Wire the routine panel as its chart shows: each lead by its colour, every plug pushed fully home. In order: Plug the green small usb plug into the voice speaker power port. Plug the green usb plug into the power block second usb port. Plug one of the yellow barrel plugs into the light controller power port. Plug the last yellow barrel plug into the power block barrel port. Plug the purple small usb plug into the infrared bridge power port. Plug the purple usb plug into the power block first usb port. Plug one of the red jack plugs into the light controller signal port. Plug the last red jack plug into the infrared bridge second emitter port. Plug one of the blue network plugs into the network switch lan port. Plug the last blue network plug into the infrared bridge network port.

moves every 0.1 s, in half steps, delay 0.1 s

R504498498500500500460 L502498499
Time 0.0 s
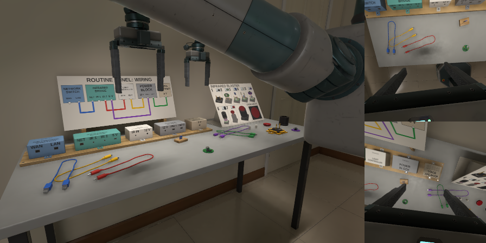C514 R520514517500600500580500560128e604459505 L468513402500600500580500560128e472460318

R506502498500512500460 L496498495
R509506496500530500460 L487498488
R515514494500556500460 L472498479
R518520491500580500460 L458496472
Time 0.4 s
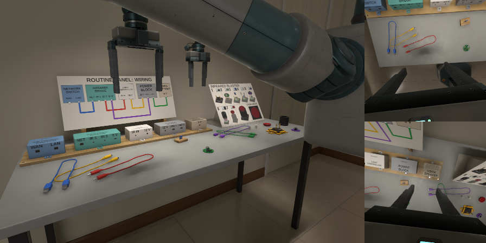C514 R521515517500600500588500547048e605459506 L465513400500600500580500560128e472462317

R521526489500598500481 L456496471
R523528488501608502500 L463498474
R525530488500610500500e522494511 L476498484
R524530486498612501500e521492509 L487498490
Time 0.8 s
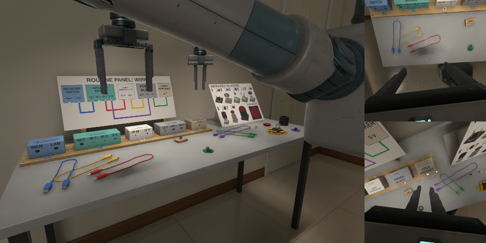C514 R525521515500600500598500481029e609458509 L458513396501600500580499560128e472465314

R523530488498612501500e520490507 L496496495
R523530486498612501500
R523528488500612500500
R525530488500612500500
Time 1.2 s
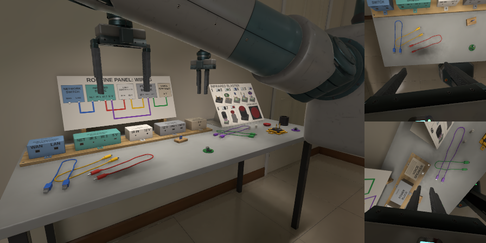C514 R528526513500600500566500425029e613456510 L458512395500600500580500560128e472465314

R523530488500612500500
R523530486501612502500
R523530488500612500500e512482497
R525530488500612500500
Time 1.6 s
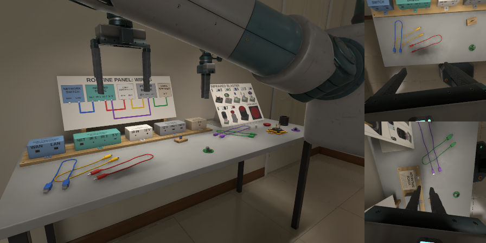C514 R531531511500600500514500401029e616454510 L458512395500600500580500560128e472465314

R523530488498610501500
R523530486498610501500
R523528488500612500500
R524530486500612500500e501476487
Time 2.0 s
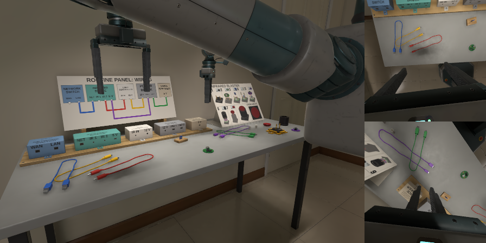C514 R535537509500600500451500413029e618450510 L458512395500600500580500560128e472465314

R526534485500612500500
R530538483500612500500
R534546482500612500500
R539554480500612500500e505488496
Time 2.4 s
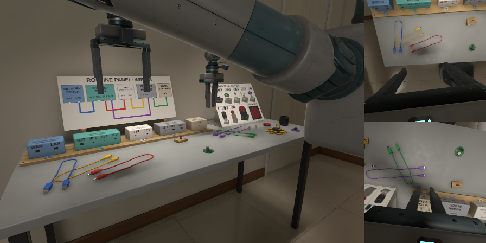C514 R540545506500600500405500469029e619445507 L458512395500600500580500560128e472465314

R546562475500610500500e507498501
R550568473500610500500
R553572472500610500500e505508507
R553574472500610500500e508524519
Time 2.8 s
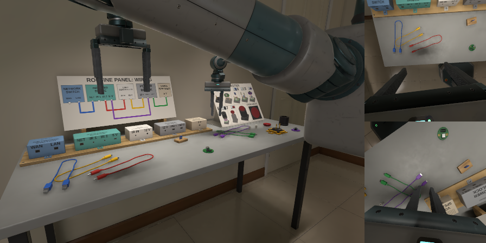C514 R548557502500600500406500533029e621444507 L458512395500600500580500560128e472465314

R546566475500596500500e508526520
R535550479498574501500
R523530486500548500500
R514516492500526500500
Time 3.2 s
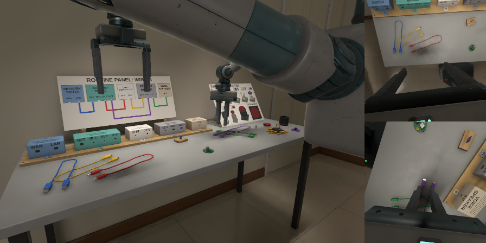C514 R553565499500600500427500569029e622447509 L458512395500600500580500560128e472465314

R507506497500512500500
hold
hold
hold
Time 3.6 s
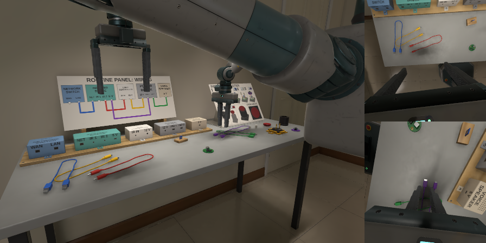C514 R554566498500600500430500571029e621447509 L458512395500600500580500560128e472465314

hold
hold
hold
R504498498 L504496498
R506496498 L506496500
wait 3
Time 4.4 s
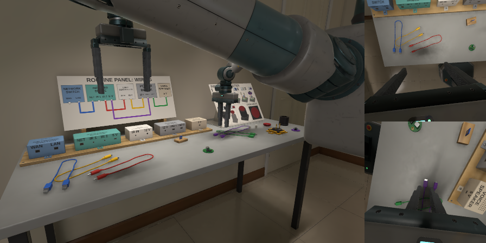C514 R554565498500600500430500571029e622446509 L458512395500600500580500560128e472465314

L502496499
hold
R502502499
R502516499
R501536497
R501554497
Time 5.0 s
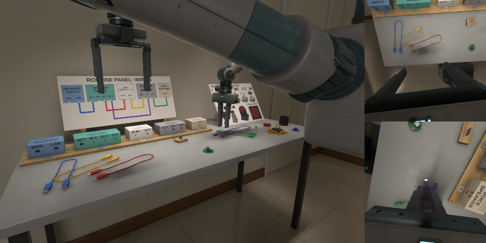C514 R554568498500600500430500571029e620448509 L458512395500600500580500560128e472465314

R501564497
R502558499e479544511
R504544498e488540513
R502524499e496528512
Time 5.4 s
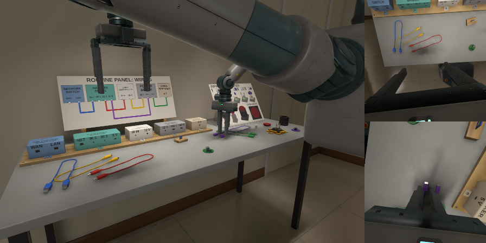C514 R554578498500600500430500571029e617454511 L458512395500600500580500560128e472465314

hold
hold
hold
R503500501500500500471
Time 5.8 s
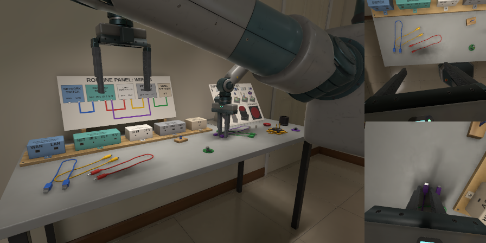C514 R554579498500600500430500571026e617456512 L458512395500600500580500560128e472465314

hold
hold
R504498498
R504494498
R504474498
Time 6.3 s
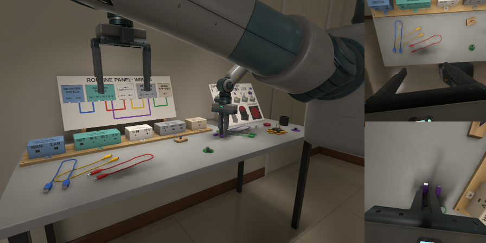C514 R554579498500600500430500571016e617456512 L458512395500600500580500560128e472465314

R508450499500494500500
R538430493500466500500e562480520
R575426487500432500500e606498543
R607442486500406500500e633516556
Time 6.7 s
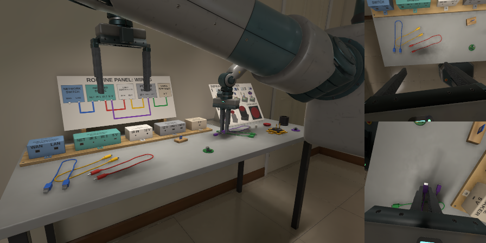C514 R561568496500600500415500552016e626452514 L458512395500600500580500560128e472465314

R625460490500392500500
R633484491500386500500e638540547
R637500491499386498500e639548543
R640516494499390498500
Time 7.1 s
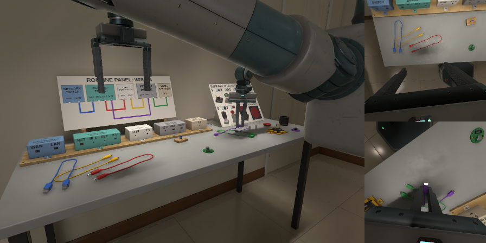C514 R583566495499600500401499489016e651457523 L458512395500600500580500560128e472465314

R639526497499394498500e641566528
R633532497500400500500e632568517
R620534498500410500500e627572510
R594538498502428499500e598572507
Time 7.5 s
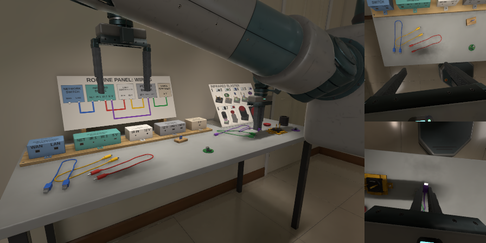C514 R603570495499600500419499441016e675468526 L458512395500600500580500560128e472465314

R568542498501448497500
R540544499501470497500
R520540501
R508526499
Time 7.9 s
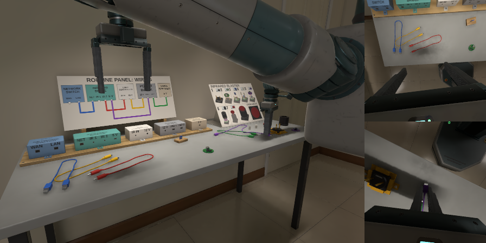C514 R612578495500600500435500424016e683477527 L458512395500600500580500560128e472465314

R502512499
hold
hold
hold
R502500499500500500511
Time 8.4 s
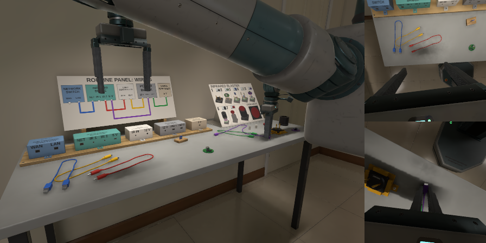C514 R612579495500600500435500424016e682478528 L458512395500600500580500560128e472465314

hold
hold
R502498499
R502488499
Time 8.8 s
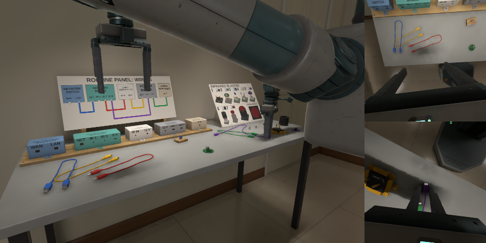C514 R612579495500600500435500424027e682478528 L458512395500600500580500560128e472465314

R502472499
R500446500
R500420500
R482412503500494500500e502446488
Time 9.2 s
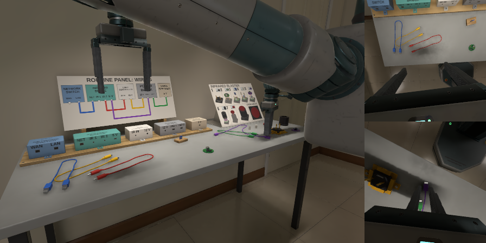C514 R611570495500600500436500424027e684474526 L458512395500600500580500560128e472465314

R453426506498484501500e467448494
R427456511500474500500
R408490514500470500500
R415512513500472500500
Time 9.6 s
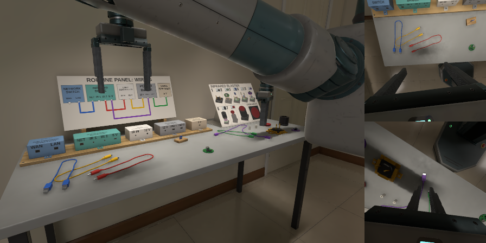C514 R601563497500600500445500416027e676467526 L458512395500600500580500560128e472465314

R433518510500478500500
R459514506501484502500
R480506504
R492502501
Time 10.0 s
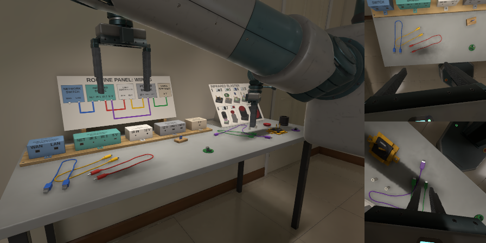C514 R592566498500600500455500411027e666469527 L458512395500600500580500560128e472465314

hold
hold
hold
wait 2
R500516500500498500500
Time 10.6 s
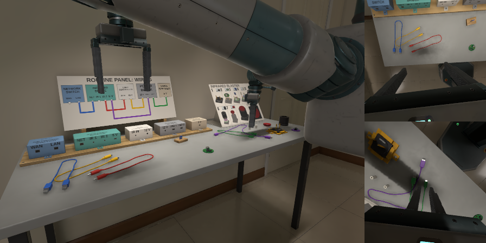C514 R591566498500600500455500411027e666469527 L458512395500600500580500560128e472465314

R498536501500496500500
R498556501e480534508
R498564501500496500500e480536508
R500558500e481534508
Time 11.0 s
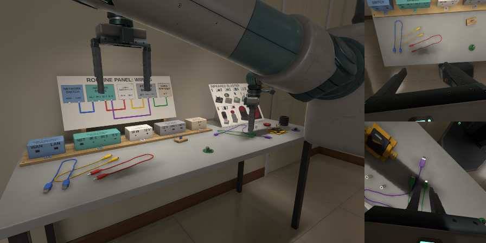C514 R591575499500600500457500410027e663473528 L458512395500600500580500560128e472465314

R502544499e487526505
R502524499
L504498498
hold
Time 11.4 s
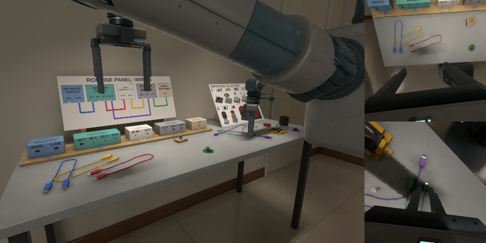C514 R591579498500600500457500410027e662476529 L458512395500600500580500560128e472465314

hold
R502498499498500501473
hold
hold
hold
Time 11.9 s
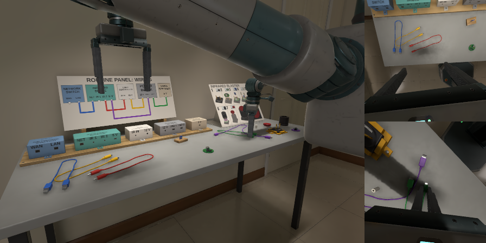C514 R591579498500600499457500410013e662477529 L458512395500600500580500560128e472465314

R502496499
R503474501
R497448503500494500500
R478418515500474500500
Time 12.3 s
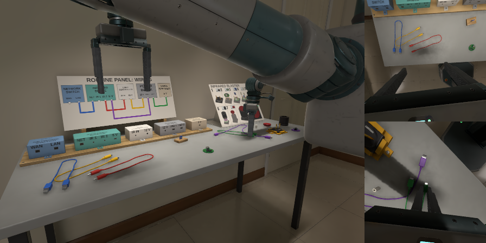C514 R590576499500600499458499409013e663475529 L458512395500600500580500560128e472465314

R456400529500452500500
R432398541500430500500e464450487
R419408546500418500500
R411432545502410499500
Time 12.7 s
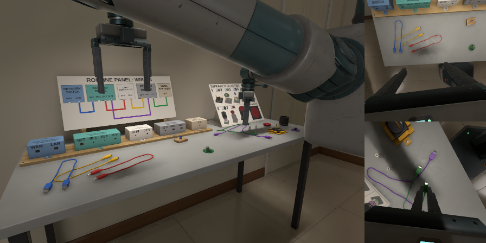C514 R579558506500600499498499400013e659467527 L458512395500600500580500560128e472465314

R402458540501406502500
R396490532501406502500
R391512525501406502500e402530493
R389530520501406502500e394540489
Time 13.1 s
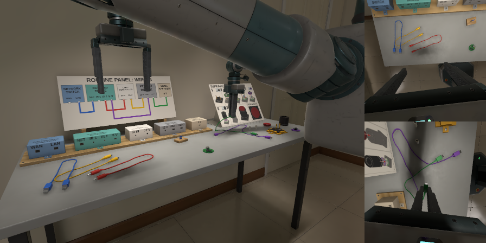C514 R563556511501600499545499411013e644469526 L458512395500600500580500560128e472465314

R388536516502404504500e394544485
R395538513502404504500
R405536511502404504500
R421528507502406504500
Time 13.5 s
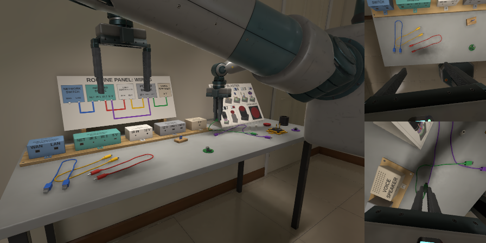C514 R543563513500600499589499455013e627476523 L458512395500600500580500560128e472465314

R438518502501406502500
R460508497503406501500
R476500495503406501500
R486496493501408502500
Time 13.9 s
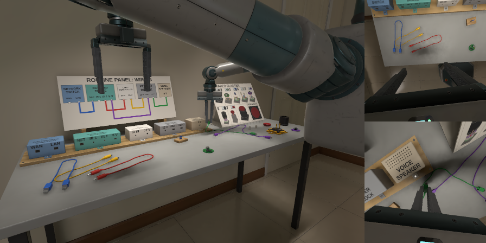C514 R535564513500600500600500508013e619481521 L458512395500600500580500560128e472465314

R491498493501412502500e485510495
R490512502500424500500e482516494
R486526512500442500500
R483534522500464500500
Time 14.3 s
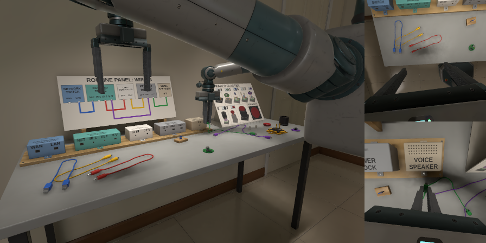C514 R533567514500600499587500549013e617484520 L458512395500600500580500560128e472465314

R483534527
R485522528
R488510524
R492502516
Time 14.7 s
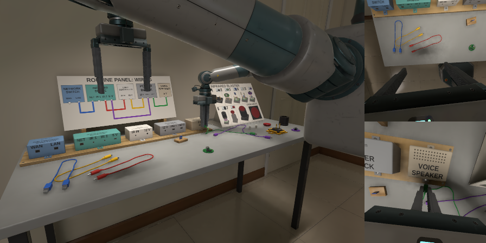C514 R530571518500600500585500553013e614487519 L458512395500600500580500560128e472465314

hold
hold
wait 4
R501498502
R498500505
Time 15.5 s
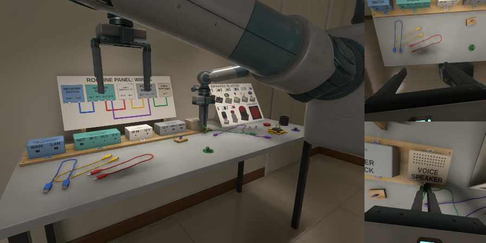C514 R530571519500600500585500553013e614488519 L458512395500600500580500560128e472465314

R495500509
R496500510
R495498513
R495500515
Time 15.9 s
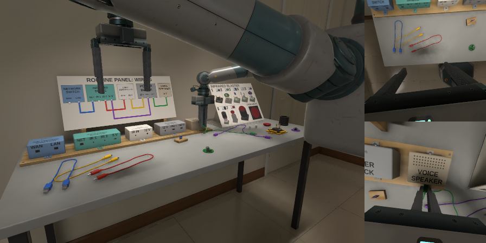C514 R529571520500600500585500553013e613489518 L458512395500600500580500560128e472465314

R493500516
R491500521
R490500523
R490500523
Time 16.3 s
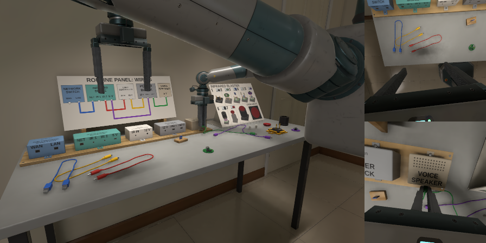C514 R528571521501600498585500553013e611489517 L458512395500600500580500560128e472465314

R490500523503500503500
R489500526
R501500502501500502500
R503500501503500503500
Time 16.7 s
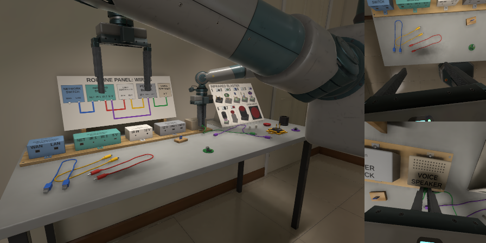C514 R527571521502600497585500553013e610490517 L458512395500600500580500560128e472465314

hold
hold
hold
hold
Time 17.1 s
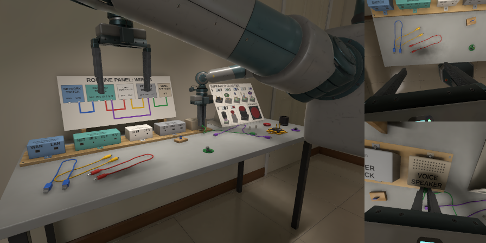C514 R527571521501600498585500553013e611490518 L458512395500600500580500560128e471465314

R502498499500500500500
hold
hold
hold
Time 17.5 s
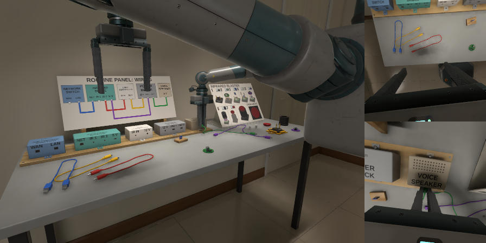C514 R527571521501600498585500553013e611490517 L458512395500600500580500560128e472465314

R504498498500500500516
hold
R504496498
R504482498503500503500
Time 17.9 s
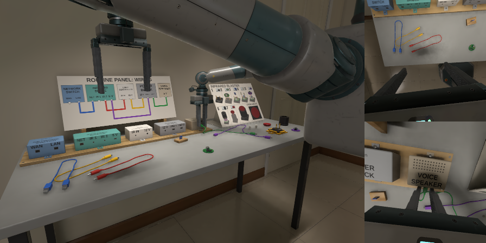C514 R528571521501600498585500553029e611489517 L458512395500600500580500560128e472465314

R507460497506502504500
R525442492503522503500
R549432487503548501500
R571446484500574500500
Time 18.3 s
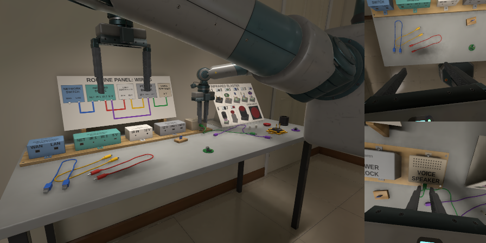C514 R532562520500600500592500538029e616484519 L458512395500600500580500560128e472465314

R586468482500592500500
R593488484498602501500e578472526
R593496485497606499500e576476523
R593500485497608499500e575476519
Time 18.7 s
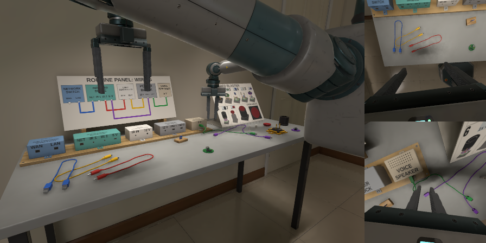C514 R545559518499600501599501488029e630477524 L458512395500600500580500560128e472465314

R593500484497608499500e576480516
R595500485498608501500e580480515
R595500485498608501500e581480512
R595500485498608501500
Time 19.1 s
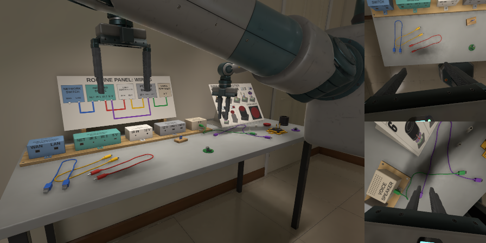C514 R563560515499600500567501426029e644473527 L458512395500600500580500560128e472465314

R593500485497608499500
R599506483497608499500
R605510483497608499500
R613520481499600498500e596498502
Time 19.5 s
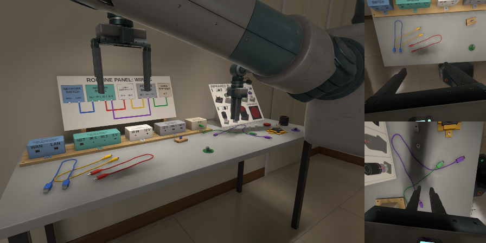C514 R577561513499600500518500402029e659471528 L458512395500600500580500560128e472465314

R616528483499588498500e597504499
R601528482499568498500e581506497
R575522487500548500500
R546514492500528500500
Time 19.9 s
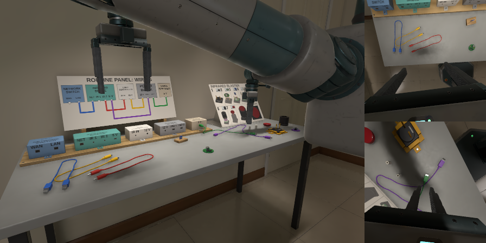C514 R595565510499600500472500404029e674472528 L458512395500600500580500560128e472465314

R526508496499516498500
hold
hold
R504498498500500500500
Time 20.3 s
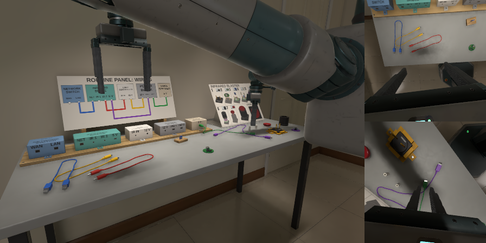C514 R597566510500600500467500406029e676473527 L458512395500600500580500560128e472465314

hold
R502498499
hold
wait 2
R500520500
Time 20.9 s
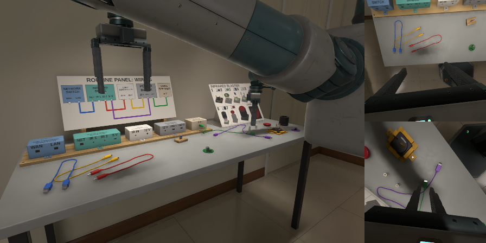C514 R597566510500600500467500406029e677473527 L458512395500600500580500560128e472465314

R499540503500498500500
R499554503
R501552502
R502536499
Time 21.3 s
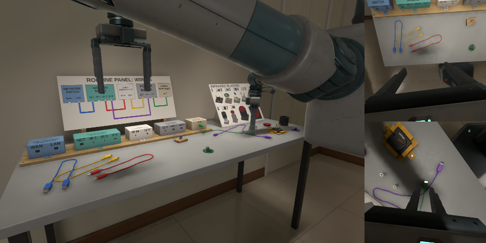C514 R597574510500600500468500405029e675477529 L458512395500600500580500560128e472465314

hold
R502504499
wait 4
R502502499
R502506499
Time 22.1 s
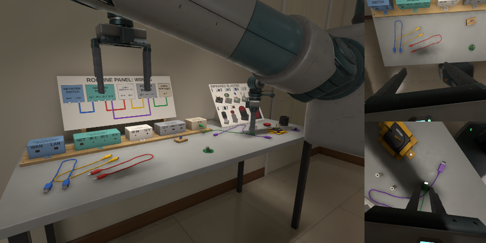C514 R597576510500600500468500405029e674479529 L458512395500600500580500560128e472465314

R502510499
R500512500
R500512500
R502510499
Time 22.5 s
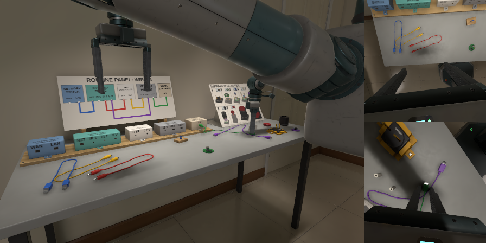C514 R597578510500600500468500405029e674480529 L458512395500600500580500560128e472465314

hold
hold
hold
R502498499500498500471
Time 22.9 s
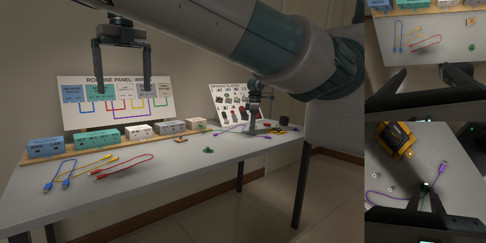C514 R597579510500600500468500405029e674480529 L458512395500600500580500560128e472465314

hold
hold
hold
hold
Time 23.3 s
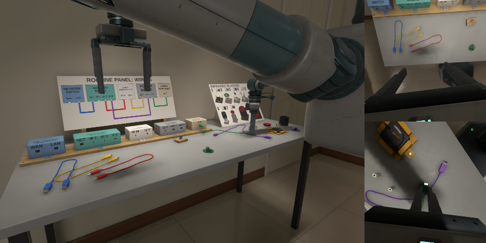C514 R597579510500600500469500405016e674480529 L458512395500600500580500560128e472465314

hold
R502476499e501484497
R498452494501494502500e507470495
R486436476501470502500e489462494
R471436451500444500500e464462496
R461452432500422500500e443466498
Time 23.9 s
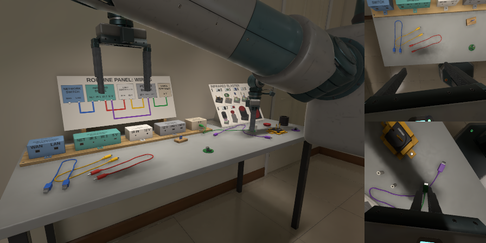C514 R595570507499600500483500402016e672475528 L458512395500600500580500560128e472466314

R455466423499412498500
R455476421500408500500
R452480420500408500500
R452482420498408501500
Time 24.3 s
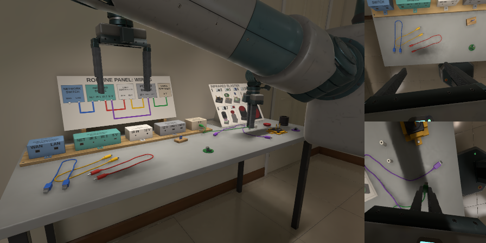C514 R587565494500600501535501406016e660471528 L458512395500600500580500560128e472465314

R454482419498408501500e416486489
R455482421498408501500
R455480421500408500500
R455482421500408500500
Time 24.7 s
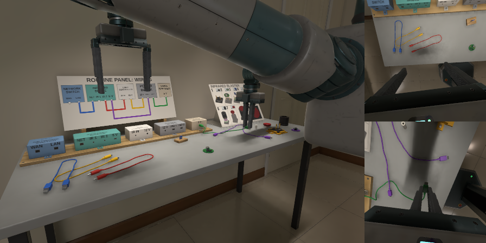C514 R579563482500600500574500433016e645468526 L458512395500600500580500560128e472465314

R455482421500408500500
R455482421498408501500e414494475
R453482422498406501500e415492472
R450478432498406501500
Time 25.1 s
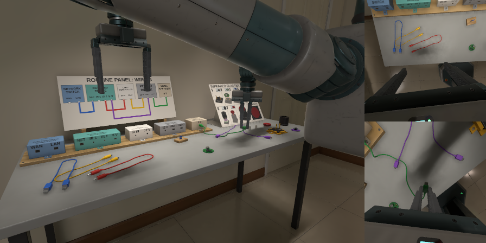C514 R570560467500600500599500488016e630467522 L458512395500600500580500560128e472465314

R446476448500408500500
R438468491501416502500
R430460535501424502500
R428456577498440501500
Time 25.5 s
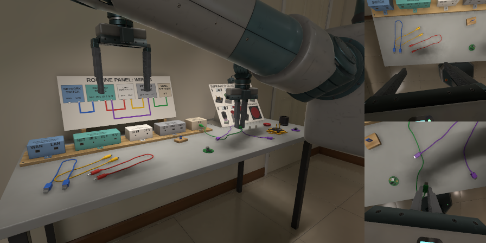C514 R561556462500600500594500534016e621467518 L458512395500600500580500560128e472465314

R432456604500454500500e511504506
R437458615501464502500e510502504
R438460616501468502500
R432464614503470501500
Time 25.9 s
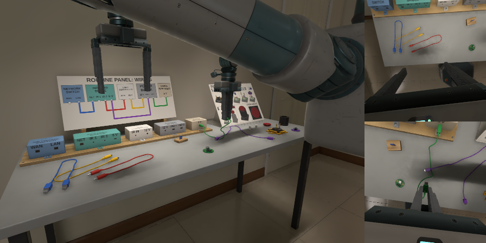C514 R549549479500600499581500558016e623468519 L458512395500600500580500560128e472465314

R424474609503474501500
R409498585503486501500
R395526556503500501500
R388552522503512503500
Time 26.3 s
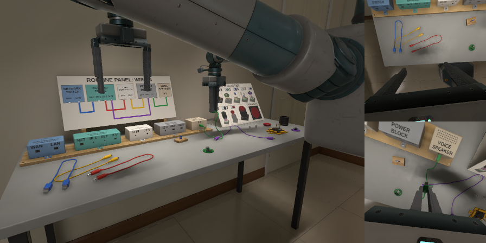C514 R535546496501600499573501568016e615472517 L458512395500600500580500560128e472465314

R387570499503520503500e392548447
R395576487503524503500
R403576486503524503500
R422572495503520503500
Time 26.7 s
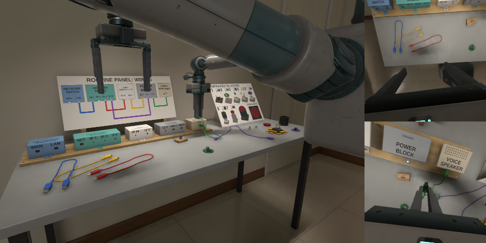C514 R514559496501600499581500558016e598480508 L458512395500600500580500560128e472465314

R440566505502514504500
R457554517
R471542525501504502500
R480524525
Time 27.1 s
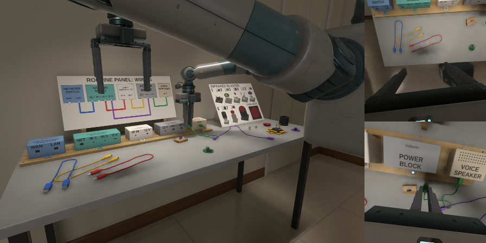C514 R505569499500600499585500553016e590488502 L458512395500600500580500560128e472465314

R487512521
R493502514
R497500508
hold
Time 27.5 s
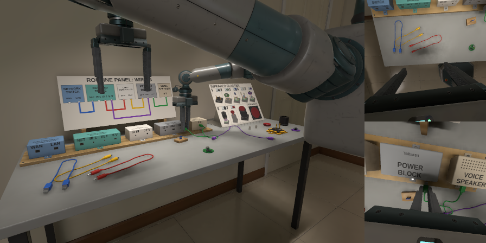C514 R503570501500600500585500553016e588490501 L458512395500600500580500560128e472465314

hold
hold
hold
hold
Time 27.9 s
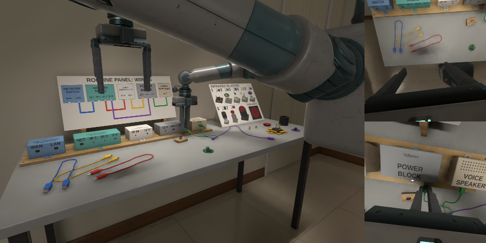C514 R503570502500600500585500553016e588491500 L458512395500600500580500560128e472465314

R503498501
R500498504
R497498510
R496498510
R496498512
R496498510
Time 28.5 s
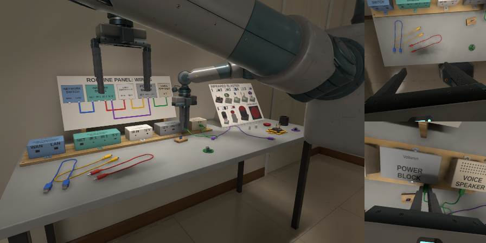C514 R502571503500600500585500553016e587491499 L458512395500600500580500560128e472465314

R495498513
R493498516
R492498518
R491498521
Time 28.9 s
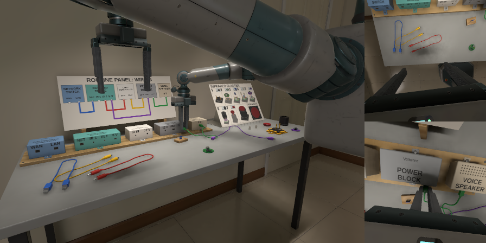C514 R501571504501600498585500553016e585492498 L458512395500600500580500560128e472465314

R488498524
R488498524
R488498524
R503500501500500500500
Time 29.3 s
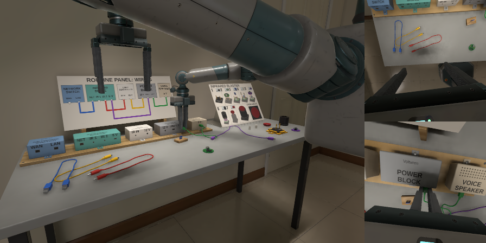C514 R501570505502600498585500553016e583493496 L458512395500600500580500560128e472465314

hold
R502500499
hold
hold
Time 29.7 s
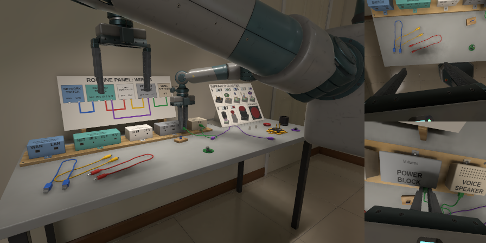C514 R501570505502600498585499553016e584493496 L458512395500600500580500560128e471465314

hold
R502498499
hold
hold
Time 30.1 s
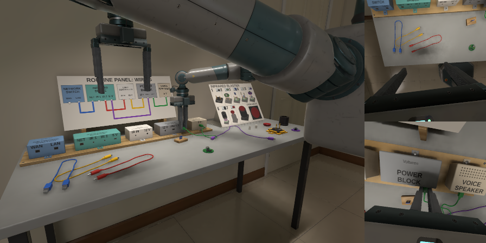C514 R501570505502600498585499553016e584493496 L458512395500600500580500560128e472465314

hold
R504498498
hold
hold
hold
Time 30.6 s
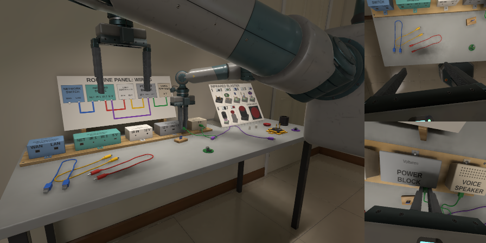C514 R501570505502600498585500553016e584493497 L458512395500600500580500560128e472465314

hold
R504498498500500500513 L495512509500512500460
L485528517500526500460
L470552532500544500460
R503494501 L461568542500558500460
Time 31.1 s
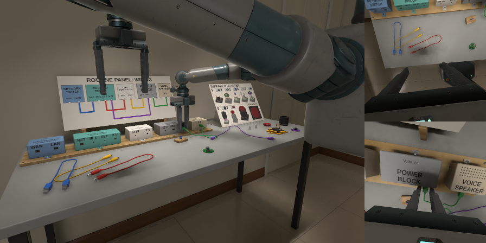C514 R501570505502600498584499553029e584493497 L456515397501600500585500553088e471466316

R501476502 L454580551501566502460
R503452503 L451584555501570502460
R522426506 L449584555501572502469
R546414511 L449586555501572502500
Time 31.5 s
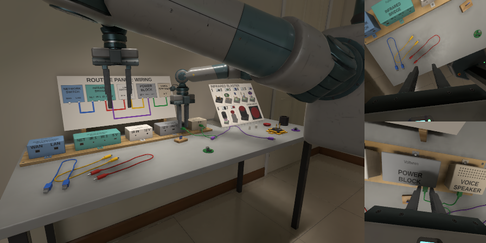C514 R501564505502600498584499553029e585489498 L447531407501600499599499512024e467468325

R580422521 L448588558503572501500
R607442529 L446592559503568501500
R624462533 L444594560503562501500
R631474535 L443594560501554502500
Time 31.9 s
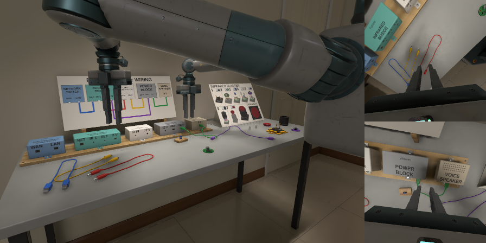C514 R517553510501600499585500553029e601480510 L437546417501600499596498472024e464472336

R633480534497500499500 L443594560502548504500
R633480534e621480558 L446588557502540504500
R633480534 L457572548503530503500
R633480534 L471550534503520501500
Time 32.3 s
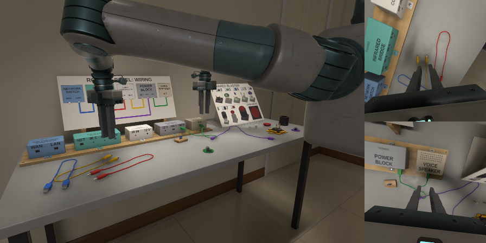C514 R536551515501600498584500554029e623476521 L429560425501600499587499451024e461478349

R635480533 L482528520503512501500
R635480533 L491512510
R633480534e622494523 L498504505
R633482534e619492516
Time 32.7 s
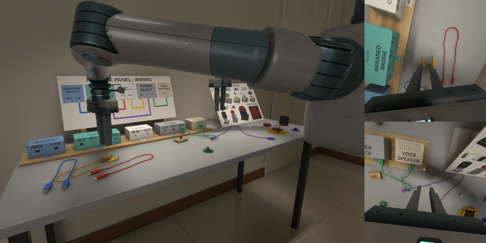C514 R558547521501600498585500553029e645474527 L426566429501600500583499444024e461481353

R633482534
R633482534
R633480534
R631480535
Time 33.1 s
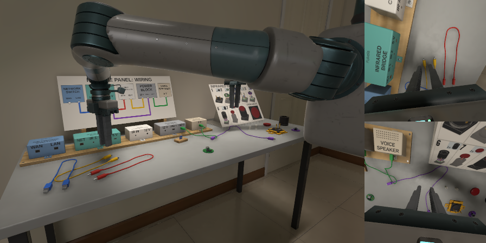C514 R582544528501600498585500553029e667473528 L425566429501600500583499444024e461481353

R630480533e616502487
R623482532
R601486525
R575488519
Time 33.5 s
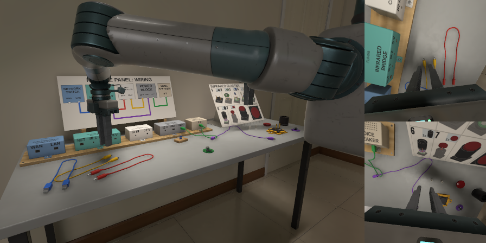C514 R603541534501600498585500553029e687474526 L426566429501600500583500444024e461481353

R546492511
R524496505
hold
hold
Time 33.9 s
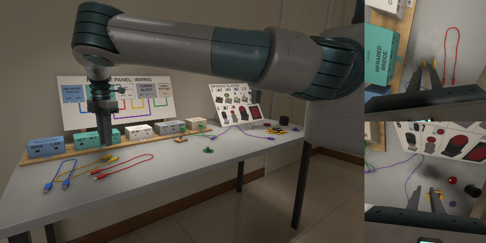C514 R609540535501600498584500554029e692475525 L425566429501600500583500444024e461481353

hold
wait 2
L501514497
L499534498e499510513
L499556498
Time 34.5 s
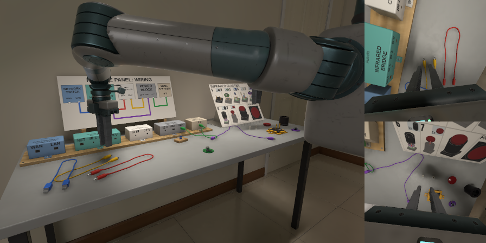C514 R609540535502600498585500553029e692475525 L425568429501600500583500444024e461482353

L500564500
L500558500
L500542500501502502500
L502522499
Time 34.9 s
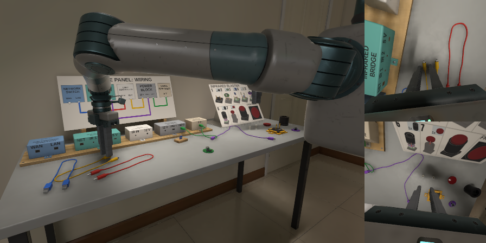C514 R609540535502600498585500553029e692475525 L425579429500600500583500444024e460486355

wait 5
L500498500
hold
hold
hold
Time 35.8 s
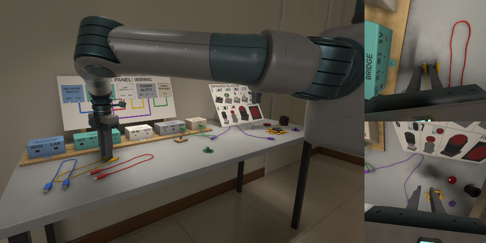C514 R609540535502600498585500553029e692475525 L425580429500600500583500444024e460486355

L501498497500500500476
hold
hold
hold
L502494499
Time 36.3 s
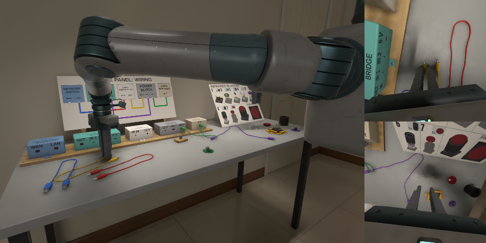C514 R609540535502600498585500553029e692475525 L425580429500600500583500444011e460486355

L502476499
L503454503500496500500
L516434513500482500500
L533428528500464500500e505464517
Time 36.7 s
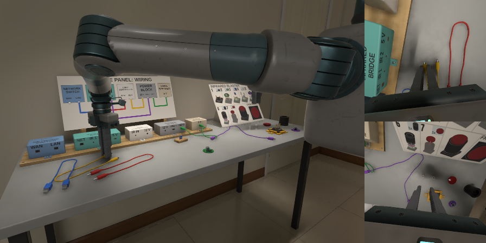C514 R609540535502600498585500553029e692475525 L425574430500600500584500446011e460484355

L548440543500448500500e507460532
L559458554500438500500
R502498499 L570476564500436500500
L577484572499434498500
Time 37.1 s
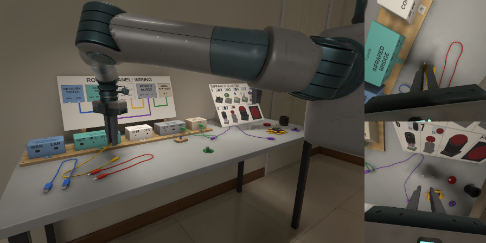C514 R609540535502600498585500553029e692475525 L434566438500600500597500477011e462478360

L586492577499434498500e514478570
L589494580499434498500
L593496583500434500500
L591494586500434500500
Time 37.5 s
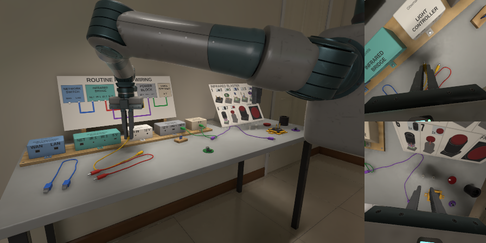C514 R609540535502600498585500553029e692475525 L447565450500600499599500511011e464474371

L591494586502436499500e525484587
L584498584502442499500
L557512572502456499500
L526528558502474499500
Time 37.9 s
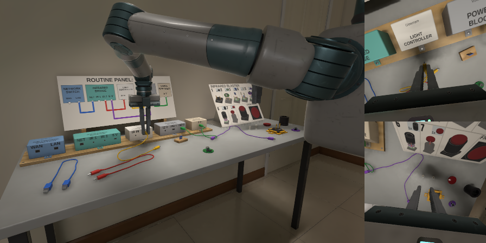C514 R609540535502600498585500553029e692475525 L463565467500600500588500548011e468472385

L502534542502488499500
L490532534
L486518525
L489508520
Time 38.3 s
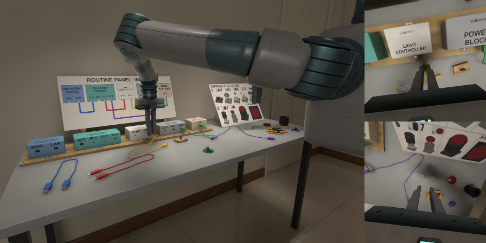C514 R609540535502600498585500553029e692475525 L462571473501600500585499553011e470476392

L490500513
hold
hold
L500498500
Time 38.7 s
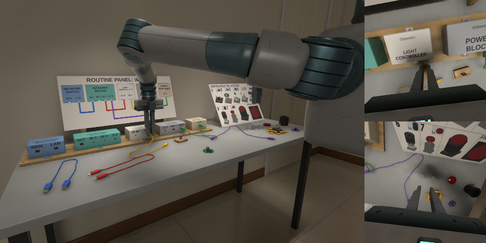C514 R609540535502600498585500553029e692475525 L461571475501600500585499552011e470477394

hold
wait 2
L498498501
L497498503
L494500507
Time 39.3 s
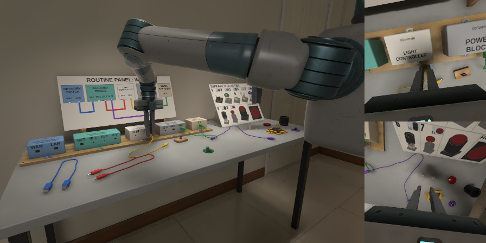C514 R609540535502600498585500553029e692475525 L461571476500600500585499552011e470478394

L493500509
L493498509
L493498509
L492496512501500502500
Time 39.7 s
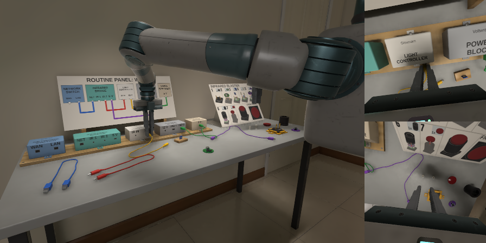C514 R609540535502600498584500553029e692475525 L459572477501600500585499552011e471479396

L493496514
L489496515
L490496517e510502524
L487496521
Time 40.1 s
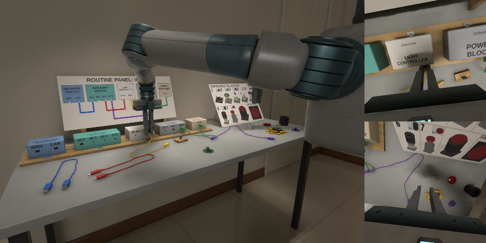C514 R609540535502600498584500554029e692475525 L459572479501600499585500552011e472480399

L488496518
L487496521
hold
hold
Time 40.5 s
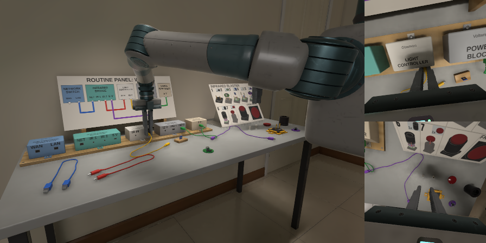C514 R609540535502600498584500554029e692475525 L458572480501600497585500553012e473480401

hold
L500500500500500500500
hold
hold
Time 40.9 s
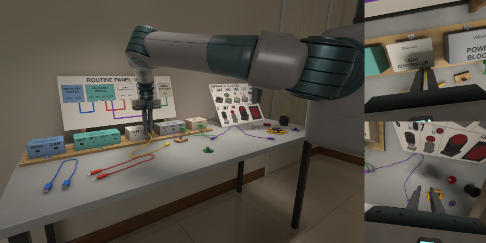C514 R609540535502600498585500553029e692475525 L458572480501600497585500553011e473480401

L500500500
hold
hold
L501498497
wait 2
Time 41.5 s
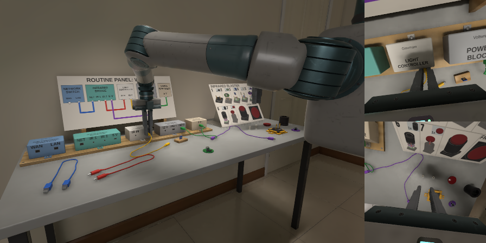C514 R609540535502600497585500553029e692475525 L458572480501600497585500553011e473480401

hold
L501498497500500500513
hold
hold
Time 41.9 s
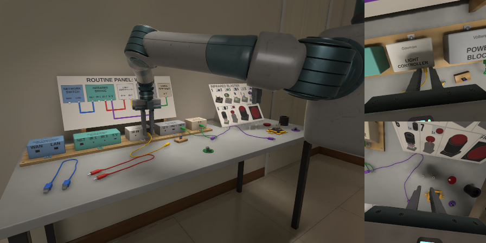C514 R609540535502600498585500553029e692475525 L458572480501600497585500553024e473480401

L501482497
L504462494
L515444485502514499500
L530438477502532499500
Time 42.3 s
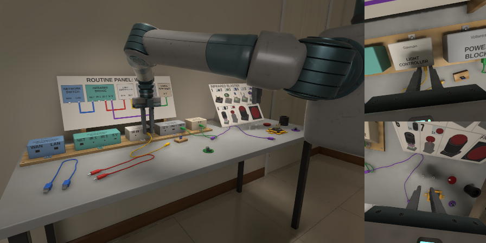C514 R609540535502600497585500553029e692475525 L459567479501600497586500551024e473477399

L541454468501552497500e492470469
L549478467499564498500
L553498465499570498500
L554508467499572498500
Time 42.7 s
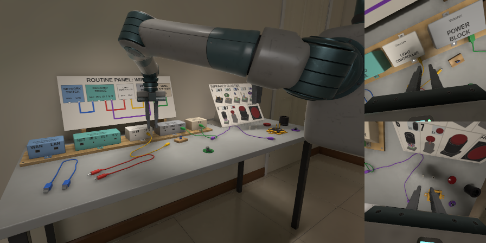C514 R609540535502600497585500553029e692475525 L466562474501600497598499519024e471473393

L554512467501572497500
L554512467500572496500e491508482
L554514467501572497500e493502483
L552512468501570497500
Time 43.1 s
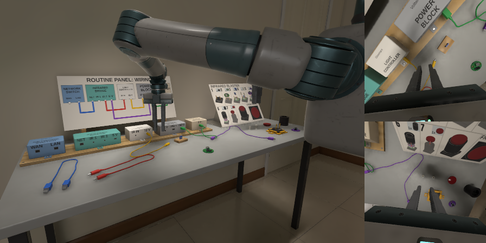C514 R609540535502600497585500553029e692475525 L475564469501600497597498477024e469473388

L542510472501558497500
L532506478499544498500
L521504487499526498500
L512502493499514498500
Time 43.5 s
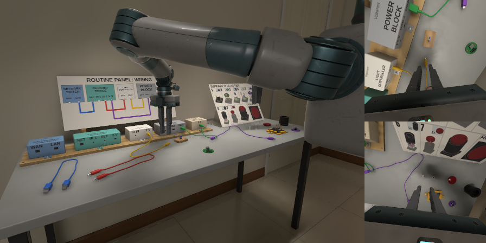C514 R609540535502600498585500553029e692475525 L482566465501600497586497449024e468474386

hold
L503498497500502500500
hold
hold
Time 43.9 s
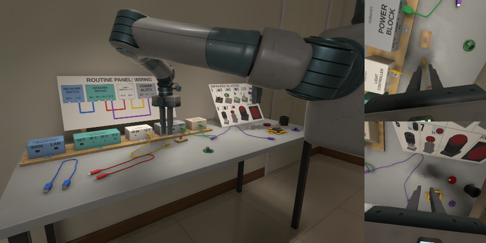C514 R609540535502600498585500553029e692475525 L482566465501600497585497447024e468474386

hold
L497516499503500501500
L498536501
L498558501505500502500
L498566501e497532508
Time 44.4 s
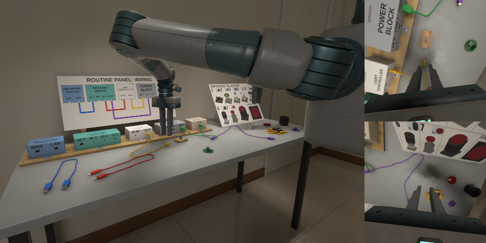C514 R609540535502600498585500553029e692475525 L482571465501600498585498447024e467477386

L498560501
L500544500503500501500
L500524500
hold
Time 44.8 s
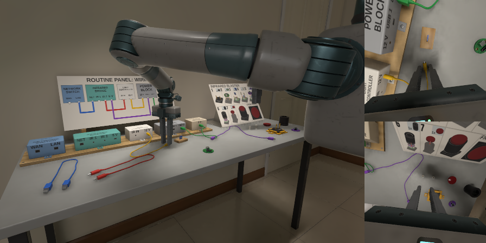C514 R609540535502600498585500553029e692475525 L481579465500600500585500447024e467481387

L501502497
hold
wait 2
L499498498500500500476
hold
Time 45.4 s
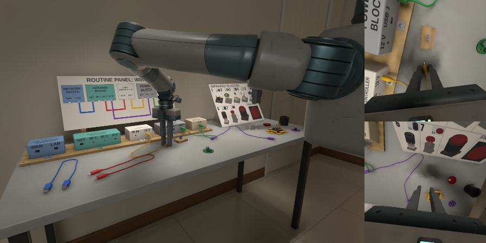C514 R609540535502600498585500553029e692475525 L482580465500600500585500447024e467481387

hold
hold
L502486499
L502464499
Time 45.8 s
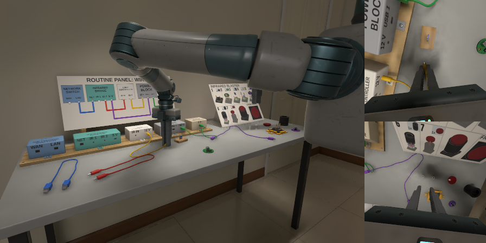C514 R609540535502600498585500553029e692475525 L481580465500600500585500447011e467481387

L502444506500488500500
L506436515500466500500
L510446524500446500500e515470526
L510460530500436500500e518474534
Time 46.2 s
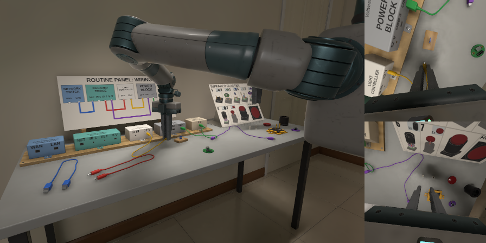C514 R609540535502600498585500553029e692475525 L482570467500600500592500462011e468476388

L511474532500432500500e520478537
L512482534500430500500
L511484532500428500500
L511486532500430500500
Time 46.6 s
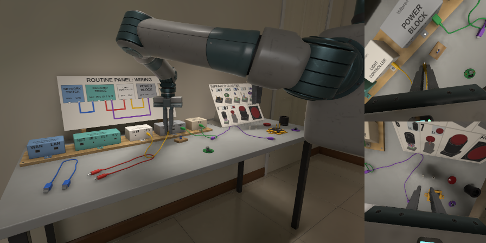C514 R609540535502600498585500553029e692475525 L484567474500600499600500507011e471473393

L511486532502430499500
L510490535503434501500e520492537
L504500537503440501500e521498541
L498516538500454500500
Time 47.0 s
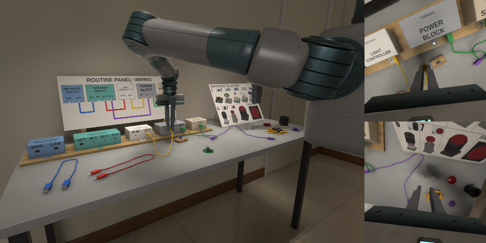C514 R609540535502600498585500553029e692475525 L485566480500600500592500540011e474471399

L491528536500468500500
L486532534
L484526528
L484514524
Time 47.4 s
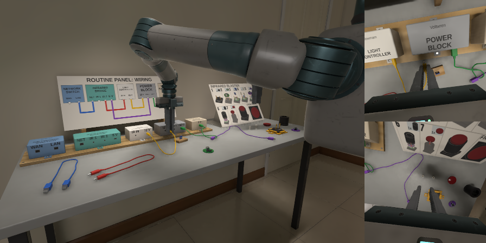C514 R609540535502600498585500553029e692475525 L483571486500600500585500553011e477475405

L487506516
L493500509
L498498505
hold
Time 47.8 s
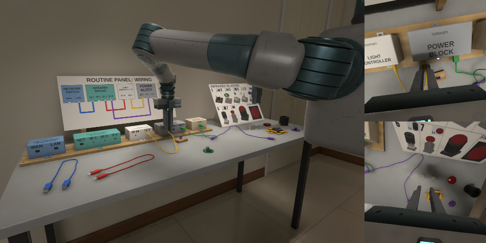C514 R609540535502600498585500553029e692475525 L482571488500600500585500553011e477477407

hold
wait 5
L498498496
hold
hold
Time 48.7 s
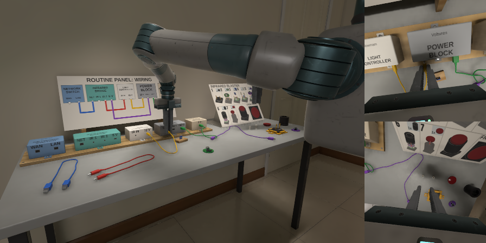C514 R609540535502600498585500553029e692475525 L482571488500600500585500553011e477477407

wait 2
L498498501
L497498503
L494498507
L493498509
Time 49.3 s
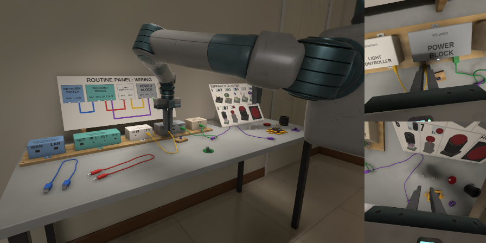C514 R609540535502600498585500553029e692475525 L481571489500600500585500553011e478477408

L493500509
L493500509
L489498511
L490498513
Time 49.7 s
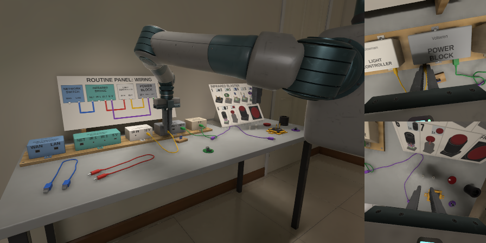C514 R609540535502600498585500553029e692475525 L481572490501600499585500552011e478478409

L489498515
L487498516
L484498519
L486498519
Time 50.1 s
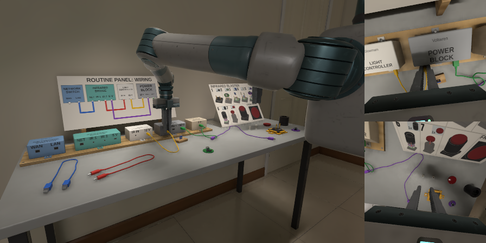C514 R609540535502600498584500554029e692475525 L480572492501600498585500552011e480480411

L484498519
Le507502512
hold
hold
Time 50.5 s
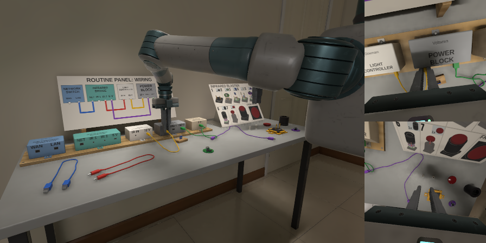C514 R609540535502600498584500554029e692475525 L479572493502600497585500553011e480480413

hold
L499500498500500500500
hold
hold
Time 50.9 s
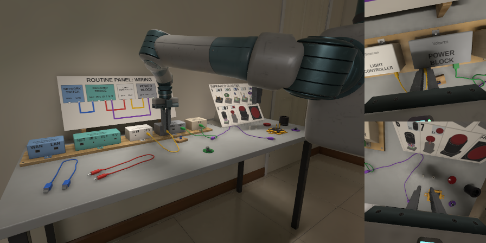C514 R609540535502600497585500553029e692475525 L479572493502600497585500553011e480480413

hold
L501498497500500500500
hold
hold
hold
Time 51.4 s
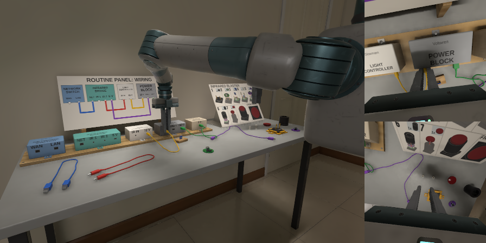C514 R609540535502600497585500553029e692475525 L479572493502600496585500553011e480480413

hold
L501498497500500500517
hold
hold
hold
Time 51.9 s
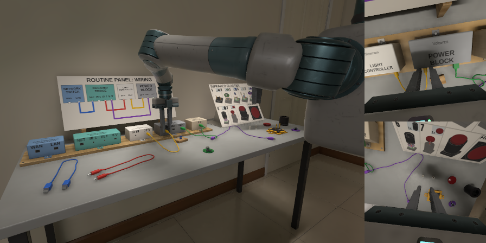C514 R609540535502600498585500553029e692475525 L479572493502600496585500553028e480480413

L496484502505500502500
L493462505508500503500
L508440503508484503500
L539428499505454502500e508446494
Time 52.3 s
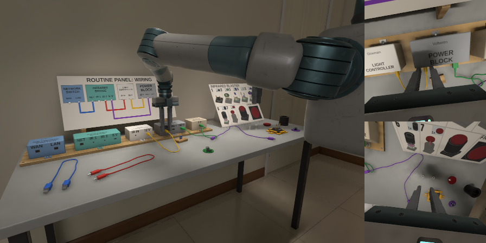C514 R609540535502600497585500553029e692475525 L479568493501600499584500554028e480477411

L571434495503424503500
L593460490501402502500
L602484491500390500500e529452518
L604496494499386498500e537454526
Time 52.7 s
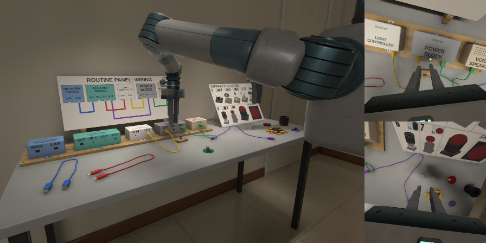C514 R609540535502600497585500553029e692475525 L493559493500600500547500588028e483467411

L603500492499384498500
L605500492499384498500
L608502490500384500500
L615506492502384499500e558456541
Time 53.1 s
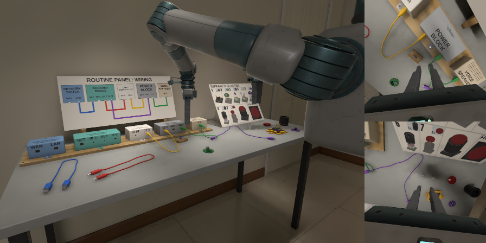C514 R609540535502600497585500553029e692475525 L511560492500600500481500598028e490459416

L622514491502390499500e569456547
L626524491502400499500e576464553
L615530492499420498500e581468555
L592526492499442498500e595456552
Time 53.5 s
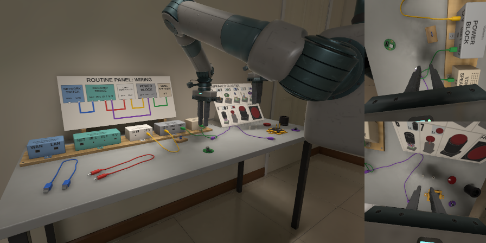C514 R609540535502600497585500553029e692475525 L532564491499600500429500570028e503451424

L559518495499464498500e590454541
L531508496502480499500e566464525
L514502497502490499500
hold
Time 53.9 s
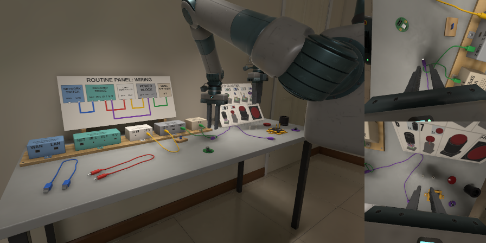C514 R609540535502600497585500553029e692475525 L539566491500600500418500557028e515444429

hold
hold
hold
hold
L498520494
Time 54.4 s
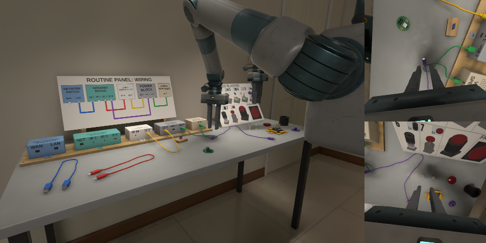C514 R609540535502600497585500553029e692475525 L540566491500600500418500557028e516443430

L497540493e505522517
L499554492500502500500e511530526
L500550494e512528525
L500534496e508522519
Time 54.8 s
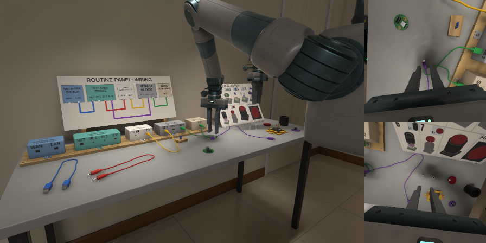C514 R609540535502600497585500553029e692475525 L539575490500600500418500558028e517447433

Le505514511
L498504496
hold
hold
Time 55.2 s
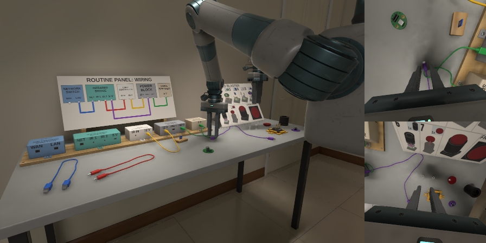C514 R609540535502600497585500553029e692475525 L539576490500600500418500558028e518448434

L499498498
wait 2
L499500498
L499504498
L501508497
L501510497
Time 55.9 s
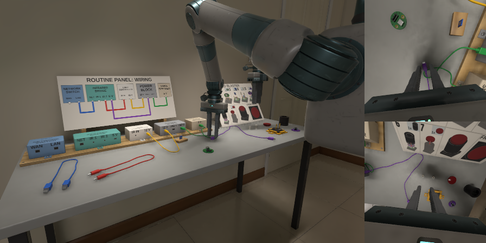C514 R609540535502600498585500553029e692475525 L539577490500600500418500558028e517448434

L501512497
L499510498
L499506498
L499502498
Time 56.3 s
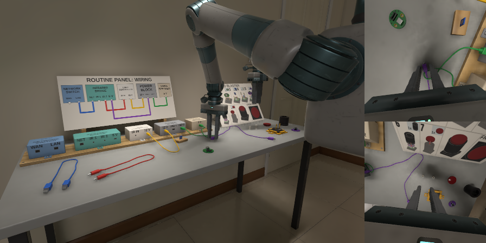C514 R609540535502600497585500553029e692475525 L539579490500600500418500558028e518449435

hold
hold
L499498498500500500472
hold
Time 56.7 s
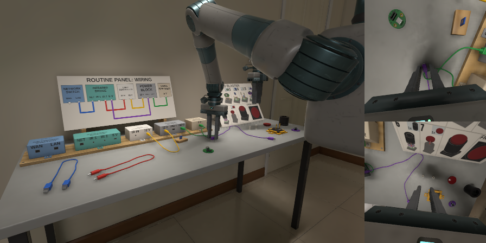C514 R609540535502600497585500553029e692475525 L539579490500600500418500558020e518450435

hold
hold
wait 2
L501476497
L496450495500504500500e497474482
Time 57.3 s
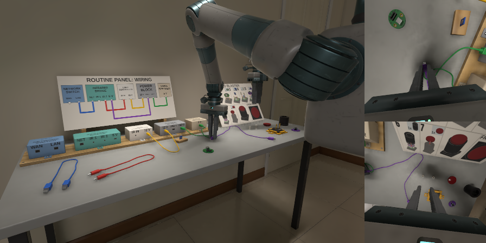C514 R609540535502600497585500553029e692475525 L539578490500600500418500558013e518449434

L476418488500518500500
L452400479500536500500
L431396470500552500500
L418404464499564498500e394496411
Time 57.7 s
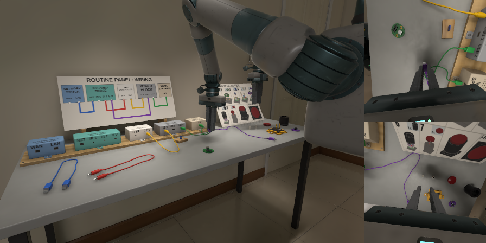C514 R609540535502600497585500553029e692475525 L531562486500600501433499574013e511441425

L406414461497570499500e374530405
L398428457498570501500e367556403
L387444456500570500500
L379460452500568500500
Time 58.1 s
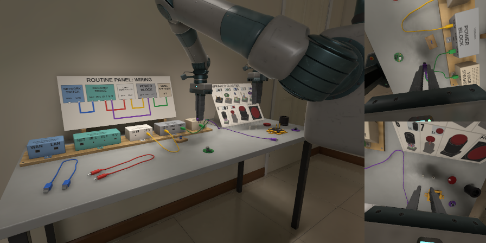C514 R609540535502600497585500553029e692475525 L514550480501600500469500595013e490447407

L374476450500566500500
L372490447499564503500
L370498447499564503500e446538427
L370500447499562503500e452536431
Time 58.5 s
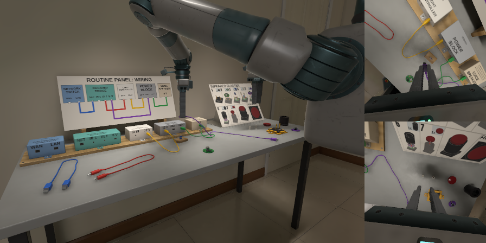C514 R609540535502600497585500553029e692475525 L495548472500600500502500600013e478454393

L370500447500562500500e457536433
L372498447500562500500
L372500447500562500500
L370502447499562503500
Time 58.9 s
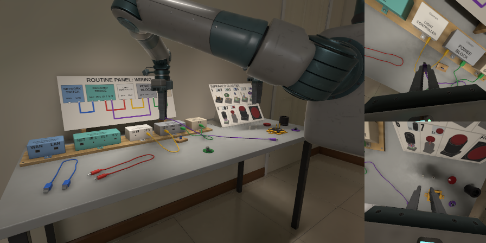C514 R609540535502600498585500553029e692475525 L470548463501600500542499591013e470460380

L371512449499560503500e474542459
L374522450499558503500e479540465
L379538452501554502500e479548476
L384550455501550502500e482552482
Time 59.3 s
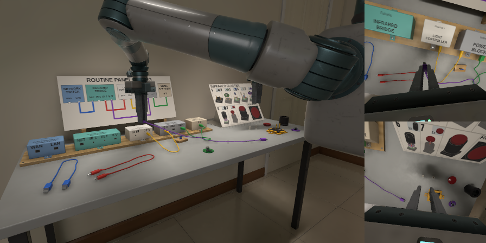C514 R609540535502600498585500553029e692475525 L448553455501600500570499572013e466467373

L393560462501544502500e485554495
L404566470501538502500e489554509
L422566484499528503500
L442562500501520502500
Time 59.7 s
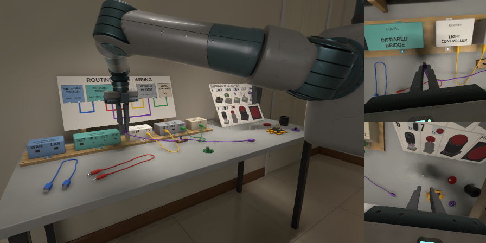C514 R609540535502600498585500553029e692475525 L433564450501600500583499556013e464476373

L461552516
L473540524
L482522525
L488508522
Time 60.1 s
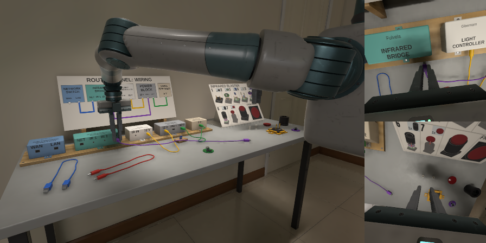C514 R609540535502600498585500553029e692475525 L428570454501600500585499553013e464482379

L493502514
L497498508
hold
hold
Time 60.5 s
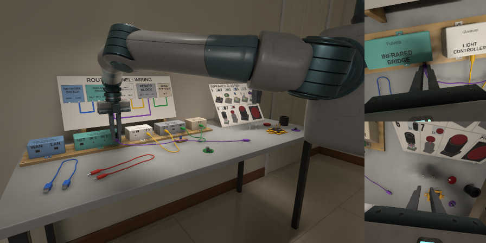C514 R609540535502600498585500553029e692475525 L427571456500600500585500553013e465483381

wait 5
L502498499
hold
hold
L501498502
L498496505
L497496508
L496496510
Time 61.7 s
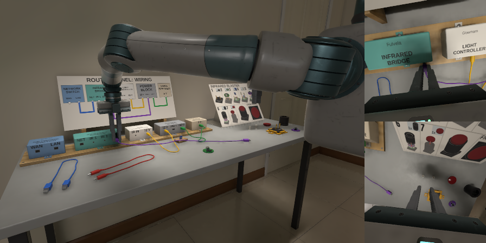C514 R609540535502600498585500553029e692475525 L426571457500600500585499553013e465484383

L496498510
L495496513
L493496514501500502500
L492496516
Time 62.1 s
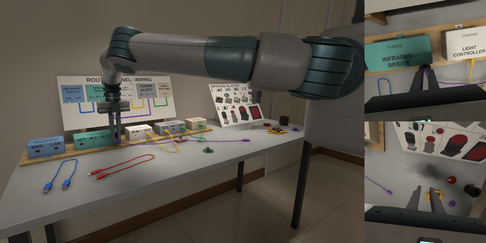C514 R609540535502600498584500554029e692475525 L426571458501600499585499553013e466485386

L491498519
L489498520
L489496520
L488498522
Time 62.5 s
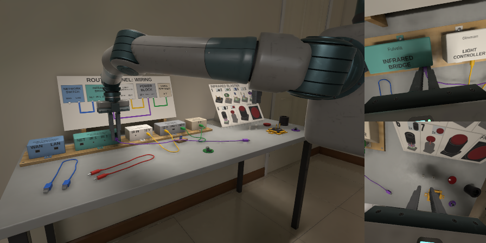C514 R609540535502600498584500554029e692475525 L425571459501600498585500553013e467486389

L500500500500500500500
L500498500503500503500
hold
hold
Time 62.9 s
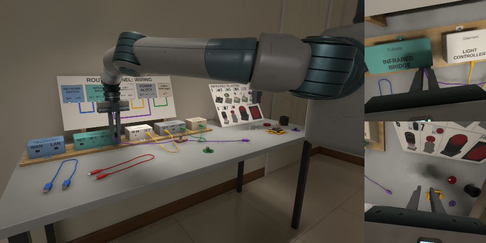C514 R609540535502600497585500553029e692475525 L425571459501600497585500553013e467486388

L502498504
hold
L502498499500500500500
hold
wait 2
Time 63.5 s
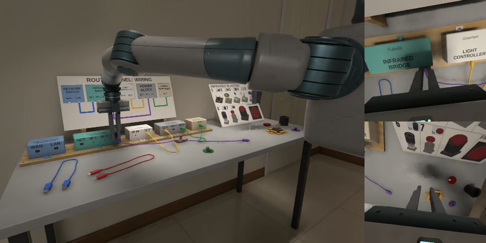C514 R609540535502600498585500553029e692475525 L425571459501600498585500553013e466486388

hold
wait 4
R491506484500518500500 L501498497500500500513
R482514466500540500500
R469524446503568501500
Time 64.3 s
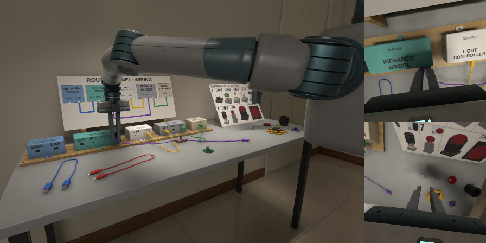C514 R608541534502600497587500549029e691475525 L425571459501600498585500553026e466485388

R460530430503590501500e464496508 L501494497
R455536421503604501500e456492509 L502478499505500502500
R453538418501610502500e445492509 L502456499
R452538416501610502500e444494510 L506430489
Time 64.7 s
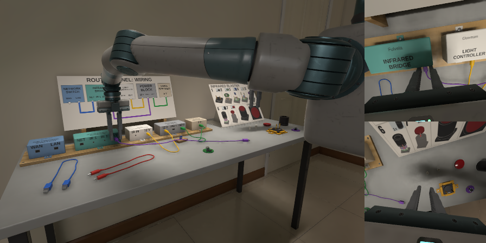C514 R601546523501600499600499499029e685474526 L425569459500600499585500553026e466484386

R455536417501610502500e437492509 L512412478
R456536419500608500500 L521412452
R456536419500608500500 L529420428
R452540414500606500500 L534434410
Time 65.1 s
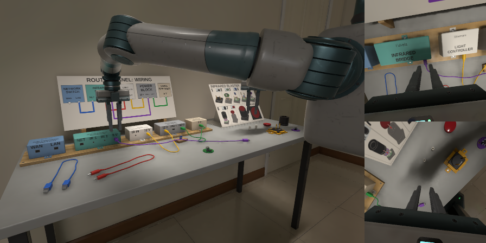C514 R592554507500600500574500433029e674472528 L428554452499600500585500553026e465475375

R449542408501606502500e405500505 L540444402e490466392
R447546403500600500500e394500500 L541452399e493472393
R444546400500590500500 L543454398e497480393
R450542410500570500500 L538462413e500490411
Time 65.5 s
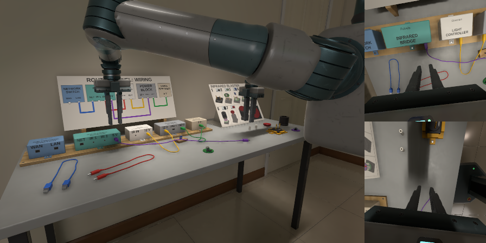C514 R584561494501600500531500405029e656472528 L433546438499600500585500553026e463470355

R461530432501550502500 L529470434e502494436
R477520455499532503500 L520482459
R490510476 L512488478
R498504490499508503500
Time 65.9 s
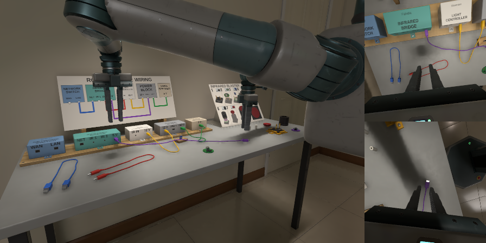C514 R578566482501600500501500400029e645473527 L438542427500600500585500553026e464469346

hold
hold
R502498499500500500500
hold
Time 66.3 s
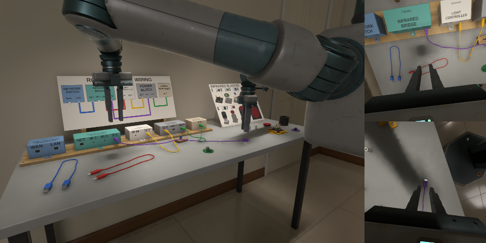C514 R577566482500600500500500400029e645473527 L438542427500600500585500553026e464469345

hold
hold
hold
L504496500
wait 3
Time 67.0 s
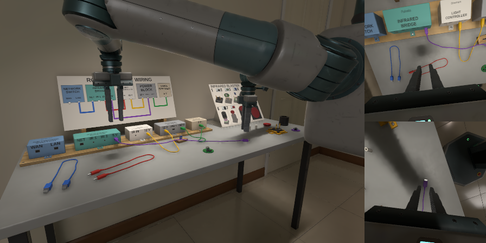C514 R577566482500600500500500400029e645473527 L438541427500600500585500553026e464469345

R502516499500498500500
R504536500500496500500
R504556500500494500500
R504564500
R504558500
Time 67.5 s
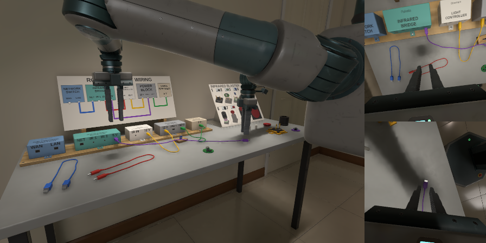C514 R578574482500600500503500400029e643479528 L438541427500600500585500553026e464469345

R504544500
R504524498
R502510499
hold
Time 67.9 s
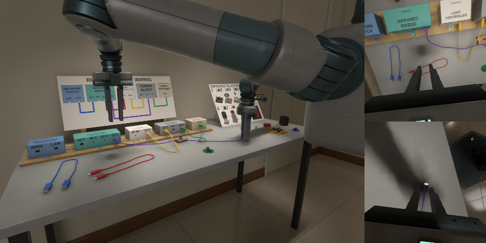C514 R578580482500600500503500400029e643483528 L438541427500600500585500553026e464469345

hold
hold
R502498499500500500471
hold
hold
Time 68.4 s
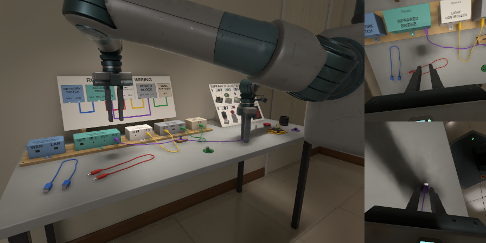C514 R578580482500600500503500400016e642483528 L438541427500600500585500553026e464469345

hold
R502486499
R503462501500498500500
R493430509500488500500e511452495
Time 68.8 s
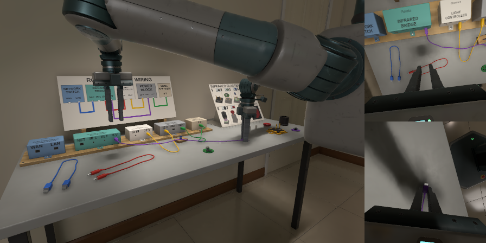C514 R578578482500600500503500400016e643482528 L438541427500600500585500553026e464469345

R478404524500470500500e512438493
R461390537500452500500e506436489
R449388549500438500500e499444487
R441394552500430500500e488456487
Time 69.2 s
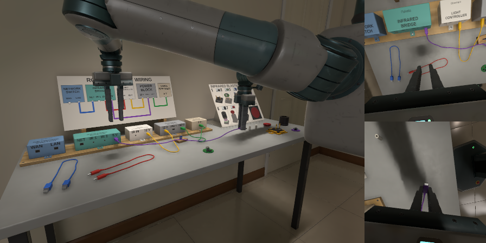C514 R572561487500600500527500404016e644472526 L438541427500600500585500553026e464469345

R438404549500428500500e478466488
R435422537500426500500e464478487
R430442520500426500500
R426468500500426500500
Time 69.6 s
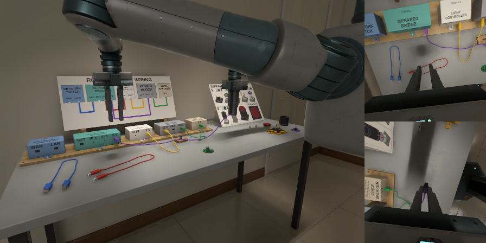C514 R561547494501600500564499424016e639467524 L438542427500600500585500553026e464469345

R423488482501426502500
R420506468501426502500
R419516460501426502500
R417520456501426502500
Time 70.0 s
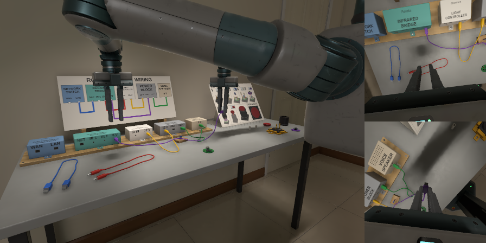C514 R545547489501600500593499463016e626470521 L438541427500600500585500553026e464469345

R417520456501426502500e411526467
R417520456501426502500e411524463
R419520455501426502500
R415522457501426502500
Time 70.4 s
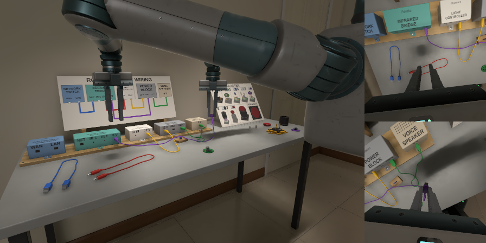C514 R531551482501600500600499506016e611474515 L438541427500600500585500553026e464469345

R408526464501428502500
R397532482501434502500
R388540507501444502500
R387546531501458502500
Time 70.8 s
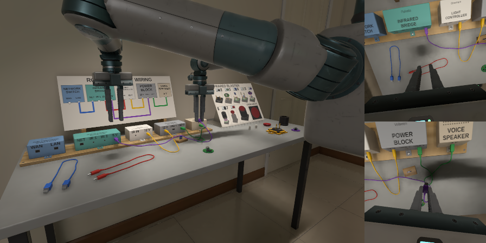C514 R513557479501600500590499543016e595481506 L438541427500600500585500553026e464468345

R394550548501472502500
R410552554502482504500
R431554552502490504500
R451550548503494503500
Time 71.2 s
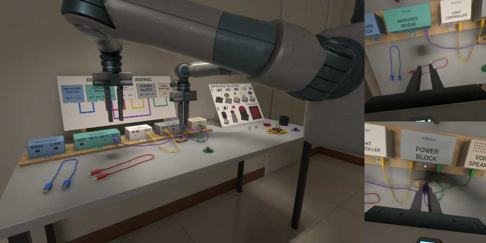C514 R498565487501600499585500552016e583490495 L438542427500600500585500553026e464468345

R467544542
R478532535
R486518529
R492506523
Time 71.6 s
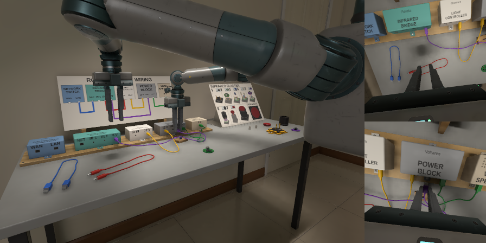C514 R493572494500600500585500553016e578495490 L438541427500600500585500553026e464468345

hold
R498498505
R501498502
hold
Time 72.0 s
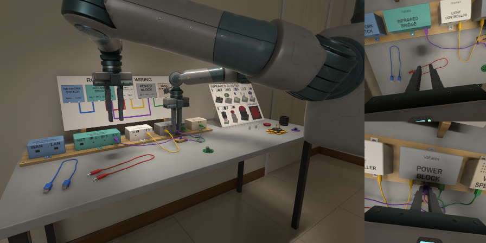C514 R492572495500600501585500553016e577496488 L438541427500600500585500553026e464468345

hold
hold
hold
hold
hold
R504496500
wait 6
R503496503
R502496506
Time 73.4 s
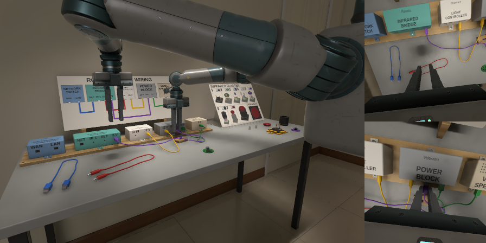C514 R492571495500600501585500553016e577496489 L438541427500600500585500553026e464468345

R499498509
R497498510
R496498512
R496498512
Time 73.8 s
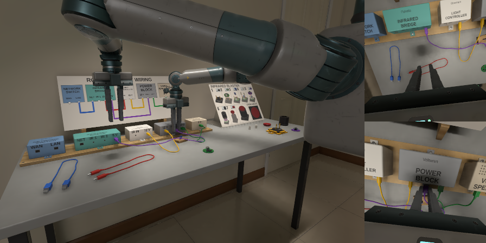C514 R491572497500600500585500553016e576496487 L438541427500600500585500553026e464468345

R495496513
R493496516
R492496518
R491496521
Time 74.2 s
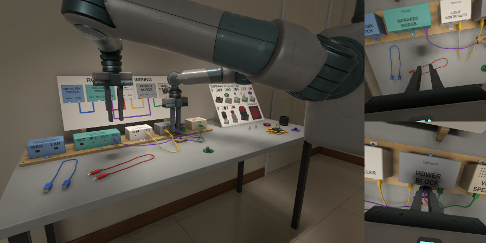C514 R491572498501600499585500553016e574497484 L438541426500600500585500553026e464468345

R490496523
R491496521
hold
R504500500500500500500
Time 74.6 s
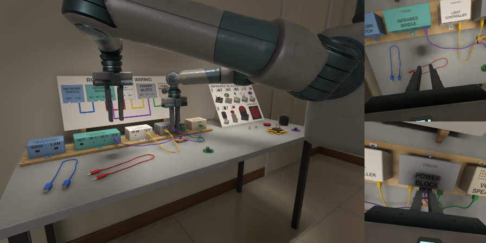C514 R490571498502600498585499553016e571498479 L438541426500600500585500553026e464468345

hold
hold
R503500501
R503500501
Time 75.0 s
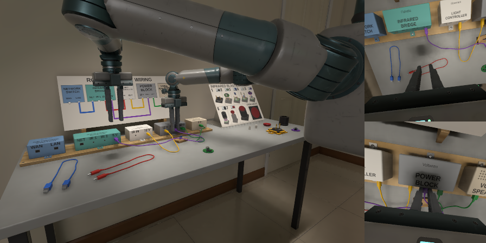C514 R490571498503600498584499554016e572498481 L438542427500600500585500553026e463468346

hold
R504498498500500500500
hold
hold
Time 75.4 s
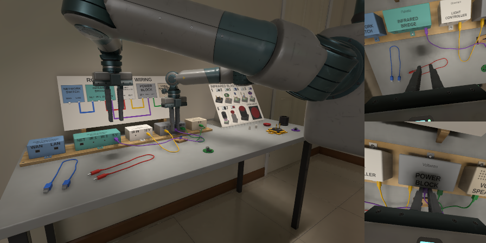C514 R490571498503600498584499554016e572498480 L438541427500600500585500553026e463468345

hold
hold
R506498498
hold
hold
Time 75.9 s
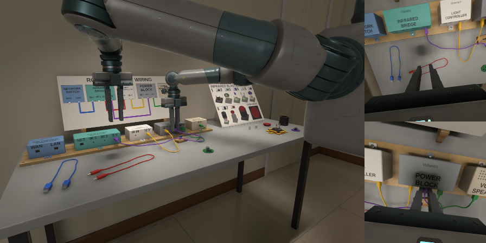C514 R490571498503600498584499554016e572498481 L438541427500600500585500553026e464468345

hold
R506498498500500500513 L500504489500482500497
L495514478500462500500
L490528465500434500500
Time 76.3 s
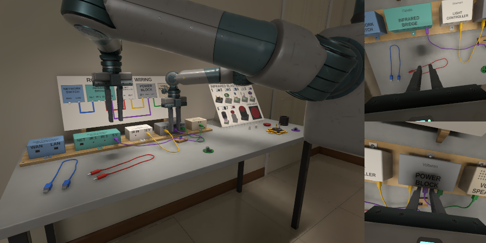C514 R490571498503600498584499554029e572498481 L438542425500600500580500560023e463469344

R504492498 L486538456500414500500
R504474498501500502500 L483544449500400500500
R505450502 L482546447500396500500
R525426503 L484546444500396500500
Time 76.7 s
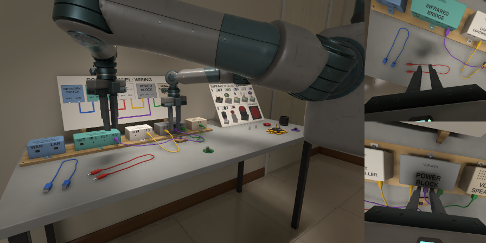C514 R490568498502600498584499554029e572496481 L434550417500600500537500593023e463473337

R547412504 L485544448501398502500
R576418506 L484542450501400502500
R600436507 L485540452500404500500
R617452506 L484540450500404500500e500536470
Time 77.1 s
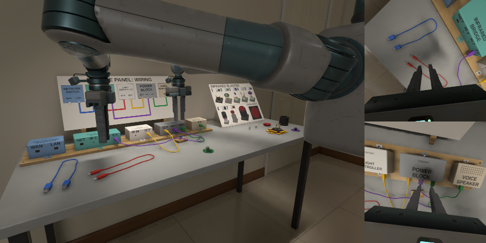C514 R500555500502600499584499554029e585486496 L431558409500600500479500598023e463478330

R630460507 L483542449500402500500e502538467
R637464507 L485538452500410500500
R641466507 L489530461501428502500
R644466508 L492518475501452502500
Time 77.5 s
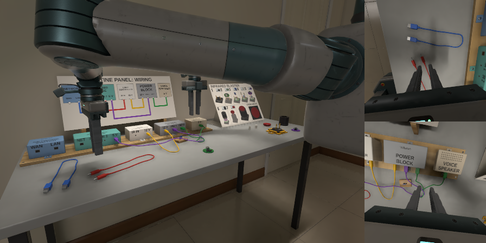C514 R522549501501600499584499554029e606480513 L428565401501600500432500574023e464484324

R644466508 L497508486501474502500
R642466509 L500502494500488500500
R639466508e621478543
R625470505497500497500e606482532
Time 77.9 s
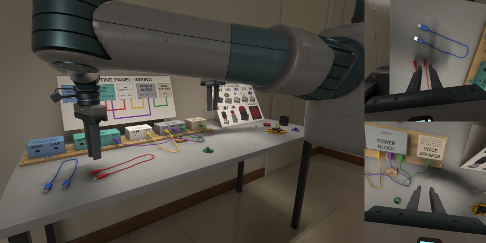C514 R548543503501600499584500554029e627476523 L428566399500600500424500565023e464485323

R599478505e585486522
R568486502
R539492501
R520494501
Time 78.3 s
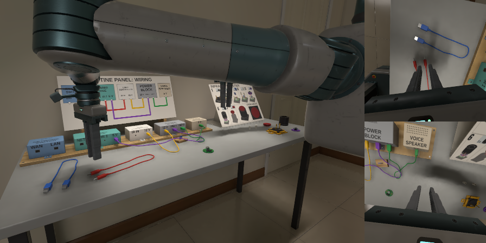C514 R558540503502600498584500554029e640474526 L428566399500600500424500565023e464485323

R509496501
hold
hold
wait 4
R502500499
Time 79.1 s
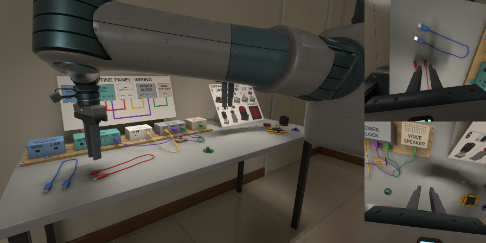C514 R559540503502600498584499554029e640473526 L428566399500600500424500565023e464485323

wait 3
L502514499
L502534499
L502554499
L502562499e494510518
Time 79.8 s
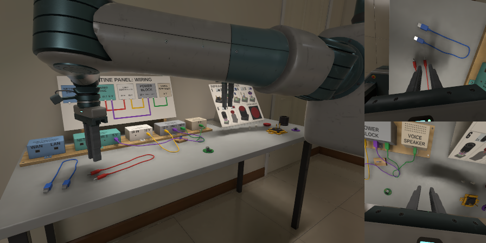C514 R559540503502600498584499554029e640474526 L428570399500600500424500565023e464486324

L502556499e494510518
L502542499501502502500
hold
L504508498
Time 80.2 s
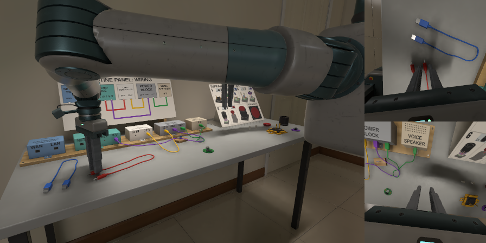C514 R559540503502600498584499554029e640473526 L427580399500600500424500566023e463488325

L504500498500500500500
hold
hold
hold
L503496501500500500477
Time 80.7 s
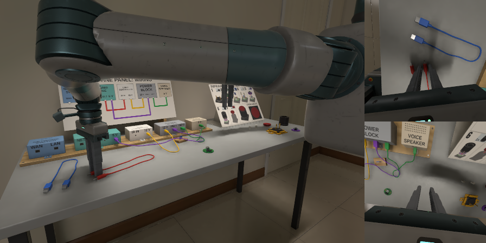C514 R559540503502600498584499554029e640473526 L428580399500600500425500566023e463488325

hold
hold
hold
L502484499
L502462499
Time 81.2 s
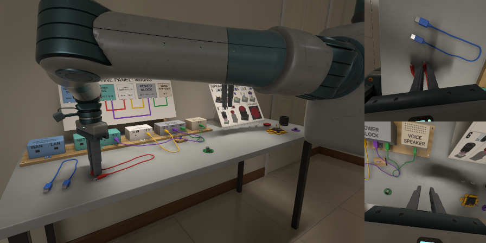C514 R559540503502600498584499554029e640473526 L428580399500600500425500566011e463488325

L509438516500514500500
L520422544500538500500
L533420569498562501500
L540426587498578501500e490462571
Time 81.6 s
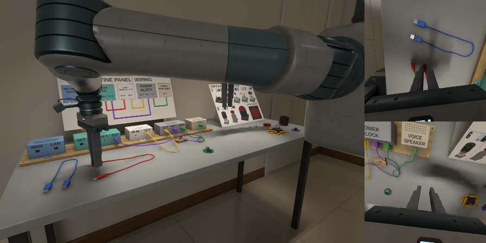C514 R559540503502600498584499554029e640473526 L429570403500600500433500575011e463485328

L544438597498586501500e491462579
L545444600500588500500e493466583
L545454600500590500500e494474587
L545466598502590499500e496480590
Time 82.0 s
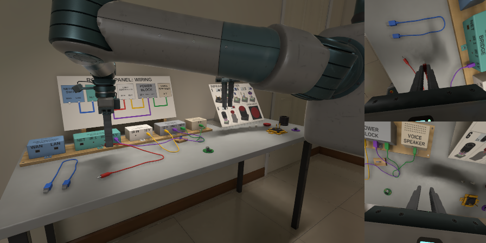C514 R559540503502600498584499554029e640473526 L436560419500600500477500597011e462479341

L545484600500590500500e498486596
L545498600502590499500e500494595
R502498499 L545510600500588500500
L545522600500588500500
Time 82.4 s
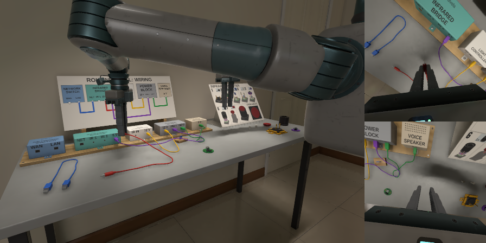C514 R559540503502600498584499554029e640473526 L443557437500600500530500595011e462477356

L545528598500588500500
L541534595500584500500
L531538587502570499500e513524594
L517542573503552501500
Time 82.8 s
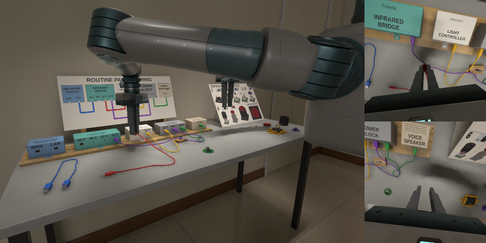C514 R559540503502600498584499554029e640473526 L450563453500600499573500569011e463480373

L503542559503532501500
L492538544
L488528533
L488516524
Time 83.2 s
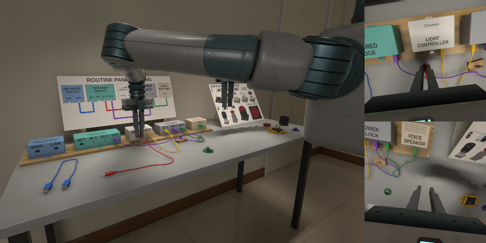C514 R559540503502600498584499554029e640473526 L450571464501600500584500554011e465484382

L490504517
L494498511
hold
hold
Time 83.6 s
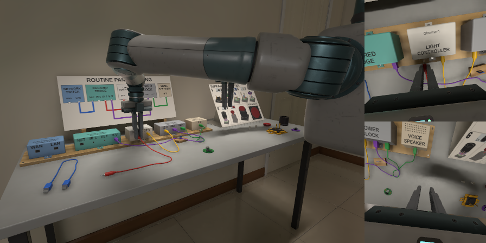C514 R559540503502600498584499554029e640473526 L449571466500600500584500554011e465485385

L502498499500502500500
hold
hold
hold
hold
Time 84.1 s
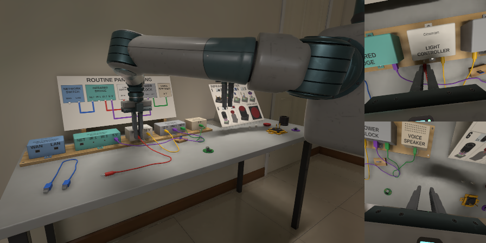C514 R559540503502600498584499554029e640473526 L448572467500600500585500553011e465485385

L501496502
L498496505
L497498508
L496498510
L494498511
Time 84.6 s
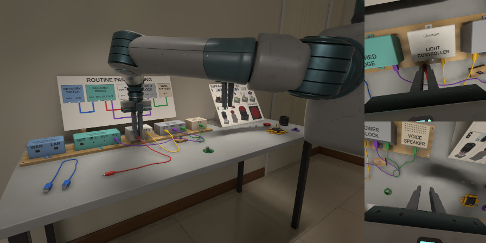C514 R559540503502600498584499554029e640473526 L448572468500600500585500553011e466486386

L495496513
L495496513
L493494514
L493496516
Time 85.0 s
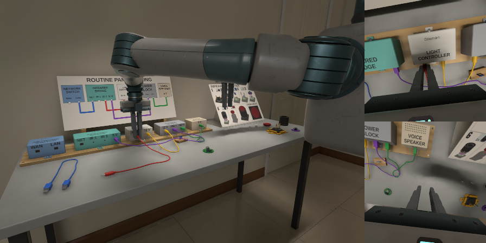C514 R559540503502600498584499554029e640473526 L446572470501600499585500553011e467487389

L493496516
L492496516
L491496519
L489496522
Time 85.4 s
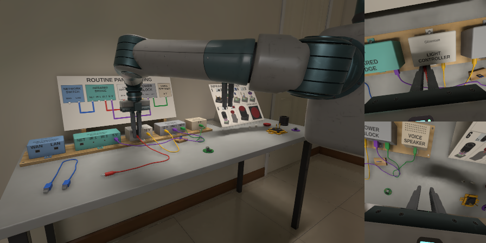C514 R559540503502600498584499554029e640473526 L446572471501600499585500553011e468487391

L491496519
L489496520
hold
hold
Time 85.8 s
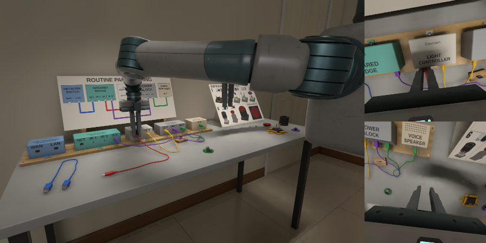C514 R559540503502600498584499554029e640473526 L445572472502600497585500553012e469488394

hold
L502500499500500500500
hold
hold
hold
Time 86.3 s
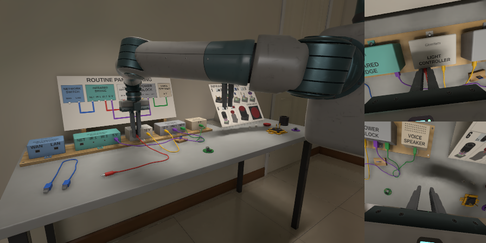C514 R559540503502600498584499554029e640473526 L445572472502600497585500553011e468488393

hold
hold
L502498499
hold
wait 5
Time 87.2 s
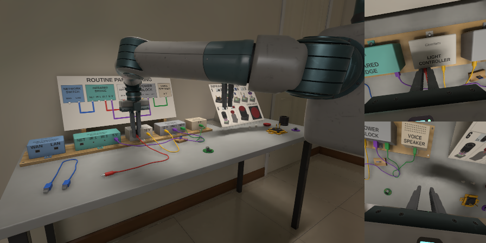C514 R559540503502600498584499554029e640473526 L445572472502600497585500553011e468488393

hold
L502498499500500500513
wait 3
L503496497
L503478497
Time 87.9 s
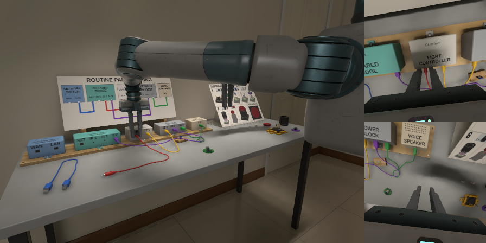C514 R559540503502600498584499554029e640473526 L445572472502600497585500553024e468488393

L503456492500498500500
L502436469500484500500
L503430438498464501500
L500444409499444503500e475464413
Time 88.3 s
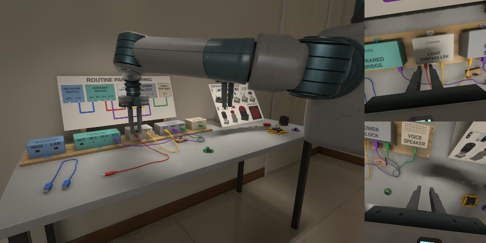C514 R559540503502600498584499554029e640473526 L445562465502600497578500563024e467483387

L497466393499430503500e475468398
L496486385498424501500
L495494383498422501500
L494498381498420501500
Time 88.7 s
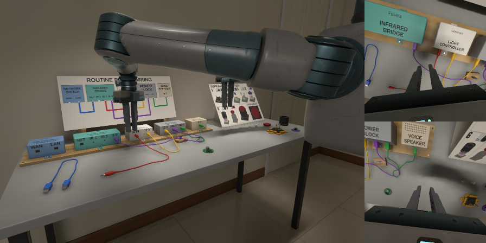C514 R559540503502600498584499554029e640473526 L444559446501600498543502590024e462479368

L494498381498420501500
L493496384498420501500e495500394
L495496383498422501500e500504394
L494498379498422501500e504504394
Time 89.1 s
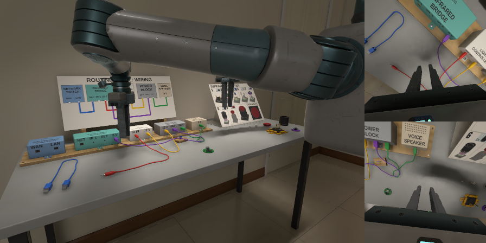C514 R559540503502600498584499554029e640473526 L443559427501600498498502600024e461479348

L493506373498424501500
L494514370498430501500
L494524370498438501500
L496524391498454501500
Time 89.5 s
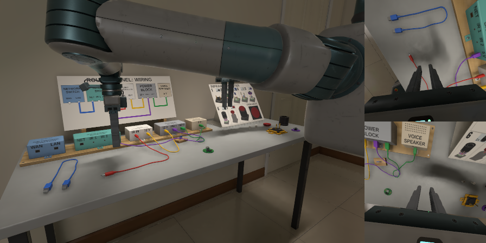C514 R559540503502600498584499554029e640473526 L441561407502600498462502592024e463482327

L498520416497468499500
L501512450497482499500
L501506471498490501500
L502502488
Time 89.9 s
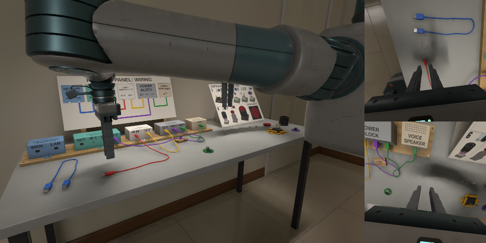C514 R559540503502600498584499554029e640473526 L441565396502600498449503586024e466486317

hold
hold
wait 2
L501516502503498501500
L501538502503494501500
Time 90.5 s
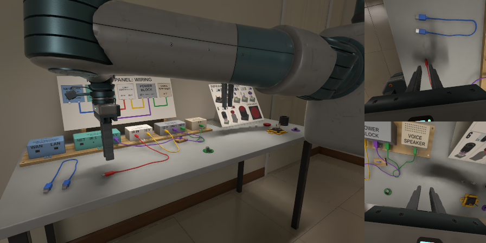C514 R559540503502600498584499554029e640473526 L441565396502600498448503585024e466487317

L501560502503492503500
L499570503503492503500
L501562502e497510508
L501546502
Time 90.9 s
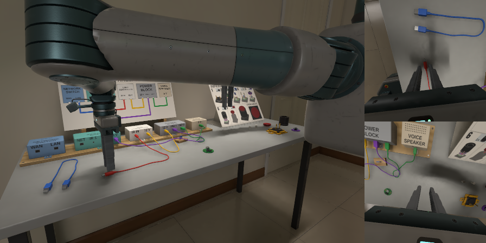C514 R559540503502600498584499554029e640473526 L440578396501600499444501583024e465489318

L503524501
hold
hold
L502498499
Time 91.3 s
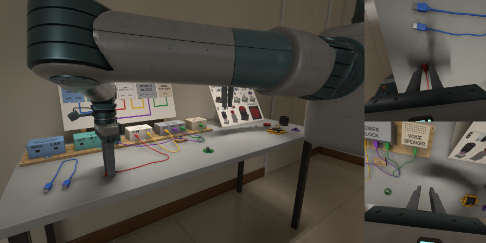C514 R559540503502600498584499554029e640473526 L440580396500600500444500583024e465490318

hold
hold
L502498499500500500476
hold
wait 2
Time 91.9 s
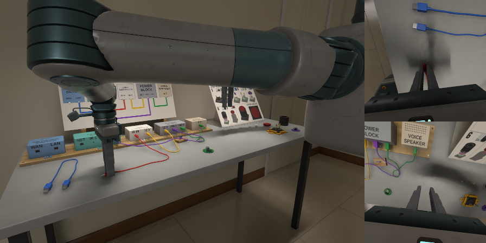C514 R559540503502600498584499554029e640473526 L440580396500600500444501583011e465490318

L502484499
L503462501
L497438514501514502500
L489422537500540500500
L479420560500564500500
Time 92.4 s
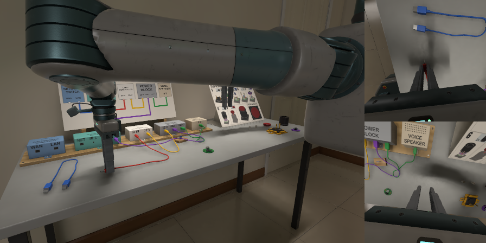C514 R559540503502600498584499554029e640473526 L439572398500600500451500587011e465488319

L473426576500580500500e482458583
L470442584500586500500
L470452584501588502500
L470466584501588502500
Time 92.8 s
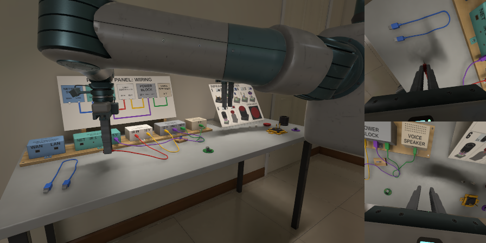C514 R559540503502600498584499554029e640473526 L434561412501600500497500600011e462482333

L470480584501590502500
L470496586500590500500
L470508586500590500500e496500606
L470518584501588502500
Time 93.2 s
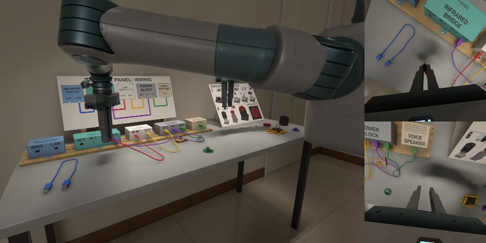C514 R559540503502600498584499554029e640473526 L429560425501600499542500591011e461481349

L469524582501584502500
L470534575501572502500
L473540565501554502500
L476542553501534502500
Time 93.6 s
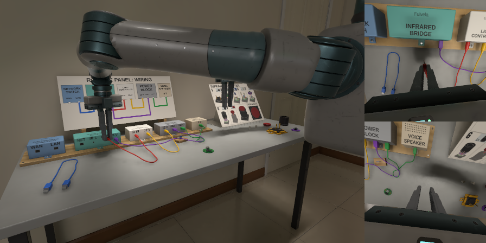C514 R559540503502600498584499554029e640473526 L423565438501600499579500561011e461484365

L479538543
L483526533
L486514525
L490504517
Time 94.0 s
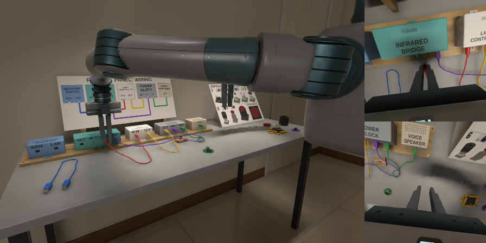C514 R559540503502600498584499554029e640473526 L419571446501600499585500553011e462489374

L496500510
L498498505501500502500
L501496502
hold
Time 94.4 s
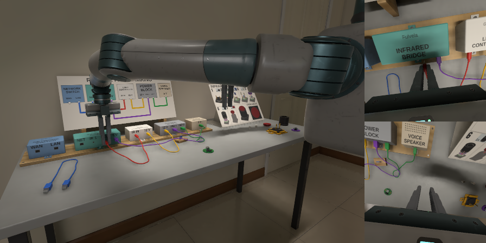C514 R559540503502600498584499554029e640473526 L418572448500600499585500553011e463489376

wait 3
L503496501
L500496504
L499494507
L497496510
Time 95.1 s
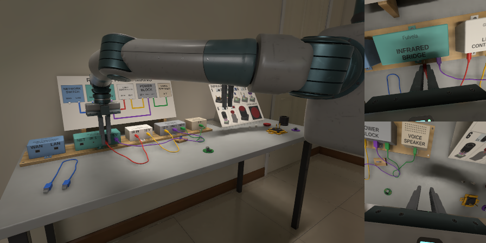C514 R559540503502600498584499554029e640473526 L418571448500600499585500553011e463489377

L496496512
L496496512
L494496511
L495496513
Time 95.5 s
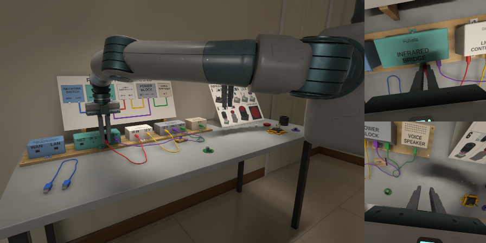C514 R559540503502600498584499554029e640473526 L417571450501600499585500553011e464490381

L493496514
L493496516
L493496514
L490496517
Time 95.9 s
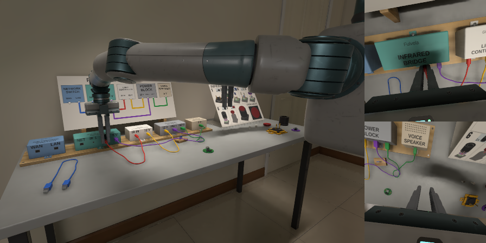C514 R559540503502600498584499554029e640473526 L416571451501600498585500553011e465491384

L489496520
L488496522
L491496519
L489496520
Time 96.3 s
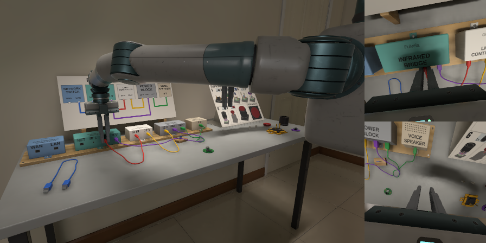C514 R559540503502600498584499554029e640473526 L415571452502600497585500553011e466492388

hold
L502500499500500500500
hold
hold
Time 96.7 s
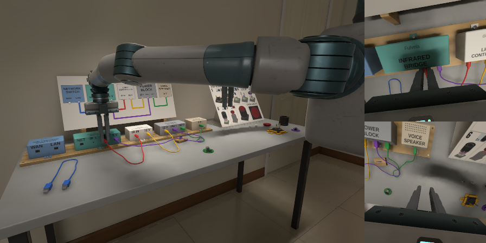C514 R559540503502600498584499554029e640473526 L415572453502600497585500553011e466493389

hold
hold
hold
L504498498
hold
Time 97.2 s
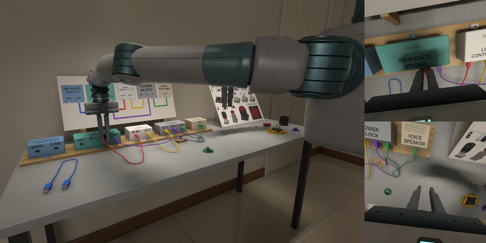C514 R559540503502600498584499554029e640473526 L415572453502600497585500553011e466492388

hold
hold
L504496498
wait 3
L504496498500500500515
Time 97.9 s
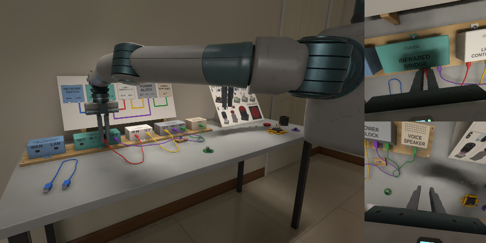C514 R559540503502600498584499554029e640473526 L415572453502600497585500553011e466492388

hold
hold
hold
L504496498
L503482497
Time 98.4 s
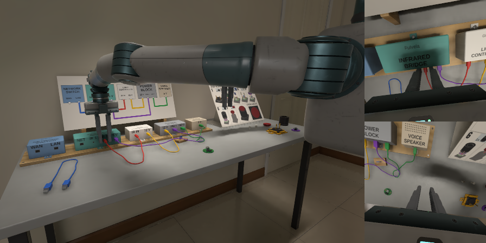C514 R559540503502600498584499554029e640473526 L415571453502600497585500553026e466492388

L506462493
L509434485
L516414476
L525408462
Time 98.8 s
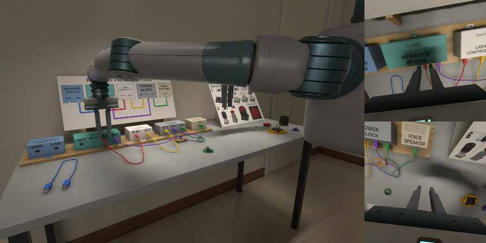C514 R559540503502600498584499554029e640473526 L416563451502600497585500553026e465487384

L532412452e488450434
L530430453e491458441
L525450462
L517472478
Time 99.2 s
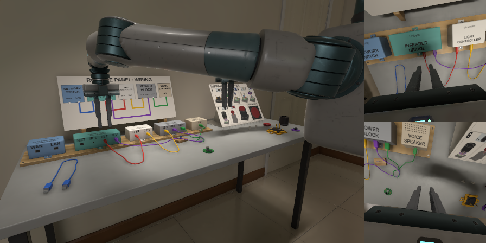C514 R559540503502600498584499554029e640473526 L421550443502600497585500553026e463479372

hold
hold
hold
hold
B500503500
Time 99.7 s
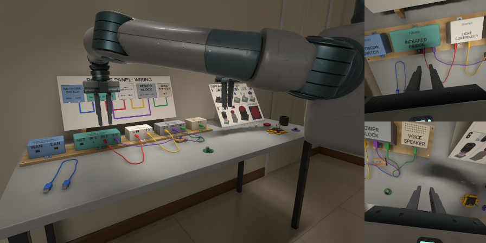C514 R559540503502600498584499554029e640473526 L421549443502600497585500553026e463479370

B501512500
L501498497 B503525500
B504538500
B504548500
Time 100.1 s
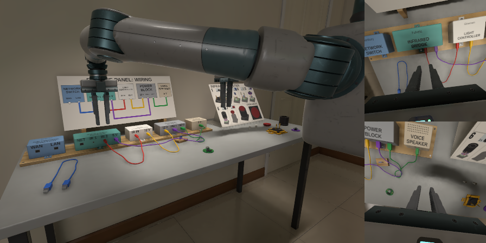C514 R553540500502600497584500554029e631473521 L416548439502600497585500553026e454479365

B505556500
B506560500
B506561500
B505559500
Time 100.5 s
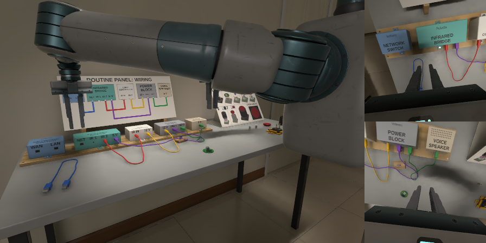C514 R531540486502600498584499554029e609473507 L394549425502600497585500553026e432479352

B504555500
B504548500
B503538501
B502525501
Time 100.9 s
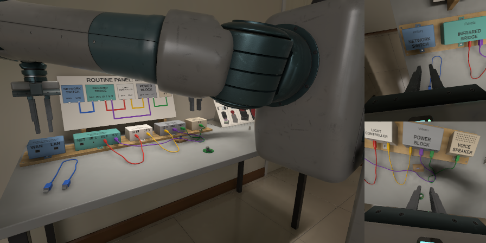C514 R510540473503600498584499554029e592473496 L372549412503600497585499553026e414479340

B501512500
hold
hold
hold
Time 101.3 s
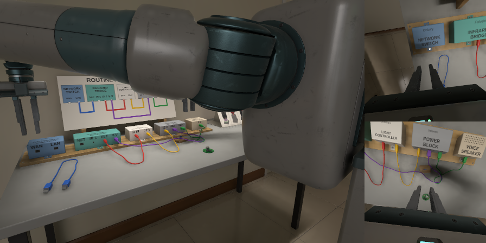C514 R508540472502600498584499554029e589473495 L371549411502600497585500553026e412479339

hold
hold
hold
hold
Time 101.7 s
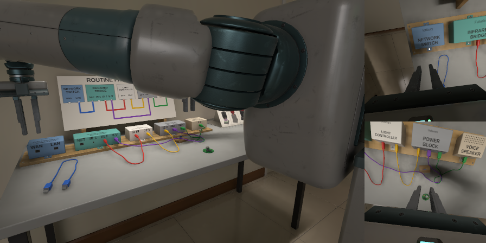C514 R508540471503600498584499554029e589473494 L370549410502600497585499553026e412479338

L511498495500520500503
L517502489500542500500
L527508480500570500500
L536510477503592501500e493504462
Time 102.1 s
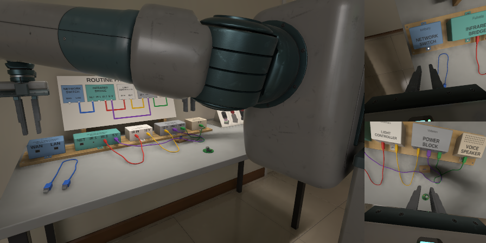C514 R508540472502600498584499554029e589473494 L372550410502600497592499540026e411479336

L541512473503606501500
L544512471502612499500
L544514471502612499500
L542514472500614500500e496512458
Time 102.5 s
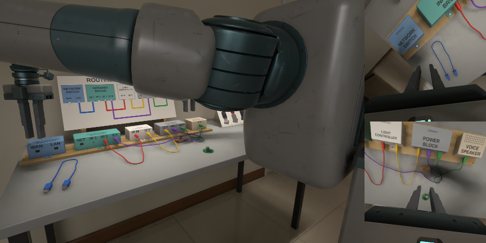C514 R508540472502600498584499554029e589473494 L379552405499600498596500472029e410481326

L542514472502614499500e497508460
L542512472502614499500
L544512471501614497500
L545512473499614498500
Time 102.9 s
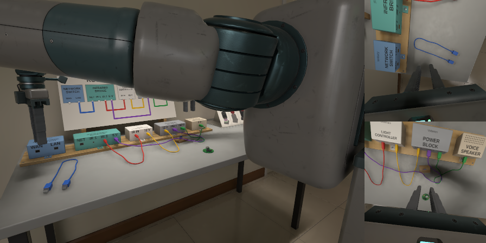C514 R508540472502600498584499554029e589473494 L386555400498600499557500418029e410482318

L545514473499614498500e500512468
L544514471499614498500e501510465
L546514470499614498500e500510470
L549514467499612498500e502510467
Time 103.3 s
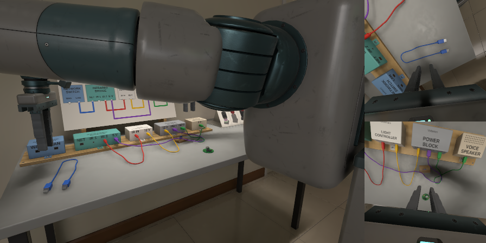C514 R508540472502600498584499554029e589473494 L393558395499600500493500400029e410484311

L555518465499612498500
L561520460499614498500
R502498499 L570526454499614498500
L575528450499608498500
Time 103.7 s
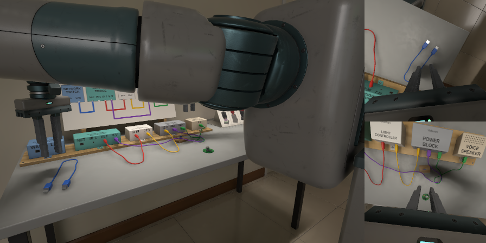C514 R508540472502600498584499554029e589473494 L401561390499600500439499421029e410487304

L566526456499588498500e506512461
L551518466499564498500
L533510480499540498500
L520504490
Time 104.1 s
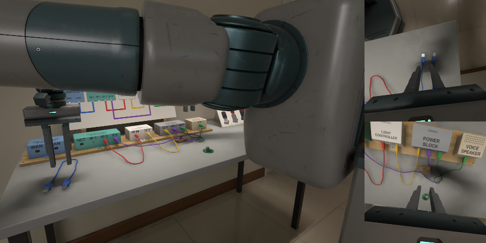C514 R508540472502600498584499554029e589473494 L412566382500600500408500462029e411489298

L508500494500508500500
hold
hold
hold
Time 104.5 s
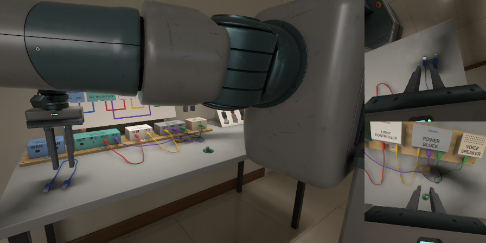C514 R508540472502600498584499554029e589473494 L413566382500600500406500465029e411489297

hold
hold
hold
L501498497
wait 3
L504512500500508500500
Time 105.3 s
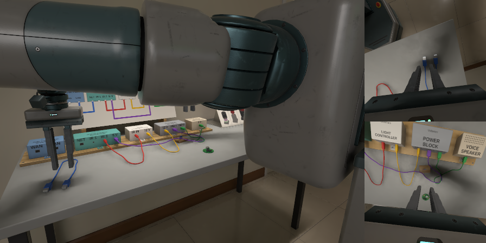C514 R508540472502600498584499554029e589473494 L412566381500600500406500465029e411489297

L504530500500514500500
L504552500500514500500
L502564499500512500500
L502558499
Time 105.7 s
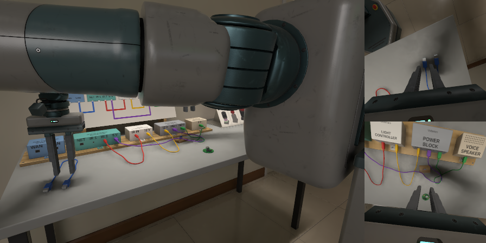C514 R508540472502600498584499554029e589473494 L413574382500600500404500472029e411492298

L502544499
L504524500
L503510501
hold
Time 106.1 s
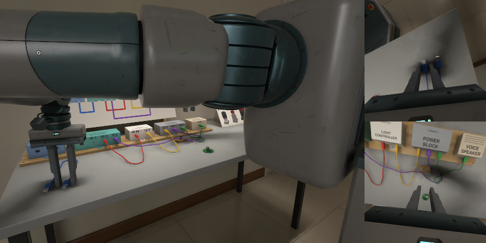C514 R508540472502600498584499554029e589473494 L413580382500600500404500473029e411494298

hold
L502498499
hold
L502498499500500500471
hold
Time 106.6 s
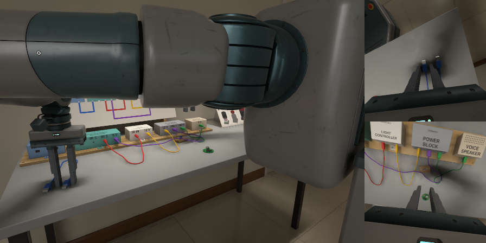C514 R508540472502600498584499554029e589473494 L413580382500600500404500473015e411494298

hold
hold
L502484499
L502460499500498500500
L498440505500482500500e500474506
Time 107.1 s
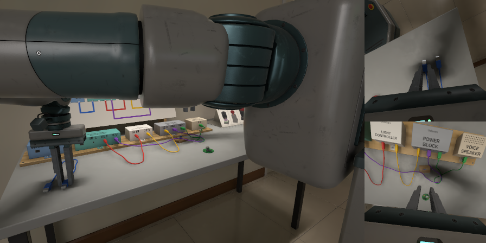C514 R508540472502600498584499554029e589473494 L413577382500600500404500472015e411493298

L489430515500454500500
L482438525500430500500
L478452531498414501500
L477464533498410501500
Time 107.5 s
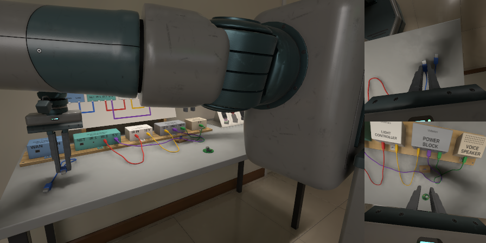C514 R508540472502600498584499554029e589474494 L410568385500600500418500442015e411489300

L475470534500408500500
L474472532501406502500e496486536
L474474532501406502500e496482538
L474474532501406502500
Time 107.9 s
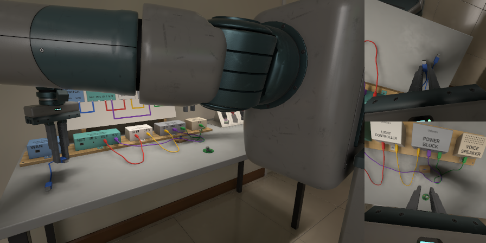C514 R508540471502600498584499554029e589473494 L405563391500600500467500405015e410487306

L474474532501408502500
L474476532501406502500
L475478534501406502500
L477482533500406500500e499488544
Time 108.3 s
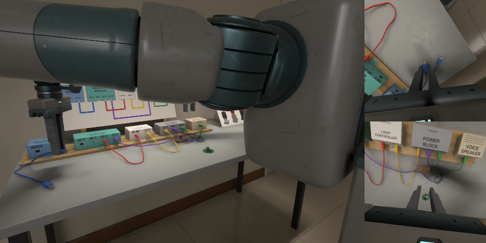C514 R508540472502600498584499554029e589473494 L400560396500600500515500401015e410485312

L477488533500408500500e499486546
L476494531501408502500
L474500532501406502500
L474506532501406502500
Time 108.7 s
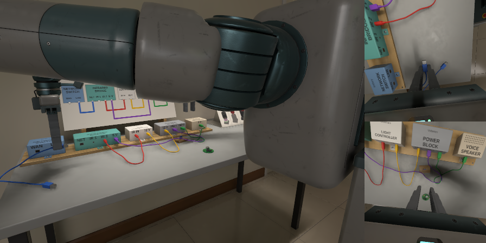C514 R508540472502600498584499554029e589473494 L395559403500600500570500429015e409483318

L474508532501406502500
L474510532501406502500e501500545
L476510531500406500500e502498547
L476508531500406500500
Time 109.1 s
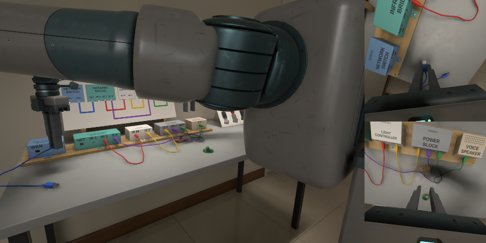C514 R508540472502600498584499554029e589473494 L391561408500600500595500470015e410484325

L477508533500408500500
L475510534501408502500
L475512534501410502500e505504550
L475520534501420502500
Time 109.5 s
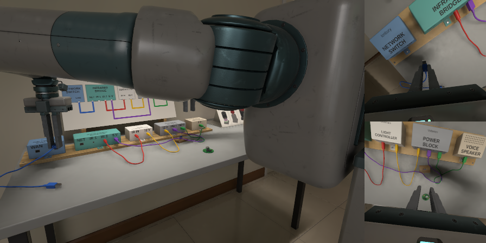C514 R508540472502600498584499554029e589473494 L387563413500600500597500524015e410484332

L474532537501436502500
L476538536501456502500
L478538537
L482528531
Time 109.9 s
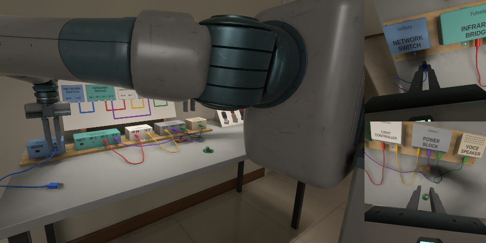C514 R508540472502600498584499554029e589473494 L382569420500600500586500552015e411487340

L485514528
L491504519
L494500511
L498498505
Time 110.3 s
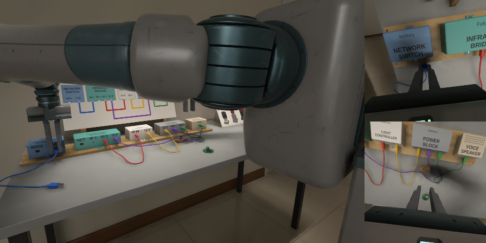C514 R508540472502600498584499554029e589473494 L379571423500600500585500552015e412489345

L501496502500500500500
L503496501
hold
hold
hold
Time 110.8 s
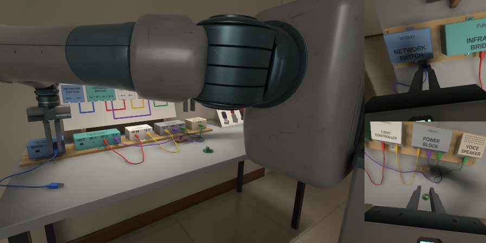C514 R508540472502600498584499554029e589473494 L379571424500600500585500552015e412489346

L500498500
L499498503
L497498508
L496496510
L496496510
L496496510
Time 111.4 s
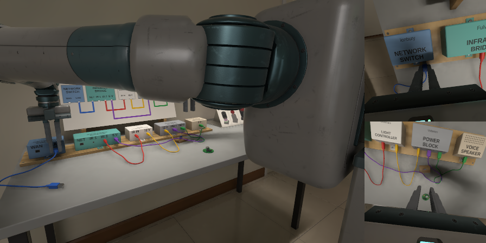C514 R508540472502600498584499554029e589473494 L378571425500600500585500552015e413490348

L496498510
L495496513
L493496516
L493496516
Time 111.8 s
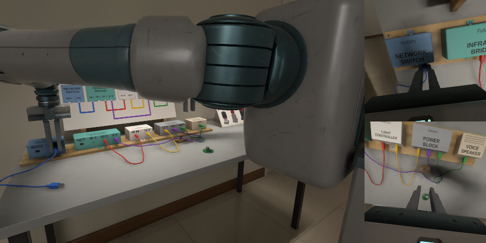C514 R508540471502600498584499554029e589473494 L377571427501600499585500552015e414491351

L492496516
L491496519
L488496522
L489496520
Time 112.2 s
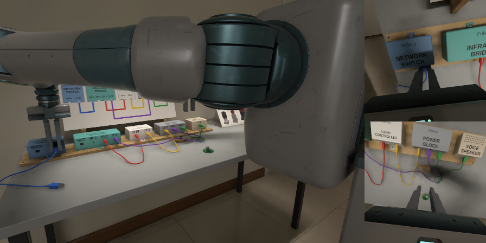C514 R508540471502600498584499554029e589473494 L377571428501600498585500552015e415491354

L488496522
L500500500501500502500
L502498499503500503500
L502498499
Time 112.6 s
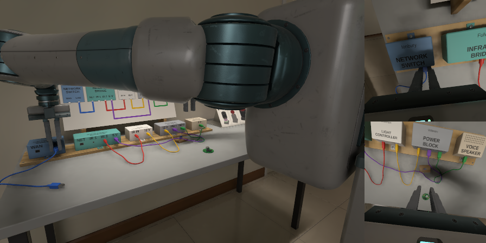C514 R508540472502600498584499554029e589474494 L377571428501600497585500553015e415492355

hold
L502498504503500501500
hold
L502498499500500500500
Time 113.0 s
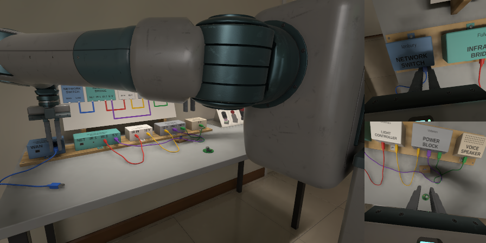C514 R508540472502600498584499554029e589473494 L377572428501600498585500553015e414491354

hold
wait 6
L504496498500500500513
hold
hold
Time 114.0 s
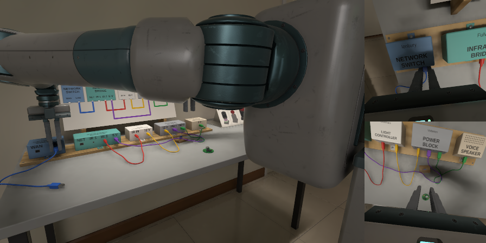C514 R508540472502600498584499554029e589473494 L377572428501600498585500553028e414491354

L504484498503500501500
L505462496503500503500
L512442482503516503500
L522430463503542501500
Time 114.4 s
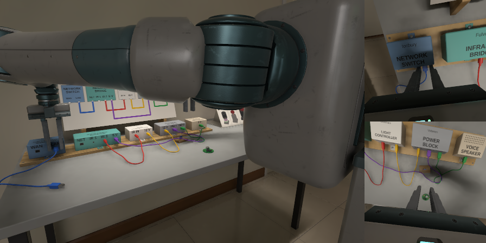C514 R508540472502600498584499554029e589473494 L377567427500600499586500551028e413489350

L531440444500570500500
L538462435500592500500e485480422
L543484431499604498500e487492421
L544494428499608498500e489498420
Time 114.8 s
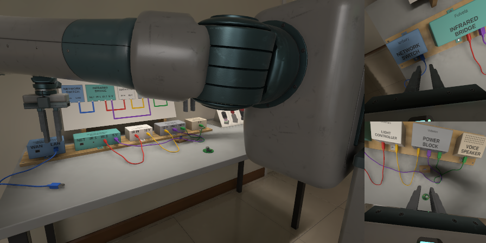C514 R508540472502600498584499554029e589473494 L383559417499600500600501506028e411485336

L544498428499608498500e491504421
L542498429499608498500e494506427
L544500428499608498500e496506428
L544500428499610498500
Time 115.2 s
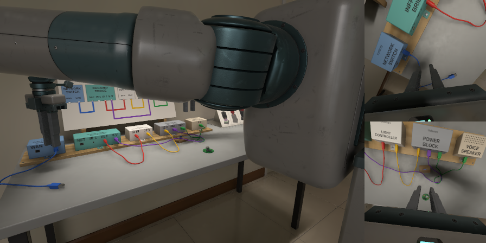C514 R508540472502600498584499554029e589473494 L389560407500600500587500451028e409485322

L547504425500610500500
L549508419500610500500
L554516411498604501500
L557524403497596499500e511514411
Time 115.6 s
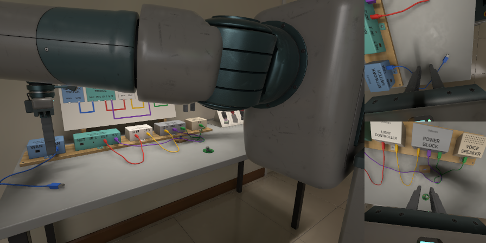C514 R508540472502600498584499554029e589473494 L396561394499600501540501408028e410488307

L554526411499578498500
L542524429499558498500
L529516454499536498500
L516508476499520498500
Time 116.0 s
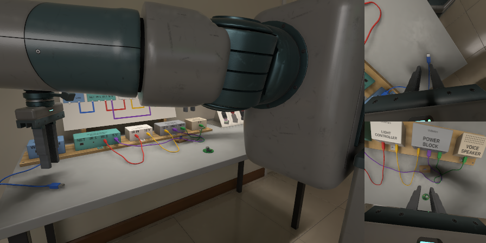C514 R508540471502600498584499554029e589474494 L404565379500600500497500400028e412490294

L509502490
hold
hold
hold
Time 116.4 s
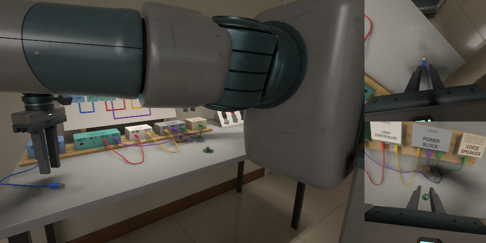C514 R508540472502600498584499554029e589474494 L406566377500600500491500400028e412490293

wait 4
L503498501
hold
hold
hold
L503514501500496500500
L503534501500492500500
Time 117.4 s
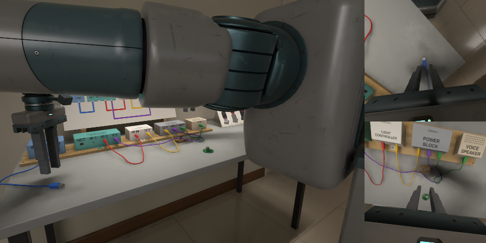C514 R508540472502600498584499554029e589474494 L406567378500600500492500400028e412491293

L503554501500492500500
L500562500501492502500
L502556499
L502542499
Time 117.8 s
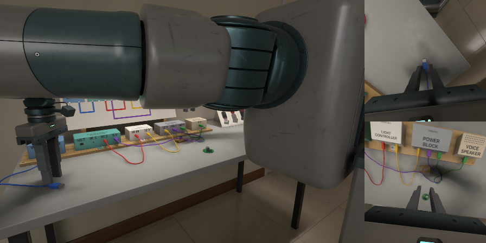C514 R508540472502600498584499554029e589474494 L406577378500600500496500400028e412494294

hold
L502508499
hold
hold
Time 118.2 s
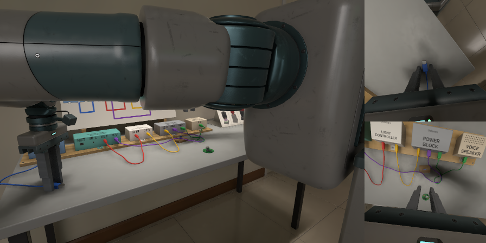C514 R508540472502600498584499554029e589474494 L406580378500600500497500400028e412495294

hold
L503498501500500500472
hold
hold
hold
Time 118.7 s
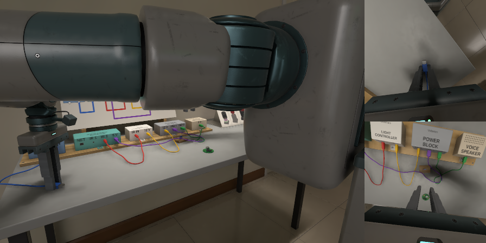C514 R508540472502600498584499554029e589474494 L406580378500600500497500400015e412495295

L502492499
L502474499
L502450504500494500500
L502432521498472501500e496474521
L500424543498446501500e491468542
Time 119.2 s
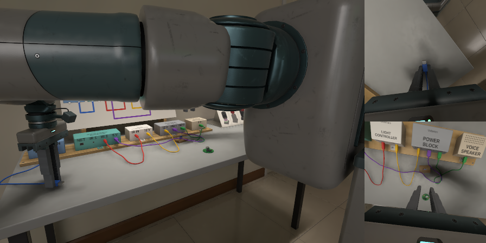C514 R508540472502600498584499554029e589474494 L405575378500600500499500400015e412493295

L499430561498426501500e489466563
L500444569500416500500
L499454572500412500500
L499458572500412500500
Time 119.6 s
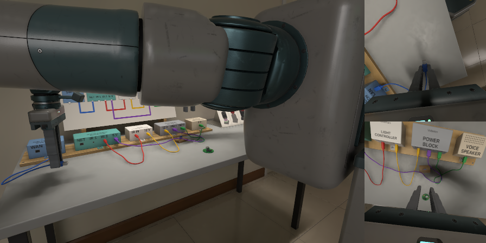C514 R508541472502600498584499554029e589474494 L405565388500600500540500408015e410488305

L500462574501412502500
L500470574501410502500e497480577
L500480574501410502500e499484576
L500490574501410502500e501488575
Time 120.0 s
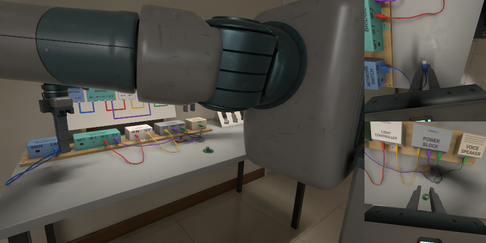C514 R508540472502600498584499554029e589473494 L404559402500600500585500447015e409485318

L499502572501410502500e502496579
L499510572501410502500e505496580
L499514572501410502500
L499516572503412501500
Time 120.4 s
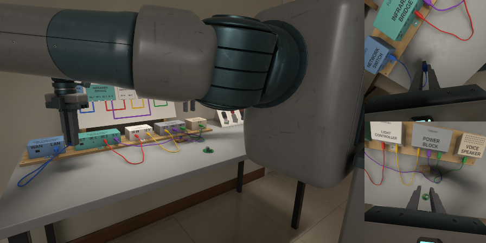C514 R508540472502600498584499554029e589473494 L404560413500600499600500491015e410484330

L499520572503414501500
L497526571502420499500
L492534566500436500500
L489540557501456502500e514522570
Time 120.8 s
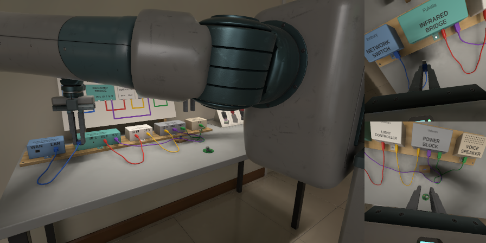C514 R508540472502600498584499554029e589473494 L403564425500600500592500539015e412486343

L486540545501476502500e513522557
L484532535e512518549
L485520528
L488508522
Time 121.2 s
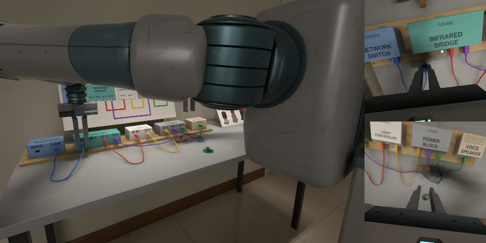C514 R508540472502600498584499554029e589473494 L400571434500600499585500552015e414489351

L493502514
L497498508
hold
hold
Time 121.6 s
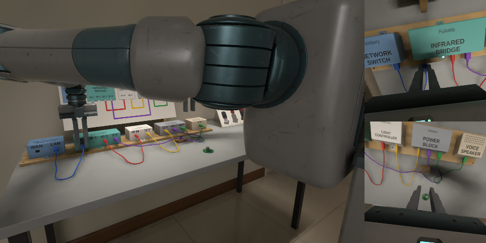C514 R508540472502600498584499554029e589473494 L399571436500600500585500552015e414489353

L502498499500498500500
hold
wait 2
L501496502
L498496505
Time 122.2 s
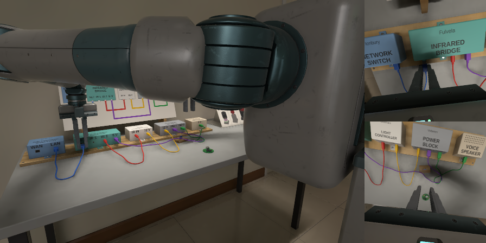C514 R508540472502600498584499554029e589473494 L399571436500600500585500553015e414490353

L495496509
L494498511
L494498511
L494498511
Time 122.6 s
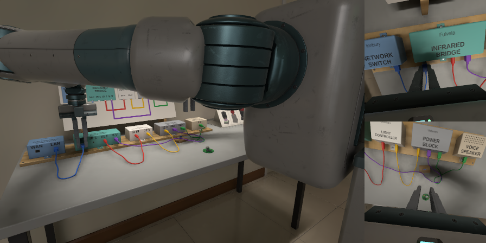C514 R508540472502600498584499554029e589473494 L398571437500600500585500553015e415490355

L495496513
L493496514
L493496516
L492496516
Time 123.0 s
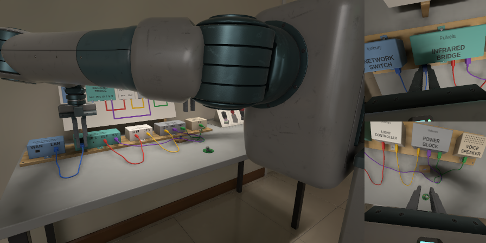C514 R508540471502600498584499554029e589473494 L397571439501600499585500553015e416491358

L491496519
L489496520
L491496519
L488496522
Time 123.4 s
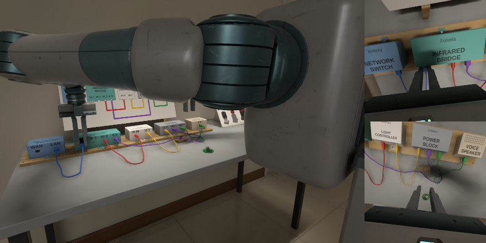C514 R508540471502600498584499554029e588473494 L396571440501600498585500553015e417491360

L500500500500500500500
L501498502503500503500
hold
hold
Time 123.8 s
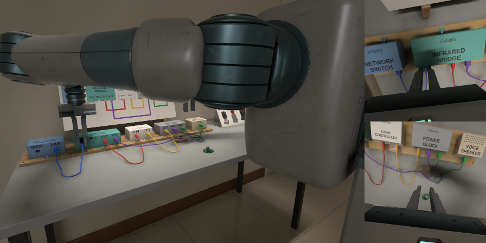C514 R508541472502600498584499554029e589474494 L396571440501600497585500553015e417491360

L502498504
hold
L502498499500500500500
hold
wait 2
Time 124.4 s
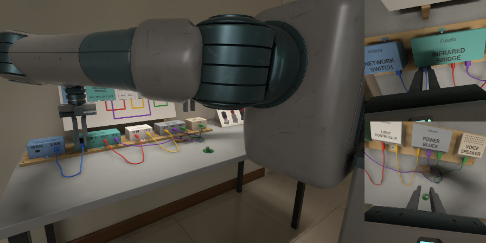C514 R508540472502600498584499554029e589473494 L396571440501600498585500553015e416491360

hold
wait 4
L502498499500500500516
hold
hold
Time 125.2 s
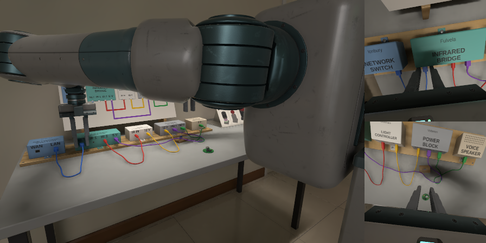C514 R508540472502600498584499554029e589473494 L396572440501600498585500553031e416491360

hold
L503490497503500501500
L504472498505500502500
L505446496
L509418490
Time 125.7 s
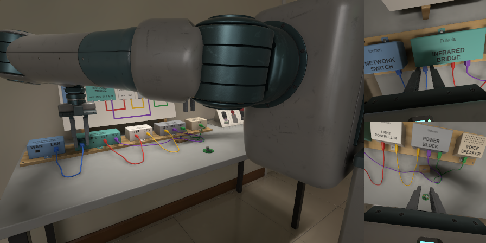C514 R508540472502600498584499554029e589473494 L396569440500600499585500553031e416489357

L515400479
L522394465e494446466
L530394453e494444453
L536396444e493446447
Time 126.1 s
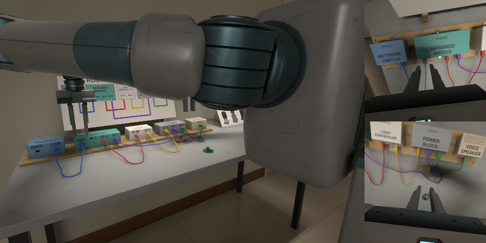C514 R508540472502600498584499554029e589473494 L398553436500600500585500553031e414480351

L540400440
L540404438
L537412444
L531430455
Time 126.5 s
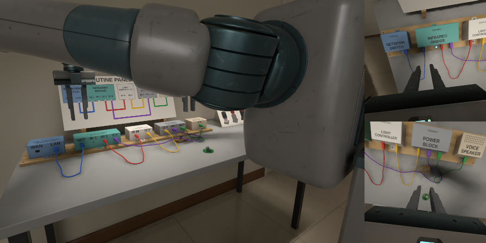C514 R508540472502600498584499554029e589473494 L405535425500600501585500553031e413473340

L521450467
L512474482
hold
hold
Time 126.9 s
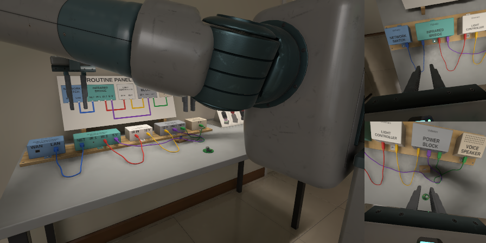C514 R508540472502600498584499554029e589473494 L408529421500600500585500553031e413470336

hold
hold
hold
hold
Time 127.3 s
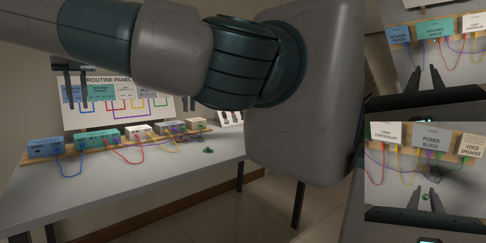C514 R508540472502600498584499554029e589473494 L408529421500600500585500553031e413470336

hold
hold
hold
hold
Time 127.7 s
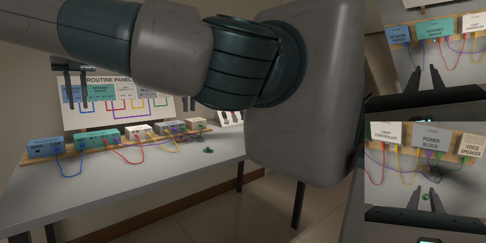C514 R508540472502600498584499554029e589473494 L408529421500600500585500553031e413470337

done
